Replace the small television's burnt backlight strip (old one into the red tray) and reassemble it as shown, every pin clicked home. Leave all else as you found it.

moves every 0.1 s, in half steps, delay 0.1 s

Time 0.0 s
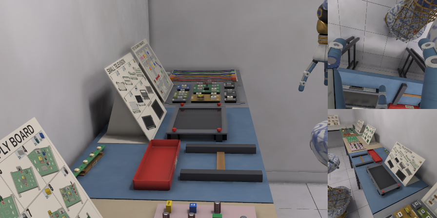C514 R637582629500600500458500409142t500418647i571541647m429541647e650469566

hold
B501498501
B502491504
B504482508
B507474511
B510467515
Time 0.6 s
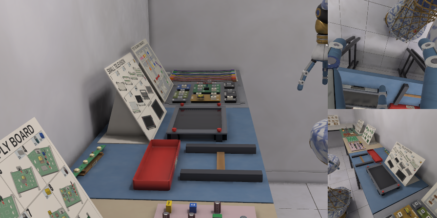C514 R637582634500600500460500409142t500418647i571541647m429541647e651469570

B512460518
B513452521
B514447524
B516442526
B518440527
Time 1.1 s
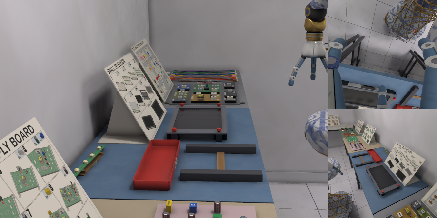C514 R634582658500600500467500406142t500418647i571541647m429541647e653469593

B519437528
B518436529
B518436529
B518437528
B517441526
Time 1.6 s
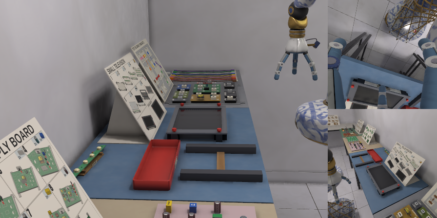C514 R626582693500600500478500402142t500418647i571541647m429541647e653469634

B516445524
B514451522
B512455520
B510462517
B508471513
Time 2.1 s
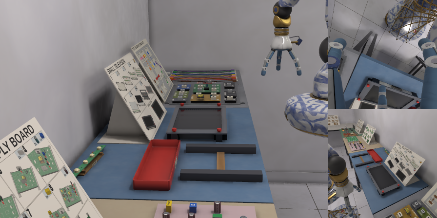C514 R619582717500600500486500401142t500418647i571541647m429541647e650469660

B506480509
B503487505
hold
hold
hold
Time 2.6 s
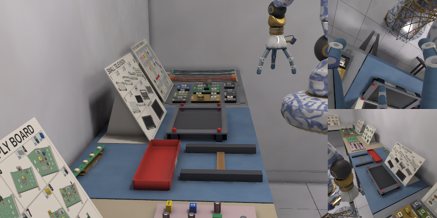C514 R617582722500600500488500401142t500418647i571541647m429541647e649469666

hold
hold
hold
R480504475500496500500t500504500i497498500m503498500
R459510449500492500500t500509500i492495500m508495500
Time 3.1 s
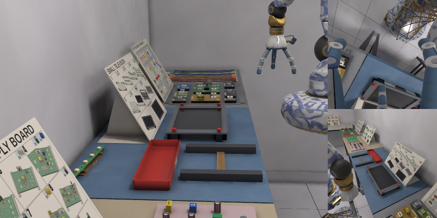C514 R616582721500600500488500401142t500418647i571541647m429541647e649469666

R446512429500490500500t500512500i490494500m510494500
R440514421500488500500t500510500i491495500m509495500
R435516417498488501500t500507500i491495500m509495500
R433516413498488501500t500506500i491495500m509495500
R434516415498488501500t500505500i491495500m509495500
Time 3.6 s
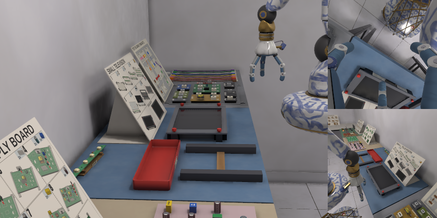C514 R601586700500600501499501400116t500433647i557533647m443533647e650469663

R434514415498486501500t500506500i491495500m509495500
R434514415498486501500t500507500i491495500m509495500
R433516413499488503500t500508500i491495500m509495500
R434516415497488504500t500508500i490494500m510494500
R433516413496488502500t500508500i490494500m510494500
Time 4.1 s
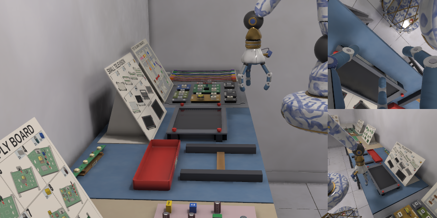C514 R583590676500600501511501401089t500444647i543525647m457525647e640470661

R432516414498488501500t500508500i490494500m510494500
R432516414498486501500t500508500i489494500m511494500
R433516413498486501500t500510500i489494500m511494500
R434516415498488501500t500512499i495497499m505497499
R432516414499488503500t500512499i496497499m505497499
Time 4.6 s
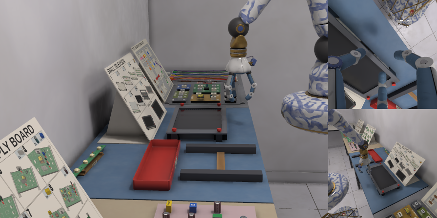C514 R565594653501600501523501403056t500457647i528516647m472516647e624473656

R432516414499488503500t500509500i499499500m501499500
R432516416498488501500t500502499i493496498m507496498
R432516416496488502500t500501500i499499500m501499500
R432516414498486501500t500502500
R437518420499488503500t500507499i494497498m506497498e451542456
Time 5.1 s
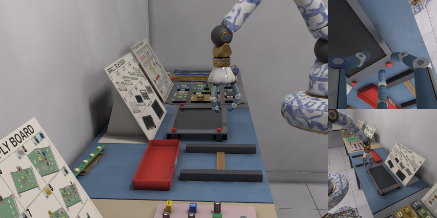C514 R547599629501600500534500406043t500466646i524513646m477513646e607482647

R457534446499492503500t500501501i501501501m499501501
R480546475t500501500i499500500m501500500
R490532494t500500501i504502501m496502501
R497512499
hold
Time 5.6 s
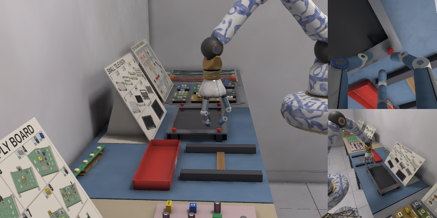C514 R539607619500600500539500408041t500470647i524514646m476514646e597491639

hold
hold
hold
R515506499t500502500i498499500m501499500
R528512497t500507497i492496497m508495497
R532512496t500502500i498499500m502499500
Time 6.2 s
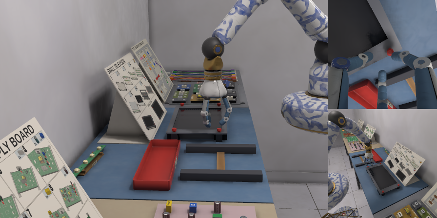C514 R541608619500600500539500408042t500471647i525514646m475514646e598491639

R530512497t500507498i492495497m509495497
R520508499t500498502i503502502m497502502
R506502499t500498501
Rt500496501
hold
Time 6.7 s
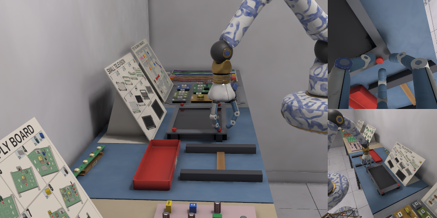C514 R547610618500600500539500408034t500475647i522512646m479512646e600489639

hold
R500504500
R500508500
R500510500
R500510500
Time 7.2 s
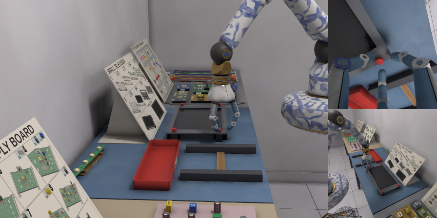C514 R546611618500600500539500408038t500473647i523514647m477513647e599490639

R500508500
R500508500
R500510500
R500510500
R500500500
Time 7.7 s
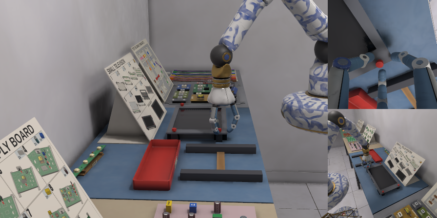C514 R546614618500600500539501408038t500474646i523514647m477513647e598491638

hold
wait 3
Rt500499501
Rt500502501i497498500m504498500
R501498502497498499500t500504500i495497500m505497500
R499498503t500505500m505497500
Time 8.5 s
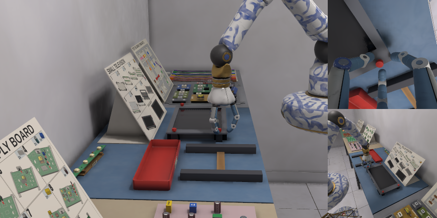C514 R546613618500600500539500408036t500474647i522513647m478513647e598491638

Rt500506500i495497500m505497500
Rt500505500i499500500m505497500
Rt500505500m505497500
R500500500t500506500m505497500
Rt500505500m505497500
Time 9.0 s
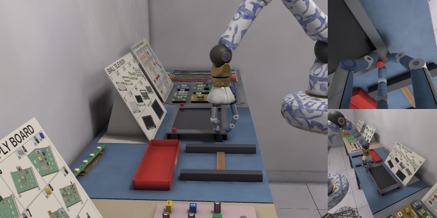C514 R546613618500600499539499408022t500482647i520511647m485508647e598491639

Rt500501499i498499499m502499499
Rt500506497i491494496m510494495
Rt500512493i483490491m517490489
Rt500514493i483490491m518489488
Rt500511494i491495495m514490490
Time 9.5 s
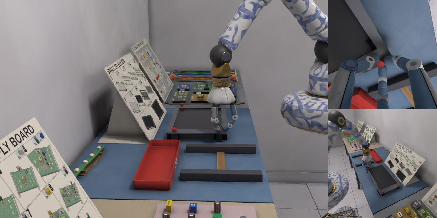C514 R546613618500600499539499408010t500485646i509505642m489508646e598491639

Rt500513493i494496497m516487489
hold
Rt500515492i492496495m517486487
Rm517485487
hold
R500492500
R501488502
R500484500i493496496m516484487
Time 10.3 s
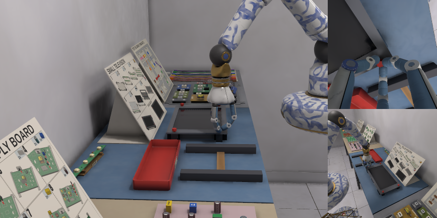C514 R546613618500600499539499408008t500485646i507504641m489508646e598491639

R502484499
R500488500
hold
R500506500t500510495i498499499m510486492
R503510501
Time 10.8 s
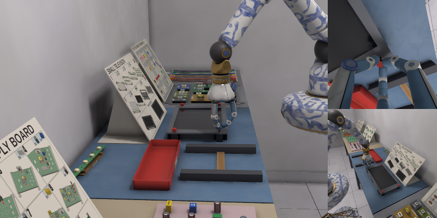C514 R546611618500600499539499408009t500485646i507504641m489508646e599489640

R500510500
R500510500t500512494i496498498m511485490
Rt500514493i494497497m513484489
Rt500515492i492496495m515482487
R500500500i492496496
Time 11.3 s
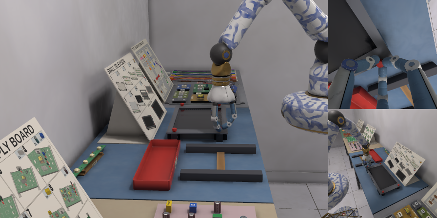C514 R546612618500600499539499408009t500485646i507504641m489507646e598490639

R500498500i493496496
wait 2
Rt500511495i496498498m512489492
Rt500503498i499499499m503496498
Rt500499500i501500500m499500500
Rt500499500i501501500m499500500
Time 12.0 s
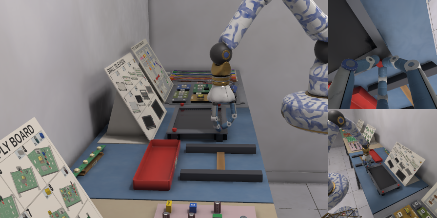C514 R546612618500600499539499408009t500484646i507504641m488507646e598490639

Rt500499500i502501500m499501500
Rt500498499i502502500m498501499
Rt500494500i507504502m493504500
Rt500488500i513508504m488506500
Rt500491501i513507504
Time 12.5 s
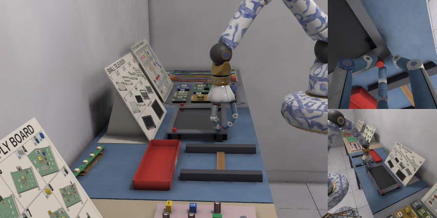C514 R546612618500600499539499408025t500477646i514508643m481511646e598490639

Ri510506503m494503500
hold
Rt500499500i503502501
R500498500
R500490500
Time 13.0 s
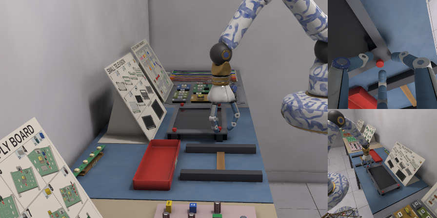C514 R546612618500600499539499408041t500471647i524514646m475514646e598490639

R498478501
R490460503
R473448505
R441464509
R411488511
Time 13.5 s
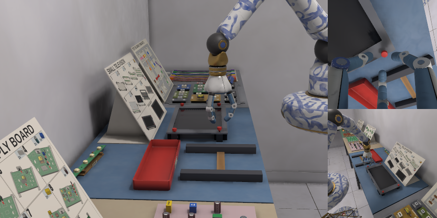C514 R540602619500600499539499408042t500471647i525514646m475514646e599489642

R398502513
R400502512
R400500512
R405504512
R430516510
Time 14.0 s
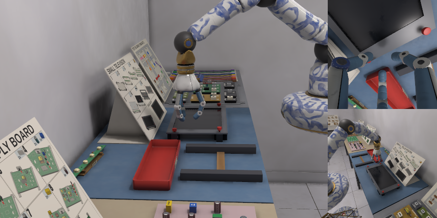C514 R515602622501600499540499408042t500471647i525514646m475514646e586502642

R460526506
R482518500
hold
hold
R500502500
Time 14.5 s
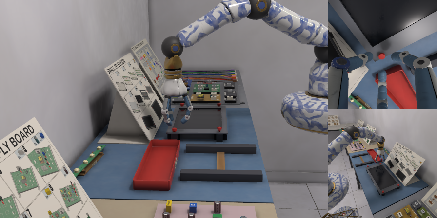C514 R507606623500600499539499408042t500471647i525514646m475514646e579512643

R500514500t500505500i496498500m504498500
R500528500
R500534500t500505500i496498500
R500530500t500505500i496498500m504498500
R503516501t500505500i496498500m504498500
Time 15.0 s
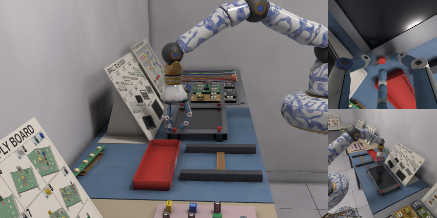C514 R507612623500600499539499408033t500476647i521512646m479513646e578514642

Rt500505500i496498500m504498500
R500500500t500505500i496497500m504497500
Rt500505500i496497500m504497500
Rt500505500i496497500m504497500
Rt500505500i496498500m504498500
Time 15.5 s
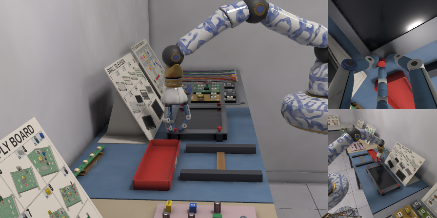C514 R507613623500600499539499408018t500484647i515509646m485509646e578515642

Rt500501500i496498500m504498500
Rt500499500i496498500m502499500
Ri496497500m500500499
Rt500502499i499499499m502499499
Rt500509496i492496495m510495495
Rt500515493i486492491m517491491
Rt500513494m515491492
Ri487493492
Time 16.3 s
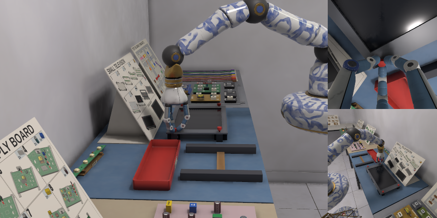C514 R507613623500600499539499408010t500487646i510506646m488507646e578515642

R500498500t500511495
R500494500
R500490500
R500486500t500512494i486492492m515490491
R500482500t500514493i484491490m517489489e505492493
Rt500515492i483490489m519488488
Rt500516491i482490488m520488487
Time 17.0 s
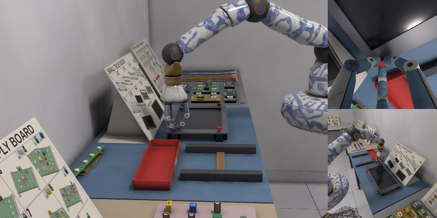C514 R507611623500600499540499408010t500487646i510506646m488507646e578514642

R500504500
R502510499
R503512501
R501512502
R500510500
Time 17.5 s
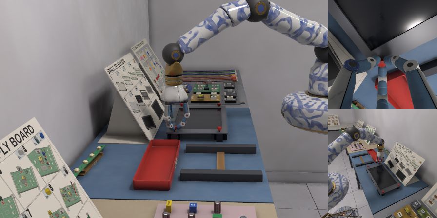C514 R507612623500600499539499408009t500487646i510506646m488507646e578514641

hold
R500502500
R500500500
hold
Rt500510495i487493492m514490491
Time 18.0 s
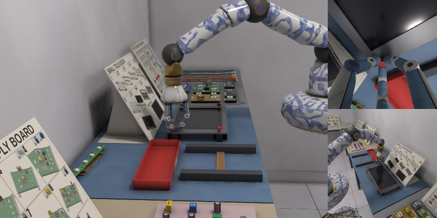C514 R507612623500600499539499408009t500487646i510506646m488507646e578515641

hold
hold
Rt500506497i493497496m507495496
R501500502t500501500i499500500m501500500
Rt500499500i501500500m500501500
R500500500t500499500i501501500m499501500
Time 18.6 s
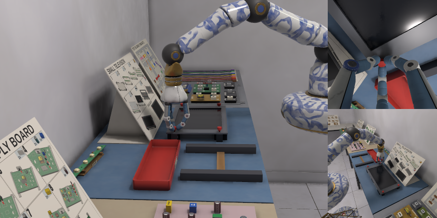C514 R507612623500600499539499408012t500486647i511507646m487508647e578514642

Rt500498499i502501499m499501499
Rt500498500i502501500m498501500
Rt500491500i509505500m492504500
Rt500487500i512507501m489506500
Rt500489500
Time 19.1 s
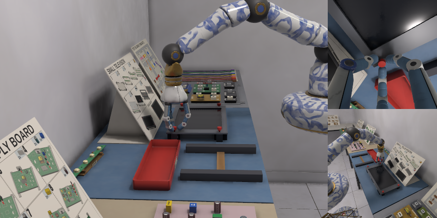C514 R507612623500600499539499408024t500480647i516509646m482510647e578514642

hold
Ri503502500
hold
R500494500
R500486500
R502470508
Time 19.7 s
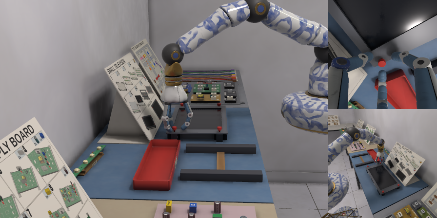C514 R507611623500600499539499408042t500471647i525515647m475515647e578514642

R504450520
R507452546
R508476579
R511494601
R513500609
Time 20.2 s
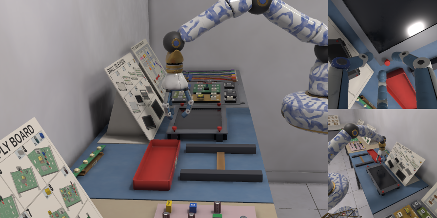C514 R508602633500600499539499408042t500471647i525515647m475515647e581507647

R514500606502498499500
R512500607
R512500607
R513500604
R513500604e506500545
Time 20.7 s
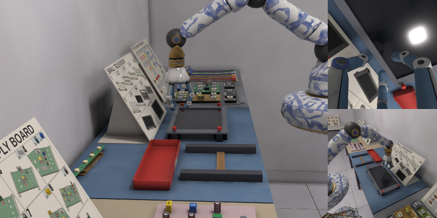C514 R511603663500600500540500409042t500471647i525515647m475515647e583503662

R511500605500500500500e505502543
R512500607
R512500607
R514500606
R514500606
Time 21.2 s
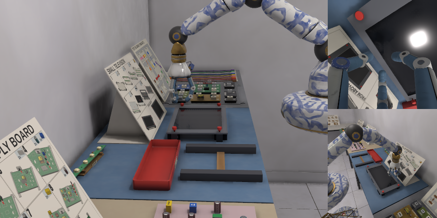C514 R514603695500600499540499409042t500471647i525515647m475515647e585504679

R510508592
R508522562
R504522532
R502510512
hold
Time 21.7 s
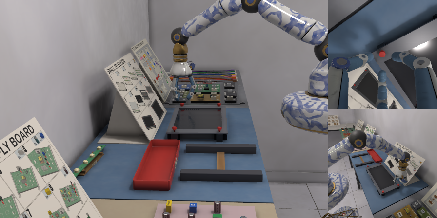C514 R516606712500600499540499409042t500471647i525515647m475515647e585509686

R500498500500500500500
hold
hold
R502514499t500505500i496497500m504498500
R503530501
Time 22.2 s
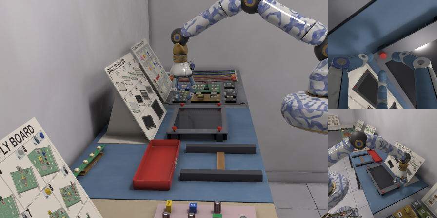C514 R516606713500600499540499409042t500471647i525515647m475515647e585509687

R503534501t500505500i496497500m504498500
R504528500t500505500i496497500m504497500
R503514501t500505500i496498500m504497500
Rt500505500i495498500m504497500
Rt500505500i495498500m504498500
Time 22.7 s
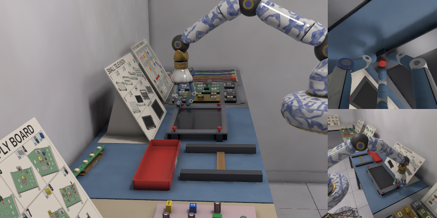C514 R517613713500600499540499409028t500479647i519511647m480511647e583512687

Rt500505500i495497500m504498500
Rt500505500i496497500m505498500
Rt500505500i495497500m504498500
Rt500505500i495497500m505497500
Rt500499500i495497500m505497500
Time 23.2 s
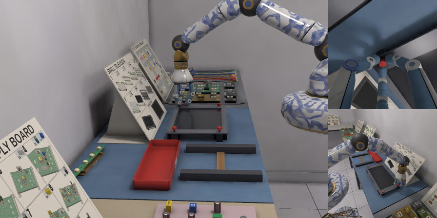C514 R517613713500600499540499409014t500486647i513507647m486508647e583512687

Rt500504498i495497497m505497497
Rt500511494i487493492m512493492
Rt500517491i481490486m519489487
Rt500517491i480489486m519489487
Rt500516491i481489487
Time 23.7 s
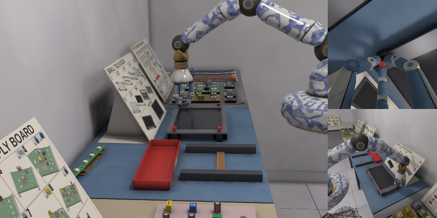C514 R517613713500600499540499409010t500488646i511506646m488507646e583512687

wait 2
R500494500t500515492
R500490500
R500486500
R500482500
hold
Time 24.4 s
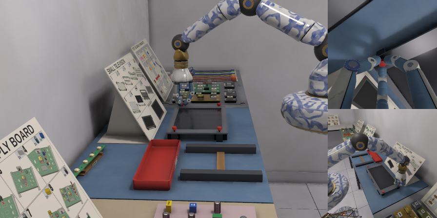C514 R517612713500600499540499409009t500488646i511506646m488507646e584511687

hold
R500504500
R500510500
R502512499
R500512500
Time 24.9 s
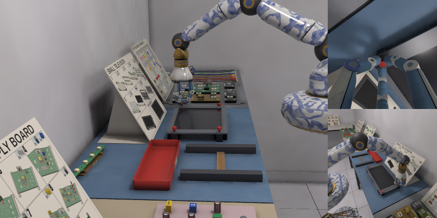C514 R517612713500600499540500409009t500488646i511506646m488507646e584511687

hold
hold
R502502499
R502500499
hold
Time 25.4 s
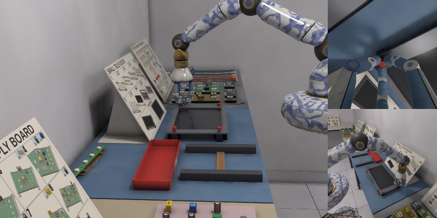C514 R517612713500600499540500409009t500488646i511506646m488507646e584511687

R500500500
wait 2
Rt500508496i490495494m510494494
Rt500501500i499500500m501500500
Rt500499500i501500500m499500500
Rt500498500i501500500m499501500
Rt500498499i501501499m499501499
Rt500497500i502501500m498501500
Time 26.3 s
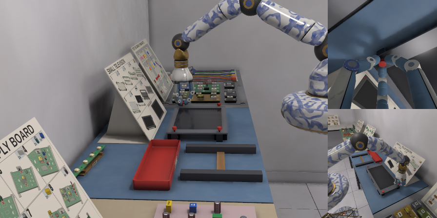C514 R517612713500600499540499409014t500486647i512507647m486508646e584511687

Rt500491500i508505500m492504500
Rt500486500i513507500m488507500
Rt500489500i511506500m491505500
hold
Ri502502500
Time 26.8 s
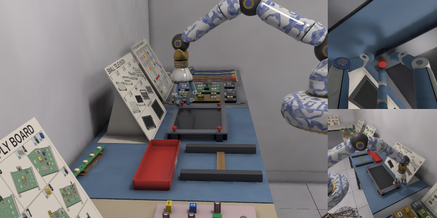C514 R517612713500600499540499409039t500472646i524513646m476514646e584511687

hold
R500494500
R500488500
R504472500
R512450498
R536452495
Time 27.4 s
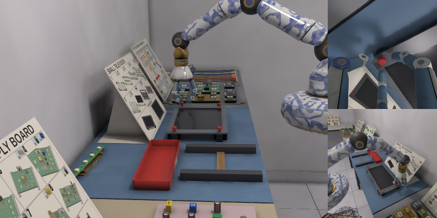C514 R517609713500600499540499409041t500471646i525515646m475514646e585509687

R570474492e543438484
R592492490
R601498489
R601500489
R600500488
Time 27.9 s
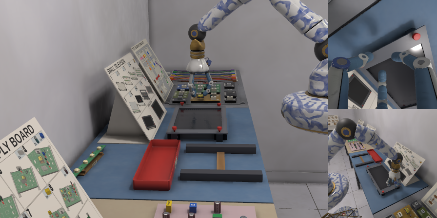C514 R536602711499600500540500408041t500471646i525515646m475514646e597493684

R585506489
R557518492
R529522496
R511512499
hold
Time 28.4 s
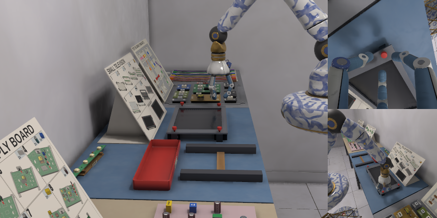C514 R555606709500600500540500409041t500471646i525515646m475514646e607485683

hold
R500516500t500503500i498499500m502499500
R500530500t500505500i496498500m504498500
R500534500
R503528501t500505500i496498500m504498500
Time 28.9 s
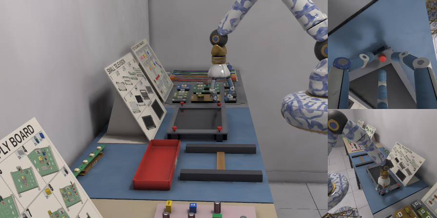C514 R555609709500600499540499409038t500474646i523514646m476513646e605487684

R503518501t500505500i496498500m504498500
Rt500505500i497498500m504498500
Rt500505500i496497500m504498500
Rt500505500m504498500
Rt500505500i496498500m504498500
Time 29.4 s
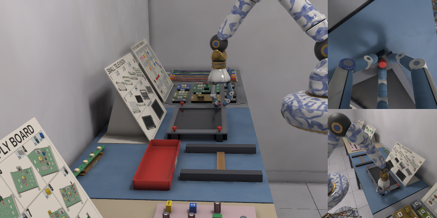C514 R556613709500600499540499409024t500481646i518511646m482510646e603489685

Rt500505500i496498500m504498500
Rt500505500i496498500m504498500
Rt500505500i496498500m499500500
Rt500499500i496497500m499500500
Ri496497500
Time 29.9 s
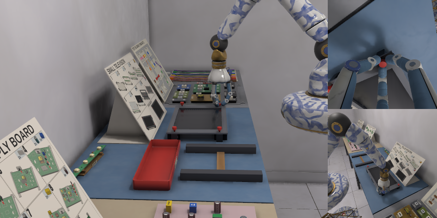C514 R556613709500600500540500409013t500488647i513508646m485509647e603489685

Rt500503499i499499499m502499499
Rt500510496i492495495m509495495
Rt500515493i486492490m516491491
Ri486492491m515491492
Rt500512494
R499494498
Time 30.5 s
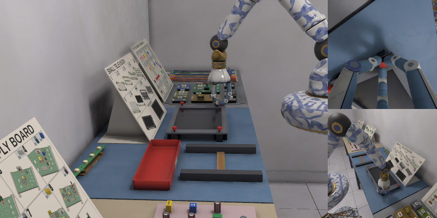C514 R556613709500600500540500408010t500490646i510506646m486508646e603489685

R499490498i486492492m515491492
R500486500t500513493i485491491m516490491
R500482500t500515492i483490489m518489489
Rt500516491i481490488m519489488
hold
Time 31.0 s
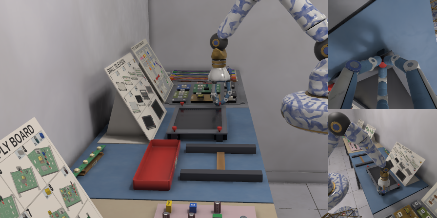C514 R556611709500600500540500409010t500490646i510506646m486508646e604488685

R500506500t500516491i482490488
R502510499
R502512499
R502512499
hold
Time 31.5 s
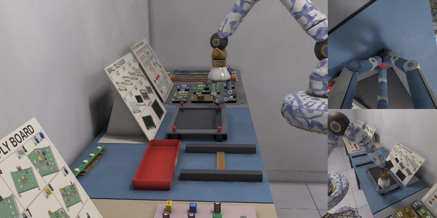C514 R556612709500600500540500409009t500490646i510506646m486509646e604488685

hold
R500502500
R500498500
hold
hold
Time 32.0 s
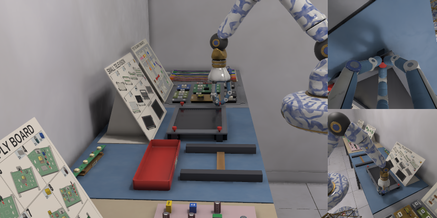C514 R556612709500600500540500409009t500490646i510506646m486509646e604488685

Rt500512494i486493492m515491491
Rt500504498i495498498m505497498
Rt500499500i501500500m499500500
Rt500499500i501500500m499501500
Rt500498500i501501500m499501500
Rt500498499i502501499m498501499
Rt500493500i505503500m495503500
Rt500492500i506504500m495503500
Rm497501500
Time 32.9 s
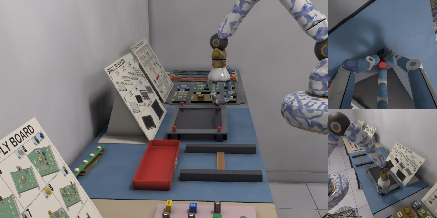C514 R556612709500600500540500409020t500483646i514508646m482511646e604488685

Rm500499500
Rm502498500
hold
R500498500
R500492500
R501482497
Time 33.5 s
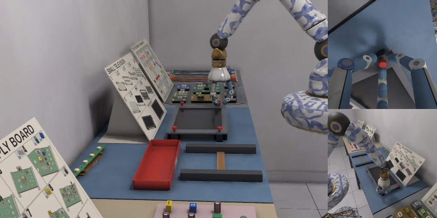C514 R556612709500600500540500409026t500479647i518511646m482510646e604488685

R504458491
R508440482
R513444468
R514458463
R510476476
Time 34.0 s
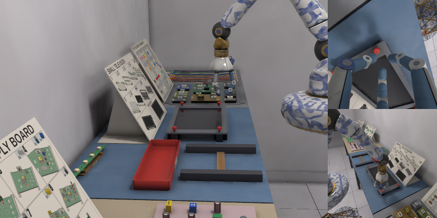C514 R558599703500600500540500409026t500479647i518511646m482510646e613481678

R502492492
hold
hold
hold
B500495500
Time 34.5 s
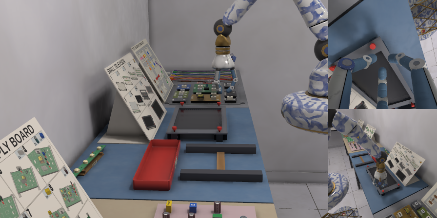C514 R559598702500600500540500409026t500479647i518511646m482510646e613480678

B500486500
B500476501
B500468501
B500460501
R501500502 B501454501
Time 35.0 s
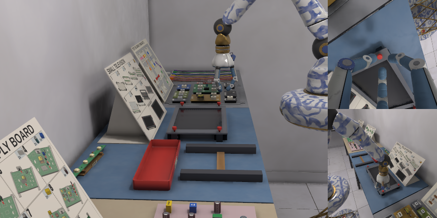C514 R560598713500600500541500409026t500479647i518511646m482510646e614480687

B501449501
B500446501
B500445501
B501447501
B501450502
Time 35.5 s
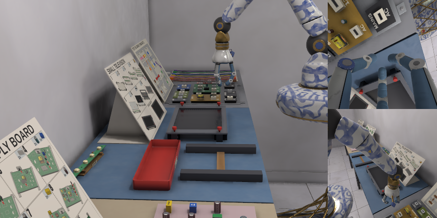C514 R563598742500600500541500409026t500479647i518511646m482510646e618480715

B500455502
B500460501
B500469500
B500478500
B500488500
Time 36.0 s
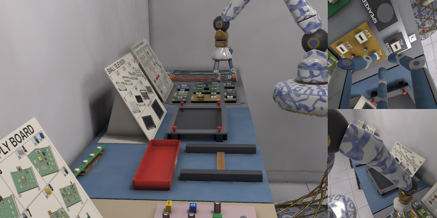C514 R565598764500600499541499409026t500479647i518511646m482510646e620480740

hold
hold
hold
hold
R500484500
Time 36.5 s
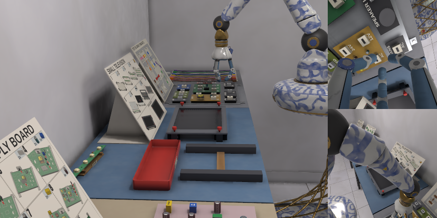C514 R565598764500600500541500409026t500479647i518511646m482510646e620480741

R500470500
R500466500
R500470500
R500482500
R500494500
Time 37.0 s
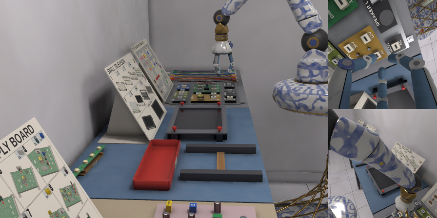C514 R565590764500600500541500409026t500479647i518511646m482510646e624478739

hold
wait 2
R501502497
R503506492503498496500
R504510482505498493500
R507514474508498489500
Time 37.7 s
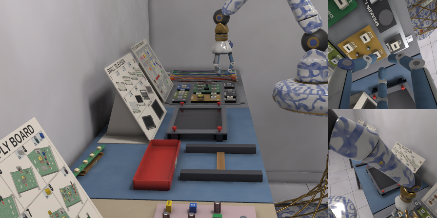C514 R566591764501600500542500409026t500479647i518511646m482510646e624478738

R510518468513494486500
R513520464517492485500
R515522459521492484500
R515522456527490486500
R513520455532488488500
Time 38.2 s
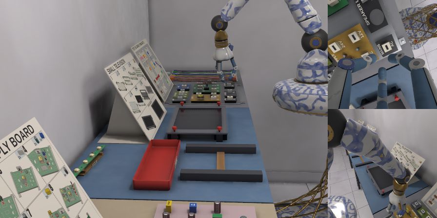C514 R569596755513598514547506412026t500479647i518511646m482510646e619479732

R509516452536484490500
R505512453539480498500e482510426
R499506451543478505500e488512416
R493500447544474511500e496514414
R483496441541470517500e504514412
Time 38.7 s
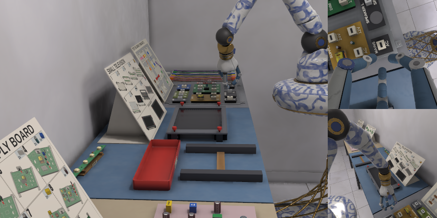C514 R571600743512586549561533427026t500479647i518511646m482510646e614482714

R477492433538466525500e515514411
R474488424533462533500e525514410
R472484411526458536500e535514412
R475484400520454539500e543514414
R479484391511454539500e552516421
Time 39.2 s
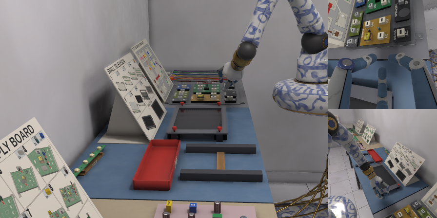C514 R564597724472564572565568466026t500479647i518511646m482510646e619485690

R486486386504452538500e558514429
R494486381498452535500e562514438
R505488380493452531500e566514445
R514490389491454525500e565512455
R522492396489458522500e560510464
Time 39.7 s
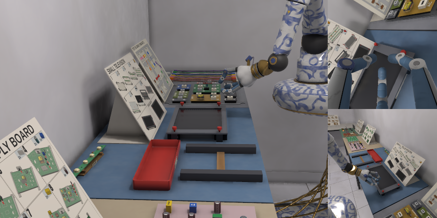C514 R560592691425544550547588493026t500479647i518511646m482510646e635489672

R527494405487462518500e555510471
R526496421489468513500e550508479
R524498438490474507500e542506485
R522498452491480505500e531504491
R515498468495486503500e520502494
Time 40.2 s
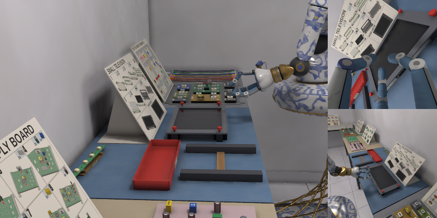C514 R567591665408535516535594496026t500479647i518511646m482510646e651492664

R508500485496492502500
R503500496
hold
hold
hold
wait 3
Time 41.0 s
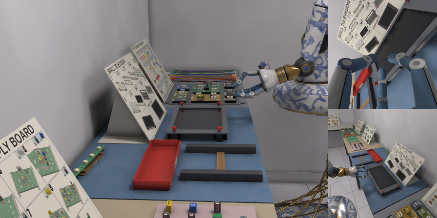C514 R569590662407534510534594496026t500479647i518511646m482510646e652492664

hold
R499532503
R498568501
R493592499
R489598501
R481584503e479586450
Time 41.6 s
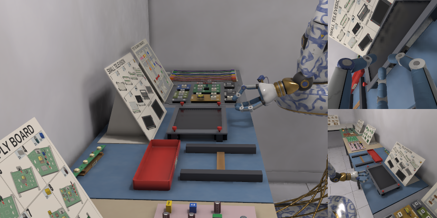C514 R568606662407534511534594496026t500479647i518511646m482510646e650504654

R479566502
R486536503
hold
hold
hold
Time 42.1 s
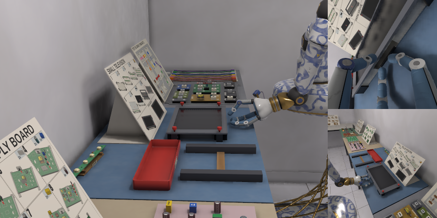C514 R564618662407534510534594496026t500479647i518511646m482510646e645519646

hold
R498502501
R496508500
R496510500
R496508500
R497506499
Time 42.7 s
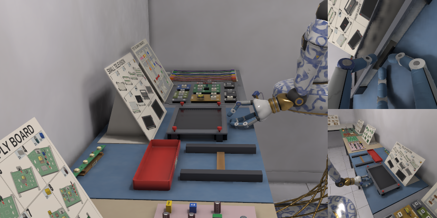C514 R564619662407534510534594496026t500479647i518511646m482510646e644520645

R500506500
R500506500
R500500500i500501501
Rm500502501
Ri500502501
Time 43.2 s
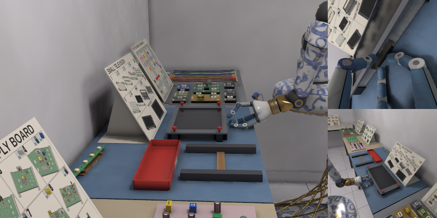C514 R563620662407534510534594496025t500479647i518509646m482509646e644521645

hold
Rm500502500
Ri500502500
R498498501
R486496503
R473494505501498502500i500502500
R467494506i499500500
R467496506i500499500m500499500
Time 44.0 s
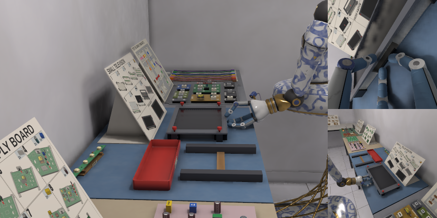C514 R560619663406534510534594496027t500479647i518512647m482511647e642521645

R471494504
R475488504
R483484502501500502500
R489484501500500504500i500497500
R491488500499500507500m500497499
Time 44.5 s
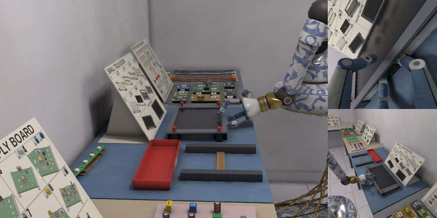C514 R553617664406533510533594497028t500479647i518513647m482513647e638520647

R494490501501500511500i500496499m500496499
R494490501502500512500i500494499m500494499
R494490501502500512500
R494490501502500512500i499492498m500493499
R496492502501500511500i500493498m500494499
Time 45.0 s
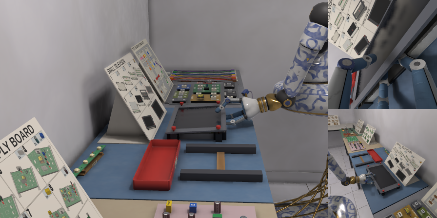C514 R552615664404525510525597498028t500479647i519513647m482513647e639523645

R496494502501500511500m500495499
R496494500501500511500
R497492499501500511500i500496500m500497500
R498492501502500512500i500497500
R496494502502500512500m500498500
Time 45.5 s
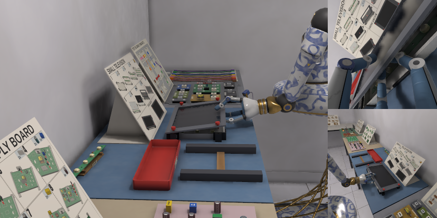C514 R551613664402516510516599499025t500479647i519509646m482509646e640528643

R496494500501500511500i500498500m500499500
R496492500501500511500
R498490501501500511500i500499501
R498486501501500511500m500500501
R496484502501500511500
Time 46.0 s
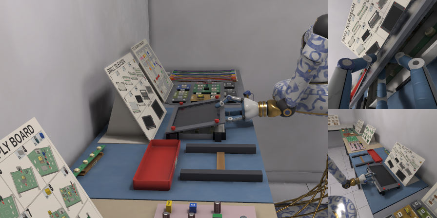C514 R551610664401504511504600500026t500479647i518510647m482509646e642533641

R496488502i500498500
Ri500498500
Rm500499499
hold
Rt500508500
Rt500524492
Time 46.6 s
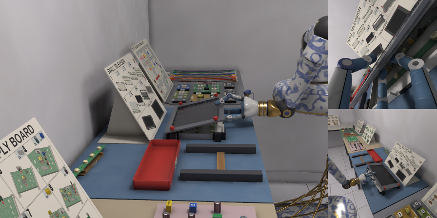C514 R550609664401501511501600500026t500479647i518511647m482511647e642534641

Rt500525490
Rt500525487
Rt500526483
R498498501499500503500t500526482i500492499
Rt500526480
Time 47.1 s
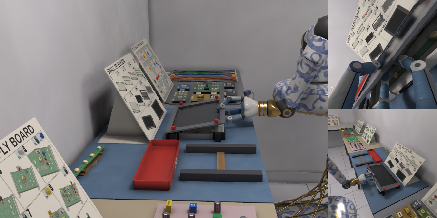C514 R550609664401501511501600500020t500500641i518520648m482520647e642534641

Rt500526478
hold
hold
R500496500
hold
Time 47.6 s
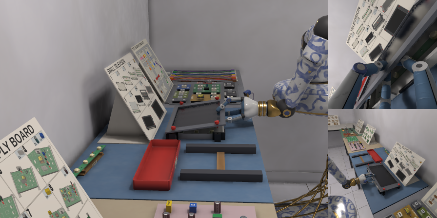C514 R550609664401501511501600500026t500505641i518523647m482523647e642534641

R499494498
hold
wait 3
R500496500
R500492500501500506500
R502490499501500511500
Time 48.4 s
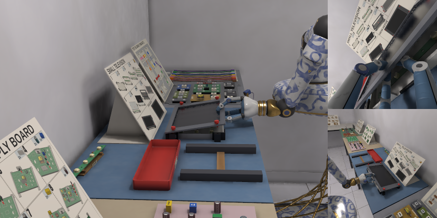C514 R550608664401501511501600500027t500506641i518523647m482523647e642533641

R502490499501498511500
R503488501501498511500
R503488501502500512500
R504488500502500512500t500499498
R504486500502500512500t500494500e512520494
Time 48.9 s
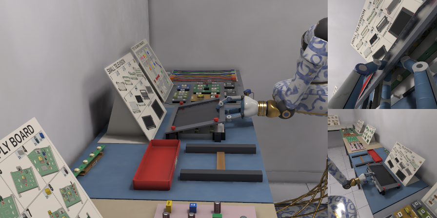C514 R550606664401494510494600501028t500505641i517525647m482524647e643536641

R504486500500500513500t500490501
R504486500500500513500
R503484501502500512500t500506495i501491499
R503480501502500512500t500511493i501493500m499494500
R504472500501500511500
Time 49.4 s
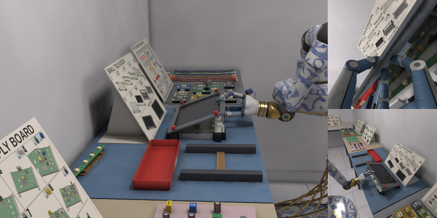C514 R551603664402486510486599502024t500489646i517517647m482517647e645539640

R504462500500500509500
R507460501t500511494i501489500m499490500
R505472502i501488499m499489499
hold
hold
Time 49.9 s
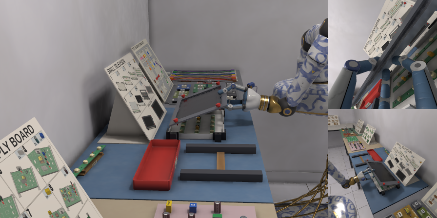C514 R552595663402482510482598502026t500490645i517520648m482520648e647534640

hold
hold
hold
R500498500
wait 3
B500501500
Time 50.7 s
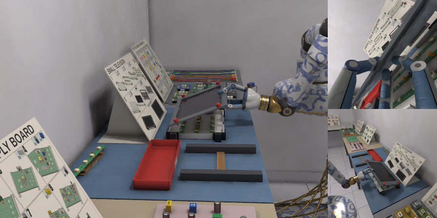C514 R552595663402482510482598502027t500490645i517520648m482520647e647534640

B499503500
B498507500
R500498500501500506500 B498512500
R500498500 B497515500
B496518500
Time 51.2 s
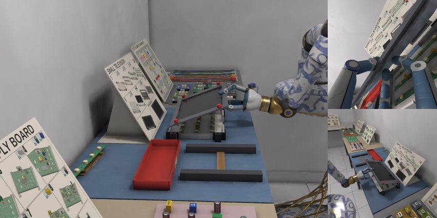C514 R552595659402481510481598502027t500490645i517520648m482520647e647535637

B496522500
B495526500
B494529499
B494531499
B493534500
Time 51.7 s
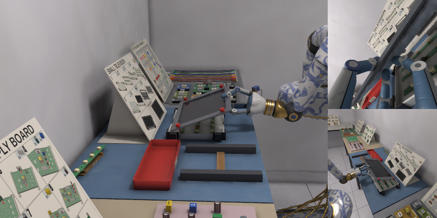C514 R553595646402481510481598502027t500490645i517520648m482520647e648535624

B493536500
B492538500
B492540500
B492541499
B492542499
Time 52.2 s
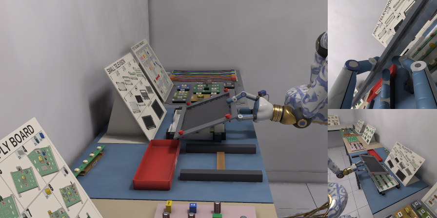C514 R555595625402481510481598502027t500490645i517520648m482520647e650535604

B491542500
B491543500
B491543500
B492542500
B492541499
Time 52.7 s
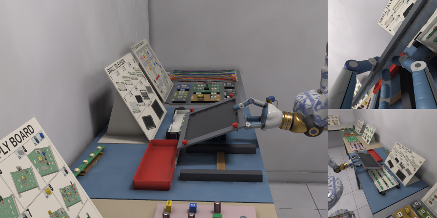C514 R557595601402481510481598502027t500490645i517520648m482520647e652535580

B492540499
B492539500
B493536500
B493533500
B493531500
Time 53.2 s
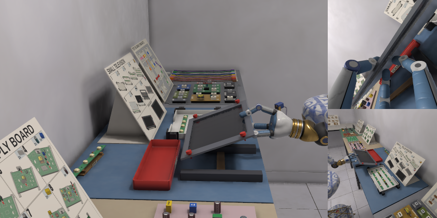C514 R559595578402481510481598502027t500490645i517520648m482520647e654535554

B494529500
B495526500
B496522499
B496518499
B497515500
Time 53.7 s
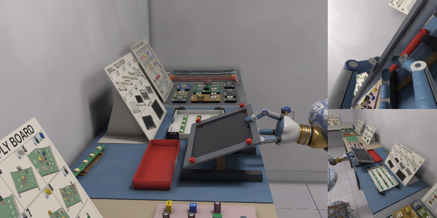C514 R560595566402481511481598502027t500490645i517520648m482520647e655535543

B498512500
B499508500
hold
hold
R502502508498498501500
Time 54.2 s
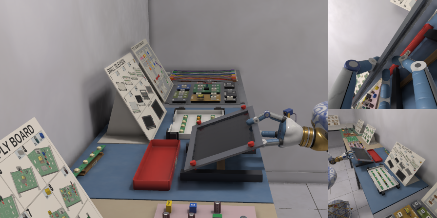C514 R560595561402481511481598502027t500490645i517520648m482520647e655535537

R503510510496496497500
R499514507498498496500
R497518504499500494500
R496520502499500494500
R496520502499500494500
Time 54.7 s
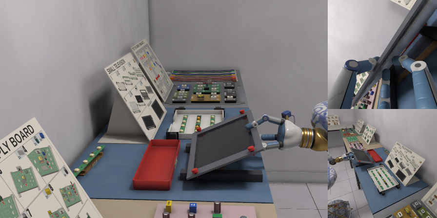C514 R560600563401488509488599500026t500491644i518520648m482520647e653535537

R496520500499500494500
R496520500500500491500
R496520502500500491500
R496520502498500492500
R496522500500500491500
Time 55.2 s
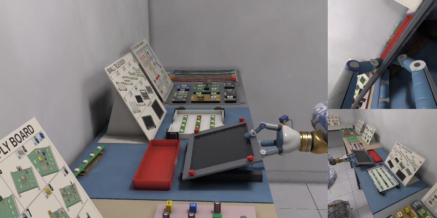C514 R559606563401496509496600499021t500494643i518518648m482518647e652535538

R496520502500500491500
R498510501t500505496
R500502500499498498500t500506494
hold
R498498501500500500500
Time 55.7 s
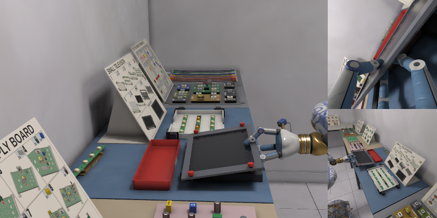C514 R559610563400502509502600499019t500496641i518515648m482516647e650535538

R500498500501500497500t500504497i500496500m500496500
R500500500499500494500t500501499i500498500m500499500
R498500501500500491500t500499500i501500500m499500500
R498498501500500491500t500498501i502500500m498500500
R499498503500500491500t500498501i502500500m497500500
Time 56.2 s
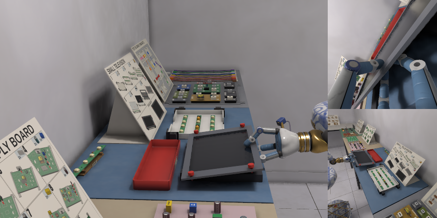C514 R558611563401508509507600499020t500496640i518517648m482517647e649532539

R499498503499500489500t500497501i503500500m497500500
R500500500499500489500t500491502i507500500m494501500
R500500500500500491500t500486504m493499500
R500500500501500488500t500485504i506498499
R500500500501500488500t500489504i504496499m495497500
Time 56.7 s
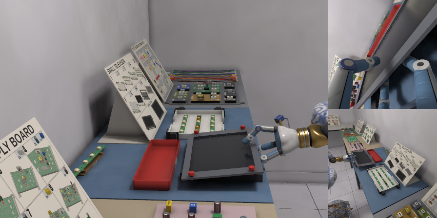C514 R558611563402518509518598498038t500481644i523520647m476520647e648525542

R500502500499500489500i503495499m495495499
R500504500499500489500t500497501i503494499m496494499
R501504502499500489500t500498500i502493499m496494499
R500504500499500489500i503492499m497494499
R500504500499500489500i502492500m498494500
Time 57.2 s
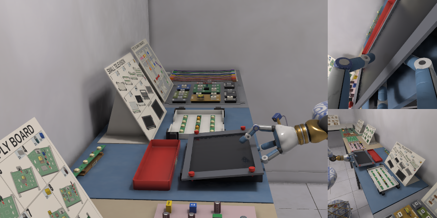C514 R558613563404527508527596498042t500475646i525516646m473516646e646521544

R501506502499500489500
R499506503500500491500m500496500
R498506501500500491500m500497500
R500506500500500491500m501498500
R500508500498500492500i500496499
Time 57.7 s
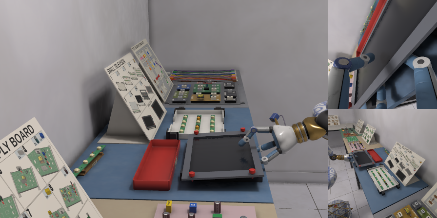C514 R558615563407536508536593497041t500474646i526513646m472513646e644517546

R498508501498500492500m501499500
R501510502500500491500i500497500m501500501
R504510500i500498500m502500500
R515508499i499498500m502500500e511504494
R530506498m502500500e522502491
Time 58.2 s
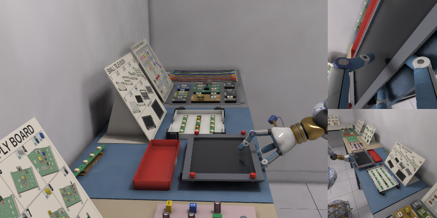C514 R559618563409541508541591496040t500474646i526512647m474513647e643516547

R546502496i499500500m502501500e529496491
R554498494i499502500m502501500e536490495
R554478496i498502500m503500500e541472505
R554460494i498501500e544452515
R545450495e542444523
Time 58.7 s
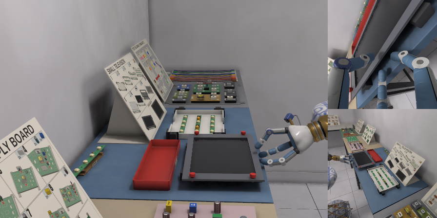C514 R572615561409541508541591497038t500474646i524513646m476514647e651514546

R534452496500502500500e535448527
R520470499
hold
R499500498500500500500
hold
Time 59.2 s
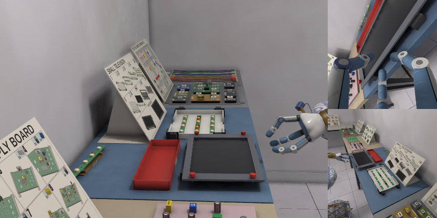C514 R578608561409542508541591496036t500474646i523513646m477513647e658503551

hold
Rt500492503i507504503m493504502
Rt500475505i522513505m478513505
Rt500457504i538522503m462522503
Rt500457499i540524498m459523498
Rt500468495i529517495m471516495
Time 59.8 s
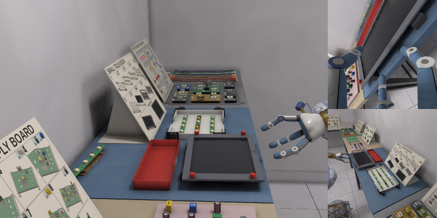C514 R578608561409542508542591496100t500442652i550528652m450529652e658503551

hold
hold
hold
hold
R499480503t500505500i498499500m502499500
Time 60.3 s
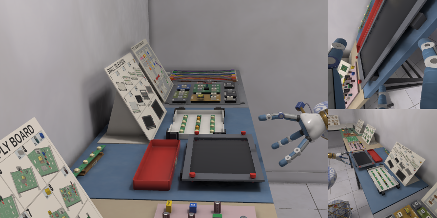C514 R578608561409542508542591496142t500418647i571541647m429541647e658503551

R499458503t500513500i493496500m507496500
R501442502i490494500m510495500
R500436500t500509499i491495499m509495499
R500442500t500506499i491495499m508495499
R500458500t500505500i491495500m509495500
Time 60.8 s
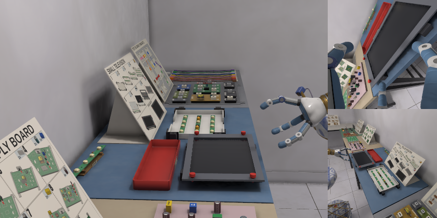C514 R578593561410542508542591496119t500433646i559534647m441534647e660490563

R500476500t500505500i490494500m510494500
Rt500505500i489494500m510494500
Rt500507500i490494500m510494500
Rt500507500i490494500m510494500
Rt500508500i490494497m510494498
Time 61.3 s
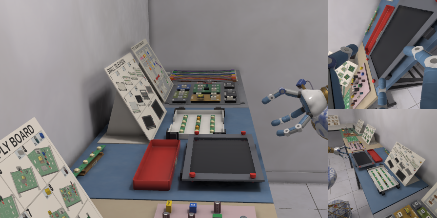C514 R578590561410542508542591496093t500441647i545526647m454526647e660487566

Rt500508500i490494494m510494494
R497500499t500508500i490494490m510494490
Rt500509500i489494489m511494488
Rt500511494i490494492m510494491
Rt500512490i491495495m510495495
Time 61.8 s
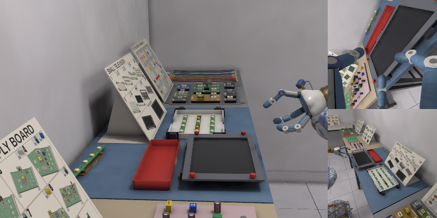C514 R578590561409542508542591496058t500454646i528516635m471516635e660487566

Rt500512487i492495498m509495498
Rt500512491i495497499m505497499
Rt500509495i496498500m504497500
Rt500507499i497498500m503498500
R497500504500502500500t500505500i498499500
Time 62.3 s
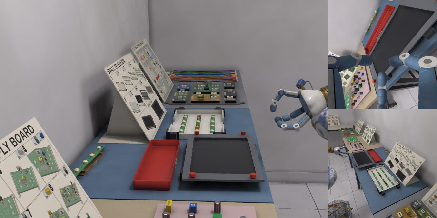C514 R578590561409542508542591496032t500473632i519511632m481511632e660487566

R494502510502504499500t500504500
R489504517504508498500t500505500
R484506525504512495500t500505498i496498498m504498498e475500504
R478508532505516493500t500501500i499500500m500500501e463498511
R473510544505518493500t500502499i496498498m503498498e456498512
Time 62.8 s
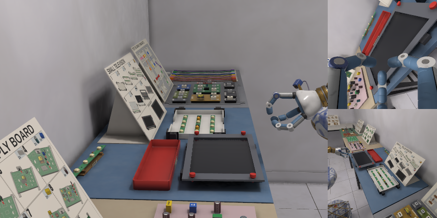C514 R575591565411543516543590496022t500480632i516509632m484509631e658488566

R472510549507520492500t500500501i501501501m498501501e451500515
R473512555508524489500e448500521
R472514562507528487500e442498526
R473516569505530484500e438498533
R475516572504530482500e437498540
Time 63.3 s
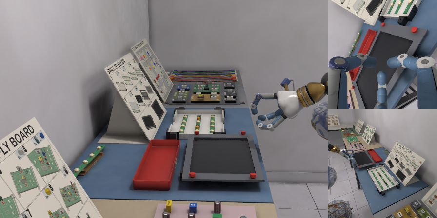C514 R568595581422550538550586491023t500480633i517510632m483510632e643488570

R476516578503532480500e438498549
R480516583499534478500e438498558
R484516581497532477500e442496565
R487514582493534474500e445496572
R488512581490534473500e451498578
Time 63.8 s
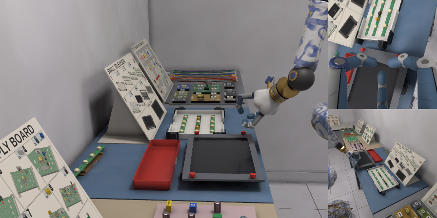C514 R563600603448563558561574474024t500480633i517510632m483510632e626488584

R490510580487532475500e457498586
R494508578482530475500e466496590
R495504577479530477500e476496592
R495500573476528481500e483496593
R496496570473526483500e493496594
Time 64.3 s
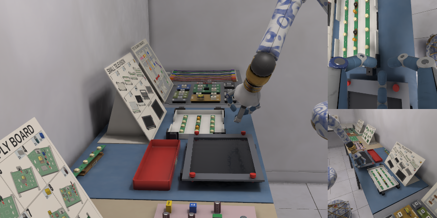C514 R561603624483580557564553445024t500480633i517510632m483510632e616487607

R499492571472526485500e503496591
R500488568471524488500e511498585
R502486564470520491500e518498581
R506484562469518494500e523498578
R506482558471518497500e527498572
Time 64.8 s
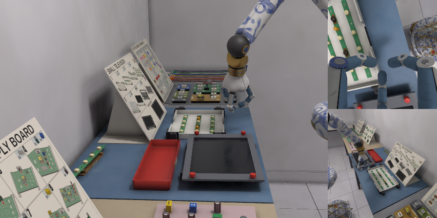C514 R562600642503594535555528421024t500480633i517510632m483510632e617486631

R504480554473516501500e528498562
R504480550474512502500e531498554
R502478546477510503500e532500548
R502478542480510506500e530500540
R502480538483508507500e528498532
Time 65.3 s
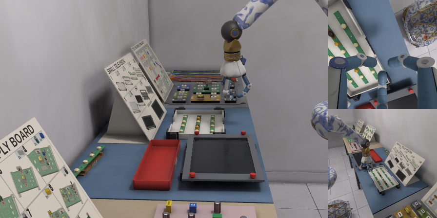C514 R562595655505599511544508411024t500480633i517510632m483510632e625485648

R502482530485506506500e524498528
R501486524489506506500e518500522
R500490518493504504500
R501492511495502503500
R500496504
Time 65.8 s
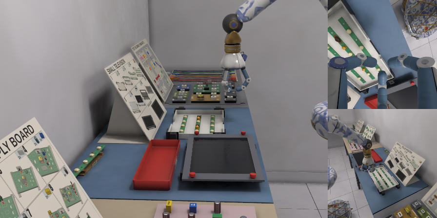C514 R562591662500600500539500408024t500480633i517510632m483510632e631485655

hold
hold
R500514500
R500526500
R500520500
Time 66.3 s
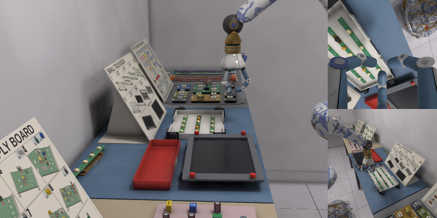C514 R562593662500600500539500408024t500480633i517510632m483510632e631485655

hold
hold
hold
hold
B505502500
B514505499
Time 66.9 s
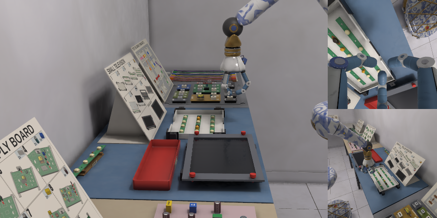C514 R562594662500600500539500408024t500480633i517510632m483510632e630486656

B524507499
B531508499
B536510499
B537511498
B536510498
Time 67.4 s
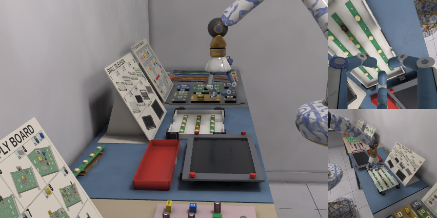C514 R544594660500600500538500408024t500480633i517510632m483510632e612486653

B532509499
R501500502 B525508499
B516505499
hold
hold
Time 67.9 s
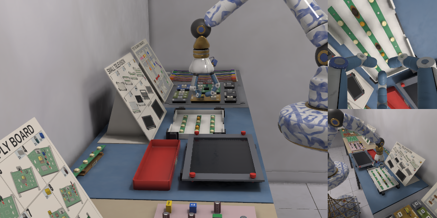C514 R533594658500600500538500408024t500480633i517510632m483510632e601486651

hold
hold
hold
hold
R495524491
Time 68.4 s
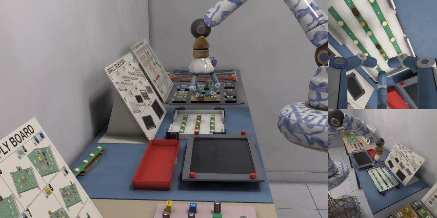C514 R533594659500600500538500408024t500480633i517510632m483510632e600486651

R488550482
R484568475500498500500
R482574471
R486566474501498502500
R489550479
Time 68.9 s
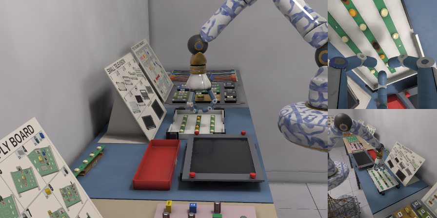C514 R530610653500600499539499408024t500480633i517510632m483510632e592493653

R494526489
hold
hold
hold
R500516500
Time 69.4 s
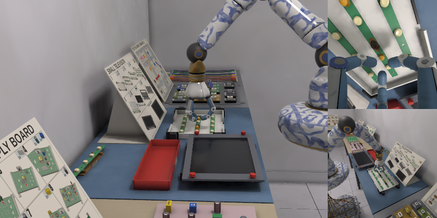C514 R528615651500600500539500408024t500480633i517510632m483510632e588496653

R501532502
R498534501
R500530500
R500516500
hold
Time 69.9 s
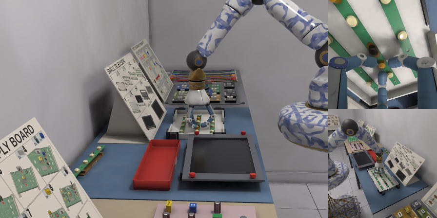C514 R528622651500600500539500408024t500480633i517510632m483510632e584500654

hold
Rt500503500i498498500m502499500
Rt500505500i496497500m504498500
Rt500505500
Rt500504500i496498500m504498500
Rt500504500i496498500m504498500
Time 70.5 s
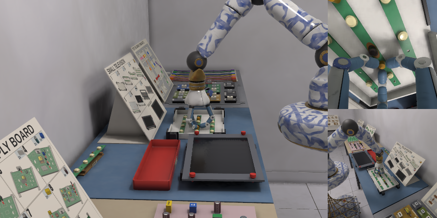C514 R528622651500600500539500408015t500485633i513508632m486508632e584500654

Rt500504500i496498500m504498500
Rt500504500i496498500m504498500
Rt500499500i496498500m499500500
Rt500502498i497498498m503498498
Rt500503497i496497496m505497496
R500502500
hold
Ri497498498
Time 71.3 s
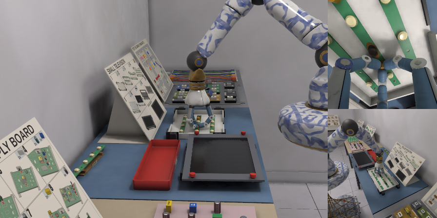C514 R528622651500600500539500408008t500488632i509505632m489506632e584500654

R501496502
R501492502
R500486500i496498497m505497497
R504480498t500504498m506497496
R517486493i494497496m507496496
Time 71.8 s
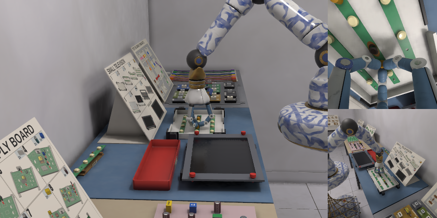C514 R528620651500600500539500408007t500488632i509505632m489506632e585499654

R529494487t500505497i493497495m507495495
R530502484m508495495
R525510487t500506496i492496494m509494494
R512518493
R504520498499500498500t500507495i491495493m510494492
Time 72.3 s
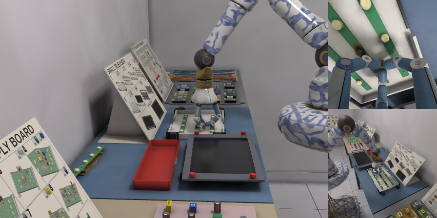C514 R535621648499600500539500408007t500488632i509505632m489506633e588496652

Rt500508495i490495492m511493491
R500504500
Rt500509495i488494491m512492491
Rt500509494m512492490
R500500500i487494490m513491490
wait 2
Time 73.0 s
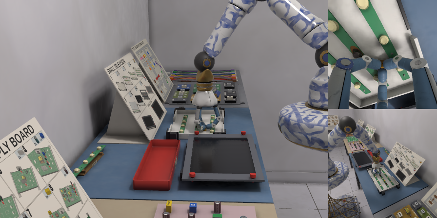C514 R535623648500600500539500408007t500489632i509505632m489506633e586497652

hold
Rt500508495i489495492m511493491
Rt500503498i495498497m505497497
Rt500499500i501500500m499500500
Ri501501500
Rt500498500i502501500m498501500
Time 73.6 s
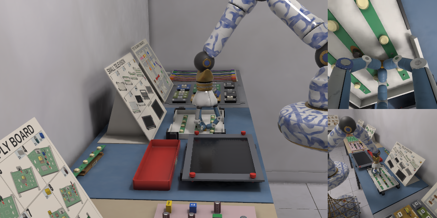C514 R535622648500600500539500408007t500488632i509505632m489506633e586497652

Rt500497500i503502500m497502500
Rt500495500i505503500m496503500
Rt500494500i506504500m495503500
Rt500495500
hold
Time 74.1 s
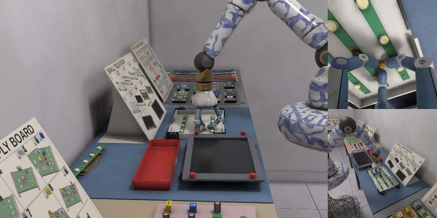C514 R535623648500600500539500408020t500482632i515508632m484509632e586497652

hold
hold
hold
R500492500
R500482500
R499468514
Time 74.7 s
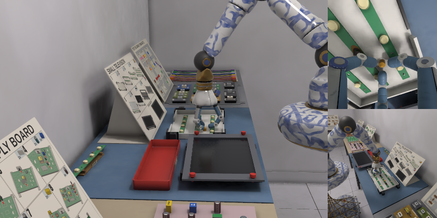C514 R535621648500600500539500408024t500480632i517510632m483510633e587497652

R497458536
R494468565
R492488586
R491500598
R492500595
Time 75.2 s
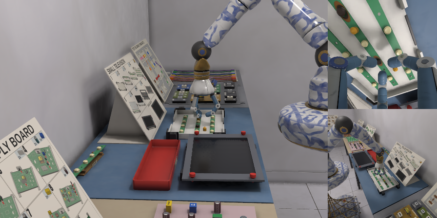C514 R533615663500600499539499408024t500480632i517510632m483510633e592496657

R493500583
R495500566
R498500538
R499500514
hold
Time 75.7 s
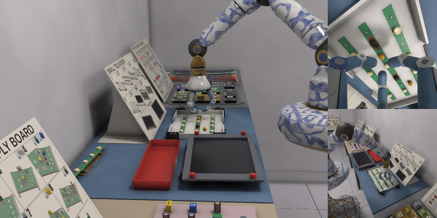C514 R532615681500600499539499408024t500480632i517510632m483510633e594502666

R500500500
hold
hold
R500516500
R500532500
R500536500
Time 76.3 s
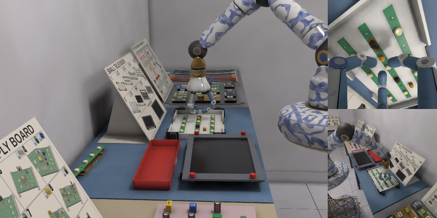C514 R532617681500600500539500408024t500480632i517510632m483510633e594502666

R500530500
R502518499
hold
hold
R500500500
Rt500503500i498499500m502499500
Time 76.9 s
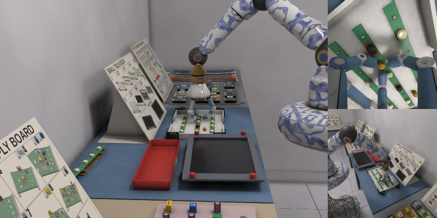C514 R532623681500600500539500408024t500480632i517510632m483510633e591506668

Rt500506500i496498500m504497500
hold
Rt500504500i496498500m504497500
Rt500504500i496497500m505498500
Rt500504500i496497500m505498500
Rt500499500i496497500m501500500
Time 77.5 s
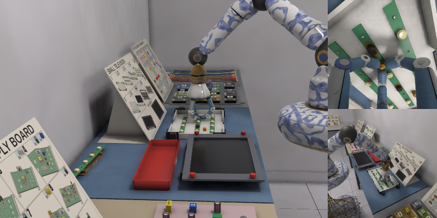C514 R532623681500600500539500408012t500487632i512507633m488507633e591506668

Ri496498500
Rt500502498i497499498m504497497
Rt500507496i493496494m509495493
hold
Rt500503499i496498497m506497497
hold
R500496500
R501492502
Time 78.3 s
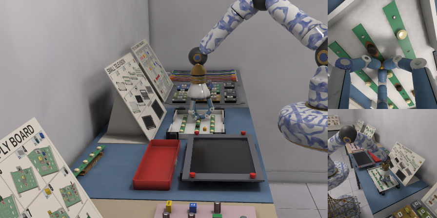C514 R532622681500600500539500408008t500488632i509505632m489506633e591506668

R501486502t500503498
R503482501t500504498m506497496
R518484504t500504497i495497496m507496495
R533494507t500505497
R533502507t500505496i494497495m508495494
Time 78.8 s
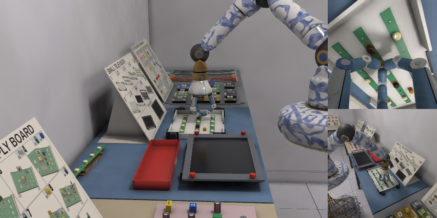C514 R535619681500600500539500408007t500488633i509505632m489506633e594503667

R525510505t500506496i493496495m509495493
R513518502i492496494
R505520502t500507495m510494492
R500512500
R500504500
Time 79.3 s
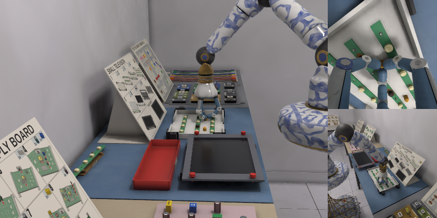C514 R539622682500600500539500408007t500488632i509505632m489506633e596503668

Rt500508494i490495493m511493491
Rt500509494i489494492m513493490
R500500500t500510493m514492489
Ri488494491
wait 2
Rt500508494i490495493m512493491
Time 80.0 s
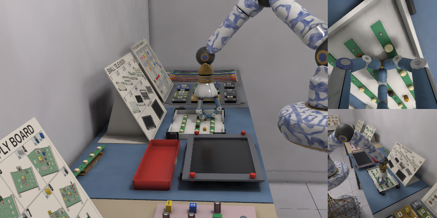C514 R539622682500600500539500408007t500488632i509505632m490506633e596503668

Rt500504497i495498497m505497496
Rt500499500i501500500m499500500
Ri501501500m499501500
Rt500498500i502501500m498501500
Rt500497500i503502500m497502500
Rt500495500i505503500m496502500
Rt500494500i506504500m495503500
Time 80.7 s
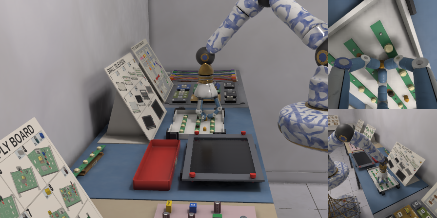C514 R539623682500600500539500408012t500486632i511506632m487508633e596503668

hold
Ri503502501
Rt500499500
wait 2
R500492500
R499482498
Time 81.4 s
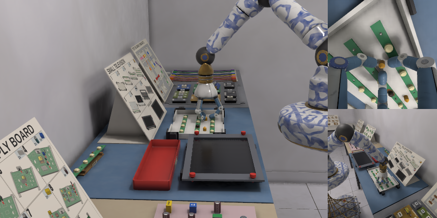C514 R539623682500600500539500408023t500480632i517510633m483510633e596503668

R488468486
R475458470
R464468458
R463488456
R473498471
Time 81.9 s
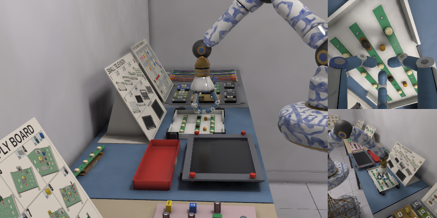C514 R534615677500600500539500408023t500480632i517510633m483510633e595499664

R489500488
R499500498
hold
hold
hold
R500520500
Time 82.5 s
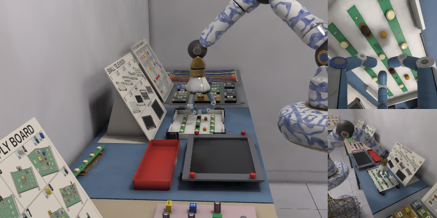C514 R531615673500600500539500408023t500480632i517510633m483510633e593500663

R500538500
R500542500
R500534500
R500520500
hold
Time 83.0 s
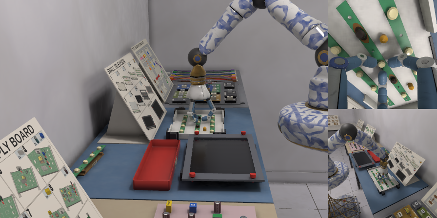C514 R531623673500600500539499408023t500480632i517510633m483510633e589504664

hold
R500500500
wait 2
Rt500505500i496497500m504497500
hold
Rt500505500i495497500m505497500
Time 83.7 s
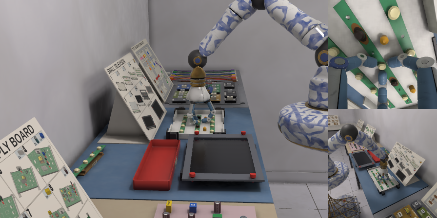C514 R531624673500600500539500408019t500483632i515509633m484509633e589505664

Rt500504501i495498500m505497500
Rt500504501i495498500m505497500
Rt500499500i498499500m500500499
Rt500502497i495497496m505497495
Rt500506494i490494491m510494491
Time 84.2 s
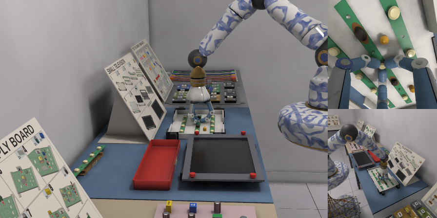C514 R531624673500600500539500408011t500486633i511506634m488507634e589505664

Ri491495492m510494493
Rt500504498i494497496m507496497
Rm507496496
Rt500505497i493496495m508495495
R500498500t500506496i492496494m509495494
R500492500i492495494
R500488500
R500486500
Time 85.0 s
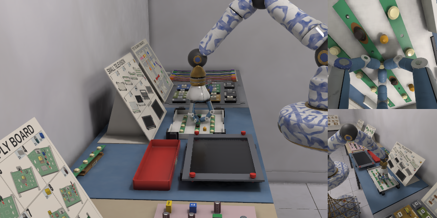C514 R531622673500600500539500408009t500487632i510506632m489506632e590504664

R500474500
R501456502
R501444502t500506496i491495493m509494493
R499444503t500507496i490493492m511492491
R500458504t500507496i489492491m513491489
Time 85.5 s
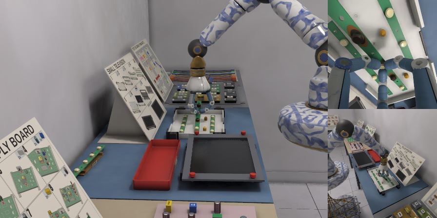C514 R531611673500600500539500408009t500487631i510506632m489507633e594498662

R500480500t500506496i491493492m511492490
Rt500505497i492495494m509493492
hold
hold
R489498472
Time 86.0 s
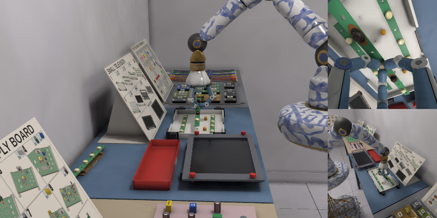C514 R531608673500600500539500408009t500487632i510506632m489507633e595497661

R476496443498500501500
R469496421
R465496410496500500500
R462496405494502501500
R462496405
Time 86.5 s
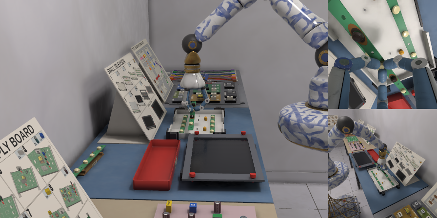C514 R524608654500600498539498408009t500487632i510506632m489507633e590496655

R462496405496500500500
R461496403496500500500
R461496407496500500500
R462494405495502503500
R461496403495502503500
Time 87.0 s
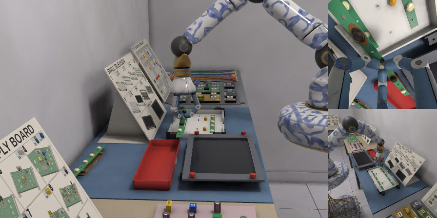C514 R513607627500600494538494408009t500487632i510506632m489507633e581498645

R460496405496500500500
R462496405496500500500
R463494406496502502500
R462494405495502503500i493495495m509493491
R461496407
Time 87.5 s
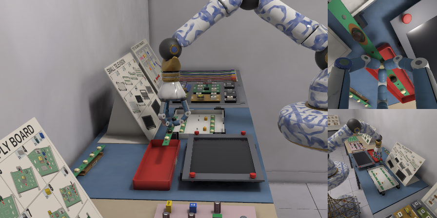C514 R503605601499600490537491408009t500487632i510506632m489507633e571503633

R463496406496500502500t500506496i492495494m510492491
R461496403495500503500m510492491
R462496405494500501500t500508495i491495493m511492490
R464502413t500509494i490494492m512491489
R478522442496502502500i489494492m513491489
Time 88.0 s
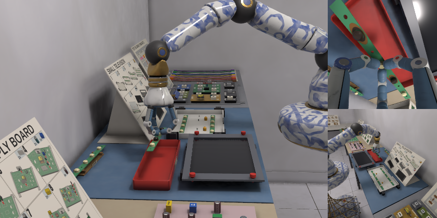C514 R493604574499599486537487408009t500487632i510505632m488506633e563513618

R489540472
R496530493499500503500
hold
hold
hold
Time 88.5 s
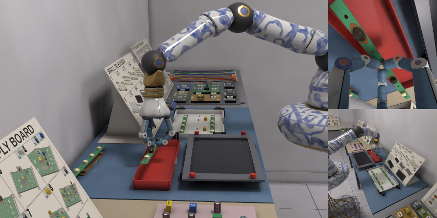C514 R490610568498599485537487408009t500487632i510505632m488506633e559520612

hold
hold
R504522503500498500500
R505544504500496500500
R501550502
R500544500
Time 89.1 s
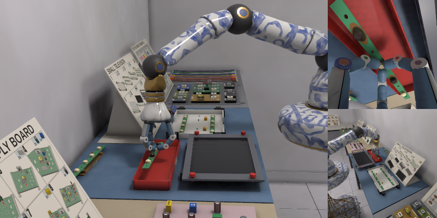C514 R491615569498599485538487408009t500487632i510505632m488506633e559522613

R500534500
R501520502
R501510502t500508495i492495494m511491490
Rt500506496i494496495m509492491
Rt500507496i493495494m511491490
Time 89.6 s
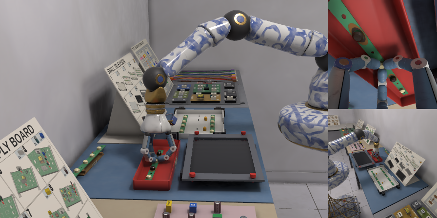C514 R491623569498599485538487409009t500487632i510506632m488506633e557526612

Rt500508495i491494493m512490489
R500500500t500509494i490493492m513490487
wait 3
Rt500508495i491494493m511491489
Rt500503498i496497497m505496496
Rt500499500i501500500m499500500
Ri501501500m499501500
Rt500498500i502501500m498501500
Rt500497500i503502500m497502500
Rt500495500i505503500m495503500
Ri506503500
Rt500497501
hold
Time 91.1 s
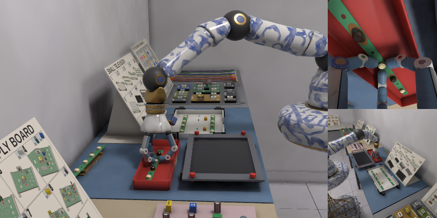C514 R491623569498599485538487409020t500482632i515508632m484509633e557526612

hold
hold
hold
R500492500
R500482500
R501458502
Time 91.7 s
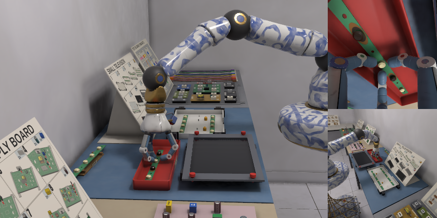C514 R491622569498599485538487409024t500480633i517509632m483510633e557526612

R501434502
R500428500
R499436498
R500460500
hold
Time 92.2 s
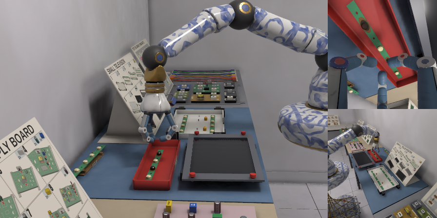C514 R491606569498599485538487409024t500480633i517509632m483510633e560518613

R500498500
hold
hold
R501500502
R502500504 B501501500
R503500505 B501503500
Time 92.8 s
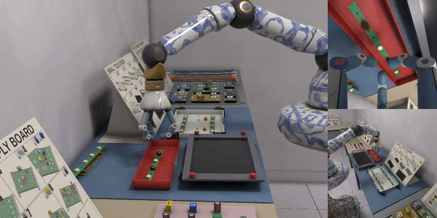C514 R491605569498599485538487409024t500480633i517509632m483510633e561517613

R504500507 B501504500
R506498511 B502505500
R507498512 B503506500
R507500512 B503507500
R510500515 B503508500
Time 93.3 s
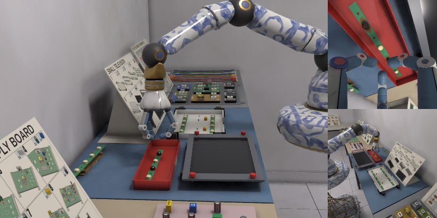C514 R491605569498599485538487409024t500480633i517509632m483510633e560515613

R512500518 B503509500
R510500519 B504510500
R510500519 B505511500
R512500523 B505512500
R513498525 B505513500
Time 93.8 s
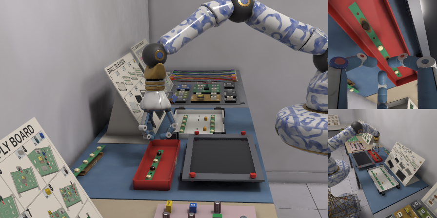C514 R491605569498599485538487409024t500480633i517509632m483510633e559512612

R516498525 B505513500
R516500525 B505513500
R514500526 B506514501
R515500528 B506515500
R515500528 B506516500
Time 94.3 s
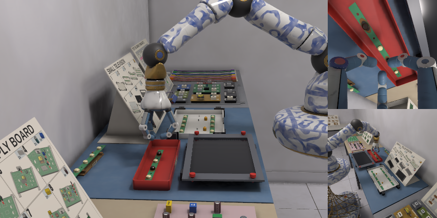C514 R491606569498599485538487409024t500480633i517509632m483510633e558507609

R518498529 B506516500
R518500529 B506515500
R516500530 B506515500
R516498530 B506516500
R517498527 B506516500
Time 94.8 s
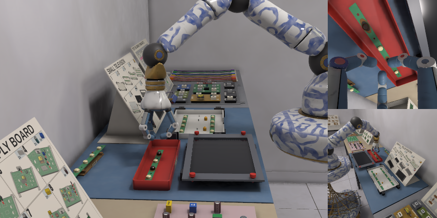C514 R491605569498599485538487409024t500480633i517509632m483510633e558504607

R518498529 B506515500
R516500530 B506515500
R515500528 B506515500
R514500526 B506514501
R514500526 B506514501
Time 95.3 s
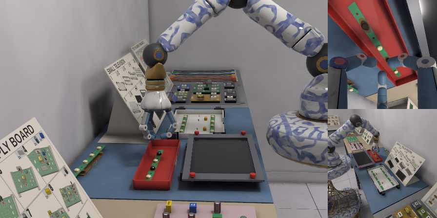C514 R491605569498599485538487409024t500480633i517509632m483510633e557501604

R514500526 B505513500
R514500522 B505512500
R514498522 B505512500
R510498519 B504511500
R509500518 B504510500
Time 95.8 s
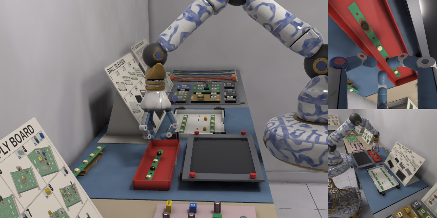C514 R491605569498599485539487409024t500480633i517509632m483510633e557498601

R509500518 B504509500
R509500516 B503508500
R508500511 B502507500
R508498511 B502506500
R505500509 B502504500
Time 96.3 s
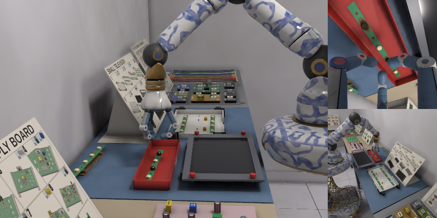C514 R491605569498599485539487409024t500480633i517509632m483510633e556497599

R503500505 B502503500
R503498505
B500501500
hold
hold
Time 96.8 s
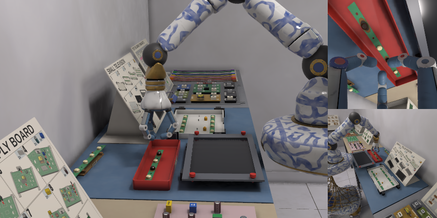C514 R491605569498599485539487409024t500480633i517509632m483510633e556497598

R496500500
R475500504504502503500
R452500508506504506500
R431500512509504509500
R417500515511504512500
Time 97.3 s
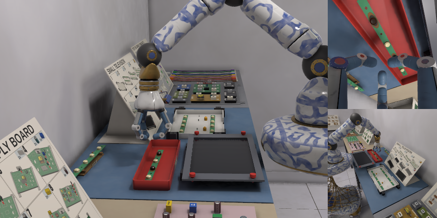C514 R484605570495599488537491408024t500480633i517509632m483510633e554499597

R411500516514506513500
R408500515514506513500
R410500514512506514500
R410504514512506514500
R412514513510504510500
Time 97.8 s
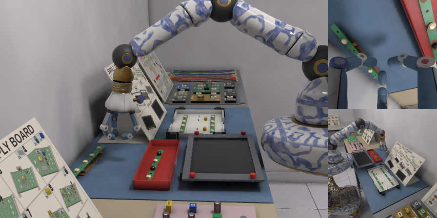C514 R459605574484599499533505406024t500480633i517509632m483510633e543510590

R415524511507502510500
R432528509504502507500
R451526506
R473516505
hold
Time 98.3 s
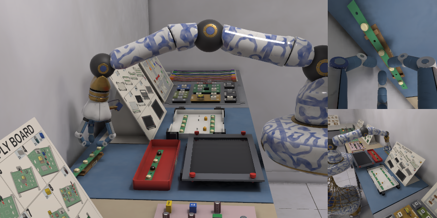C514 R441612577480598504531510405024t500480633i517509632m483510633e533531583

hold
hold
R499514503501500497500
R499528507500500496500
R500534509499500494500
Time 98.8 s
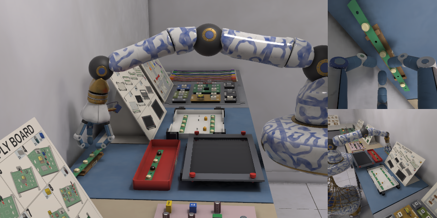C514 R441614578481598504531510405024t500480633i517509632m483510633e532534582

R500528509
R500524504499498498500
R500518500
R500510500
hold
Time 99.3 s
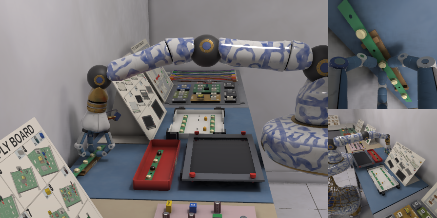C514 R441621579484599503532508406024t500480633i517509632m483510633e530542581

R500500500
hold
Rt500504500i498499501m503499500
Rt500506500i496498501m505497500
Ri496498500
Rt500505500i495498500m505497500
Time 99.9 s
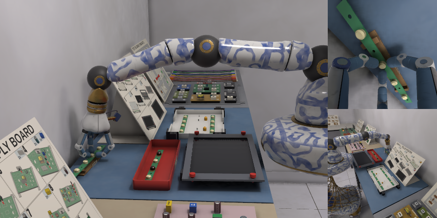C514 R441621579484599503532508406017t500485633i515508633m486508633e530542581

Rt500504500i495497500m505497500
Rt500504500i495498500m505497500
Rt500499499i495497499m500500499
Rt500502497i497498497m504498496
Rt500504497i495497496m506497495
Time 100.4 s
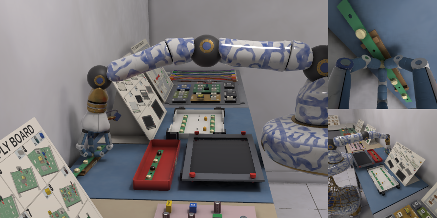C514 R441621579483599503532508406009t500487633i510506634m488506634e530542581

Ri496498496
Rt500505497i495497496m507496495
R500494500t500505497i494497496m508495495
R500488500t500506496i494496495m509495494
R500482500i493496495m509494494
R504476498t500507496i492496494m510494493
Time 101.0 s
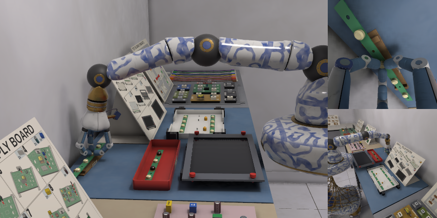C514 R441618579484599503532508406009t500487633i511506633m489507633e531541581

R514464497t500507495i491495493m510493492
R528452497
R538454495t500508495i490495493m511492491
R541466492t500509494i489494492m512491490
R527480495i488494491m513491489
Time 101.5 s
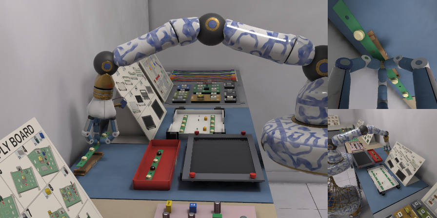C514 R448608577483598503532509406009t500488633i510506633m489507634e536522585

Rt500510493i488493490
Rt500509494i489494492
Rt500508495i491495493m510492491
R506500499
R528496492
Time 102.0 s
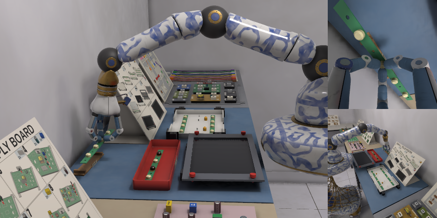C514 R450607577483599503532508406009t500488633i510506633m489507634e537521586

R555492484499500498500
R581488477i490495493m511491491
R596488476t500509494i489494492m512491490
R600488487499498498500t500510493i488493490m514490488
R600492508t500511493i488493490
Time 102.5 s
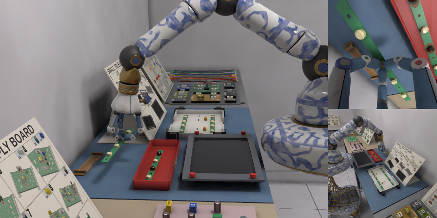C514 R469605572483599503532508406009t500487633i510506633m488506634e546505587

R585496540498498496500
R570498567
R557502585498498496500
R549502592
R547502593t500509494i490494492m513490489
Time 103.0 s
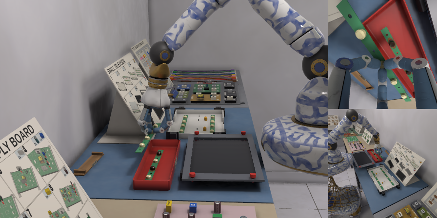C514 R489605588484599502534507406009t500488633i510506633m488507634e560492595

R547502593499500498500t500508495i492495494m511492491
R547504593498498496500
R547504593
R547504593m511491491
R547504593
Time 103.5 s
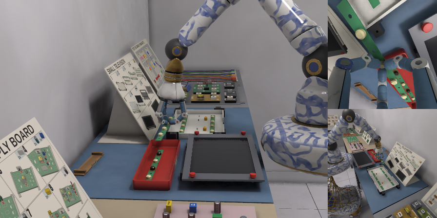C514 R503606616486599501535506406009t500488633i510506633m488506634e572490610

R547504593499498498500
R546504591
R546504591
R547502593500500500500
R547502593
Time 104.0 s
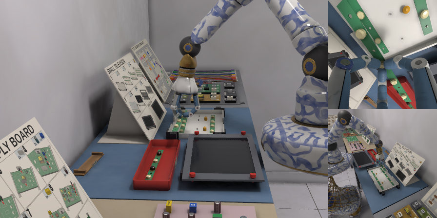C514 R515607642486599500536505407009t500487633i510506633m489506634e583492622

R547504593499498498500
R547504593
R546506589
R543518584500500500500
R537534573
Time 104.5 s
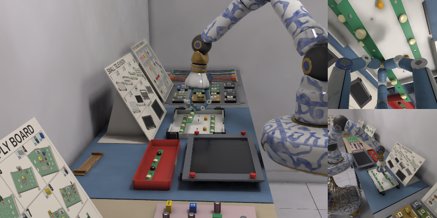C514 R527609665487599499537504407009t500487633i510506633m489506634e591497631

R521548543t500509494m511491490
R507552512
R499534498t500510493i491494493m513490488
Rt500511492i489493492m514489487
R500500500500498500500t500510493i491494493m513490488
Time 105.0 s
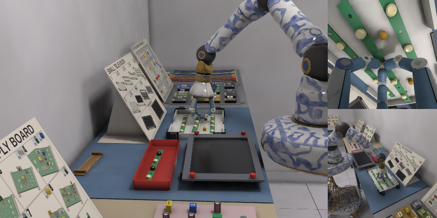C514 R531619673487599499537504407009t500487633i510506633m489506634e592506639

Rt500508494i493496495m511491490
R500500500500500500500
hold
hold
R500502500503498501500
R500502500503496501500
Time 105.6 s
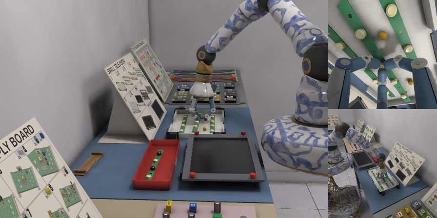C514 R531619673487599499538504407009t500487633i510506633m488506634e592506639

R500502500
R499502503502498499500
R499502503
R500502500503498501500
R500504500503498501500
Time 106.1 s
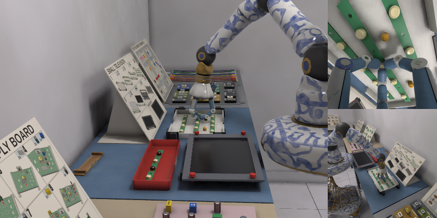C514 R531620673487599500540505408009t500487633i510506633m488506634e591506639

R500506500
R500508500i494496496
R501510502
R500510500
R500506500
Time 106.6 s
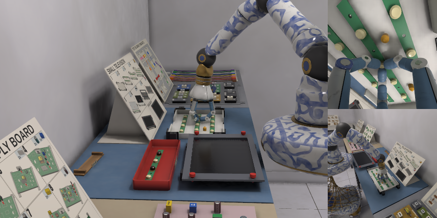C514 R531622673487599501541507409009t500487633i510506633m489506634e591507639

hold
hold
Rt500505497i497498498m506495495
Rt500499500i499500500m501500500
Ri501500500m499500500
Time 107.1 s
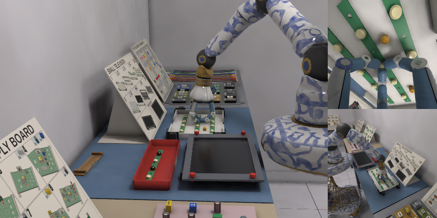C514 R531623673487599501541507409009t500487633i510506633m488506634e591507639

Rt500498500i502501500m498501500
Rt500497500i503502500m497502500
Rt500497500i503502500m497502500
Rt500494500i506504500m495503500
Ri505503500m496502499
Rt500497499
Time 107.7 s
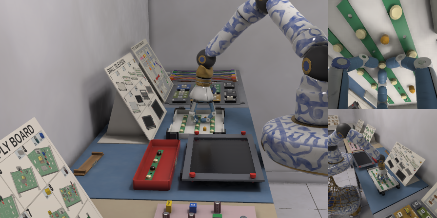C514 R531623673487599501541507409020t500482633i515509633m484509634e591507639

Rm499501499
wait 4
R500494500
R500482500
R509470509500500496500
R523460526499500489500
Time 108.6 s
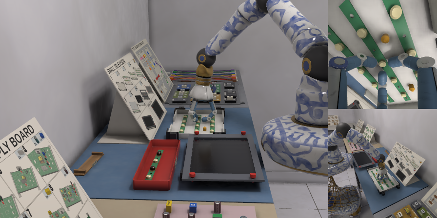C514 R530621673486599501540507409024t500480632i517510633m482510633e591506639

R531464540499502485500
R535482545498502483500
R528496535499500485500
R514500517500500491500
hold
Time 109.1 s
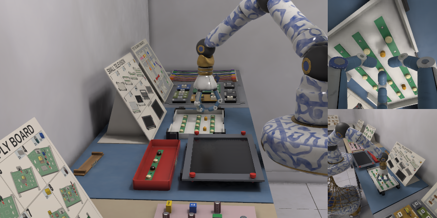C514 R538615683499600500540501408024t500480632i517510633m482510633e592507639

hold
hold
R500518500
R500534500
R500538500
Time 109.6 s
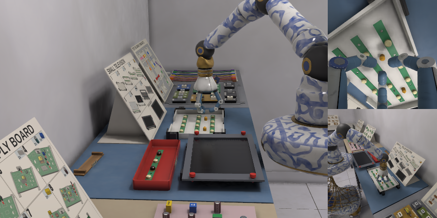C514 R539617683500600500540500408024t500480632i517510633m482510633e591508640

R502534499
R502520499
hold
hold
hold
Rt500505500i495497500m504498500
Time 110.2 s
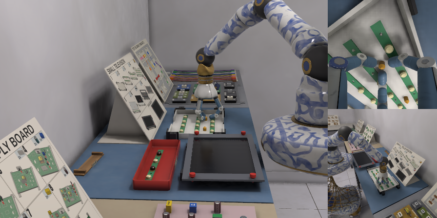C514 R539623683500600500540500408024t500480632i517510633m482510633e590512642

hold
Rt500505500m504498500
Rt500504500i495497499m504497500
Rt500503500i495497499m504497500
Rt500504500i495497500m504497500
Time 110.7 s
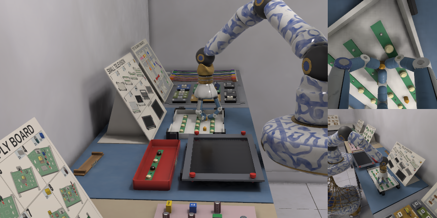C514 R539623683500600500540500408012t500486632i511507633m487507633e590512642

Rt500502500i496498500m501500500
Rt500502498i496498497m505498496
Ri496498496m505497496
hold
R500496500
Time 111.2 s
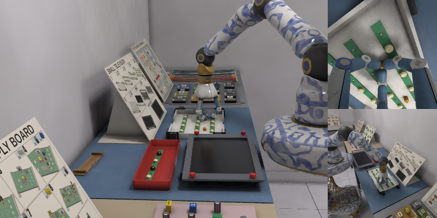C514 R539623683500600500540500408007t500488632i509505632m489506632e590512641

R500488500t500503498
R492482498i496498497m505497497
R477480494i495497496m506497496
R467488493t500504498m506496496
R467502493t500505497i494496495m507496495
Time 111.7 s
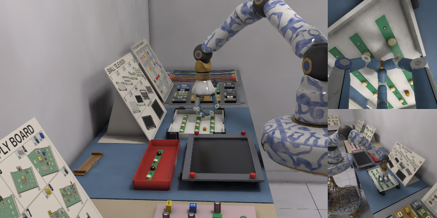C514 R535619682500600500540500408007t500487632i509505632m489506632e588511640

R477510494i493496495
R489506497t500506496i492496494m508495494
R497500499m509495494
Rt500507495i491495493m509494493
Ri490494492m510494492
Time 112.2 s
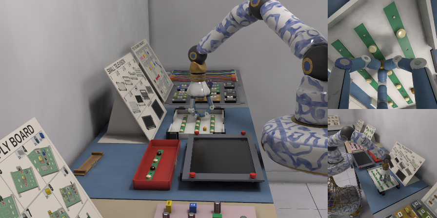C514 R532620681500600500540500408007t500488632i509505632m489506632e585512640

R500502500t500508495m511493492
R500504500t500509494i489494491m511493491
R500506500i488493490m512492491
R500508500
R500510500
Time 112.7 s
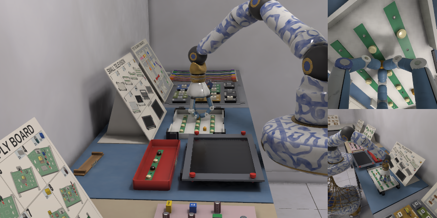C514 R532621681500600500540500408007t500488632i509505632m489506632e585513640

R500510500
R500512500
R500516500
R500518500
R498520501
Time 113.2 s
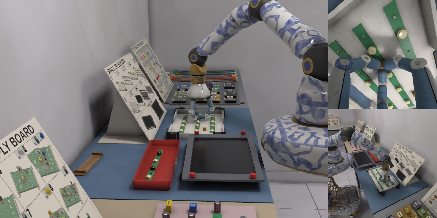C514 R532622681500600501540501408007t500488631i509505631m489506632e585513641

R498522501
R498500501
hold
Rm513493490
hold
hold
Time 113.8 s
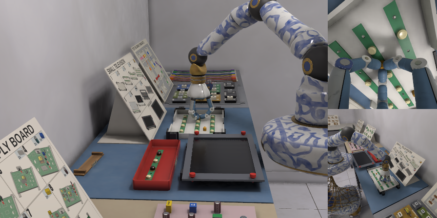C514 R532622681500600500540500408007t500488632i509505632m489507632e585513641

hold
R500500500
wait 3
Rt500506496i491495493m509494493
Rt500502499i497498498m503498498
Rt500499500i501500500m499500500
Rt500498500i501501500m499501500
Rt500497500i502501500m498501500
Rt500497500i503502500m497502500
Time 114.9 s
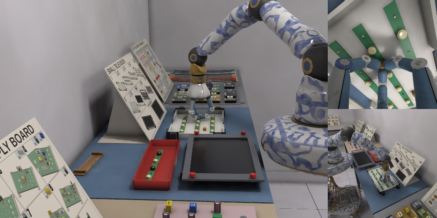C514 R532622681500600500540500408008t500487632i510506632m489507632e585513641

Rt500494500i507504500m494503500
hold
Rt500496501i505503501
Rm498501501
hold
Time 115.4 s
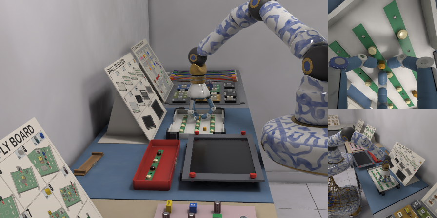C514 R532622681500600500540500408022t500481632i516509632m483510632e585513641

hold
R500498500
R500490500
R500478496
R501466477
R503460455
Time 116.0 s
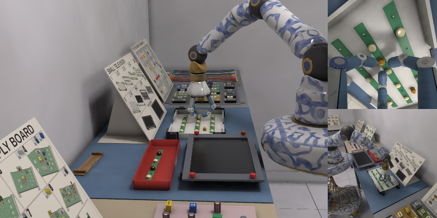C514 R532619680500600500540500408024t500480633i517510633m483510633e585512640

R508474430
R507492412498502501500
R507500403
R507500408
R509498423
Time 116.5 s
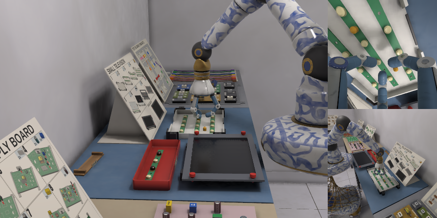C514 R534615658499600501539501408024t500480633i517510633m483510633e587498631

R505498441
R504500469
hold
R500500500
hold
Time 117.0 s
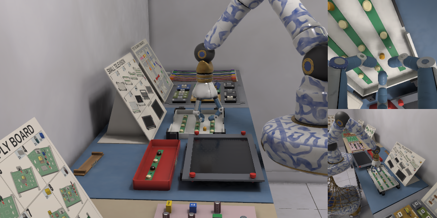C514 R535615648500600500539500408024t500480633i517510633m483510633e586493625

R500504500
R500520500
R498534501
R498538501
R501532502
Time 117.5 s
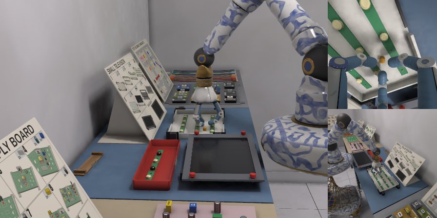C514 R534620648500600500539500408024t500480633i517510633m483510633e585496627

R503518501
hold
hold
hold
Rt500504500i497498500m503498500
Rt500506500i496497500m504497500
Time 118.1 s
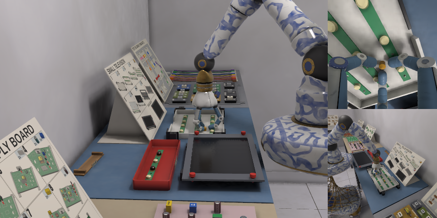C514 R535623648500600500539500408023t500481633i517510633m483510633e583498628

Ri496497500m504497500
Rt500504500i496497500m505497500
Rt500504500i495498500m505497500
Rt500504500i495498500m505497500
Rt500499500i495498500m501500500
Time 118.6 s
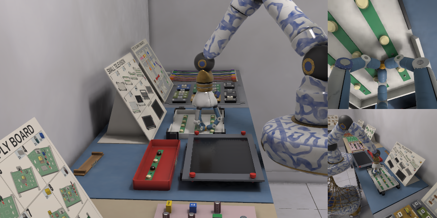C514 R535623648500600500539500408010t500487633i511506633m489506633e583498628

Rt500502498i496498497m504498497
Rt500506495i492495492m509495492
Rt500509494i490494490m512493490
Rt500505497i494496495m508496495
Rt500504498i495497496m506497496
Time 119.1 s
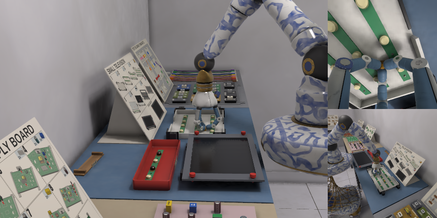C514 R535623648500600500539500408007t500488632i510505632m490506632e583498628

R500498500m507496496
R500490500i494497496
R496484502t500502499i497498498m504497498
R483480507t500503498m504497497
R473484512i496498497m505497496
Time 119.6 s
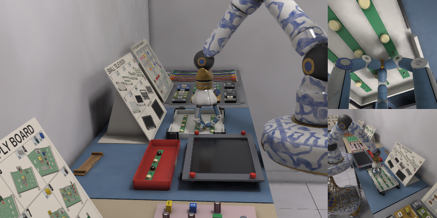C514 R534621649500600500539500408007t500488632i510505632m490506633e584497628

R470498516t500504497i495497496
R474508514i494497496m506496495
R483508507t500505497m507496495
Ri493496495m507495494
Rt500506496i492496494m508495493
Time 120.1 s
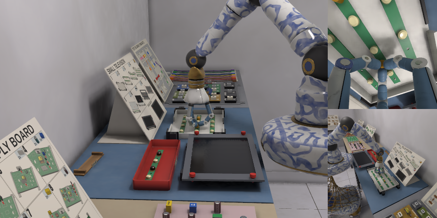C514 R528621651500600500539500408007t500488632i510505632m490506632e581500629

Ri492495494m509494493
Rt500507495i491495493m509494492
R500504500m510493492
R500506500t500508495i490494492m511493491
R500508500t500508494i489494491
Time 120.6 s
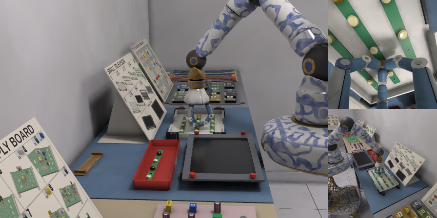C514 R528621651500600500539500408007t500488632i510505632m490506632e580501629

R500508500t500509494i488493491m512492490
R501508502
R500512500
R500516500
R500520500
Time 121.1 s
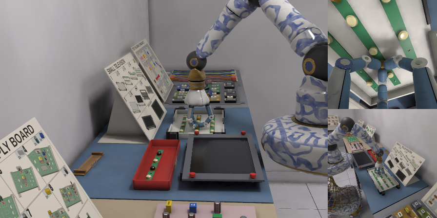C514 R528622651499600500539500408007t500488632i510505632m490506632e580501630

R500522500
R498500501
hold
hold
hold
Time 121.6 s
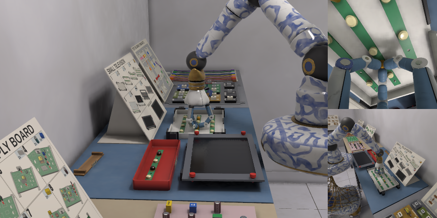C514 R528622651500600500539500408007t500489632i510506632m490506632e580501630

hold
hold
R500500500
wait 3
Rt500506496i492495494m509495494
Rt500501499i498499499m502499499
Rt500499500i501500500m499500500
Rt500498500i501501500m498501500
Rt500497500i502501500
Rt500497500i503502500m497502500
Rt500493500i506504500m494504500
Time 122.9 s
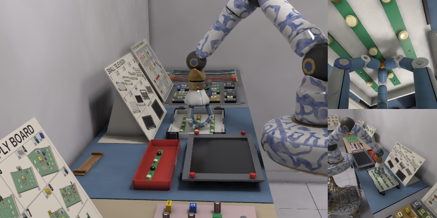C514 R528622651500600500539500408011t500486632i511506632m489507632e580501630

Ri506504500m494504500
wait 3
Rm499500500
hold
hold
R500498500
R500494500
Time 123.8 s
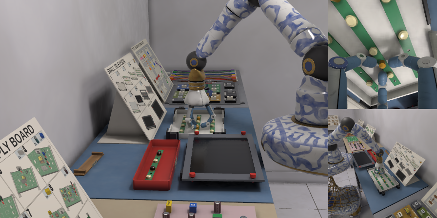C514 R528622651500600500539500408025t500479632i518510632m482511632e580501630

R500482500
R500460500
R500440500
R500422500
R500416500
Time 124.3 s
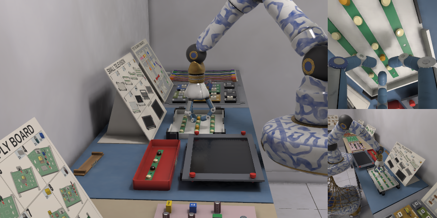C514 R528614651499600500539500408026t500479632i518510632m482511632e583497627

R500428500
R500450500
R499476503
R498492501
hold
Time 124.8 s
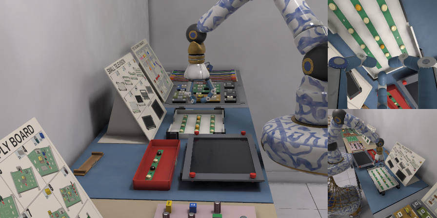C514 R528598652499600500539500408026t500479632i518510632m482511632e588489621

hold
Rt500499501i501501501m499500501
Rt500490508i509505508m491505508
Rt500470516i527515516m474515516
Rt500454515i543525515m457525514
Rt500451506i542524506m458524506
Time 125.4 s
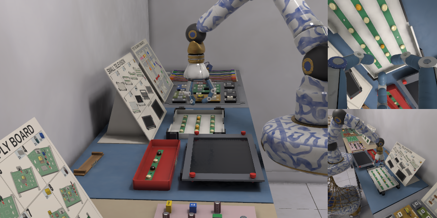C514 R528598651500600500539500408047t500468641i527516641m473516641e588489622

Rt500466499i529517499m471517499
Ri514508497m486508497
hold
Rt500499499
R500500491t500505500i497498500m503499500
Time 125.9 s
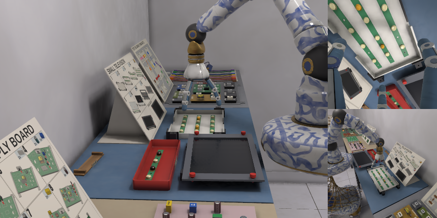C514 R528598651500600500539500408142t500418647i570541647m429541647e588489622

R497498465500496500500t500511500i492496500m508496500
R492496438500492500500t500512500i491495500m510495500
R490498417500492500500t500510499i491495499m509495499
R489498404500490500500t500506499i492495499m509495499
R489496399499488498500t500505500i491495500m509494500
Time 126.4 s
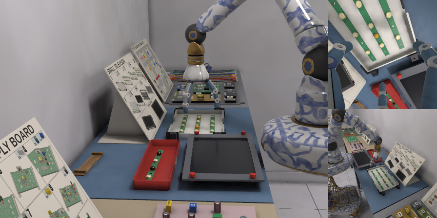C514 R526598639500600500543500410123t500431647i561535647m440535647e588486616

R490496396499488498500t500505500i490494500m510494500
R489498399500490500500t500506500i490494500m510494500
R488498397498490501500t500507500i490494500m510494500
R487498400497488499500t500508500i490494500m510494500
R487498400499488498500t500508500i491495500m509495500
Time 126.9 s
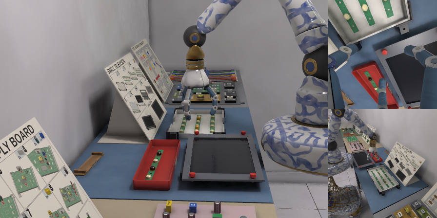C514 R524597611500600500552501415095t500440647i546527647m454527647e585480605

R487496400500490500500t500508500i496498500m504498500
R489496399498490501500t500508500i496498500m503498500
R489498399498488501500t500509500i498499500
R488498402497488499500t500505500
R489498399499490498500t500501500
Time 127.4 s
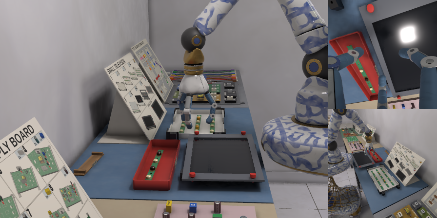C514 R521596583500600501561501421074t500453647i538522647m462522647e580479595

R489498399500490500500t500504500i493496499m507496499
R488496397498488501500t500501500i499499500m501500500
R487496400498488501500t500502500i501500500
R487498400498490501500
R488498397498490501500m498501500
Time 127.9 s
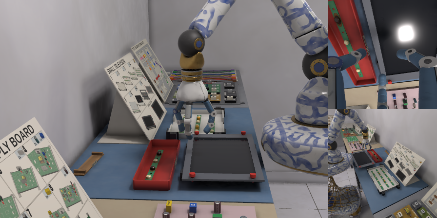C514 R518595552500600500570500429068t500457647i536521647m464521647e570481584

R489496399498488501500
R489496399500488500500
R489498399500490500500
R489498404498490501500
R490498422498492501500
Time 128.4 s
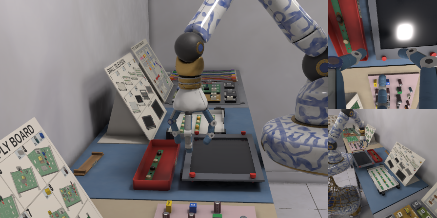C514 R515595524501600501577500436070t500457647i537521647m463522647e560488572

R493498445498494501500
R497500472
R500500491
hold
hold
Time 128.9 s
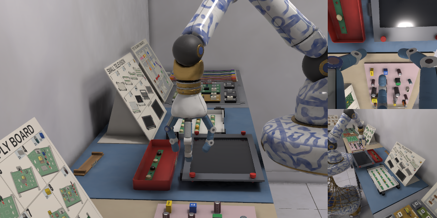C514 R514595514500600500579500439070t500457647i537521647m463522647e558490568

hold
hold
R501500502
hold
R499500503
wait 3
B498498500
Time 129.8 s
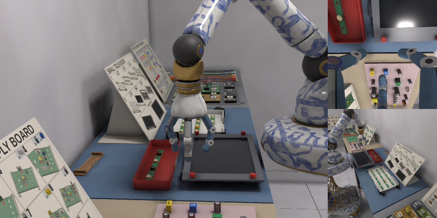C514 R514595514500600500579500439070t500457647i537521647m463522647e558490568

B494493500
R503498501 B488487500
B483481500
B479475501
B474470501
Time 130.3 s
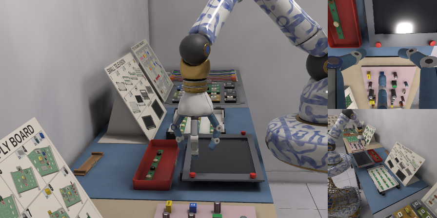C514 R519595519500600500579500439070t500457647i537521647m463522647e563490573

B470466500
B467462500
B467461501
B466460501
B465460501
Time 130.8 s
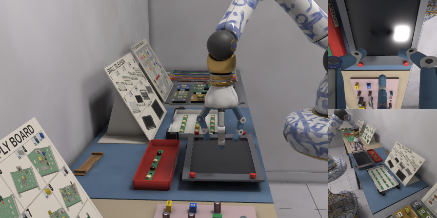C514 R538595535500600500580500439070t500457647i537521647m463522647e582490590

B466461501
B468463500
B470466500
B474470501
B479475501
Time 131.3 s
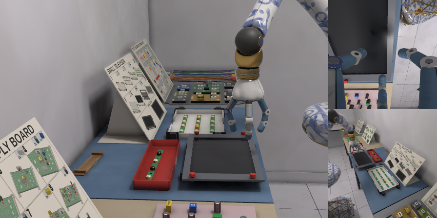C514 R559595554500600500580500440070t500457647i537521647m463522647e602490608

B483481500
B488487500
B494493500
hold
hold
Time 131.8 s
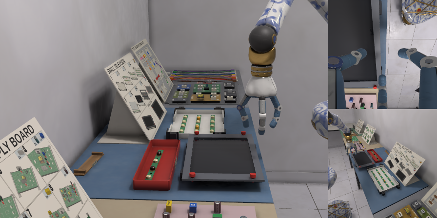C514 R568595562500600500580500440070t500457647i537521647m463522647e611490616

hold
hold
hold
R500500500501500502500
R504502500503496510500
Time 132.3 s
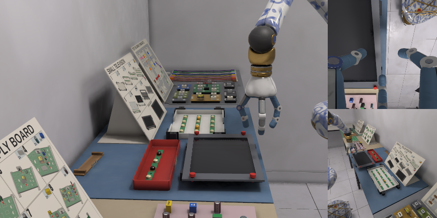C514 R568595562500600500580500440070t500457647i537521647m463522647e612490616

R508506498507492517500
R512510496510490524500
R512512498512488527500
R512510498513488529500
R514512497512488532500
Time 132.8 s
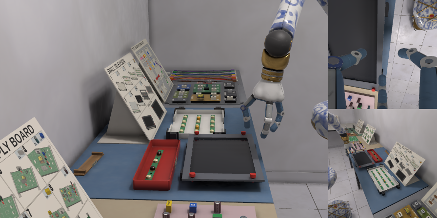C514 R569597561483598506583518446070t500457647i537521647m463522647e617485610

R514512497512486532500
R514512497514486531500
R512512498514486531500
R514512497513488529500
R514514497511488530500
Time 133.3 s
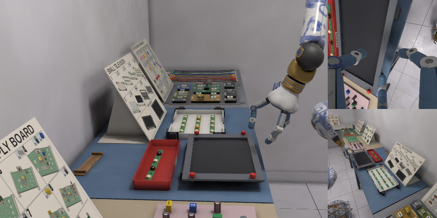C514 R572600561454588513579547461070t500457647i537521647m463522647e626483598

R512514498512486532500
R512514498514486531500
R514514497514488531500
R512514498511488530500
R512514498511486530500
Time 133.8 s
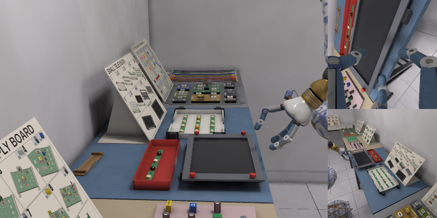C514 R575604561430570516566571477070t500457647i537521647m463522647e627487586

R512516498512486532500
R512516498512488532500
R510512497511488526500
R508508498509490520500
R504506500
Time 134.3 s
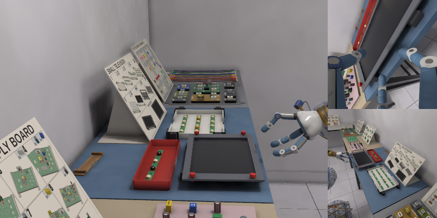C514 R577607560412547512546588492070t500457647i537521647m463522647e625499571

R503502501502500504500
hold
hold
R476510506
R454520511
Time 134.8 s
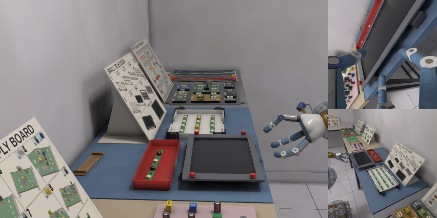C514 R578608560410542511542591495070t500457647i537521647m463522647e625502567

R454522511
R468520508
R484512504
hold
hold
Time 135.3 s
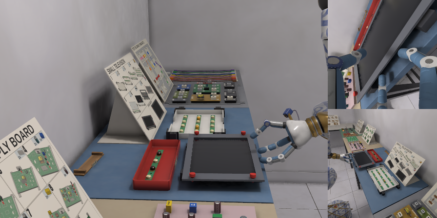C514 R569613562410542512542591495070t500457647i537521647m463522647e620506568

hold
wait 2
R496498500
R491498500
R489500501
R489500501
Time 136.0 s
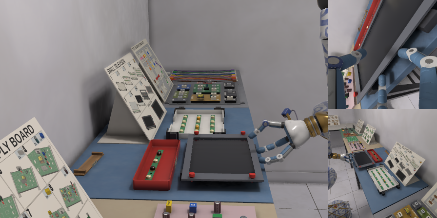C514 R567612562410542511542591495070t500457647i537521647m463522647e619506568

R489500501
R488500502
R488500502
R490500503
R500500500
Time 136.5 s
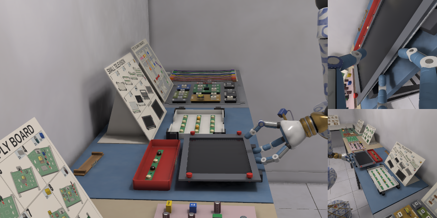C514 R565613562410542511542591495070t500457647i537521647m463522646e618506569

R503500501
hold
hold
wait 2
R507502501500498500500t500502500i498499500m502499500
R514504501t500508500i493496500m507496500
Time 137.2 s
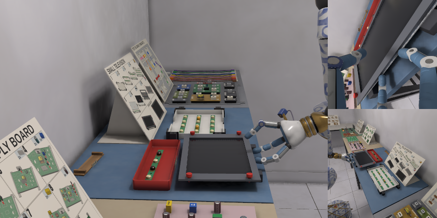C514 R565613562410542511542591495070t500457647i537521647m463522646e618506569

R512508501t500512500i489494500m510494500
R506510499t500512500i489494500m510494500
R504512500i493496500m507496500
R504512500t500510497i488493496m512493496
R502512499t500502500i498499500m501499500
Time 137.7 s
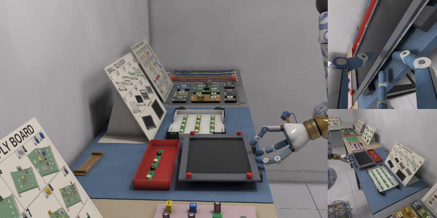C514 R568615562410542511542591495043t500471647i526515647m474515647e618508567

R502512499t500503499i496498499m504498499
R503512501t500514495i483490492m517490493
R500510500t500500501i501500501m500500501
R486506503499500503500t500505499i493496498m507496498
R473504505500500504500t500492503i510506504m491505504
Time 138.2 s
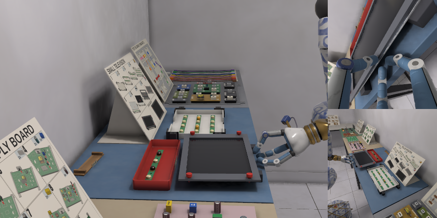C514 R567618562410542511541591495021t500480645i515508643m485509644e617512566

R466502504500500504500
R466500504500500504500
R466500504500500504500i503502501
R468500503500500504500
R480500504
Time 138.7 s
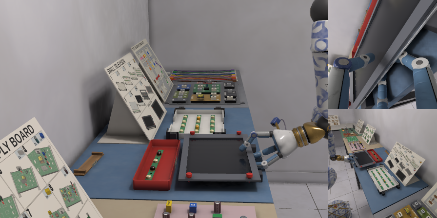C514 R558619563408537511537593495035t500475646i522513646m478513646e614514567

hold
hold
hold
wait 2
R502492499t500504500i497498500m504498500
R502484499501500502500
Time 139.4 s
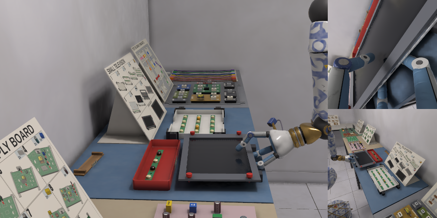C514 R556619563408537511537593495035t500475646i522513646m478513646e613515567

R502482499501500506500t500504500i496498500
R500482500500500509500t500504499i494496498m506496498
R500482500500500509500t500513495i482489491m518488491
R501484502500500509500t500522489i472482482m528482482
R501486502501500511500i475484483m525484483
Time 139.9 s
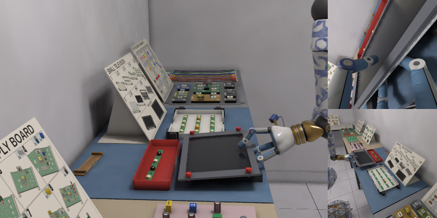C514 R556614563405530511530595496006t500489642i508507641m492507642e615514566

R502488499501500511500t500490505i511504506m488504506
R502490499501500511500t500487505i516506507m484506507
R502492499503500510500t500486505i517506508m482506507
R498492501503500510500t500495502i514504505m486503504
R498490501501500511500t500501500i509500502m491500502
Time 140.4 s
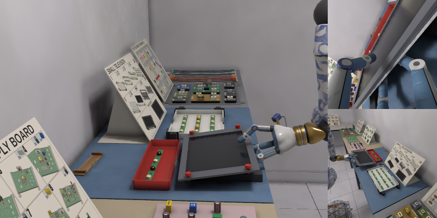C514 R557611563403521511521598498035t500476648i521515649m479515648e616517563

R498490501501500511500t500503499i505498500
R500492500501500511500i502496500m497496500
R500492500501500511500i500495499m499495499
R498492501500500509500i499494499m501494499
R500494500501500506500i498494498m502494498
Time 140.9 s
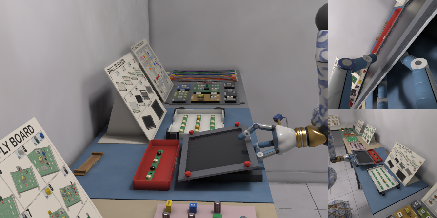C514 R556609563401513511513599498036t500479647i524514649m476514649e616520561

Ri497494498m503494498
Ri496494498m504494498
Ri495494498m504494498
Ri494494498m505494498
Rt500508500m505495498
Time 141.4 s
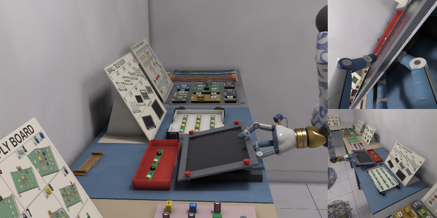C514 R556609563401511512511599499031t500479647i522511648m478511648e616521561

Rt500524492
Rt500525490i498496498m502496498
Rt500521490i499497499m501496499
Rt500525484i500494499m500494499
Rt500525483m500493499
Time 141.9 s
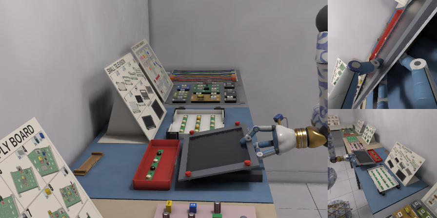C514 R556609563401511512511599499020t500497643i521515648m479515647e616521561

Rt500525481i501491499m499491499
Rt500525478
hold
hold
hold
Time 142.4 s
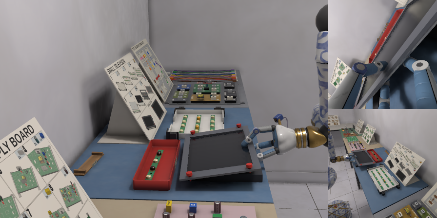C514 R556609563401511512511599499028t500505640i521521648m479521648e616521561

hold
R498496501
hold
hold
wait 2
R501496502
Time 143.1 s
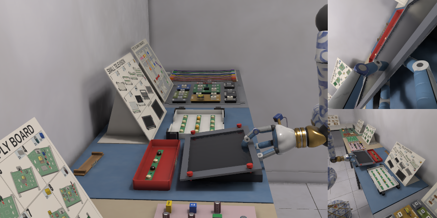C514 R556609563401511511511599499030t500506639i521523648m479523648e616520561

R500492500500500504500
R498488501500500509500
R498488501501500511500
R498488501501500511500
R498486501501500511500
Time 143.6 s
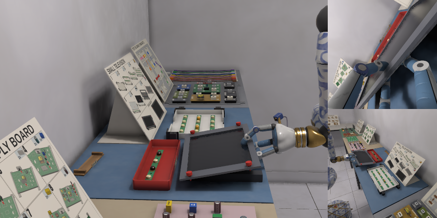C514 R556607563401506511506600499031t500507639i521524648m479524648e617521560

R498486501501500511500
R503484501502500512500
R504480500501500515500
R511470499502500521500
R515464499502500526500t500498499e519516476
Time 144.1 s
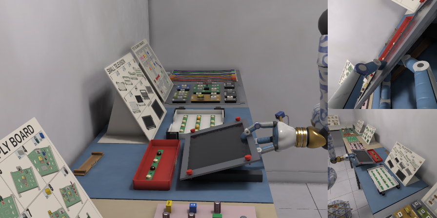C514 R556602563401497511497600500031t500505640i521524648m479525648e618523559

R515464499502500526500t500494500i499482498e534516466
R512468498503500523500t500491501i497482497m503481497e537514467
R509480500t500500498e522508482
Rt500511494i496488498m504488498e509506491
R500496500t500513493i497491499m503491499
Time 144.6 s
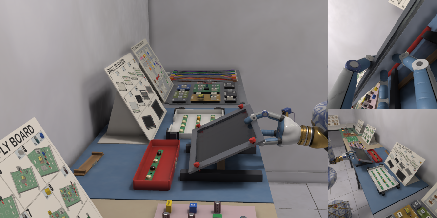C514 R559595563402482511482598502031t500488647i522518648m477518648e624525553

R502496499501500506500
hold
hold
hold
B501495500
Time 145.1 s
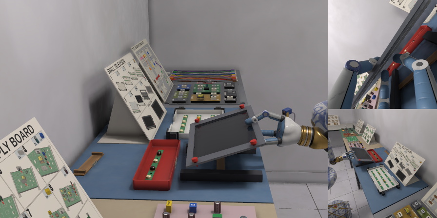C514 R560595563402481511481598502030t500491645i522520648m477520648e625526552

B503487500
B505477499
B506468499
R499496503 B508460499
B510453499
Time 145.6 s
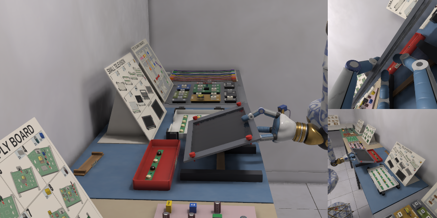C514 R559595575402481511481598502030t500491645i522520648m477520648e624526562

B511447498
B512441498
B513437498
B513435498
B513433498
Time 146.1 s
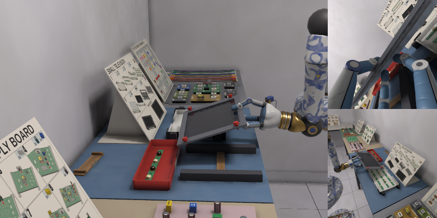C514 R555595608403481512481598502030t500491645i522520648m477520648e621526593

B514433499
B513436499
B512439498
B511445498
B511449499
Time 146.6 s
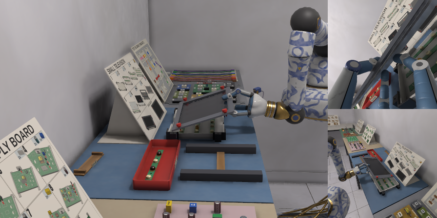C514 R552595647403481512481598503030t500491645i522520648m477520648e618526635

B509456499
B507465499
B506473499
B504483499
B502492500
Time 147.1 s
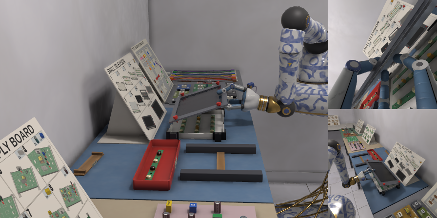C514 R551595665403481513481598503030t500491645i522520648m477520648e616526652

hold
hold
hold
R494508497498502496500
R486520492498502492500
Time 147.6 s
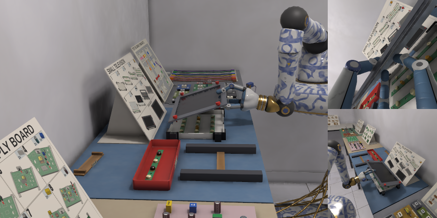C514 R550596666402483513483599502030t500492644i522520648m478520648e616526654

R489524492498502492500
R495524496
R502524499500500500500
R504520500
R504518500
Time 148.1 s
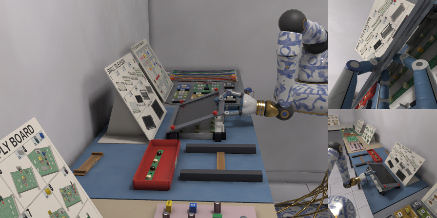C514 R549603665402488515488599501029t500493644i522519649m478520648e615528654

R504516500
R504510498
R503508496
R502504495
R500500496500500500500t500507494
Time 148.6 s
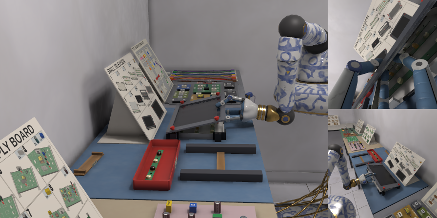C514 R550607664402488515488599502026t500495643i522519649m478519648e614533653

Rt500508493
R499498503499500498500t500508492
R500498504500500496500
R499498503499500494500t500507492i497490498
R500500500499500494500
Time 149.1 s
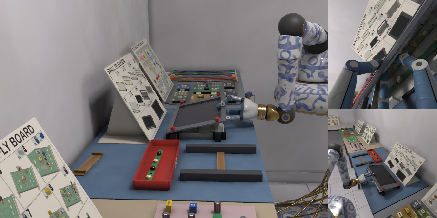C514 R550607664401492515492600501025t500496639i522518649m478519648e614531653

R500500500499500494500
R498500501499500494500
R499498503498500492500
R499500503498500492500
R500500500500500491500
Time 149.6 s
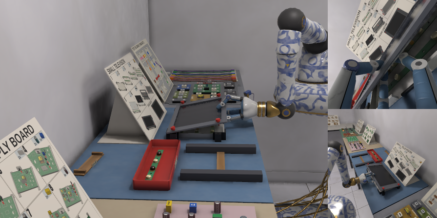C514 R549608664401500515500600499023t500497637i522517648m478517648e614527655

R500500500500500491500
R500498500498500492500
R500500500498500492500
R498500501498500492500
hold
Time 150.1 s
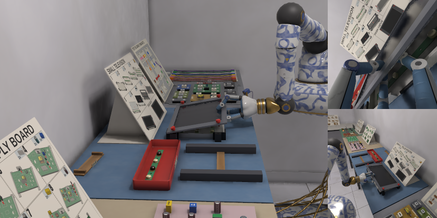C514 R549609664401509515509600498022t500497637i522516648m478517648e613522657

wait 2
R500498500500500500500
hold
R500496500502500504500
R500496500502500508500
R500496500501500511500
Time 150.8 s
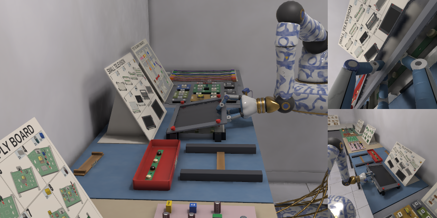C514 R549609664402509515509600499022t500498636i522516648m478517648e613522657

R501494502501500511500
R503494501501500511500
R502496499500500509500
R502496499501500511500
R500496500501500511500
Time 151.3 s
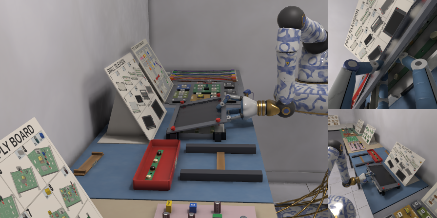C514 R549608664401502515502600500023t500497637i522516648m478517648e614526655

R501496502501500511500
R501494502501500511500
R502494499501500511500
R502494499501500511500
R502494499502500512500
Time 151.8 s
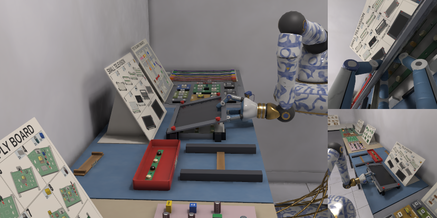C514 R549607664401493515493600501025t500495638i522517648m478518648e614530653

R501496502501500511500
R502496499500500509500
R500496496501498506500
R500498496
R499498498
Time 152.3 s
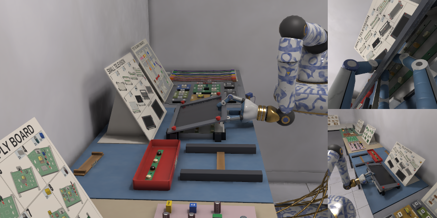C514 R550607663402487514487599502026t500495639i522518648m478519648e615534652

R501498502
R500498504
R500498504500500500500
R500498504500500496500
R499498503499500494500
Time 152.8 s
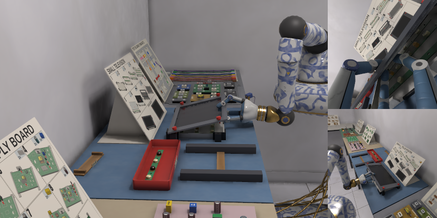C514 R550607664402488514488599502026t500495638i522519648m478519648e615533652

R500498500499500494500
R500500500499500494500
R500500500499500494500
R500500500498500492500
R498500501498500492500
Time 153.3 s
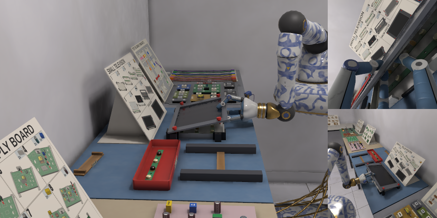C514 R549608664401496514496600500024t500496637i522518648m478518648e614529654

R498498501500500491500
R498498501501500493500
R500500500499500494500
R500500500498500492500
R498500501499500489500
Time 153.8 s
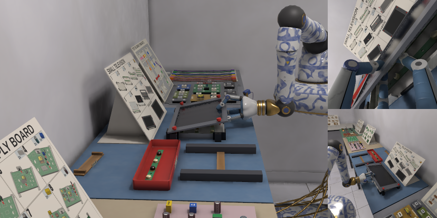C514 R549609664401504514504600499023t500497637i521517648m478517648e614525656

R498500501500500491500
hold
hold
R501498502500500500500
hold
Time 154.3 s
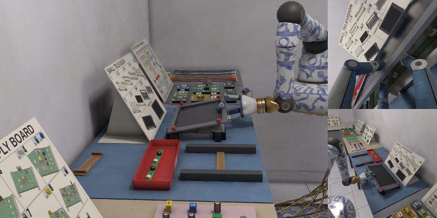C514 R549609664402511514510599499022t500498636i521517648m478517648e614521658

R501500502499500498500t500482510i497494498m503495498
R500502500500500496500t500489508i488489494m513489494
R500504500499500494500t500502501i475482485m526482485
R503504501498500492500t500521487i465477472m536477472
R503502501498500492500t500521486i472481476m528481476
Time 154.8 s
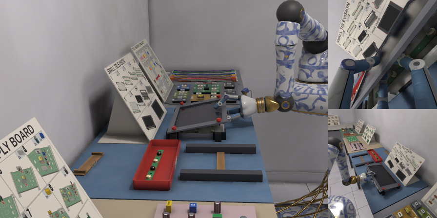C514 R549610664402514514514599498013t500489643i512510644m488510644e613520658

R502502499499500494500t500490504i511502506m489503506
R502504499499500494500t500488505
R500504500500500491500t500486506i511502506
R498502501500500491500t500494503i509501504m491500504
R501502502498500492500t500501500i506498502m494498502
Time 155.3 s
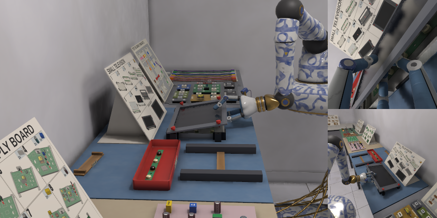C514 R549612664403522513522597497023t500478648i514512646m486512646e613517661

R501502502498500492500t500504499
R500502500500500491500i503496500m497496500
R500502500500500491500
R500502500498500492500i502496500m498496500
R498502501498500492500i501496499m498496499
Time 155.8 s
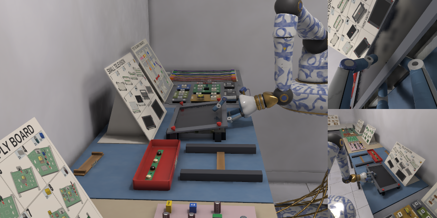C514 R549613664405530513530595496024t500481647i518511648m483511648e612513663

R498502501499500489500i501495499m499495499
R500502500499500489500i500495499
R500502500500500491500
R500500500499500494500
Rm500497499
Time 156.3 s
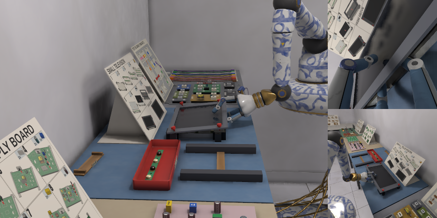C514 R549615664408537513537593495023t500481647i517509647m483509647e612511666

hold
Ri499497499
Rm501497499
Rt500481500
Rt500476502
Rt500475502
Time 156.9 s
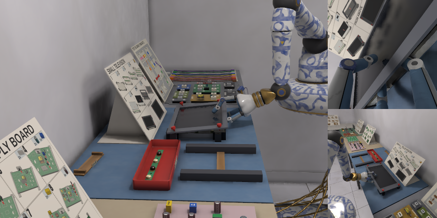C514 R549615664409539513538592495025t500478647i517509647m483509647e612510666

Rt500474499m500497500
Rt500481498i500497500
hold
Rm500497499
hold
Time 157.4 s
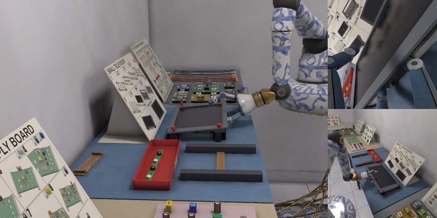C514 R549615664409539513538592495049t500441647i517509647m483509647e612510666

hold
hold
R499500503498500492500
R499502503498500485500
R500502500498500483500
R500500500498500483500
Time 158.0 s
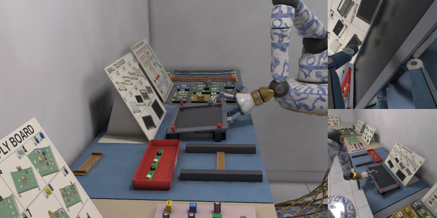C514 R549616664412546512546589493049t500440647i517508647m483508647e611506669

R498500501498500483500
R498500501498500483500
R499500503497500481500
R501502502497500481500
R498502501497500481500
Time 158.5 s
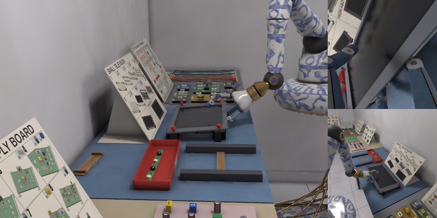C514 R549617664420559511558581492049t500440647i517508647m482508646e611502674

R498502501498500480500
R499500503498500483500
R501500502498500483500
R507504501498500488500
R513506499
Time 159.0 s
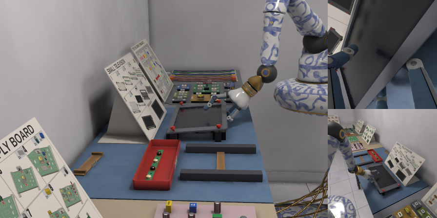C514 R550618664430571510570571490049t500440647i517508647m482508646e611497680

R512504498
hold
hold
hold
hold
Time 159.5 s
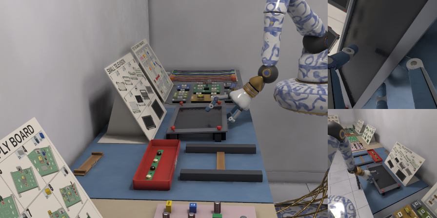C514 R552619663431571510571570490049t500440647i517507647m483508646e611497680

R504498500500500504500t500506500i511509500m490508500
R511496499500500509500t500511500
R515496498502500512500t500514500m491507500
R512498498503500514500t500512500
R515500498503500514500t500512500
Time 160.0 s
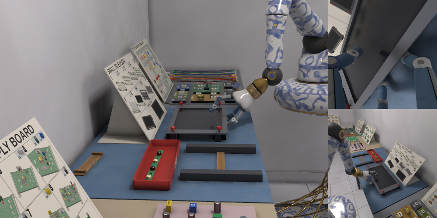C514 R553618663426566510565575491055t500452647i526514647m474515646e612498677

R512500498502500517500t500512500
R510498497501500518500t500503499i497499499m503499499
R510500497503500519500t500513496i482490492m518490493
R512500500503500519500t500523491i469483483m530483484
R513500499502500517500t500526490i470483481m530483481
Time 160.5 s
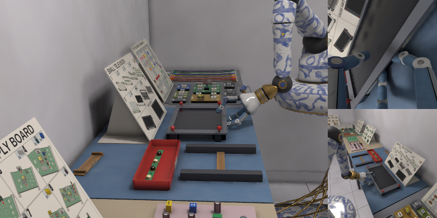C514 R556618663416553512552585493033t500468645i518511643m482511643e613504670

R512498498502500515500t500494504i516508506m484508506
R512500498502500515500t500485507
R513502499503500514500t500483507i522513509m479512509
R513498499503500514500t500494501
R511488499501500513500t500500499i503502500
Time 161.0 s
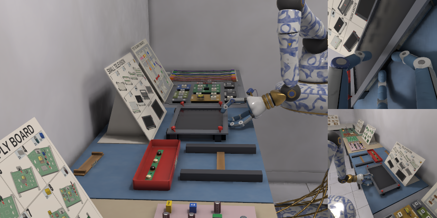C514 R560617663409540513540592495047t500466648i526515646m474515646e615511663

R505482502501498511500t500502499
R496488505
R488496502501500502500
R485498502
R488500502
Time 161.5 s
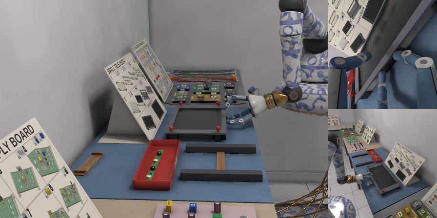C514 R559615663407534512534594496049t500468647i528516646m472516647e616512661

R490500503
R490500503
R492504502
R494510501
R501512502i499499501
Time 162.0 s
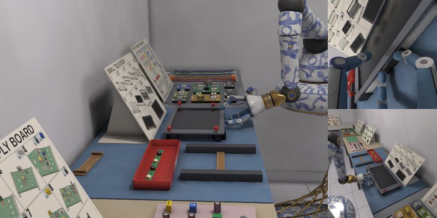C514 R557615663407535512534594496048t500468647i528517646m473514646e615512662

R512508500m499503502
R529504498
R540500494m500501500
R528498496
hold
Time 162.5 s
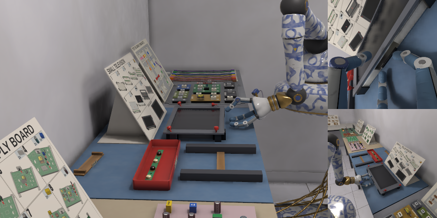C514 R564617662407534512534594496048t500468647i527516647m472517647e617514659

R500500500
hold
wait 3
R500502500
hold
hold
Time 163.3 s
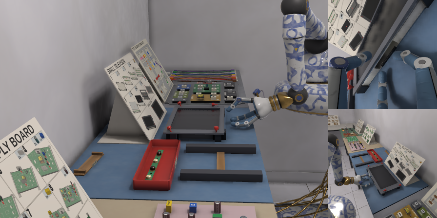C514 R564617662407534512534594496048t500468647i527516647m472516647e617514659

hold
R516474500t500505500i495497500m504497500
R530452497497504499500
R526460502488514495500t500505500m504497500
R514482508483524489500t500501499i498499499
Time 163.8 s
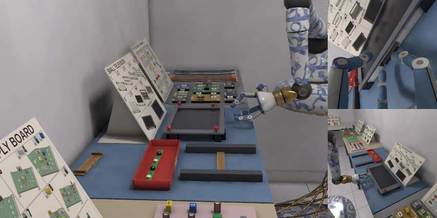C514 R569610662408536515535593490039t500473647i523513647m476514647e621506662

R507492512480528488500t500509497i489494495m510494496
R507492512480528488500t500502500i499500500m502499500
R507492512479528487500t500506498i492495497m508496497
R507492512477528488500t500497502i505502502m497502502
R507492512477528488500
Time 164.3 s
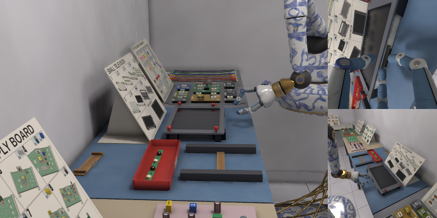C514 R571609666418550528540585465025t500478645i517510645m482510645e620500669

R508494514479528487500i505503502
R508494514479528487500t500499500
R507494512480528488500
R508492514480528488500
R506492515479528487500
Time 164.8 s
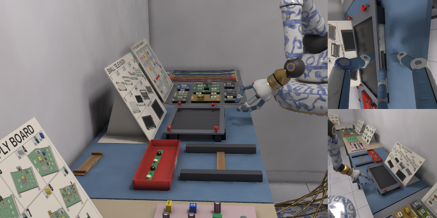C514 R574607670435566537535569437034t500475646i521512647m479512647e620491680

R506492515479528487500
R506494515479528487500
R508494514479528487500
R508492514479528487500
R506492515479528487500
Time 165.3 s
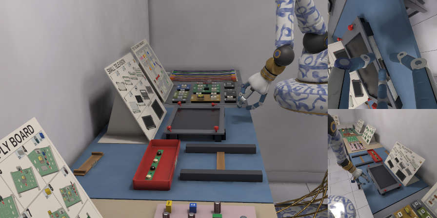C514 R576606673452580537524552418034t500475646i521512647m479512647e620486688

R506494515479528487500
R506494515479528487500
R506494515478528489500
R507494517478528489500
R509494516479528487500
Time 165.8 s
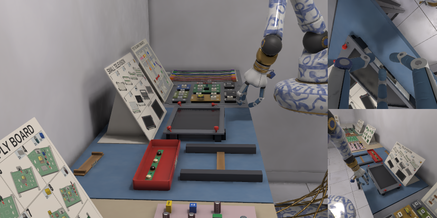C514 R578604677470591529505532405034t500475646i521512647m479512647e621481698

R509494516479528487500
R507494517479528487500
R507494517479528487500
R506494515479528487500
R509496516479528487500
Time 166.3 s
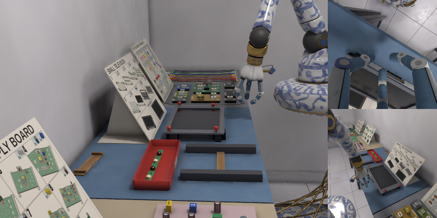C514 R581603681488598516481513403034t500475646i521512647m479512647e622478708

R509496516477526488500
R506494515481522490500
R504496511486518492500
R503498505493510495500
R501500502
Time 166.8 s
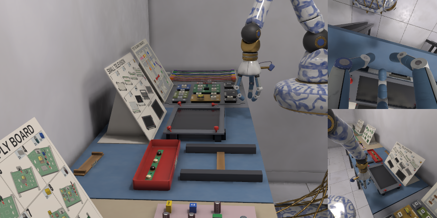C514 R583602684499600501462500408034t500475646i521512647m479512647e623477717

R500500500499500498500
R500500500
hold
hold
B502505500
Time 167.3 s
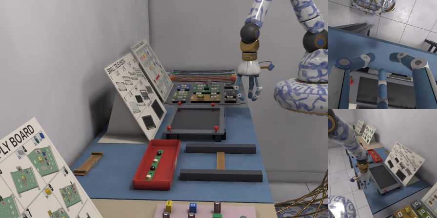C514 R583602684500600500462500408034t500475646i521512647m479512647e623477718

B504514501
B507524501
B509533501
B511541501
B513548502
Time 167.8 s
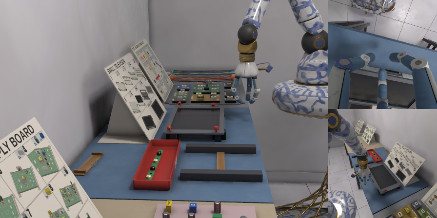C514 R578602672500600500462500407034t500475646i521512647m479512647e618477708

B515554502
B516555502
B516557502
B516556502
B515555501
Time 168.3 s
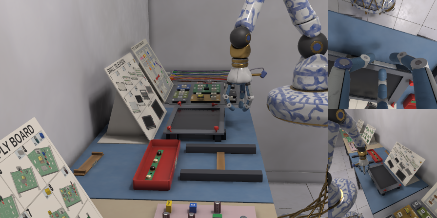C514 R566602643500600500463500407034t500475646i521512647m479512647e607477680

B514549501
B512542502
B510535502
B507526501
B505516500
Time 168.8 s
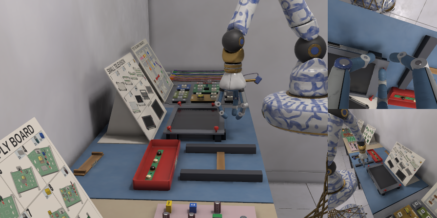C514 R556602620500600500463500407034t500475646i521512647m479512647e596477656

hold
hold
hold
hold
hold
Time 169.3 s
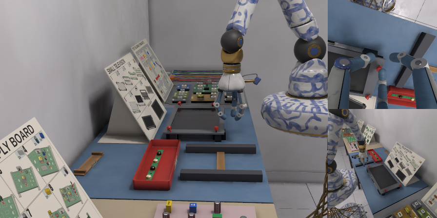C514 R555602617500600500463500407034t500475646i521512647m479512647e595477652

hold
R471500504500504500500
R438500508500510500500
R414502512500514500500
R405502512500516500500
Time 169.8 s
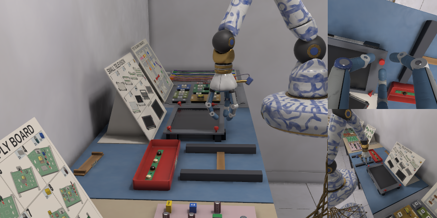C514 R546602619501600500459500409034t500475646i521512647m479512647e591479653

R400500512501516502500
R397500512501516502500
R397500514499516503500
R400502512499514503500
R415502511501512502500
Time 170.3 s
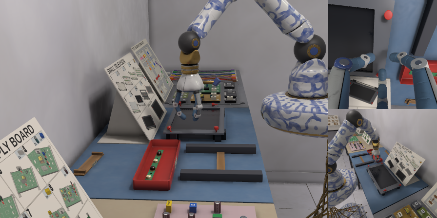C514 R518602622501600500445500416034t500475646i521512647m479512647e576489654

R434500508501510502500
R463500504499506503500
hold
hold
R500498500501500502500
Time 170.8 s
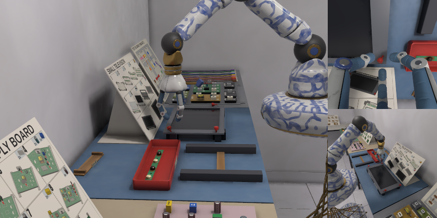C514 R507603623500600500440500420034t500475646i521512647m479512647e569497654

R500500500500500500500t500502500i498499500m503498500
R496502505493500495500t500505500i496498500m504498500
R491504509485500490500t500502500i498499500m502499500
R486508512479500486500t500508497i489493495m511493495
R484512513475500484500t500501500i498499500m501499500
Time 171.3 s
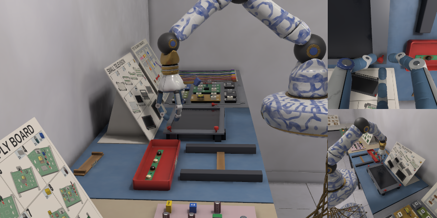C514 R506603624506600493440498420027t500479646i519511647m482511647e567499657

R483512516472500481500t500508497i490494495m510494495
R483512516472500481500t500515493i483490489m518490489
R483512516472500481500t500498502i504502502m497502502
R485512515473500483500
R488514511476500485500t500490504
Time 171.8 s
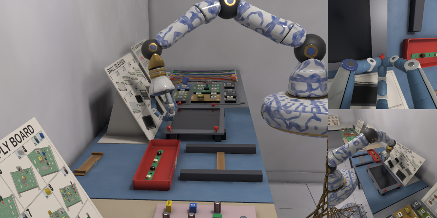C514 R501606627523592469439488422007t500487644i510505643m491505643e558512669

R495518503483500489500t500496501
R502526492
R509530486i500501500m499501500
R507520492
hold
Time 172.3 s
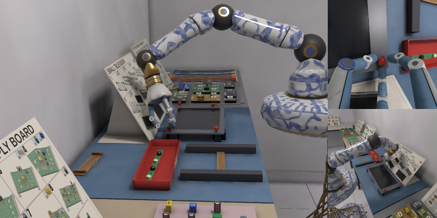C514 R502612626529587459438484423023t500480647i517510647m484510646e554523672

R500502500
Rm497500501
Rt500503500i498499500m499498501
Rt500505500i496497500m502498501
Rt500505500
Rt500505500i496497500m502497501
Rt500505500i496498500m503497501
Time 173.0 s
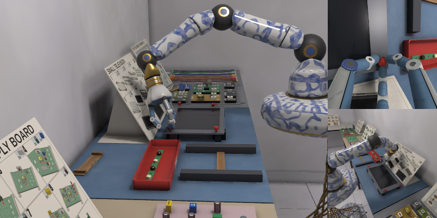C514 R501612626528587459438484423015t500485647i514508647m488508646e554523672

Rt500501500i499500500m499499500
Rt500506497i492495495m506495496
Rt500512493i484491490m514491491
Rt500511494i486492491m513491492
Rm513492492
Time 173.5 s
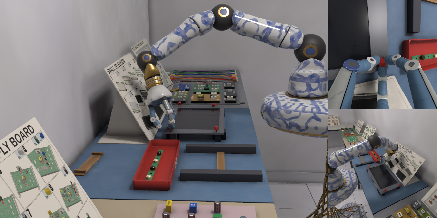C514 R501612626528587459438484423011t500487646i512507646m489507646e554523672

hold
hold
Ri487493493
hold
hold
R502498499506500503500
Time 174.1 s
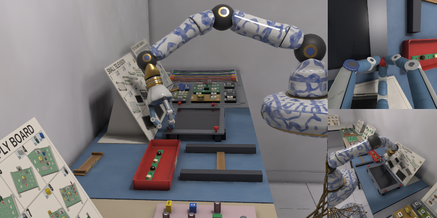C514 R501612626528587459438484423010t500487646i512507646m489507646e554523672

R505496497514500509500
R506496494518500513500
R506496494519500515500
R504494495519500515500i486492492m514492492
R504494495521500514500i487492493m513492493
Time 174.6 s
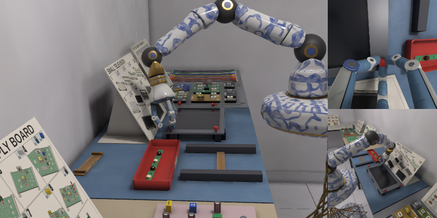C514 R502612626521593470439488421010t500487646i512507646m489507646e557515668

R506496494521500514500i486492492m513492492
R506496494521500514500i487493493
R506496494521500514500i486492492
R506498494521500514500i487493493
R506498494521500514500i486492492
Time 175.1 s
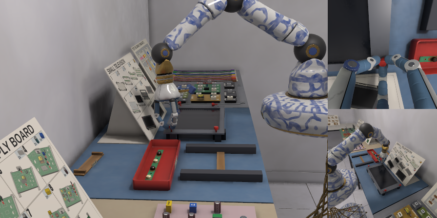C514 R503611625508599489440495420010t500487646i512507646m490507646e562505659

R508498494521500514500i487493493m512492493
R508498494521500514500i486492492m513492492
R506498494521500514500i487493493m512492493
R504498495518500513500
R504498495515500510500t500511494i485492491m514491491
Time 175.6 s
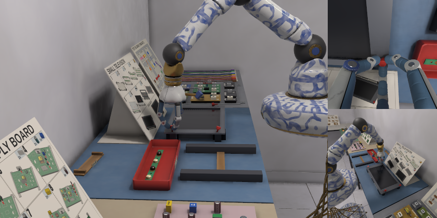C514 R505611624494600508440503420010t500487646i512506646m490507646e567499647

Rt500510495i486493492m512492493
R502500499504500503500
hold
hold
hold
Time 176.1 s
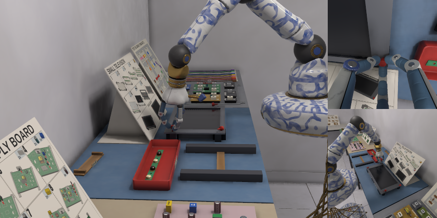C514 R505611623489598515440505420010t500487646i512507646m490507646e569498643

R500504500
R500508500
R500510500
R500514500m513492492
R500518500t500512493i484492490m515491490
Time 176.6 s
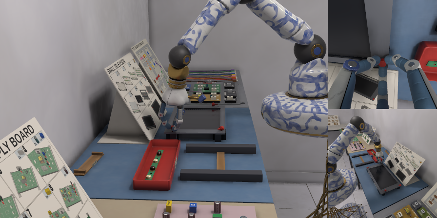C514 R505612623489598515440505420010t500487646i512507646m489507646e568498642

R500520500t500514492i483491489m517490489
R501524502501500497500t500515492i482490489m517489489
R497502499500500500500
R497500499500500500500
hold
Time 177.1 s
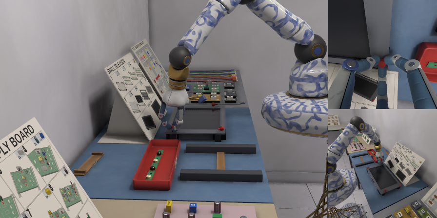C514 R505612623488598515440505420010t500487646i511506645m489506645e568499642

hold
hold
hold
R500500500
hold
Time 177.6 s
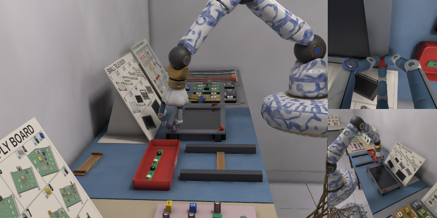C514 R505612623489598515440505420010t500487646i511506645m489506645e568499642

hold
hold
hold
Rt500508497i490495495m509494495
Rt500500501i499500500m501500500
Rt500499500i501500500m499500500
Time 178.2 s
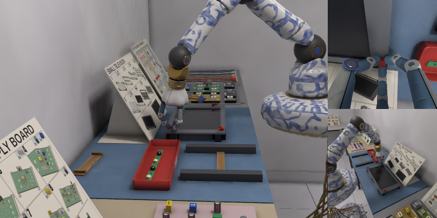C514 R505612623489598515440505420011t500486646i512506646m489507645e568499642

Rt500499499i501501500m499501500
Rt500498499i502501500m498501500
Rt500498500i502501500m498501500
Rt500491500i508505500m492505500
hold
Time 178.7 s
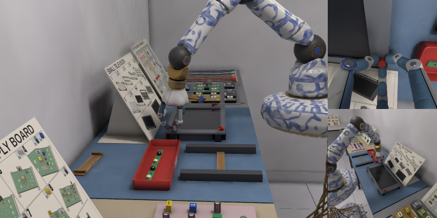C514 R505612623489598515440505420017t500483646i514508646m486508645e568499642

Rt500494500i506504501m494504501
Rm497502501
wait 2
R500498500m499500500
R503494501
R503478501499500498500
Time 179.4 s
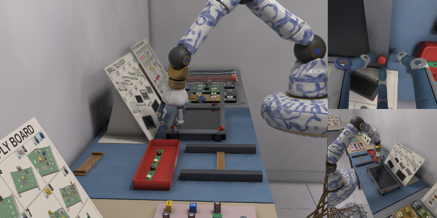C514 R505612623489598515440505420033t500475646i521512647m479512646e568499642

R504458498
R504454498494500494500
R505470502484500488500
R503486505481500485500
R502494504481500485500
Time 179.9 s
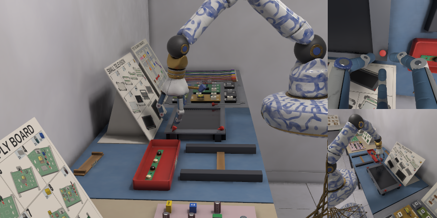C514 R506603623493599510440504420033t500475646i521512647m478512646e571495647

R501496502485500490500
hold
hold
hold
hold
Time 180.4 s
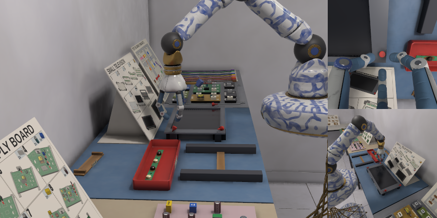C514 R507603623501600500441500420033t500475646i521512647m478512646e569496652

R504502503498498508500t500504500i496498500m504498500
R508506502496494518500
R513506502496492527500
R513508502495492530500t500502499i496498498m503498499
R513510502495490532500t500507497i490494495m509495496
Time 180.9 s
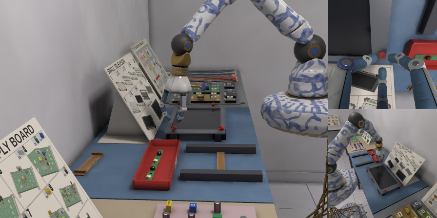C514 R508604624486599497445489417025t500479646i517510647m482511646e573492653

R511510503495490532500t500501500i497498499m502499499
R513508502495490532500t500505499i492495497m508496497
R513510502495490530500t500509496i488493494m512493494
R507512501495492525500t500497502i506503503m496502503
R502516499495494521500t500494503
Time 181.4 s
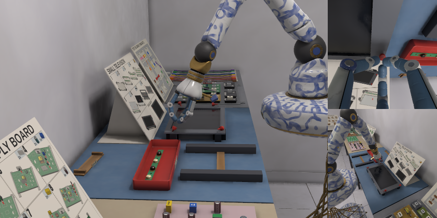C514 R510607624459590489459471414002t500488643i506503641m493504642e582485648

R492524498i511507505
R485528497500500504500
R488520499m498501500
hold
R500502500
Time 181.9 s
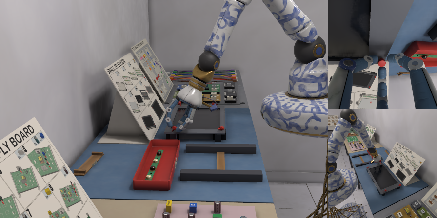C514 R508612623452587487463466413023t500482646i517510647m483510647e580488639

Rt500497501
hold
Rt500500501i497499500m502499500
Rt500503501i495497500m504498500
Rm504498500
Rt500504501i495497500m504498500
Rt500504500i495497499m504497500
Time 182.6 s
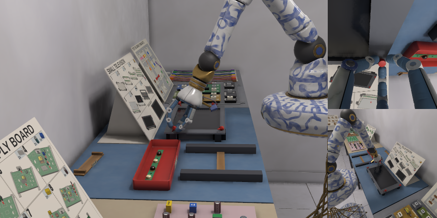C514 R508612623452587487463467413016t500485646i514508647m485508647e580488639

Rt500499500i495497500m500499500
Rt500503499i496498498m504497498
Rt500509496i489494493m512493493
Rt500515492i483490488m520490488
Rt500512494i486492491m517491491
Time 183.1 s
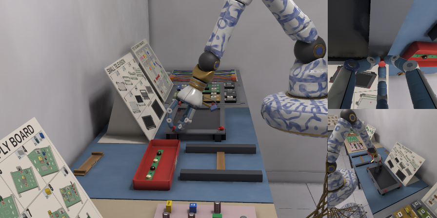C514 R508612623452587487463467413011t500487647i510506646m487507647e580488639

Ri487492492m515492491
hold
hold
hold
hold
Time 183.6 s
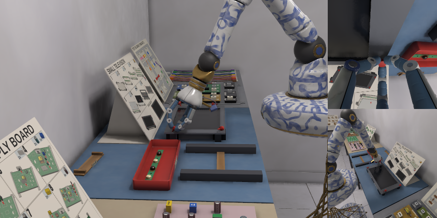C514 R508612623452587487463467413010t500488646i510506646m487507646e580488639

hold
R497500499502500490500
R495498498506500481500
R493496499507500478500m516491491
R493498499506500477500t500513493i484491490m518490489
R493498499505500475500t500512494i486492492m516491491
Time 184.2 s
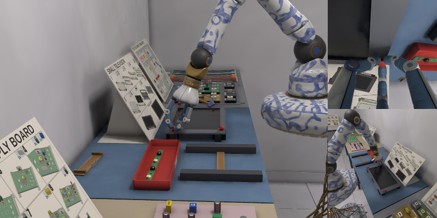C514 R507612623466594492458477412010t500488646i510506646m487507646e575490650

R492496498505500475500
R492498498505500475500t500513493i484491490m517490489
R492500498505500475500t500512494i486492492m515491491
R492500498507500476500t500511494i487493492
R493500499507498476500t500512494i485492491m516490491
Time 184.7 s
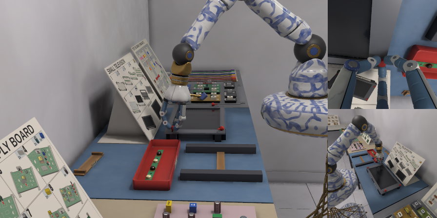C514 R506611623487599496455491411010t500488646i510506646m487507646e569496655

R495500498506500477500t500514492i483491489m518489488
R495500498504500482500t500515491i481490487m520488487
R497500499503500489500i482490488
Rt500513493i485491490m517490489
R500500500500500500500t500510495i488493493m515491492
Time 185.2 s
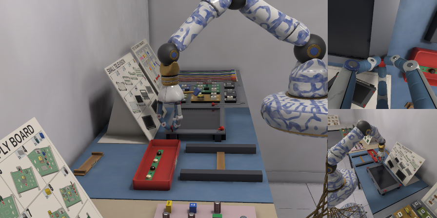C514 R505611623504600501454502411009t500488646i510506646m487507646e563504655

hold
hold
hold
R500502500
R500506500
R500512500t499511494i486493492m516490490
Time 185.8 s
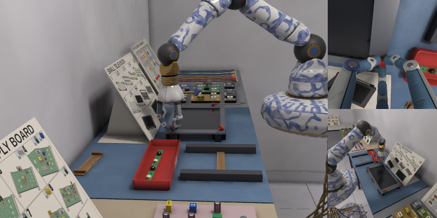C514 R505611623503600501454502411010t500488646i510506646m487507646e563504654

R498516501t499513494i484492491m518489489
R498520501t499514492i483490489m519488487
R501524502t499515492i482490488m520488487
R498500501i481489487
R498500501
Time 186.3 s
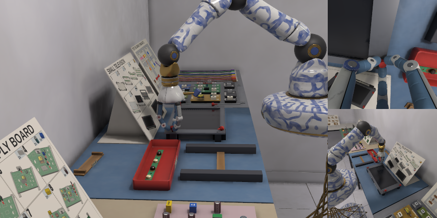C514 R505612622503600500454502411009t500489645i510506646m488508646e562504654

hold
hold
hold
hold
R500500500
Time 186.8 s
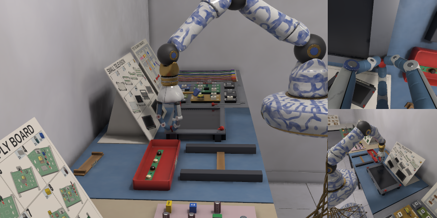C514 R505612623503600501454502411009t500488645i510506646m488507646e563504654

hold
hold
hold
Ri482490489m519490488
Rt500507496i491495495m510495495
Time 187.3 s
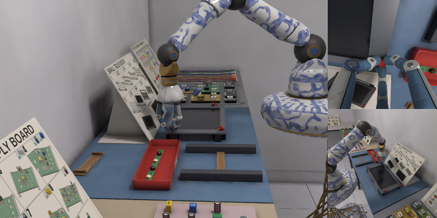C514 R505611623503600501454502411009t500488646i510506646m487507646e563504654

Rt500499500i499500500m500499500
Ri501500500m499500500
Rt500499500i501501500m499501500
Rt500498500i502501500m499501500
Rt500497500i503502500m498501500
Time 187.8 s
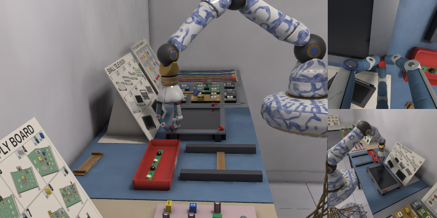C514 R505611622503600501454502411014t500486646i512507646m486508646e563504654

Rt500489500i510506500m492505500
Rt500491500i509505500m493504500
Rm495503500
hold
hold
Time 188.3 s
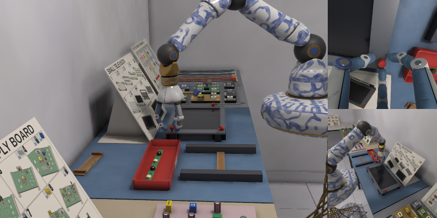C514 R505612622503600501454502411033t500476646i521512646m479512646e563504654

hold
R500496500
R501492502
R501478502
R501460502
R503458501501508502500
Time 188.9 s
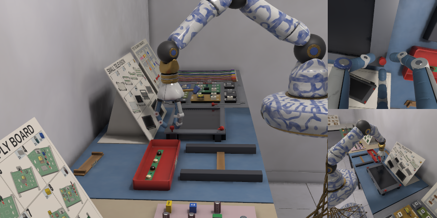C514 R505608623503600500454502411034t500476646i522512646m479512646e563503655

R505472502499520503500
R505486502499524503500
R505492504499520503500
R504496503499512503500
hold
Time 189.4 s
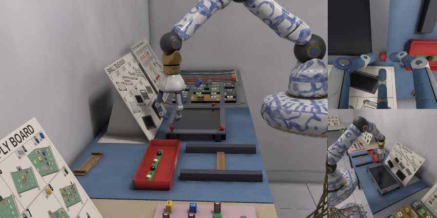C514 R506602623500600500440500420034t500476646i522512646m479512646e568497655

R500500500500502500500
hold
Rt500499500
R496504497504500495500t500503500i496498500m504498500
R490510494512500489500
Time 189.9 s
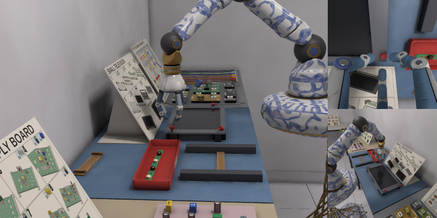C514 R506602623501600500439500421034t500475646i522512646m479512646e568497654

R486518491515500485500
R486524491515500485500t500500501
R493530495510500490500t500504499i494496497m507496497
R500538500t500501500i499500500m501499500
R505530504502500499500t500504498i495497498m505497498
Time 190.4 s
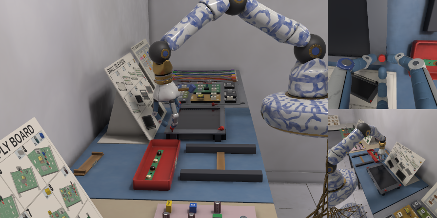C514 R504609622512599511440516421021t500480646i516509645m485509645e561508647

Rt500509496i490494495m510494495
Rt500501500i499499500m501499500
Rt500504499i495497498m506497498
Rt500495503i507504504m493504503
Rt500495502m494503503
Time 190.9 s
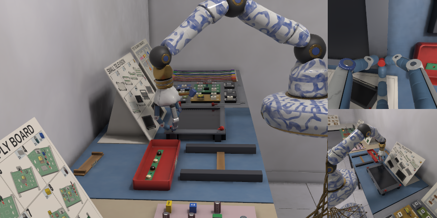C514 R504612622512599512440517422013t500484645i512507644m489507644e559510647

Rt500502500i497498499m503498499
Rt500511495i485492492m515491492
Rt500516492i479488487m521488487
R500500500t500501502i502503502m498503502
Rt500496502i498501500m503502500
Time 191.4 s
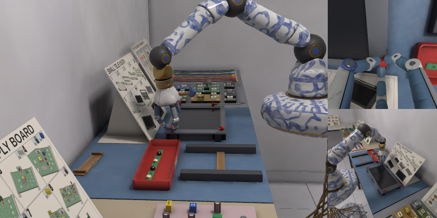C514 R504612622512599511440517422011t500488644i513505645m487504645e559510647

Rt500502499i490497495m511497495
Rt500510494i482491489m518491489
Rt500511494i481491489m519491488
hold
hold
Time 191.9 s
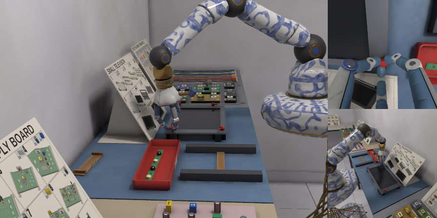C514 R504612622512599511440517422009t500489643i513505645m488504645e559510647

Rt500508496
hold
Rm518494490
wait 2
R504500503493500508500
R506500506487500514500
R506498508485500515500
R506500506487500514500
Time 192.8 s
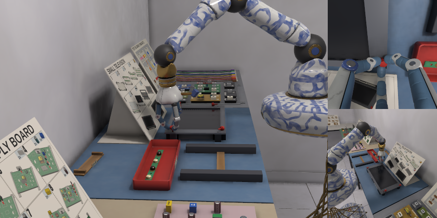C514 R504612623506600505439508421009t500489643i513505645m488504645e562506650

R505500504491500509500m519494489
hold
Ri481493489
hold
R501502502
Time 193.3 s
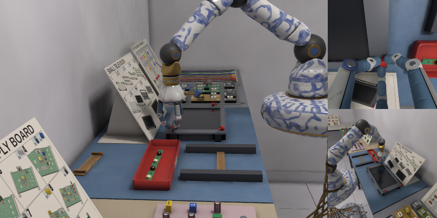C514 R505611623500600500439500421009t500489643i513505645m488504645e564502653

R501506502
R501510502
R500514500
R500516500m519495489
R501518502i481493490
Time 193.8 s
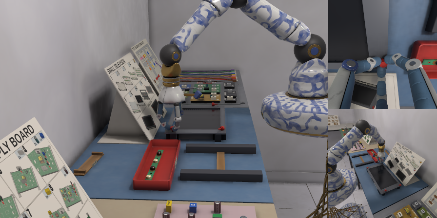C514 R505612623500600500439500421009t500489643i513505644m488504645e564502653

R501522502t500507497m519495490
R502524504t500507496i482492490m517492490
R498500501500500500500t500507497
R501500502
hold
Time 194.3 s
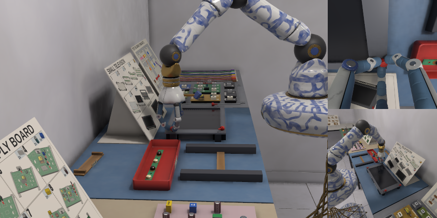C514 R504613623500600500439499421009t500489643i513505644m488504644e564503653

hold
hold
hold
R500500500
hold
Rt500509495i483492491
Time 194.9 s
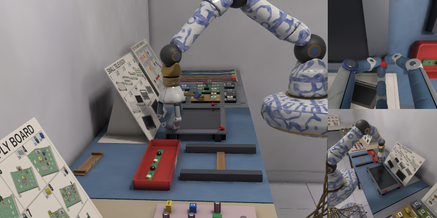C514 R505612623500600500439500421009t500489643i513505644m488504644e564502653

hold
R500500500
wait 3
Rm517494491
Rt500505497i490496495m510497495
Rt500501500i499500500m501500500
Rt500499500i501500500m499500500
Rt500498500i501501500m499501500
Rt500498500i501501500m499501500
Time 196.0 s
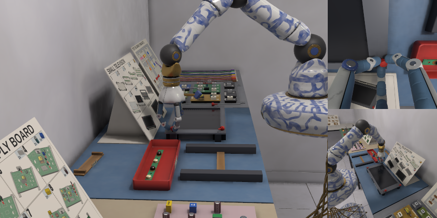C514 R505612623500600500439500421013t500488644i515506645m486505645e564502653

Rt500497500i502501500m498501500
Rt500492501i506504500m493505500
Rt500491502i506505501m493506501
Rt500492502
Ri502503501m497504501
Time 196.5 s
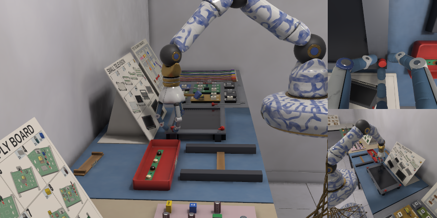C514 R505613623500600500439500421028t500479645i520510646m480509645e564502653

hold
Rt500499501
R500498500
R501496502
R501488502
R501472502
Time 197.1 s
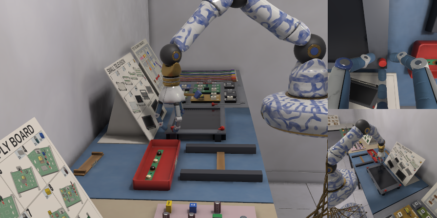C514 R505611623500600500439500421033t500475647i521512646m478512646e564502653

R502460499501498497500
R504458498
R504468500
R503482501
hold
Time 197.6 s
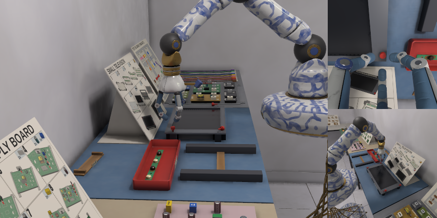C514 R506603623501600500440500420033t500475647i521512646m478512646e567498654

R500500500
hold
R500508500t500505500i496498501m503498501
R497526499500498500500
R497540499i497498500m504498500
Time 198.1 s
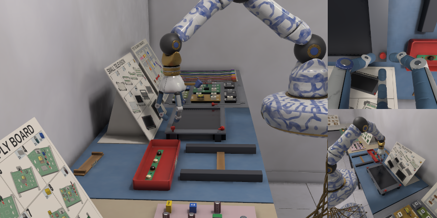C514 R506604623501600500440501420030t500478647i520511647m479512647e567498654

R498540501t500505499i494497498m506497498
R500532500t500500499i499500500m502499500
Rt500499500
hold
Ri501500500
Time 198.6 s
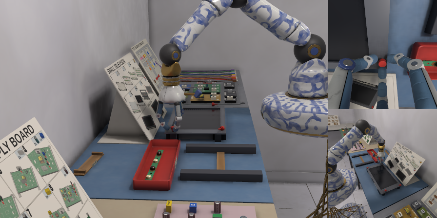C514 R505612623501600500441501420023t500481646i516510647m483510647e564502653

R500500500
Rt500505500i495497500m505497500
hold
Rt500505500m505497500
Rt500505500i495497499m505497499
Rt500505500i495497499m501499499
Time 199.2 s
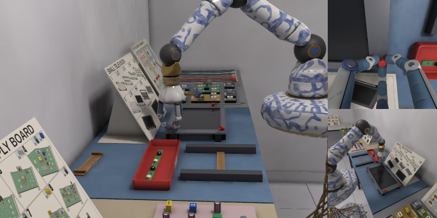C514 R505612623501600500441501420013t500486647i512507647m487507647e564502653

Rt500505498i493496496m508496496
Rt500510494i486492491m515491491
Rt500511493i484491490m517490490
Ri486492491m515491491
Rm515492491
Rt500510495
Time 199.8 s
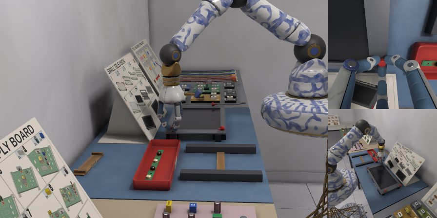C514 R505612623501600500441501420010t500487646i511506646m488506647e564502653

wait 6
R500502500
R500506500
R501510502
R501514502t500512494i485491491m516491491
R500518500t500514493i483490490m518490489
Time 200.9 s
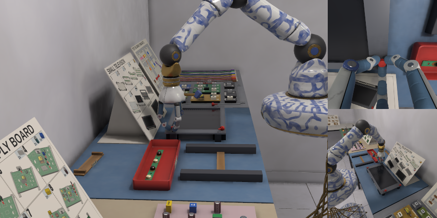C514 R505612623501600500441500420010t500486646i511506646m489506646e564502653

R500520500t500515492i481489488m520489488
R501522502
R500500500i480489487m520489487
hold
hold
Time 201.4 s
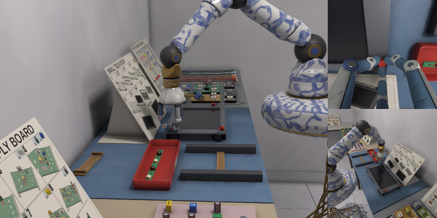C514 R505613623501600500441500420010t500487646i511506646m489506646e563503653

hold
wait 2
Rt500510495i487493492m513492492
Rt500502499i497498499m503498499
Rt500499500i501500500m499500500
Rt500499500i501501500m499501500
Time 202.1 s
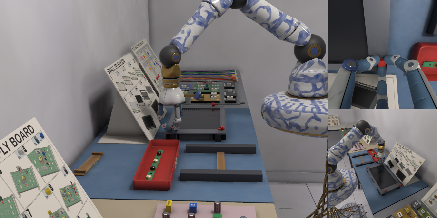C514 R505613623501600500441501420011t500485646i511506646m488506646e563503653

R501502502t500499500i501501500m499501500
Rt500498500i502501500m498502500
Rt500493500i507504500m493504500
Rt500489500i511506500m489506500
Rt500488500i511507500m489507500
Rt500490500i506504500m491506500
Ri501501500m493504501
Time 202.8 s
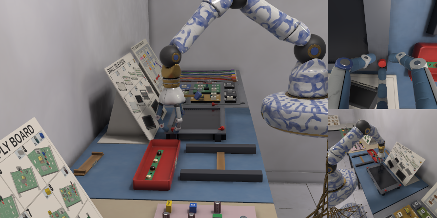C514 R505613623501600500441501420033t500475646i521512646m479512646e563503653

Rt500501500m498501501
R500498500t500507499i493496498m506496499
R500492500t500513496i486492494m515491495
R502480499t500516494i481489491m520488491
R506458499t500514495i484491492m517490492
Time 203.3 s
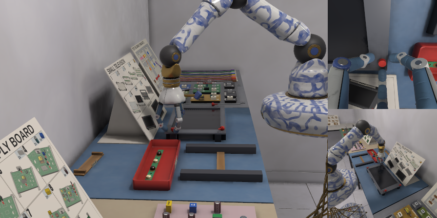C514 R505613623501600500441501420028t500477645i517510644m481511645e564502653

R519448497500498500500t500493504i511506505m491506505
R553460492500492500500
R580480489500488500500
R594492489500486500500
R597496487499484498500
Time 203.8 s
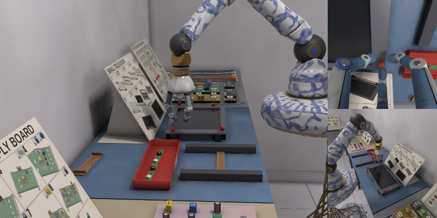C514 R516603622500600500445500417030t500476646i520511646m481512646e573492654

R597496487501484497500m499500500
R595496488501486497500m499500500
R597496487499486498500
R591496488499486498500
R577496491500488500500
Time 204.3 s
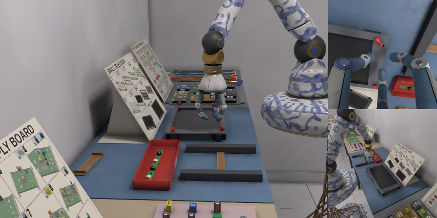C514 R542602619500600500457500410034t500475647i522512646m479513647e588481653

R554498494501492497500
R528500497501496497500
hold
hold
R495500503499512498500t500499500i501501500m499500500
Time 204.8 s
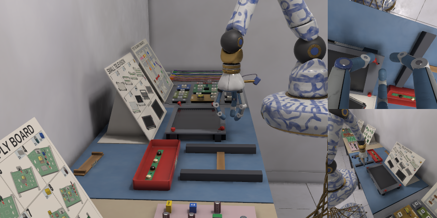C514 R555602617500600501463500407034t500475647i522512646m478513647e595477651

R491500505500524500500t500493500i506504500m494503500
R489502508500530500500t500492500i507504500m493504500
R487504509500534500500
R485504510500536500500
R485502510500538500500
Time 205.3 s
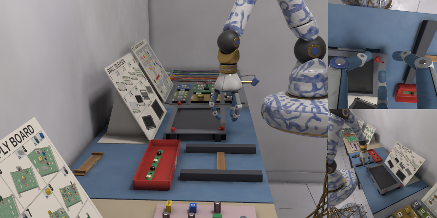C514 R552602619500600500444500417048t500468647i528516646m473516647e593477651

R486502512501538502500
R486502512501536502500
R489502508500530500500
R490502507500524500500
R496502505500514500500
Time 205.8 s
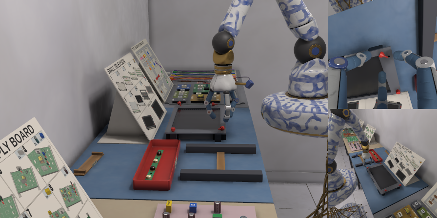C514 R548603622500600500419500441050t500467647i529516646m471516647e592478650

hold
hold
R500504500500494500500t500503500i498499500m503499500
R499508498500488500500t500509500i493496500m507496500
R499510498500486500500t500504500i498499500m502499500
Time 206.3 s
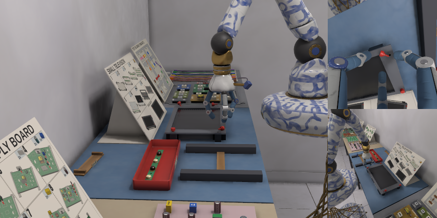C514 R548604622500600500417501445050t500467647i529516646m472516647e591479650

R500510500500486500500t500506498i493496498m507496498
R500512500500486500500t500502500i499499500m502499500
R500510500500486500500t500504500i497498500m504498500
R500506500t500503501i498499501m503498501
Ri497499500
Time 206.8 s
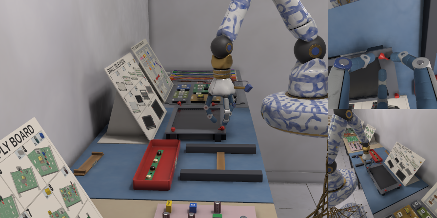C514 R548607622501600500425501434035t500475646i523513646m478513646e589480650

Rt500501500i499500500m501499500
Rt500508497i491495497m509495496
Rt500501500i498499501m501500500
R500504500t500499501
R500508500m496502502
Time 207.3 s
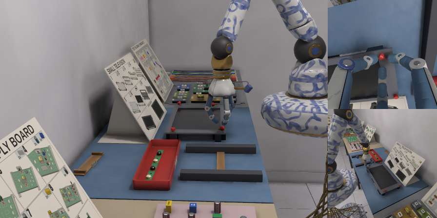C514 R548607622500600500425501433021t500482645i517510645m485509645e589480650

R500510500
R500512500t500499500
R500512500
R500510500
R500510500
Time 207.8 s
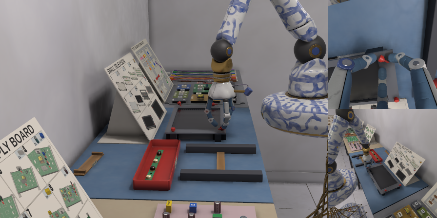C514 R548610622501600500425501433028t500478647i519511647m481511647e586482649

R500510500
R500512500
R501510502
R501506502
hold
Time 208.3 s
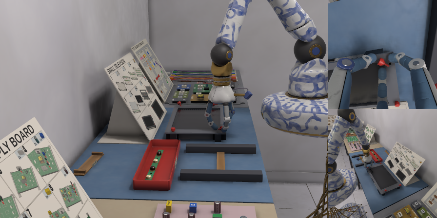C514 R548613622501600500425501433028t500478647i519511647m481511647e584483649

hold
Rt500506500i495497500m505497500
hold
Rt500506500i495497500
Rt500506500i495497500m505497500
Rt500505500i495497500m505497500
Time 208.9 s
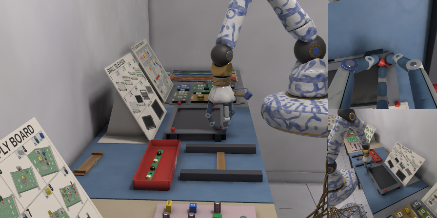C514 R548613622500600500425501433018t500484647i514509647m485509647e584483649

Rt500506500i495497500m505497500
Rt500502499i498499499m502499499
Rt500505497i494496496m507496496
Rt500509495i489493493m512493493
Rt500512494i486492491m514491491
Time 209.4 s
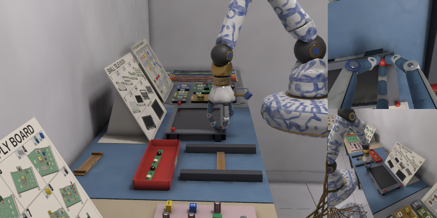C514 R548613622500600500425501433011t500487647i511507647m488507647e584483649

Rt500511494
hold
hold
hold
hold
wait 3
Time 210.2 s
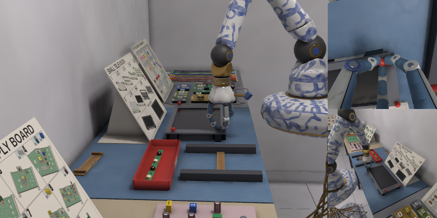C514 R548613622500600500425501433008t500488646i510506646m489507646e584483649

R500492500
R500476500
R500466500
R500466500
R500474500
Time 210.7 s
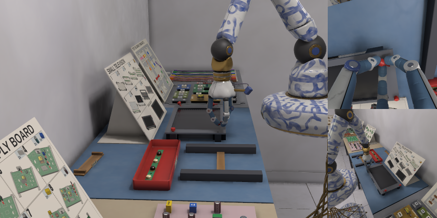C514 R548607622500600500425500433008t500488646i510506646m489507646e589480650

R500486500
hold
hold
R494496510501508497500
R487494523502518495500
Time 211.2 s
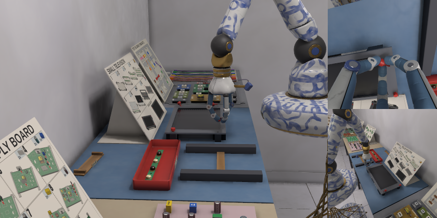C514 R547605623501600501424501435008t500488646i510506646m489507646e590479651

R481498533502528492500
R476502540503534489500
R474504541503534489500
R475504543503534489500
R474504541504536491500
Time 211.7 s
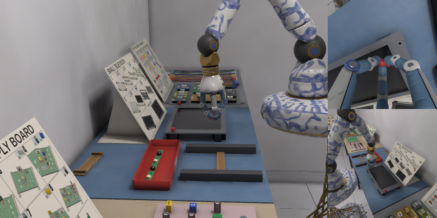C514 R542605632510599501410510458008t500488646i510506646m489507646e586482653

R475504543504534491500i488492493
R475504543503534489500
R475504543505536488500
R475504543505536488500m512491493
R476504540503534489500
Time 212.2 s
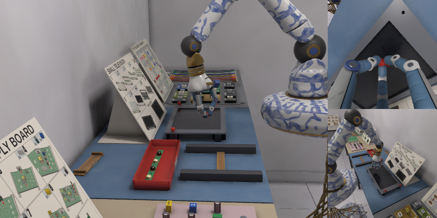C514 R535606643521598500403521491008t500488646i510506646m489507646e579487657

R479504536502528492500
R484504529503522494500
R492502515503514496500
hold
hold
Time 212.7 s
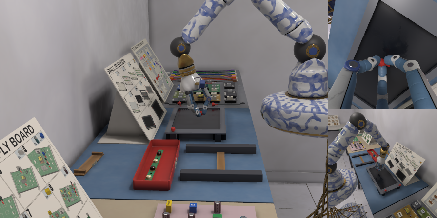C514 R531607651527596497405527512009t500488646i510506646m489506646e573492660

hold
hold
R500510500
R500520500
R500524500
R500522500
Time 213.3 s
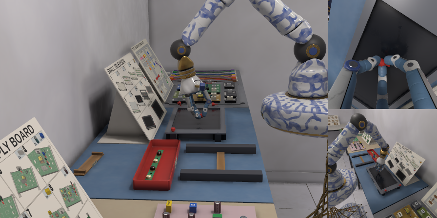C514 R531610651527596497404527512009t500488646i510506646m489506646e572493660

R500514500
hold
hold
hold
R500502500
R500504500
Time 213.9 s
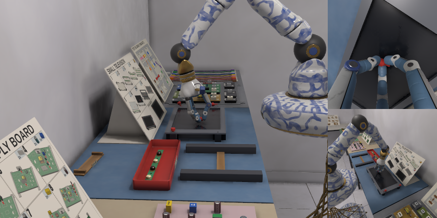C514 R531613650527596497404527512009t500488646i510506646m489506646e571494660

R500506500
R500506500
R500506500m512490492
R500504500
R500504500
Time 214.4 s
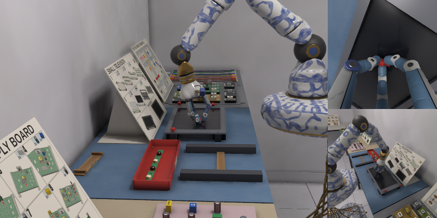C514 R531614650527596497404527512008t500488646i510506646m489506646e570495660

R500500500
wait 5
Rt500506497i494496497m506496496
Rt500499500i499500500m501500500
Ri501500500m499500500
Rt500499500i502501500m499501500
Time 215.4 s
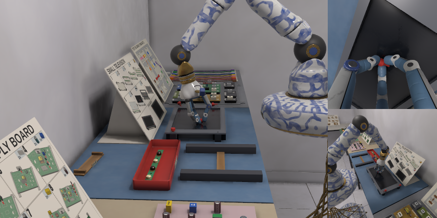C514 R531614650527596497404527512010t500486647i511506646m488506646e570495660

R501500502t500499500i502501500m498501500
Rt500498500i503502500m497502500
Rt500491499i508505500m492505500
Rt500487500i515509500m486508500
Rt500486500i518511500m484510500
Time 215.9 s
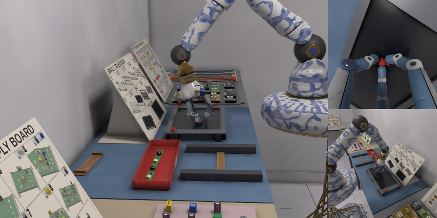C514 R531614651527596497404527512022t500480647i516509646m484509646e570495660

Ri517511500m485509500
Rt500496500i513509500m489508500
Ri509506501m492506501
hold
Ri504503502m497503502
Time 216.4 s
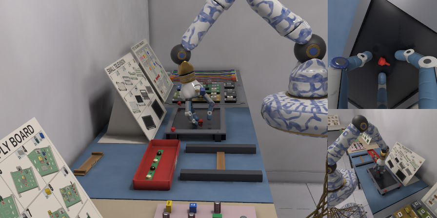C514 R531614651527596497404527512053t500469647i532518645m469518645e570495660

Ri503503503m498502502
Ri501502503m499502502
R500500500m500502502
R500494500i500501502m501501501
R502486499501500502500i499501502m502500501
R502478499502500508500i497499500m504498500
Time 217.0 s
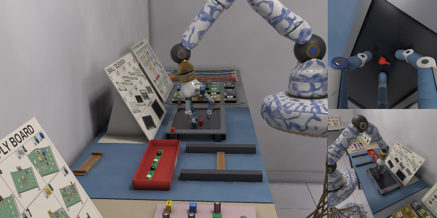C514 R531613651526596497404527512054t500469647i532519648m469519647e571494660

R503472501502500517500i496497499m504497499
R503472501502498526500i496497499
R503474501503498530500i497498499
R502478499503500528500
R502484499501500520500
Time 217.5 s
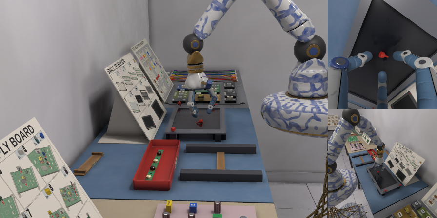C514 R531606651506600499401506511047t500469647i527516647m473516647e581485659

hold
hold
hold
R515498524500492500500t500506500i496497500m504497500
R531498549500482500500
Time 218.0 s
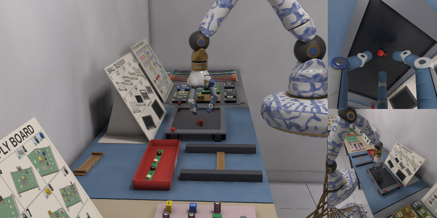C514 R531605651500600500401500510047t500469647i527516647m473516647e586482658

R543496568500474500500i496497500m504497500
R548496577500468500500t500503499i497498499m503499499
R552496581501468497500t500506498i492496497m507496497
R550496582501468497500t500501500i499500500m501500500
R550494582500466500500t500499501
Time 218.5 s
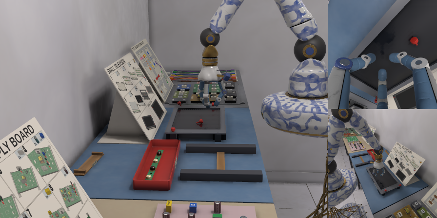C514 R543604671500600500401500484029t500478646i519511645m480512645e594478667

R552494581500466500500t500497501m498501502
R552496581501468497500
R552496581501468497500
R550496582502468499500
R549496578500468500500
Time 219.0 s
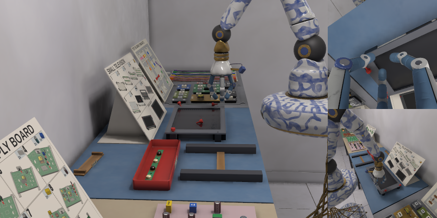C514 R557602694500600499411500454034t500475647i521513646m478512647e603476676

R541496564500474500500
R533496550502480499500
R519498526502488499500
hold
hold
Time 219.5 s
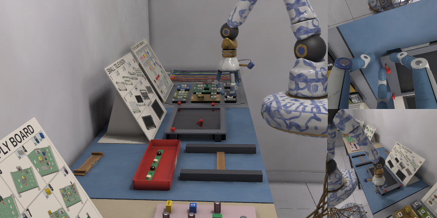C514 R566602707500600499422499438034t500475647i521513646m478512647e609475681

hold
R471500504500496500500
R438500511500490500500
R414502512500486500500
R402502511500486500500
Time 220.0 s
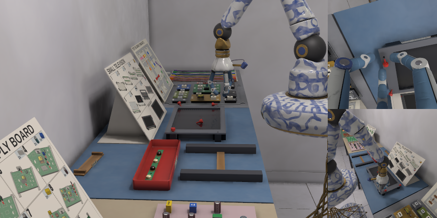C514 R557602709500600499425500434034t500475647i521513646m478512647e605477683

R397502512500484500500
R396502513501484502500
R397502514501484502500
R400502512501486502500
R413502510501488502500
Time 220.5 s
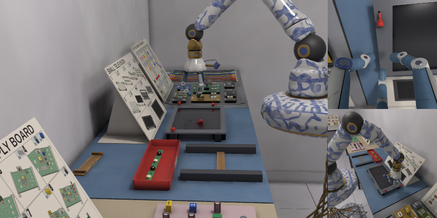C514 R529602712501600499435500424034t500475647i521513646m478512647e590488690

R434500508501490502500
R464500505502494504500
hold
hold
R500498500500500500500
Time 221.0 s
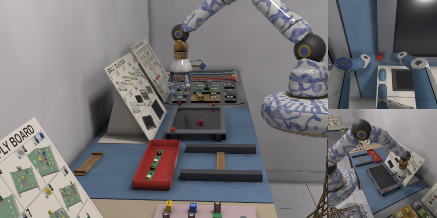C514 R517603713500600500440500420034t500475647i521513646m478512647e581495692

hold
hold
R497502504493498495500t500503500i498498500m503498500
R493506508485496490500t500502499i498499499m503498499
R487510514479496486500t500506498i493496497m507496497
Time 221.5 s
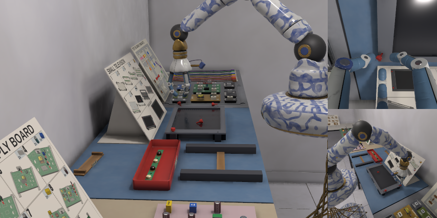C514 R516603714504600494442498419030t500477646i520512646m480511647e580499695

R487512514474496482500t500503500i497498500m502499500
R487512514474496480500t500503499i497498499m504498498
R485512515474496482500t500499501i502501501m499501501
R485512515474494482500t500501500i499500500m501499500
R487514514474494482500t500505499i494497498m506497498
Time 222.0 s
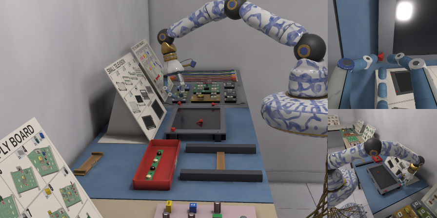C514 R513605717520594474444489418023t500480646i517510645m484509645e572515702

R490518507478496484500t500499500i501500500m500500501
R496522502482496487500t500503499i496497499m504498499
R503526494t500497501i503502502m496502502
R510530488
R510518490
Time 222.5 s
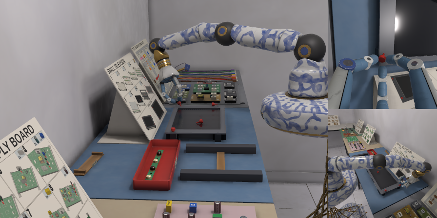C514 R513612717531587461445483418021t500481646i516509646m485509646e564540704

R503506496
hold
Rm497501501
Rt500502500i498499500m500500501
Rt500504500i496497500m502498501
hold
Rt500504500i496497500m503498501
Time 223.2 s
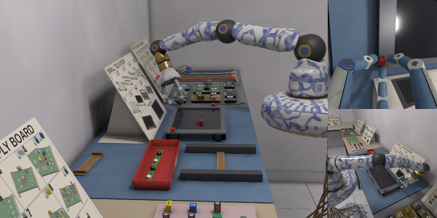C514 R513612716531587461445483418019t500482646i516509646m486509646e564539705

Rt500504500i496498500m503498500
Rt500500501i496498500m499500500
Rt500503499i496498498m504497498
Rt500509495i488493493m511492493
Rt500514493i483490489m518489489
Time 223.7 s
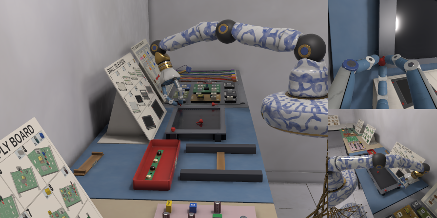C514 R513612716531587461445483418013t500484647i512507647m488508646e564539705

Rt500510495i487492492m514492492
hold
Rm512492493
Rt500510495
hold
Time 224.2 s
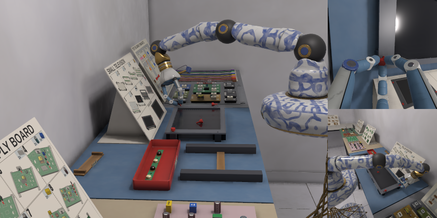C514 R513612716531587461445483418010t500486646i511506646m490507646e564539705

hold
hold
R502498499507500505500
R503498496515500510500
R504496495519500515500
R504496495520500516500i487492492m514492492
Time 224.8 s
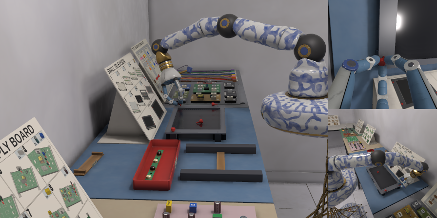C514 R513612716528590466446485417010t500486646i511506646m490506646e566531705

R506494494520500516500t500511494i486491491m515491491
R506494494519500515500t500512493i485490490m515491490
R506494494519500515500t500513493i484490489m516490489
R506496494520500516500t500514493i482489488m518489488
R503496494520500516500
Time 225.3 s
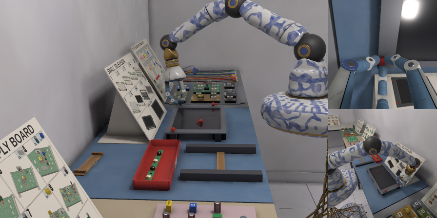C514 R514612715514598483447493415010t500486646i511506646m490506646e573512701

R503496494520500516500
R504496495520500516500
R506496494520500516500
R505498493519500515500
R503498494519500515500
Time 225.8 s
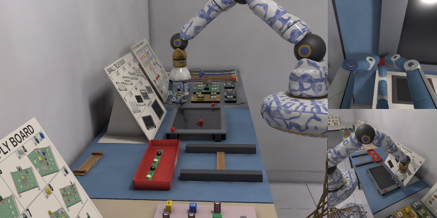C514 R515611714498600502448501415010t500486646i511506646m490506645e578499694

R503498494519500515500
R504498495516500512500
R503498496508500507500
hold
hold
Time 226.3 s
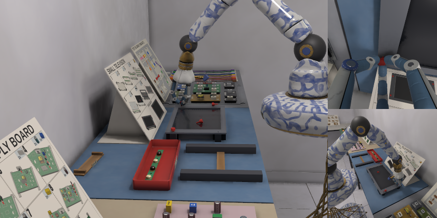C514 R516611713486598516447507415010t500486646i511506646m490506645e580493685

hold
hold
hold
R500506500
R500510500
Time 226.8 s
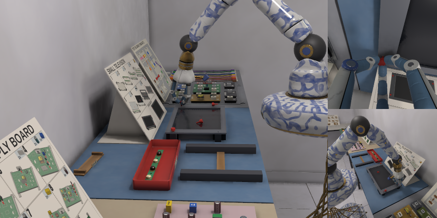C514 R516611713487598516447507415010t500486646i511506646m490506645e580493685

R498514501
R498516501
R500516500
R500518500
R500520500
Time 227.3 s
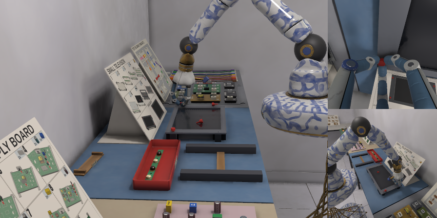C514 R516613713486598516447507415009t500485646i510505645m490506645e578494685

R501520502t500515492i484490490m517490489
R499520503i483491489m518490488
R498502501
hold
hold
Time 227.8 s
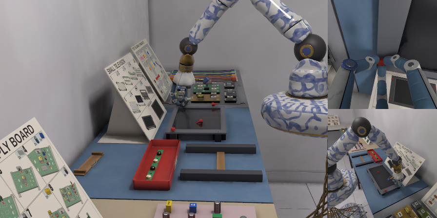C514 R516614713487598516447507415009t500485646i510505644m489505645e578494685

hold
hold
hold
R500500500
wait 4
Rt500508497i491495495m510495495
Rt500500499i499500500m501500500
Rt500499500i501500500m499500500
Rt500499500i501501500m499501500
Rt500499500i502501500m499501499
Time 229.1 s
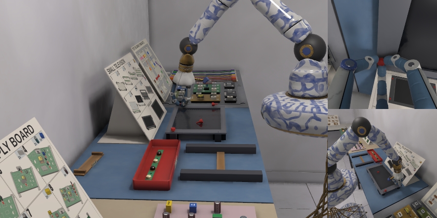C514 R516613713487598516447507415013t500483646i511506645m488505646e579494685

Rt500498499i503502500m498502499
Rt500491500i510506501m491506500
Rt500485500i518511502m486509501
Ri522514502m486509501
Rt500493500i522514502
Ri520512503
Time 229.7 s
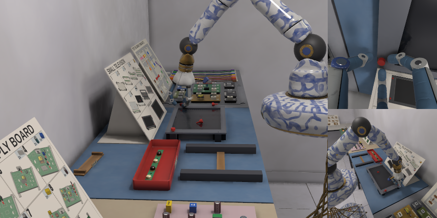C514 R516613713486598516447507415039t500469646i520511643m476514646e579494685

Ri518511503
Ri517510504
hold
R501502497i515509505
R501496497i515509505
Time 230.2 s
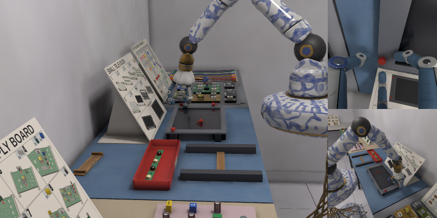C514 R516613713487598516447507415051t500467646i529517643m471516646e579494686

R505482497502498499500i514508505
R509462495502492499500i509504503
R513456495502482499500i492495499
R517476498501472497500i487492498
R520494499500466496500i488493498
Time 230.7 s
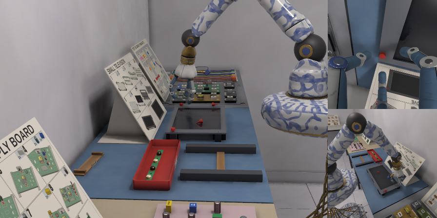C514 R518605712486598516456508411057t500467646i538522648m471516646e584489684

R520498499500464496500
R521498498500462496500
R522500499499462494500
R522500499499464494500
R521498498500464496500
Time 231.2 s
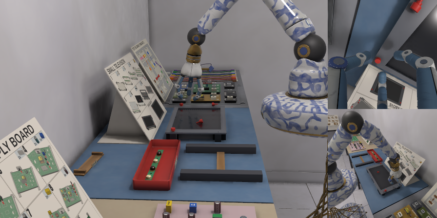C514 R524605711486598511490510401051t500467646i529517647m471516646e590487689

R521498498500462496500
R522500499502462495500
R522500499502464495500
R521498498499464494500
R521498498499464494500
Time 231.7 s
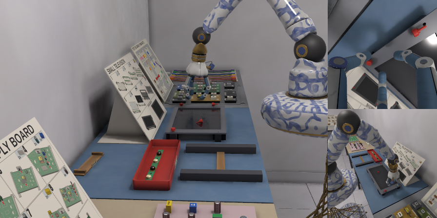C514 R531604711488599507529510405051t500467646i529517647m471517646e596486694

R520500499500464496500
R521498498500462496500
R522498499500462496500
R522500499500464496500
R521500498499464494500
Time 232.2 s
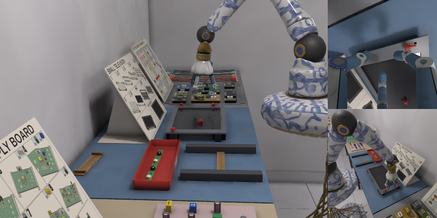C514 R536604710490599504558509419051t500467646i529517647m471516646e600486697

R519498497499464494500
R520498499500464496500
R521500498500462496500
R521500498502462495500
R521498498502464495500
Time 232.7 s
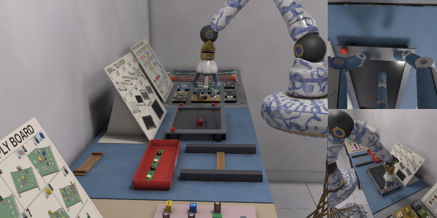C514 R542604710494600501583506445051t500467646i529517647m471516646e605486700

R521498498500464496500
R520500499499464494500e516506517
R520500499499464494500e522512529
R520500499500466496500e527514533
R517498498501472497500e525514530
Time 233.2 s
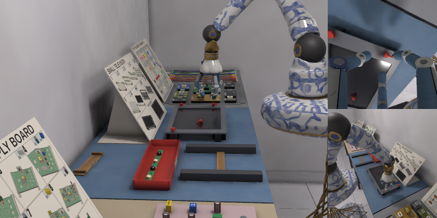C514 R548604709499600500598501480050t500467646i529517647m471516646e611488706

R511498499501482497500e516512521
R504500500499492498500e506508508
Re501504502
hold
hold
R501506502500504500500t500505500i495497500m505497500
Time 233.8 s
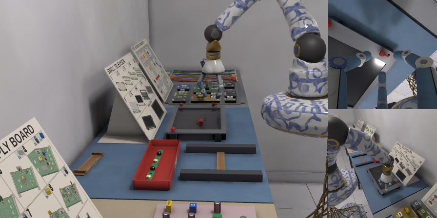C514 R550603709500600500599500489050t500467646i529517647m471516646e613489708

R501512502500508500500t500511500i490494500m509495500e498510513
R501516502500508500500t500502499i496498499m504498499e500514516
R503514501500506500500t500508497i489494496m510494496e500512513
R503508501500504500500t500503500i497498500m503499500e502506508
Rt500502501m502499501e499502503
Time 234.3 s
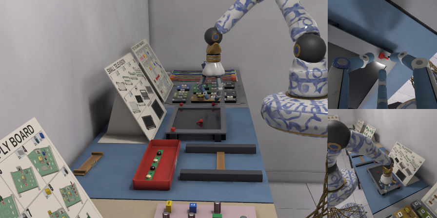C514 R550607709500600500599500483035t500474645i521512646m478512645e613492711

Rt500501502m500500502
Rt500503499i495497498m504497498
R500500500t500501500i499500500m501499500
R500504500t500504499i494497498m505497498
R500510500t500508497i489494495m510494496
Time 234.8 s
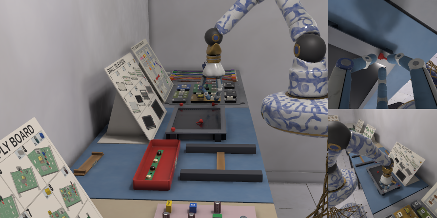C514 R550607710500600500598500482025t500479646i517510646m482510645e613492712

R500512500t500499501i502501501m498501501
R500510500
R499510498
R499510498
R500510500
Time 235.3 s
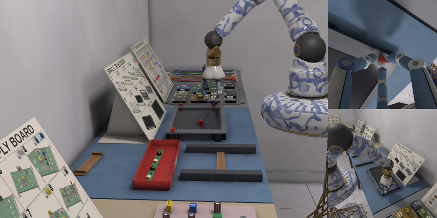C514 R550610709500600500598500482026t500478647i518510646m482510646e611493713

R501510502
R500512500
R500510500
R500506500
hold
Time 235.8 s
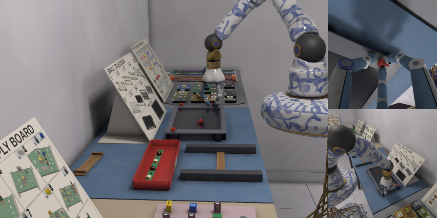C514 R550613710500600500598500482027t500478647i518511646m481511646e610495714

hold
Rt500503500i498499500m502499500
Rt500505500i496498500m504498500
Rt500505500
Rt500505500i496498500m504498500
Rt500505500i496497500m504498500
Rt500505500i496497500m504498500
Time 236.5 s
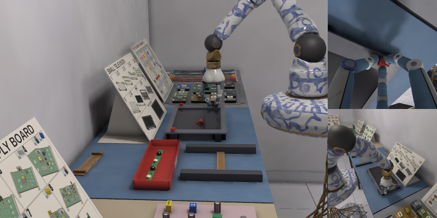C514 R550613710500600500598500482018t500484647i515509647m485509646e610495714

Rt500505500i496497500m504498500
Rt500501500i495497500m499500500
Rt500504498i495497497m504497498
Rt500508495i490495493m510494494
Rt500510494i489494492m513493493
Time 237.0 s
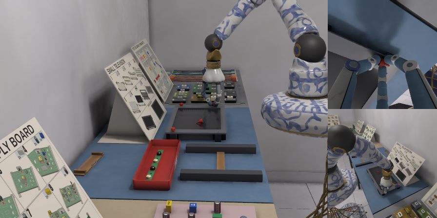C514 R550613710500600500598500482011t500487647i511506647m487508647e610495714

Rt500507496i492495495m510495495
hold
Rt500507497m509494495
Ri491495495
hold
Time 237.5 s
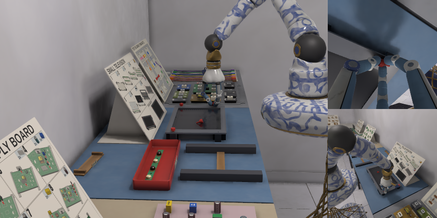C514 R550613710500600500598500482009t500488646i510506646m488507646e610495714

Rt500508496i491494495
Rm510494494
R500498500t500509496m510493494
R500484500i490494495
R500470500i490494494m510493494
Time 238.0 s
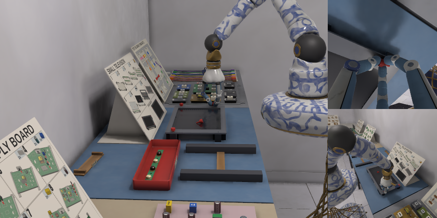C514 R550613710500600500598500482009t500488646i511506646m488507646e610495714

R502464499t500509495m511493494
R500468500i489493494
R500482500t500510495
R500494500m511492493
Ri489493493m512492493
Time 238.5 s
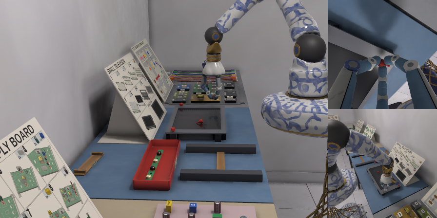C514 R550605709500600500598500482009t500488646i510506646m488507646e613491711

Ri488493493
R500498500500502500500
R498494496502508499500
R496492493503518501500
R495494491504528500500
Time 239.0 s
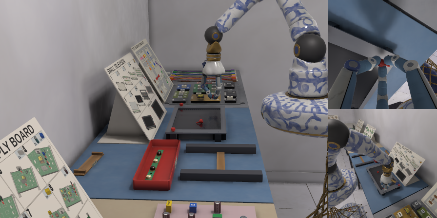C514 R550605709500600501598500480009t500488646i510506646m488507646e613490710

R494498489504534500500
R492502489504534500500
R493502488504534498500
R493500488504536500500
R493500488504536500500
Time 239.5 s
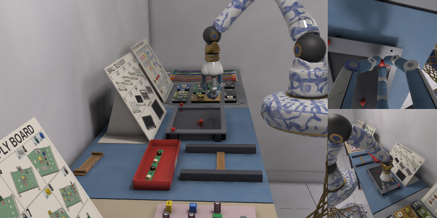C514 R548605706501600504587501451009t500488646i510506646m488507646e608488705

R493500488504536500500
R492500489506536499500
R492500489505534497500
R493502488504534498500
R493502488504536500500i489492493
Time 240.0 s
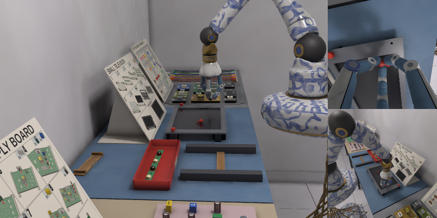C514 R547605703504600508566503425009t500488646i510506646m488507646e603486699

R493500490504536500500
R493500490504536500500
R493500488504536500500
R493500488504534500500
R493500488504534500500
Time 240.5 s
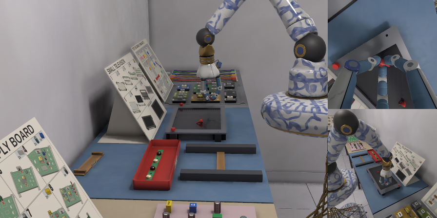C514 R545605700508599510533507406009t500488646i510506646m489507646e597486694

R493502488504536500500
R492502489506536499500e483506493
R492500489506536499500m511491493
R493500488504536500500
R493502488504534500500
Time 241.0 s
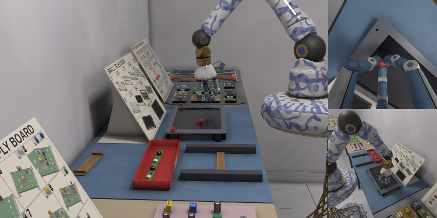C514 R543606697512599512503511401009t500488646i510506646m489507646e593486692

R493502490504534498500
R493500490504536498500
R493500488504536500500
R493500488504536500500
R493502488504536500500
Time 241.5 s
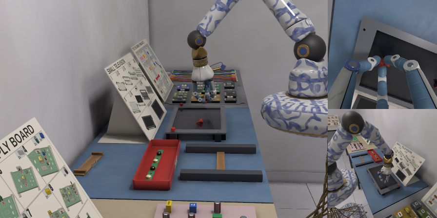C514 R541606694516598511469515406009t500488646i510506646m488506646e589487689

R493502490504534500500
R492500489504534500500
R493500488504534500500
R494502489504536500500
R493502490504536500500
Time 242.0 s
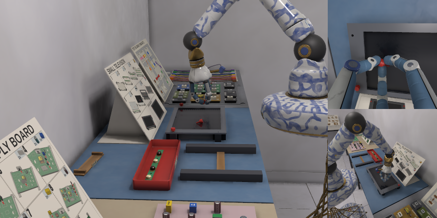C514 R539606690520598509440519422009t500488646i510506646m488506646e586488686

R493500490504536500500
R493500488504536500500
R493500488504536500500
R493502488504534500500t500511494i490492493
R493502490504534500500
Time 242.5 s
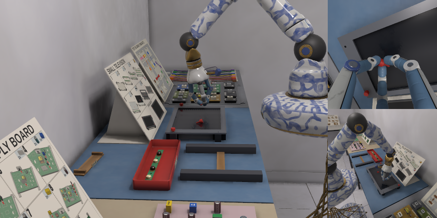C514 R537607687522597506417522449009t500488646i510506646m488506646e583490683

R493500490504536500500
R494500489504536500500
R493502488504536500500
R493502488504536500500
R494500489503534501500
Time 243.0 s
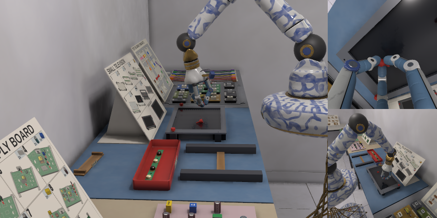C514 R536607684524597502405524481009t500488646i510505646m488506646e580491681

R494500489503534501500
R494500492504530498500
R496500493502522499500
R498500496500512500500
hold
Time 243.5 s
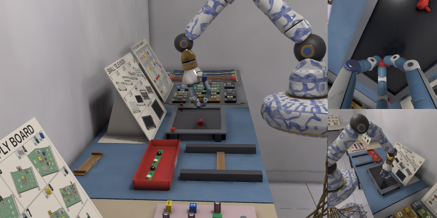C514 R534607681525597498404525509009t500488646i510505646m488506646e578491679

hold
R500510500
R500520500
R500524500
R500524500
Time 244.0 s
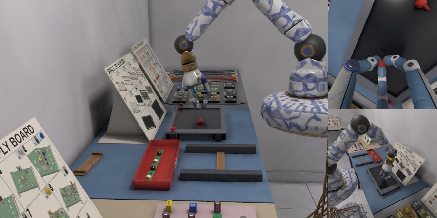C514 R534609681525597497404525511009t500488646i510505646m488506646e577492679

R500514500
R500504500
hold
hold
hold
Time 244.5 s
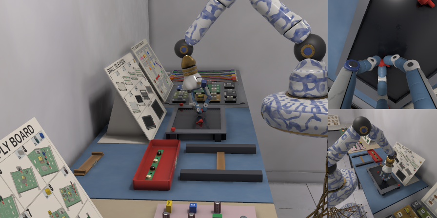C514 R534613681525597497404525511009t500488646i510505646m488506646e576494680

R500502500t499511494i491493494m511491493
R500504500
R500506500
R500506500
R500506500
R500506500
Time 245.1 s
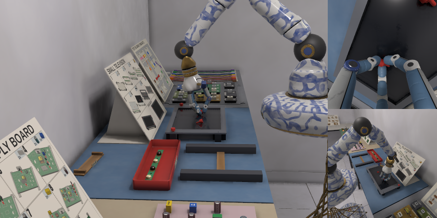C514 R534614681525597497404525511009t500488646i510505646m488506646e575495680

R500504500e498504505
R500500500
hold
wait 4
Rt500508496i494495497m507495496
Rt500502499i499499499m502499499
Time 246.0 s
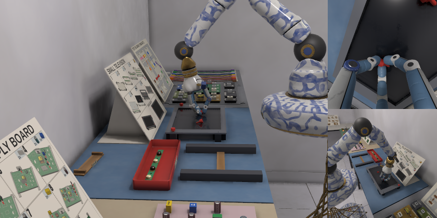C514 R534615681525597497404525511009t500488646i510505645m488506645e575495681

Rt500499500i501500500m499500500
Rt500499500i501501500m499501500
R500500500t500498500i502501500m498501500
Rt500498500i502502500m497501500
Rt500493499i507505500m493504500
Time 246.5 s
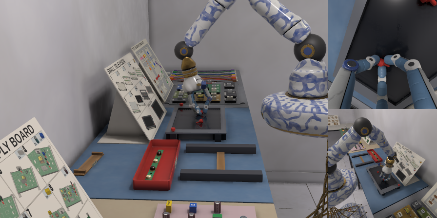C514 R534614681525597497404525511013t500485647i512506646m487507645e575495681

Rt500488500i512508501m486508501
Rt500486500i517510501m483511501
Ri516510501m484511501
Ri514509501m487509501
Ri510507501m490507501
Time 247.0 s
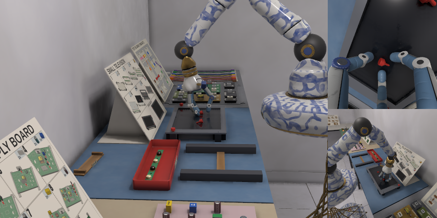C514 R534614681524597497404525511046t500470646i526515645m472515645e575495681

Ri508506501
R500504500502500499500i505505502m495505502
hold
Ri502503502m498503502
R500504500m499502502
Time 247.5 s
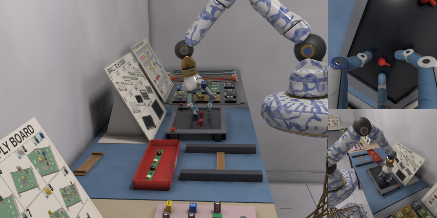C514 R534614681524597498404524511053t500469646i531517645m467519646e575495680

R500498500i501503502m500502502
R502490499500500500500i500502502m501501502
R502482499500500504500i499501501m502500501
R502474499501500511500i496497500m505497499
R504472498502500521500i496496499m505496499
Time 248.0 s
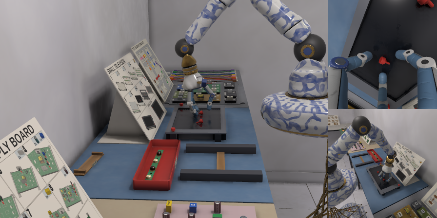C514 R534612681523597498403523511055t500469646i532519648m468520648e577493680

R504472498503502528500i496497499
R504474498503502528500
R502480499502500521500
hold
hold
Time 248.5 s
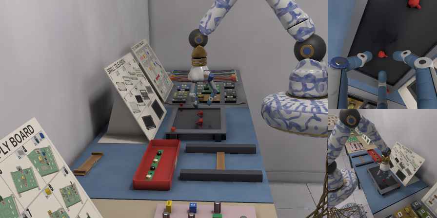C514 R534605681501600501401501512047t500469646i527516647m473516647e589483676

R500500500500500500500
hold
Rt500504500i496498500m504497500
Rt500505500i496497500m505497500
Ri496497500m505497500
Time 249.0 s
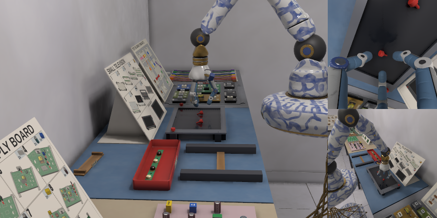C514 R534605681500600501401500512043t500471646i526515647m474515647e589482676

Rt500505500i495497500m505497500
Rt500505500i495497500
Rt500503499i495497498m505497498
Rt500500501i499499499m502499499
Rt500501500i499500500
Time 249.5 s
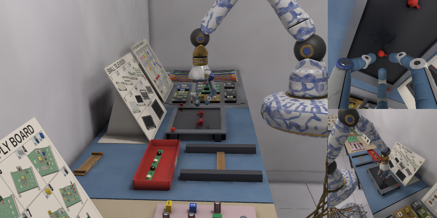C514 R534605681500600501401500512029t500478646i519511646m480511647e589482676

R502504499i501500501
R508516498500506500500t500501500i500500501
R513526500500510500500
R513528500500508500500
R509526500500506500500
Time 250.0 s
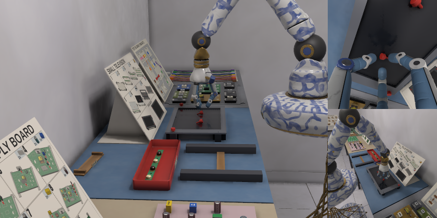C514 R536608680500600501401500516028t500478647i519511647m482511646e588483676

R504524500
R502520499
R500510500
R500502500
hold
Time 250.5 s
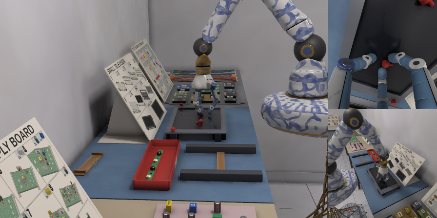C514 R537614680501600501402500518028t500478647i519511647m482511646e585485677

hold
R500500500
R500502500
R500504500
R500504500
R500504500
R500506500
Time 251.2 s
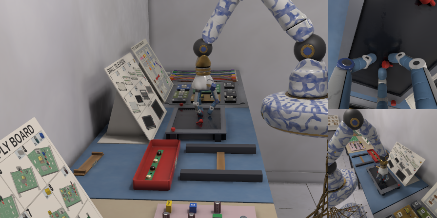C514 R537614680501600501402500518028t500478647i519511647m482511646e584486677

R500506500
R501498502
hold
R500500500
hold
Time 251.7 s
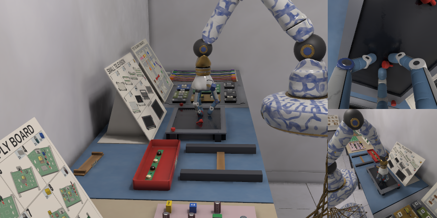C514 R537615680500600501402500518028t500478647i519511647m482511646e584486677

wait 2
Rt500505500i496497500m503498501
hold
R500500500499500503500t500505500i495497500m504498500
Rt500505500i495498500m505497500
Rt500505500i495498500m505497500
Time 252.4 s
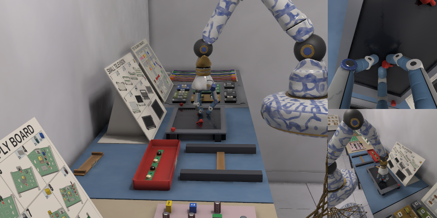C514 R537615680499600500402499519018t500483647i515508647m484509647e584486677

R500502500t500505500i499500500m501500500
Rt500505500m500501499
Rt500505500i500501499m500501499
Rt500505500
Rt500505500
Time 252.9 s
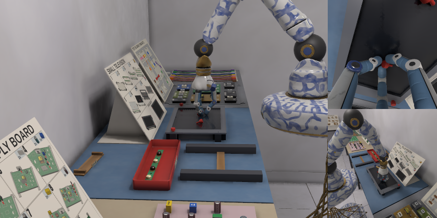C514 R537615680499600500402499518012t500491647i514508647m484508647e585486677

Rt500502498i496498498m504498498
Rt500503497i491496496m508495496
hold
hold
Rt500502499m508498497
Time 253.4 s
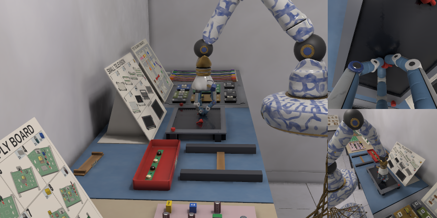C514 R537615680499600500402499518008t500495645i513506646m485507646e584486677

hold
hold
R500496500
R500494500
R502492499
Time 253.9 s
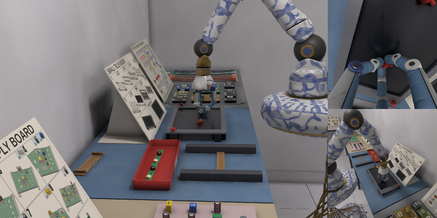C514 R537614680499600500402499518008t500495645i513506646m486507646e585486677

R500490500
R500484500
R500476500
R500468500
R500464500
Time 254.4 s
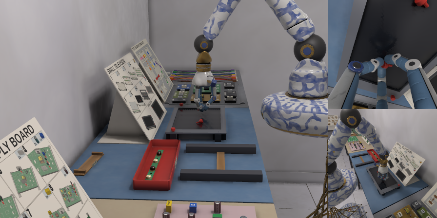C514 R537610680499600500402499518008t500495645i513506646m486507646e587484676

R501462502
R501464502
R500478500
hold
hold
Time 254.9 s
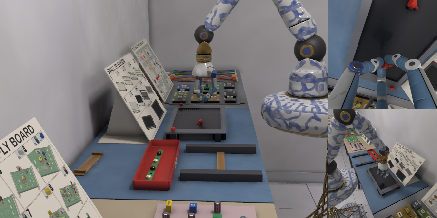C514 R537602680499600500402499518008t500495645i513506646m486507646e593480674

hold
R502500504493508499500
R505500509486518499500
R508500516480524497500
R511500517478528496500
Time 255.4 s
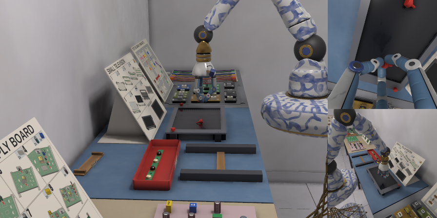C514 R538602681500600493404502527008t500495645i513506646m486507646e593480677

R508500516478530498500
R508502516478530498500
R510502515478530496500
R511500517478530496500
R509500518478530498500
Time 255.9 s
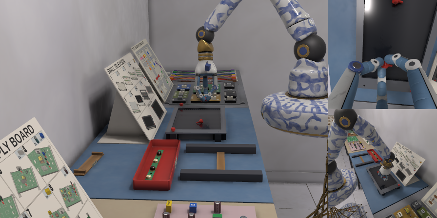C514 R541602686498596471417515554008t500495645i513506646m486507646e596483688

R511500517478530498500
R510502515478530498500
R510502515478528496500
R511502517476530497500
R510502515477530499500
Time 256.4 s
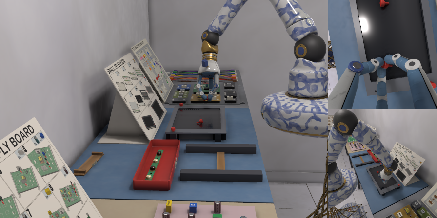C514 R543602689491589455433528569008t500495645i513506646m486507646e598486695

R510500515478530498500
R512502514478530496500
R511502517478530496500
R511502517478530498500
R510502515478530498500
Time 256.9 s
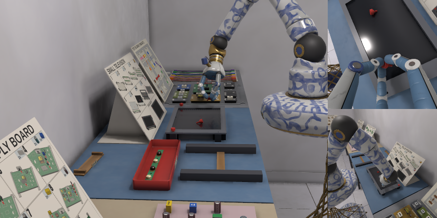C514 R545602693478578442456546577008t500495645i513506646m486507646e603489704

R511500512478530498500e527516533
R511502512478530498500e529516532
R512502514477530499500
R510502515477530499500
R510500515478530496500
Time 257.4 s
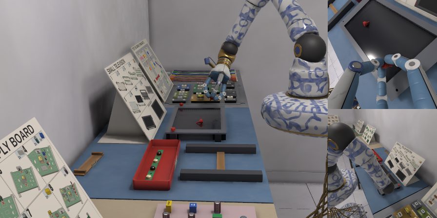C514 R548602697462566435480563575008t500495645i513506646m486507646e609493712

R512500514478530496500
R512502514478530498500
R512502514478530498500
R511502512478530498500
R511500512478530498500
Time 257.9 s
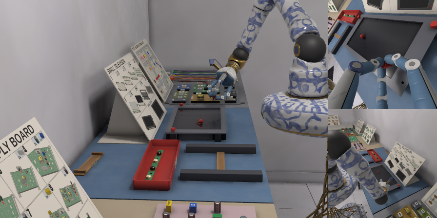C514 R550602701445553436502578563008t500495645i513506646m486507646e616497718

R511500512478530498500
R511502512478530498500
R510502515478530498500
R511502512478528498500
R511500512478528498500
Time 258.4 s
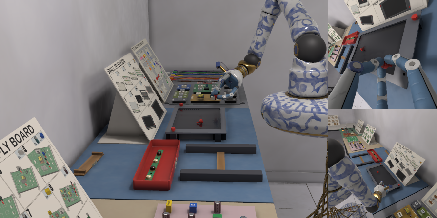C514 R553602705429542444519588542008t500495645i513506646m486507646e623500722

R511500512478530496500m508498497
R511502512478530498500
R507506510481526499500
R506510508486518499500
R504520503493510499500
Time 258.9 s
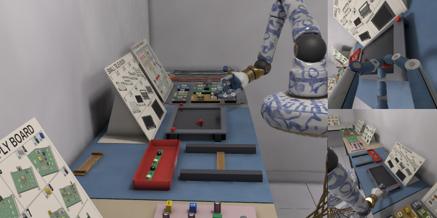C514 R555603709417535457530594518008t500495645i513506646m486507646e630504725

R501528502
R500520500
hold
hold
Ri492499497
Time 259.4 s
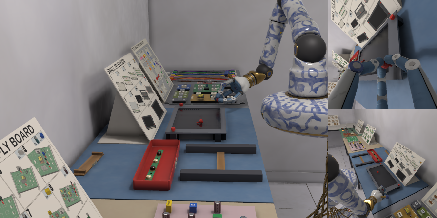C514 R555608709416534458530594515008t500495645i513506646m486507646e631508728

hold
R499502503
R501504506
R502504508
R501504506
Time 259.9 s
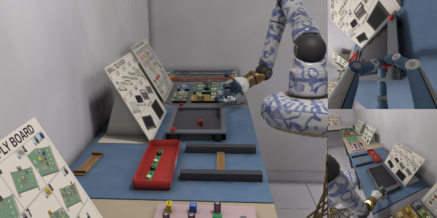C514 R555608710416534458530594516008t500495645i513506646m486507646e630509728

R500506504t500501500
R501506502
R500506500
R500504500t500502499
R500504500
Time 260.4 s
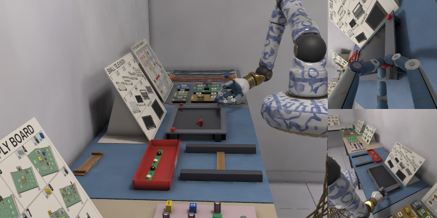C514 R555610710416534458530594515008t500495645i513506646m486507646e630510729

R500504500
R500504500
R500506500
R500508500
R500508500
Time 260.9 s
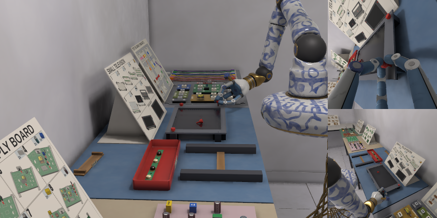C514 R555611710416534458530594515008t500493646i513505646m486505646e630511730

R500498500
hold
R500500500
hold
hold
hold
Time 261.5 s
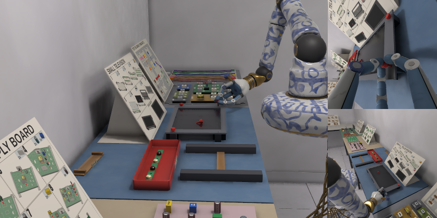C514 R555610710416534458530594516008t500494646i513505646m486506646e630511730

hold
R501500502
R502500504
R501502502
R500504500
R500506500
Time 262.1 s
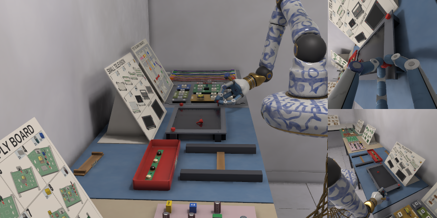C514 R556610711416534458530594516008t500494646i513505646m486506646e630511730

hold
R501508502
R501510502
R500498500
Rt500506497i493503498
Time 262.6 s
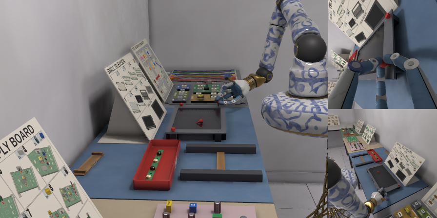C514 R556611711415533458530594515009t500491647i513503646m486504646e630512730

hold
hold
hold
hold
hold
R501498502
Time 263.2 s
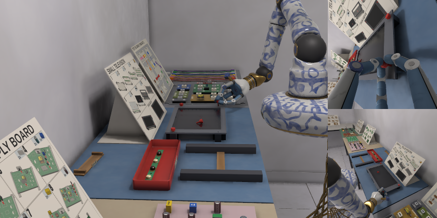C514 R556610711416534458530594516008t500493646i513505646m486505646e630511730

R500494500
hold
R499498498i492499497
R501502497
R501504497
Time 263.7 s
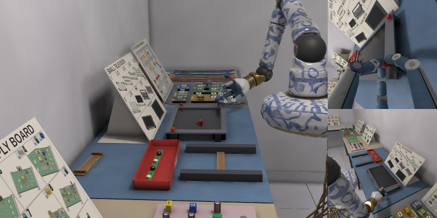C514 R556610710416534458530594516008t500495645i513506646m486507646e630510729

R500504500i492498497
R500504500
R500506500m508499497
R500506500
R500506500
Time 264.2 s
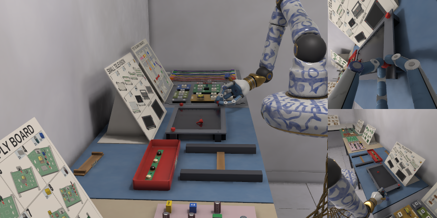C514 R556611710416534458530594516008t500495645i513506646m486506646e630512730

R500508500
R501508502
R499508503
R498508501
R500508500
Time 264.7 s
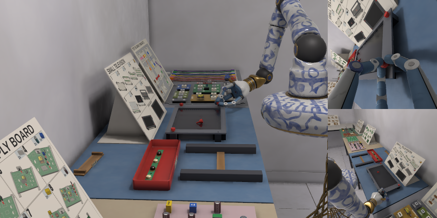C514 R556612710416533458530594515008t500494645i513505646m486505646e630513731

R500500500
hold
hold
R501500502
hold
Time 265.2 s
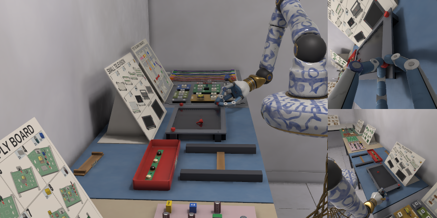C514 R556612710416534458530594515008t500494645i513505646m486505646e630513731

hold
Rt500502499i495499498m505500498
Rt500501500i499500500m501500500
Rt500499500i501500500m499500500
Rt500498500i501501500m499501500
Rt500498500i502502500m499502500
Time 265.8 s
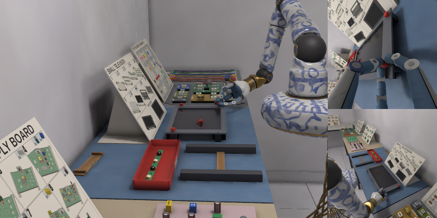C514 R556612710416534458530594516010t500492646i514505647m484505647e630513731

Rt500497500i502502500m498502500
Rt500490500i505504500m494505500
Rt500485501i508506500m489509500
Ri506505500m489510500
Rt500492500i503503500m490511500
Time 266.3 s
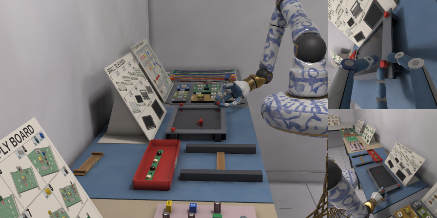C514 R556612710416534458530594515028t500480646i520510647m479508646e630513730

Rt500497500m492511501
Ri500501500m493511501
R500502500500500500500m494511502
R500500500m494512502
R500496500m495512503
R502496499m496512503
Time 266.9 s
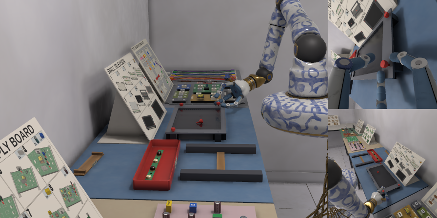C514 R556612710416534458530594515037t500475647i522512647m473512645e630512730

R503494501m497511503
R503486501m498509502
R500478500m500507501
R499468498m501503501
R499462498m504494499
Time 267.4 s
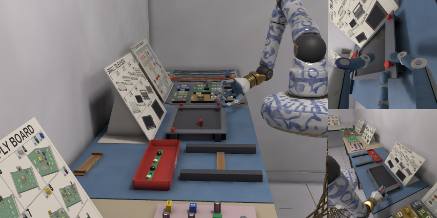C514 R556608711416534458530594515042t500475647i522512647m471523648e630509728

R497462499m506491499
R497468499m506491499
R497482499
hold
hold
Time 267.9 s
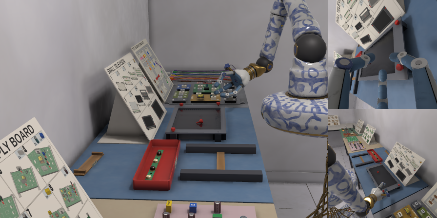C514 R556600710416534458531594515035t500475647i522512647m477514647e630501723

R500500500506490503500
R503498501512482505500
R503498501514474506500
R501500502518470508500
R501500502521470509500
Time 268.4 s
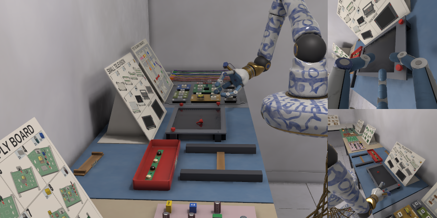C514 R556600710420535451525593526035t500475647i522512647m478513647e629502723

R503498501520470508500
R502498499520468508500
R500498500520468508500
R500498500518470508500
R503498501519470510500
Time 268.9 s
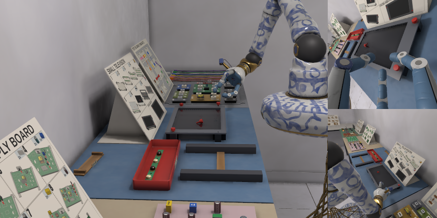C514 R557599710434540436506588548035t500475647i522512647m478513647e624502723

R503498501518470508500
R500498500520470508500
R500498500520468508500
R502498499520468508500
R500498500521468509500
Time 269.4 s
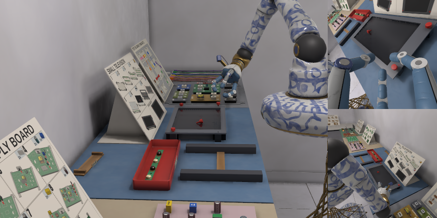C514 R558599710450547427483577562035t500475647i522512647m478513647e619502722

R499496498521470509500
R501496497520470508500
R502498499518470508500
R500498500518470508500
R502498499520468508500
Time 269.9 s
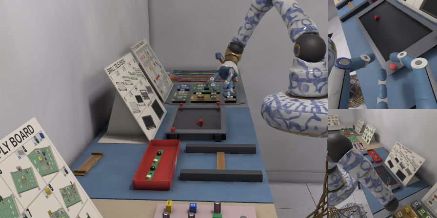C514 R559599709469559425455560566035t500475647i522512647m478513647e614499719

R502496499520468508500
R502496499520470508500
R501498497520470508500
R501498497520470508500
R501498497520468508500
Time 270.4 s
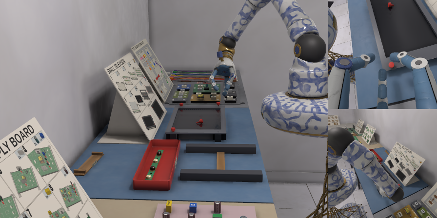C514 R560599709484570430434545560035t500475647i522512647m478513647e611496715

R502496499520468508500
R501496497520470508500e498484483
R501498497520470508500
R504498498520470508500
R503496496521470509500
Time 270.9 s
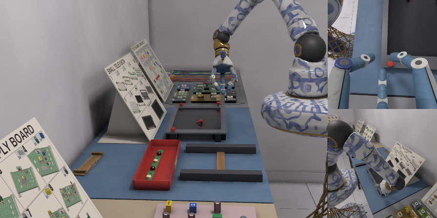C514 R560598709497581442416529545035t500475647i522512647m478513647e609491710

R501496497521470509500
R503498496520468508500
R503498496520468508500
R503496496518470508500
R504496498520470508500
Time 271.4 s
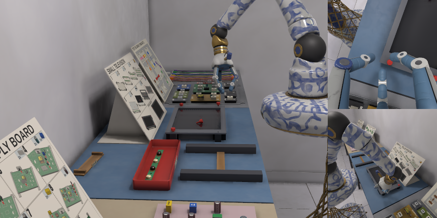C514 R561598709504591459404515522035t500475647i522512647m478513647e609486702

R504498498520470508500
R503498496520468508500
R503498496520470508500
R503498496520470508500
R503498496520470508500
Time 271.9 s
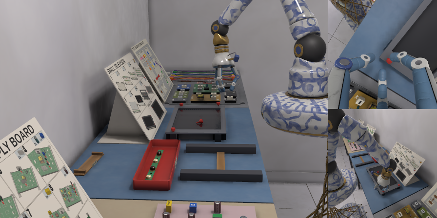C514 R562598708506597478400505495035t500475647i522512647m478513647e610480694

R504496498521470509500
R504498498519468510500
R504502495515468508500
R507506496512466505500
R509510495506466503500
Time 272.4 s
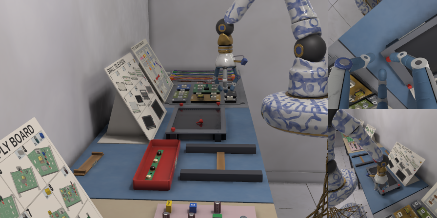C514 R563598708501600498407500463035t500475647i522512647m478513647e613475685

R510514497503466501500
R508516498500470500500
R508512498499474498500
R506506499
R502502499500496500500
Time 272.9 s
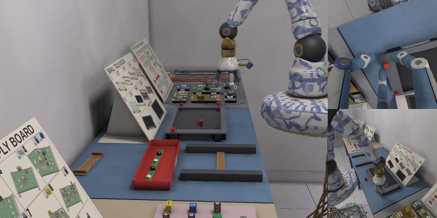C514 R565601707500600500420500439035t500475647i522512647m478513647e613476687

hold
hold
R477508503t500503500i497499500m503498500
R454518507t500503499i495498498m505497498
R449526507t500514494i482490491m519489490
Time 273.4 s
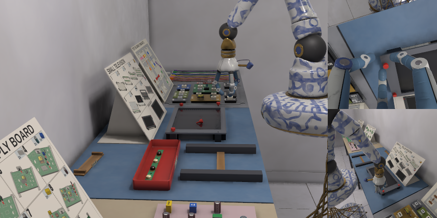C514 R564602708500600500421500438034t500476647i521512647m478513647e611477688

R460530506t500503500i498498500m503498500
R477534503t500510496i488493494m512493494
R493534499t500495503i507504504m493504504
R500520500m494503503
R502506499i508505505m491505505
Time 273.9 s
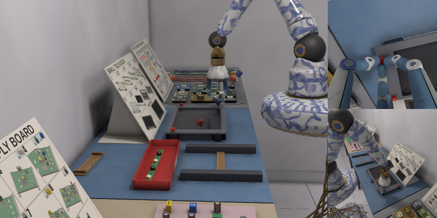C514 R555611709500600500422500438011t500484644i511507643m490506642e602484695

R502506499500498500500m492504505
Rm492504505
Rm492504505
Rt500502501i497498500m493504504
Rt500505500i495497500m499501500
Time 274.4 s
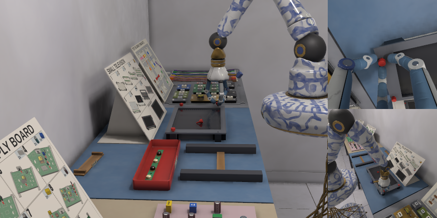C514 R555612709500600500422500437025t500480646i517510647m482510647e602484695

hold
Rt500506500i495497500m502499499
Rt500505500i495497500
Rt500503500i495497499
Rt500503498i496497497m504497498
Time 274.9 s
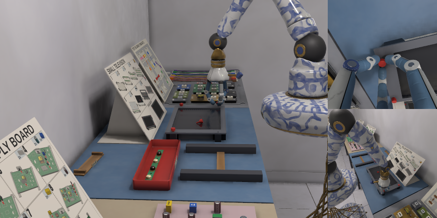C514 R555612709500600500422500437017t500486647i512507647m481511647e602484695

Rt500508496i490493494m511494495
Rt500512494i486491491m515491492
Rt500507497i492494495m507496497
Rt500508496i490493494m507496496
Rt500510495i488492492m509495495
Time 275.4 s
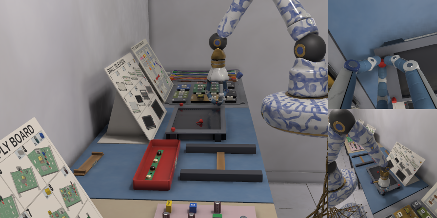C514 R555612709500600500422500437011t500488646i510506646m486508645e602484695

Ri487491491m510494494
hold
Ri488491492
R500498500t500511494
hold
hold
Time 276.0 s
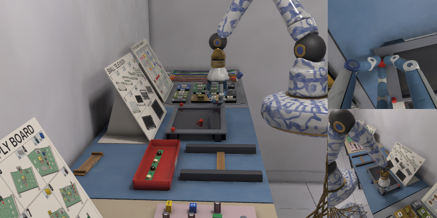C514 R555612709500600500422500437010t500488646i509506646m486508645e602484695

hold
R502500499
R504500498
hold
hold
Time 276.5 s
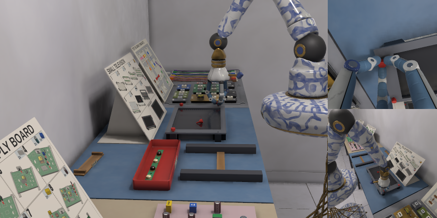C514 R555612708500600500422500437010t500488646i509506646m486508645e602484695

hold
R502504499
R502508499
R500512500i488490492m511493495
R500516500t500512493i486489490m513492493
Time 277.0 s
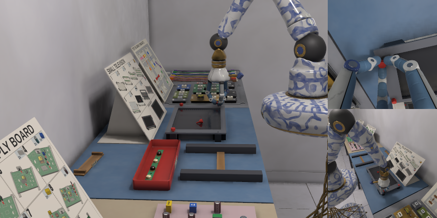C514 R555612708500600500422500437010t500488646i509506646m486508644e602484695

R500516500t500514492i484488489m514491492
R502518499t500515492m515490492
R502518499i482490488m516491491
R498500501500500500500t500514493
R500500500
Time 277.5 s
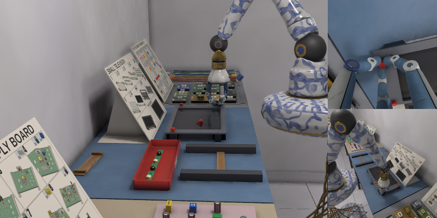C514 R555614708500600500422500437009t500489645i509506645m486508644e600485696

hold
Ri482489488
Rt500514492
hold
Rt500514493i483489489m515491492
Rt500507497i492495495m508496497
R500502500500502500500t500499500i499500500m501500500
Ri501500500m499500500
Rt500498500i501501500m499501500
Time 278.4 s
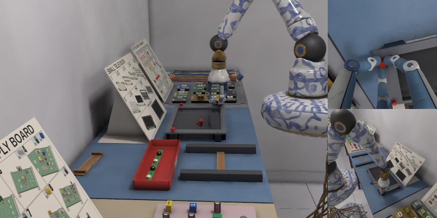C514 R555614708500600500422500437011t500488646i509506646m486508645e601484695

Rt500498500i502501500m498501500
Rt500497500i503502500m497502500
Rt500487501i512507501m490506501
Rt500479500i520511500m486508501
Rt500478500i521511500m489506501
Rt500486500i518509500m491505501
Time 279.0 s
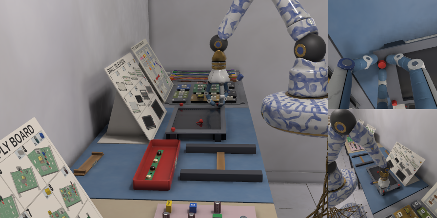C514 R555614708500600500422500438039t500472646i522513645m476514645e601484695

Rt500499501i512506501m492504502
Rt500505501m492504502
Ri503502501m493504502
Ri500500501
Ri498499501m494503502
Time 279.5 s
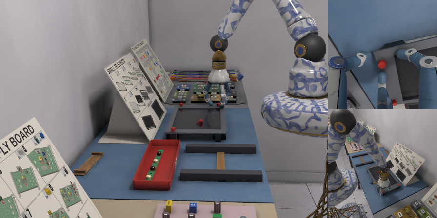C514 R555613708500600500422500438055t500468646i535520646m470517646e601484695

Ri497498501
Ri495497501m495503502
Ri494497501
Ri493496501
Ri493497500
Ri494497500m497503501
Ri494497500m498502501
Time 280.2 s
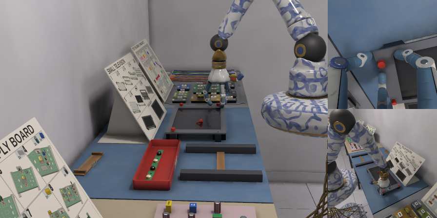C514 R555613708500600500422500438052t500469646i529517647m468518647e601484695

hold
Rm498502501
hold
Ri498499500m499502501
R498500501
R498492501
R497472495i501501499m499501500
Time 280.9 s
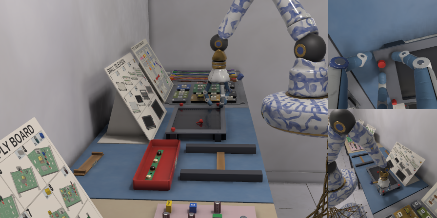C514 R555613708500600500422500438048t500469646i525514647m468518647e601484695

R496446484500502500500i502501499m502498499
R486450462500512500500i503501500m504497499
R471476436499526498500m505496499
R461494419499534498500
R459500411500536500500
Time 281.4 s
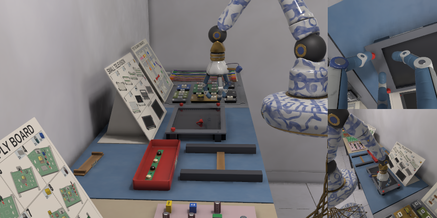C514 R552604700500600500416500446048t500469646i526515647m471517647e603479687

R460502408500536500500
R460502412498536501500
R460502412498536501500
R460502412500536500500
R459502411500536500500
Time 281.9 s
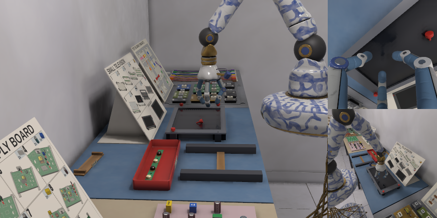C514 R541604675501600500403501478046t500469646i527515647m473515646e594480676

R459502411499536503500
R465502421499532503500
R471500434498526501500
R481500460498516501500
R492500484
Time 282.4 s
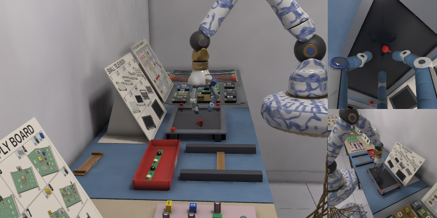C514 R532605653501600500400501509046t500469646i527515647m473515646e585482665

R499500498500502500500
hold
Ri499500500
Rt500505500i495498500m504498500
hold
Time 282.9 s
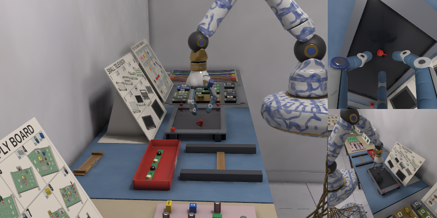C514 R530605651501600500401501512044t500470646i526515647m473515646e584483664

Rt500505500i495497500m504498500
Rt500505500i495497500m504498500
Rt500504500m504498500
Rt500503500i498499500m504498500
Rt500504498i494496497m505497498
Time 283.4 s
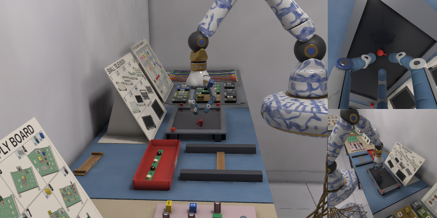C514 R530605651501600500401501512031t500477646i519511647m479512646e584483664

Rt500501500i500500499m502499500
R506508499500502500500i501500500
R515520499500506500500
R519528497500508500500
R516528496500506500500
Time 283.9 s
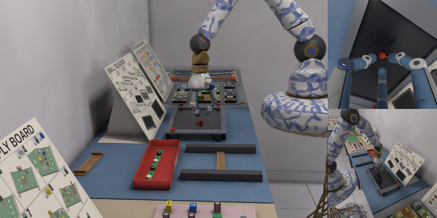C514 R533608650501600500401501515027t500478646i519510646m481511646e584483663

R511526499
R504524500
R500516500
hold
hold
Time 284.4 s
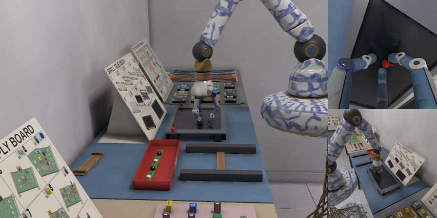C514 R534614650501600500401501517028t500478646i519510646m481511646e581485663

hold
R500502500
hold
R500504500
R500504500
R500504500
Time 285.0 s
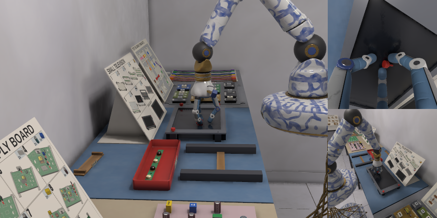C514 R534614650501600500401501517028t500478646i519510646m481511646e580486663

R500506500
R500500500
hold
hold
hold
Rm499500500
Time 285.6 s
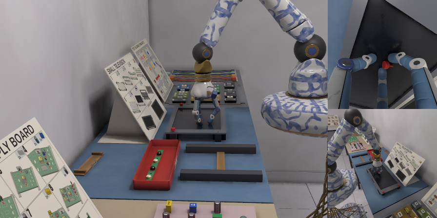C514 R534615650501600500401501517028t500478646i519511646m481511646e580486662

Ri500501501
Rt500501500i499500500m501500500
Rt500505500i496498500m504498500
R501500502i496498500
Rt500505500m504498500
R500502500501502502500t500505500i496498500m504498500
Rt500504500i496498500m504498500
R500502500500500500500t500504500i500501500m499500500
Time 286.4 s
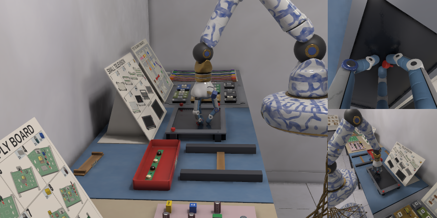C514 R534615650500600500402500517016t500485646i515508646m485509647e580486662

Rt500505500i501501500
Rm499501500
Rt500504500
Rt500504500
Rt500504500
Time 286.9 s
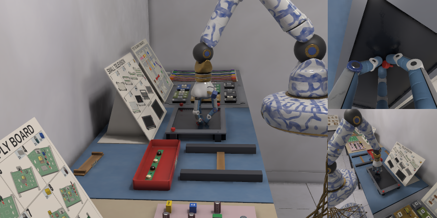C514 R534615650500600500401500517013t500492646i515508646m485509646e580486662

Rt500501499i498499499m502499499
Rt500503498i494497497m507496497
Rt500502498i493496497
Rt500503498
Rt500502499
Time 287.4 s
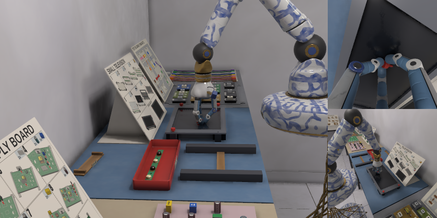C514 R534615650500600500402500517008t500495645i514507645m486507646e580486662

hold
R502496499i494499498
R502492499
R500492500
R500492500
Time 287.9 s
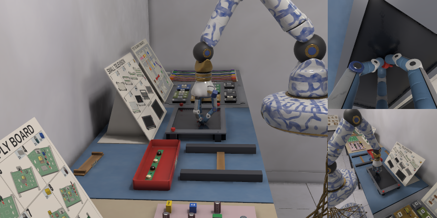C514 R534614650500600500401500517008t500495645i514507646m486507646e581485662

R500486500
R501478502m507498497
R501468502
R500464500
R499462498
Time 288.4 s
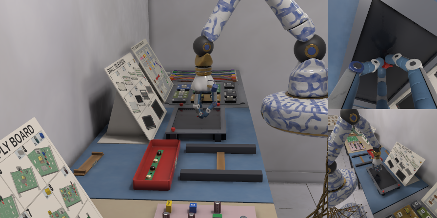C514 R534608650500600500401500517008t500495645i514507646m486507646e584483662

R500464500
R498474501
hold
hold
hold
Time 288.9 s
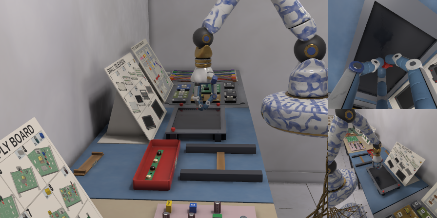C514 R534602650500600500401500517008t500495645i514507646m486507646e589480662

R503500496505492497500
R504500491512482496500
R502500487515476494500
R503500485519472492500
R503500485520470491500i493498497
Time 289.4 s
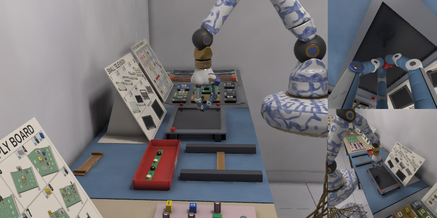C514 R535602648503599511400503500008t500495645i514507646m486507646e587481658

R504500482520472491500
R505500484520472491500m507499497
R505500484519472492500
R505500484519470492500
R505500484520470491500
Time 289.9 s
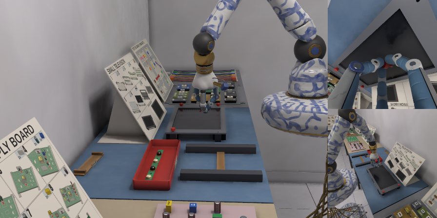C514 R536602644505596529403512477008t500495645i514507646m486507646e584483652

R505500484520472491500
R505500484520472491500
R505500484520470491500t500501499
R505502484519470492500
R505502484519470492500
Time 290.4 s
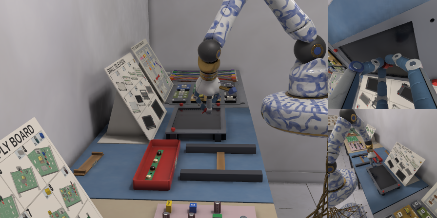C514 R538602640501588547415526454008t500495645i514507646m486507646e581486643

R505500484519472492500i493499497
R505500484520472491500
R506502486521472493500
R506502486520470494500
R507500483519470492500
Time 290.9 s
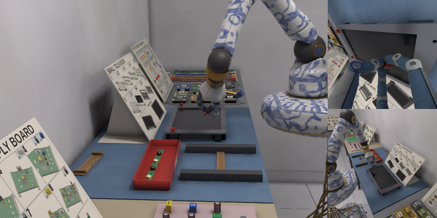C514 R539602636491577563434543438008t500495645i514506646m486507646e580490633

R505500484520472491500m506498497
R506502486520472491500
R506502486519470492500
R508500485519470492500
R508500485520472491500
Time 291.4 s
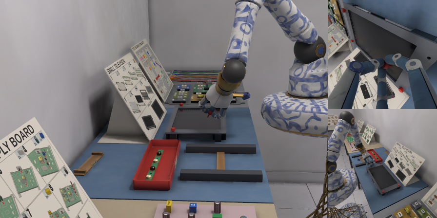C514 R540602633479567571454558432008t500495645i513507645m486507646e580493627

R506502486520472491500e497516477
R506502486519472492500
R508502485519470492500
R508500485519470492500t500501500
R507500487520472491500
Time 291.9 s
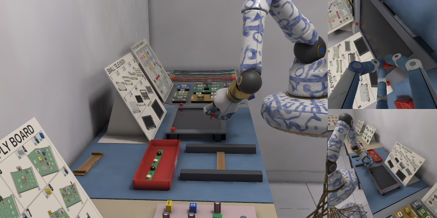C514 R542602628463556574478573435008t500495645i513507645m486507646e580496620

R507500487521472493500
R506502486520470494500
R506502486519470492500
R507502487519472492500
R507500487519472492500
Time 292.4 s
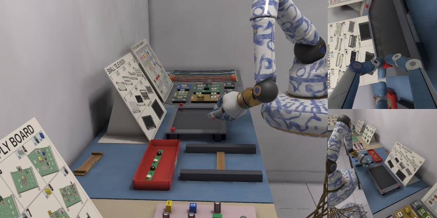C514 R543602625446545571500585447008t500495645i513507645m486507646e582499613

R507500487520470491500
R507500487520470491500
R507500487519470492500
R507500487519472492500
R507502487519472492500
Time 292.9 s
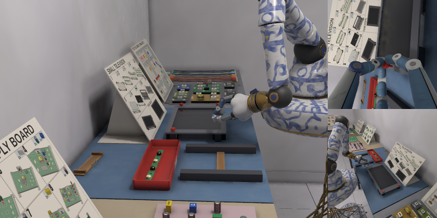C514 R544602621430537561520592466008t500495645i513507645m486507646e585501608

R506506490515476494500
R503512494512484496500
R501520497505492497500
R499526498
R500518500
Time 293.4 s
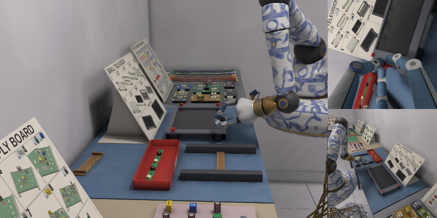C514 R545606619423534554528594480008t500495645i513507645m486507646e585506603

R500506500500500500500
R501500502m506499498
hold
hold
R498504501
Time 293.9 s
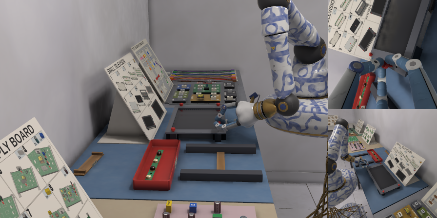C514 R545607619423534554528594480008t500495645i513507645m486507646e585507603

R499508503m507498497
R499510503
R500510500
R500508500
R500506500
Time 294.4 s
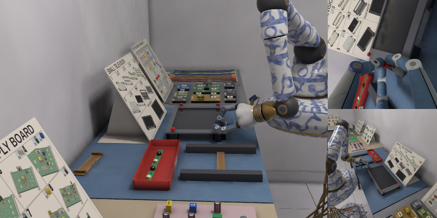C514 R545609619423534554528594480008t500495645i513507645m486507646e584508602

R500506500
R500504500
R500504500
R500504500
R500504500t500502499i495498498
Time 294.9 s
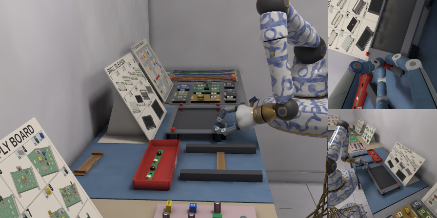C514 R545611619423534554528594480008t500495645i513507645m486507646e583510601

R500504500
R500506500i494499498m506498498
R500508500
R500508500t500503498m506499498
R500506500i494501498m506500498
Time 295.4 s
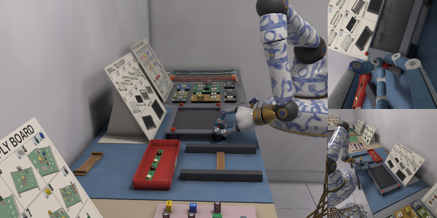C514 R545612619423534554528594480008t500494646i514505645m486505646e583511601

R501506502
R501506502
R500500500
hold
R500500500
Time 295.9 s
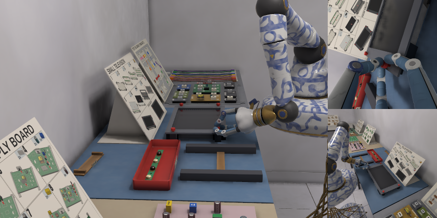C514 R545612619423534554528594480008t500494645i513505645m486505646e583512600

hold
hold
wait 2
R500500500
R500496500
hold
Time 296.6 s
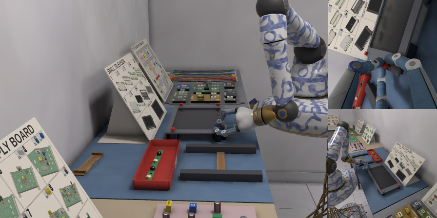C514 R545612619423534554528594480007t500495645i514506645m486506646e583511600

R499498503
R499500503i494499498
R498504501m507498497
hold
R500504500
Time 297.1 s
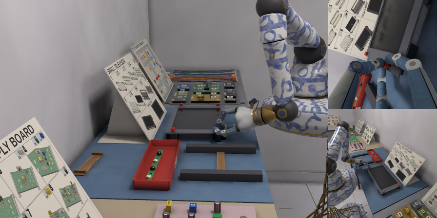C514 R545612619423534554528594480007t500495645i513506645m486506646e583511601

R500506500t500502499
R500508500m507500497
R500508500
R500498500
hold
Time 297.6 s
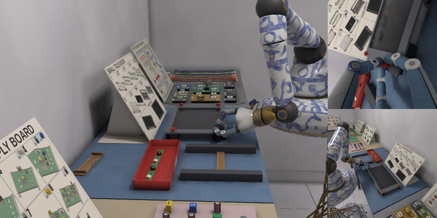C514 R545613619423534554528594480008t500493646i514504645m486504645e583512600

hold
Rm506500498
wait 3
R498498501
R500498500
Ri493500497
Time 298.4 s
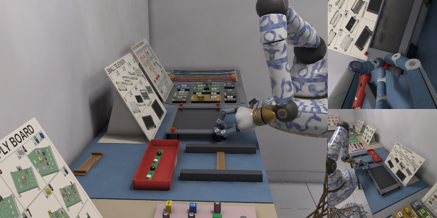C514 R544612619423534554528594480007t500495645i513506646m486506646e583511601

R502500499
R504500498
Rm507499497
R502502499
R500504500
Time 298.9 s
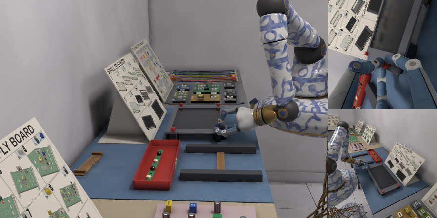C514 R545612619423534554528594480007t500495645i513506645m486506646e583511600

R500504500
R500506500
R500506500t500502499
R500506500i493501498
R500500500
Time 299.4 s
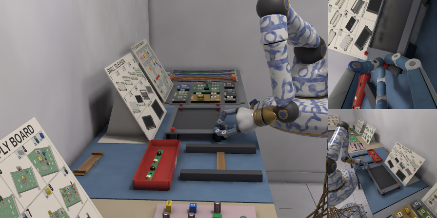C514 R545613619423534554528594480008t500494645i513505645m486505646e583512600

R500498500
hold
hold
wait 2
Rt500501500i497500499m503500499
Rt500499500i499500500m500499500
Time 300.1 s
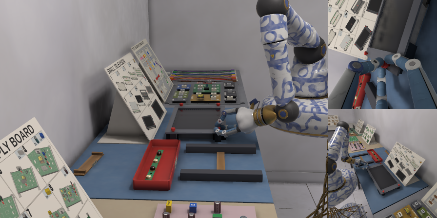C514 R545612619423534554528594480008t500494645i513506646m486506646e583512600

Ri501501500m499500500
Rt500498500i501501500m499501500
Rt500498500i502502500m498502500
Rt500497500i503502500m498502500
Rt500487500i509507500m493506500
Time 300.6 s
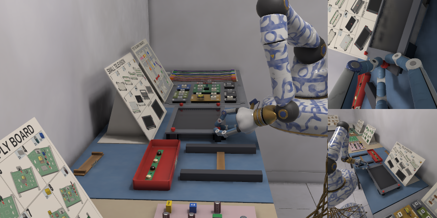C514 R545612619423534554528594480013t500491645i515506646m483507646e583512600

Rt500485501i512510501m492506501
Rt500487501i512511501m495505501
Ri510511501m499502500
Ri508511501
Ri507511502m501500500
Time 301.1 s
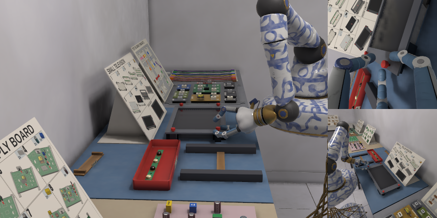C514 R545612619423534554528594481036t500476646i526511645m478512646e583511600

Ri506511502
R500498500i506512503
R500496500
R503496501i504512503
R504490500i503510502
R502484499i502509502
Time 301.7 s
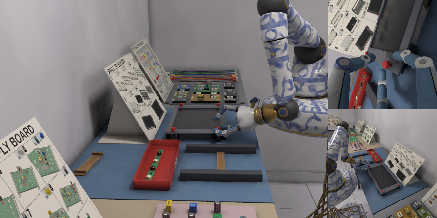C514 R545611619423534554528594481039t500476646i528516647m478512647e584510601

R500474500i500506501
R498466501i498498500
R498462501i495492499
R498462501i493490498
R498472501
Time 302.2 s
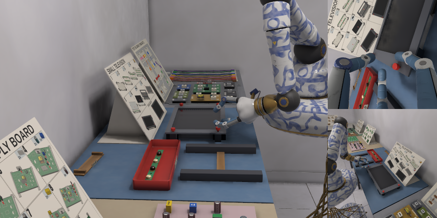C514 R545603619423534553528594480039t500476646i527519648m478512647e586503604

R498488501i496496499
hold
hold
hold
R500500500492506498500
R500500500484514495500
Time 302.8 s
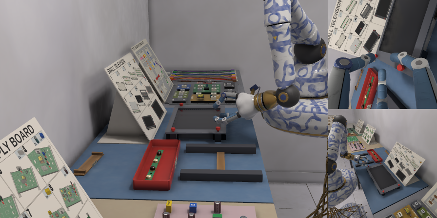C514 R545600619423534554528594480034t500476646i522513646m478512647e588500606

R500498500478520493500
R502498499476524493500
R500500500473526492500
R500500500473524492500
R501500502473524492500
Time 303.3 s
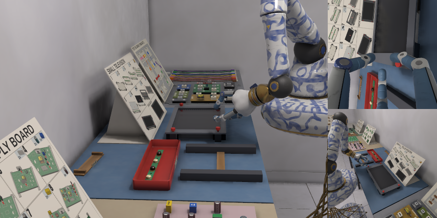C514 R546601618438552558527584453034t500476646i522513646m478512647e587493616

R501500502473524492500
R500500500473524492500
R500500500475526491500
R501500502473526492500
R501500502472524490500
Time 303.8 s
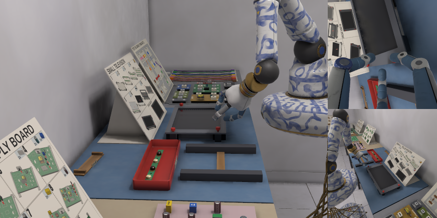C514 R546601619454569556520570431034t500475646i522513646m478512647e587488623

R501500502472524490500
R501500502473524492500
R501500502473524492500
R501500502475524491500
R501500502475524491500
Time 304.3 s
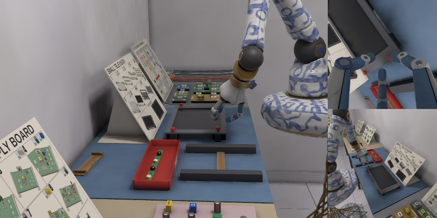C514 R547602618472585545506548413034t500475646i522513646m478512647e588484634

R501500502473524492500
R502500504473524492500
R502502504473524492500
R500502504473524492500
R502502504473524492500
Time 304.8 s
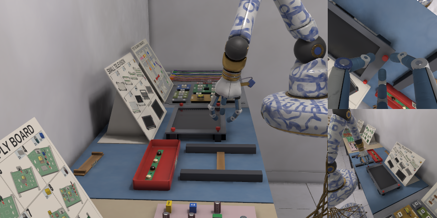C514 R548602618488596527488525404034t500475646i522513646m478512647e589481643

R502502504473526492500
R501502502473524492500
R501500502476520493500
R501500502481516494500
hold
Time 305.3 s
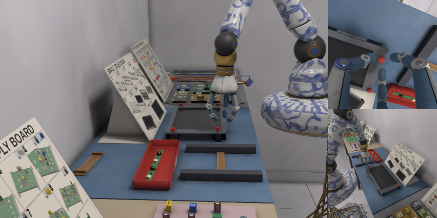C514 R549603618499600504467504406034t500475646i522513646m478512647e589479652

R500500500497502499500
hold
hold
R486516503t500504500i496497500m504498500
R471532504
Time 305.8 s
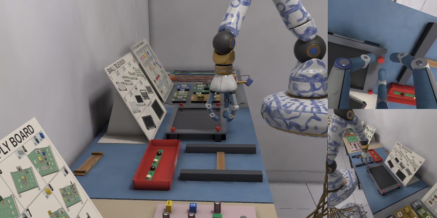C514 R549603618500600500464500407034t500475646i522513646m478512647e589479654

R477540503t500502500i499499500m502499500
R493538499500502500500t500508497i489494495m511494495
R500524500t500501500i499499500m502499500
R500508500t500507498i491494496m510495496
Rt500513494i484490490m517491490
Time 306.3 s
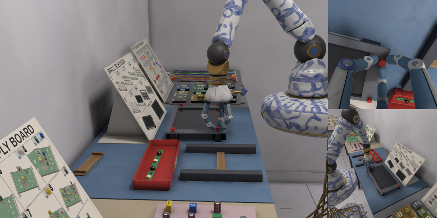C514 R544612619501600500463500407017t500483645i514508644m486508644e581485653

Rt500497502i503502502m497502502
Ri506505503m493504503
Rt500497502i503503502m497502502
Rt500507497i492496496m509495496
Rt500515493i483490491m518490490
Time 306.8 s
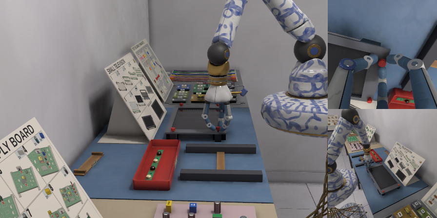C514 R544612619500600500463500407021t500481647i516509646m484509646e581485653

Rt500503500i499499501m501499501
Rt500501500i500500501m501499500
Rt500506497i493496496m508495495
Rt500513493i484491490m517490489
Ri484491489
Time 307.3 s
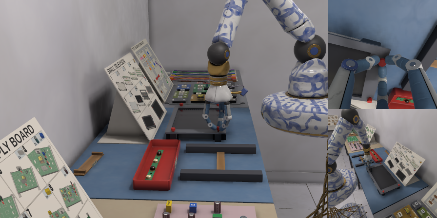C514 R544612619500600500463500407012t500486645i512507645m488507645e581485653

Ri485491490
hold
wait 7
R500502500
R500506500
R500510500
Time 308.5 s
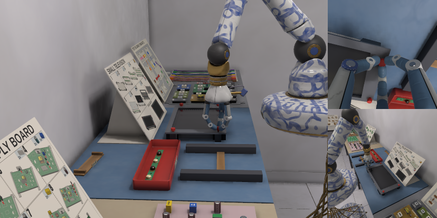C514 R544612619500600500463500407010t500486645i511506644m489506644e581485653

R501514502
R501518502
R500520500
R500522500
R500500500
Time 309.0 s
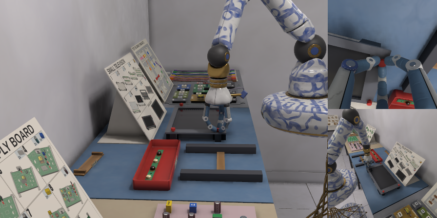C514 R544614619500600500463500407009t500487644i511507643m489506644e580486652

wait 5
R500500500
hold
hold
hold
Ri487492492m515492491
Rt500505497i494496496m507496496
Rt500499500i499500500m500500501
Ri501500500m499500500
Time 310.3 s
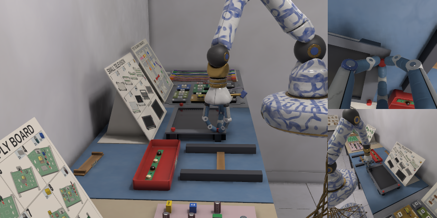C514 R544614619500600500463500407010t500487645i511507644m489506644e580486652

Rt500499500i501501500m499501500
Rt500498500i502501500m499501499
Rt500497500i503501500m497502500
Rt500489501i511505501m489506501
Rt500484501i515508502m484509501
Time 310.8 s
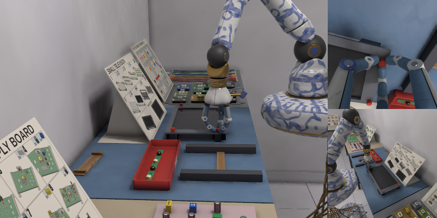C514 R544614619500600500463500407016t500483645i513508644m486508644e580486652

Rt500479501i519511502m481511501
Rt500477501i516509502m479512501
Rt500480500m482511501
Rt500493500m485509500
Rt500502500m489507500
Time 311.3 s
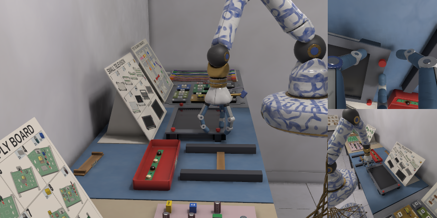C514 R544613619500600500463500407069t500455646i535520647m464521646e580486652

Ri501501500
Rm497502501
Rm500500501
Rm502499502
Rm504498501
Rm505497501
Rm506496501
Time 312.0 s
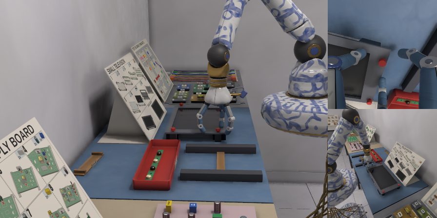C514 R544613619499600500463500407075t500456646i537521647m457525647e580486652

Rm507496501
Rm508495500
Rm508495500
Rm508496500
Rm507497500
hold
R503498501m505498499
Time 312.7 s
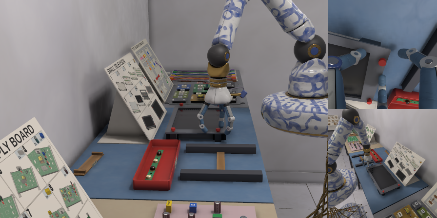C514 R544613619499600500463500407070t500456646i537521647m462521647e580486652

R505490502
R505466502m500500499
R508436502m497502500
R513418520500504500500m496502501
R521418548500512500500
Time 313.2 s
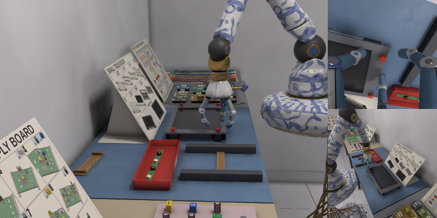C514 R545606619500600500463500407068t500456646i537521647m466520646e586482654

R526422566499516498500
R526428574499518498500m499500500
R526430579501520497500
R529430580501520497500
R526436570500518500500
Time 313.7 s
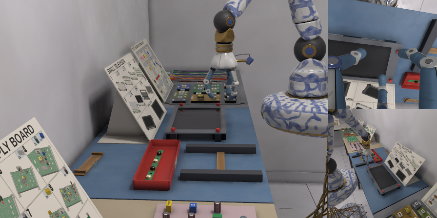C514 R552585636500600500450499414070t500456646i537521647m463521647e611471658

R521448557502514499500
R514466540501510497500
R505486518
hold
hold
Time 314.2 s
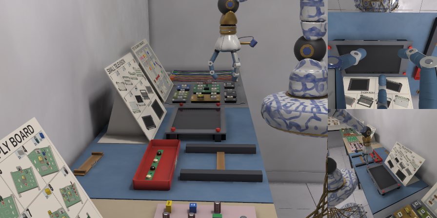C514 R556573649500600499440499420070t500456646i537521647m463521647e626468654

hold
hold
hold
hold
hold
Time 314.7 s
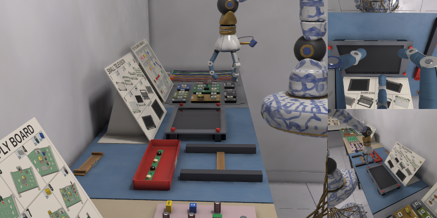C514 R556573649500600500440500420070t500456646i537521647m463521647e626468654

hold
hold
hold
hold
hold
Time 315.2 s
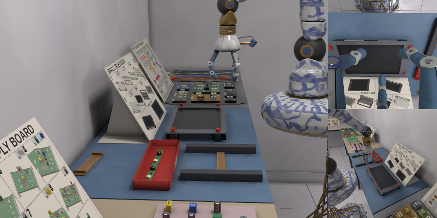C514 R556573649500600500440500420070t500456646i537521647m463521647e626468654

done
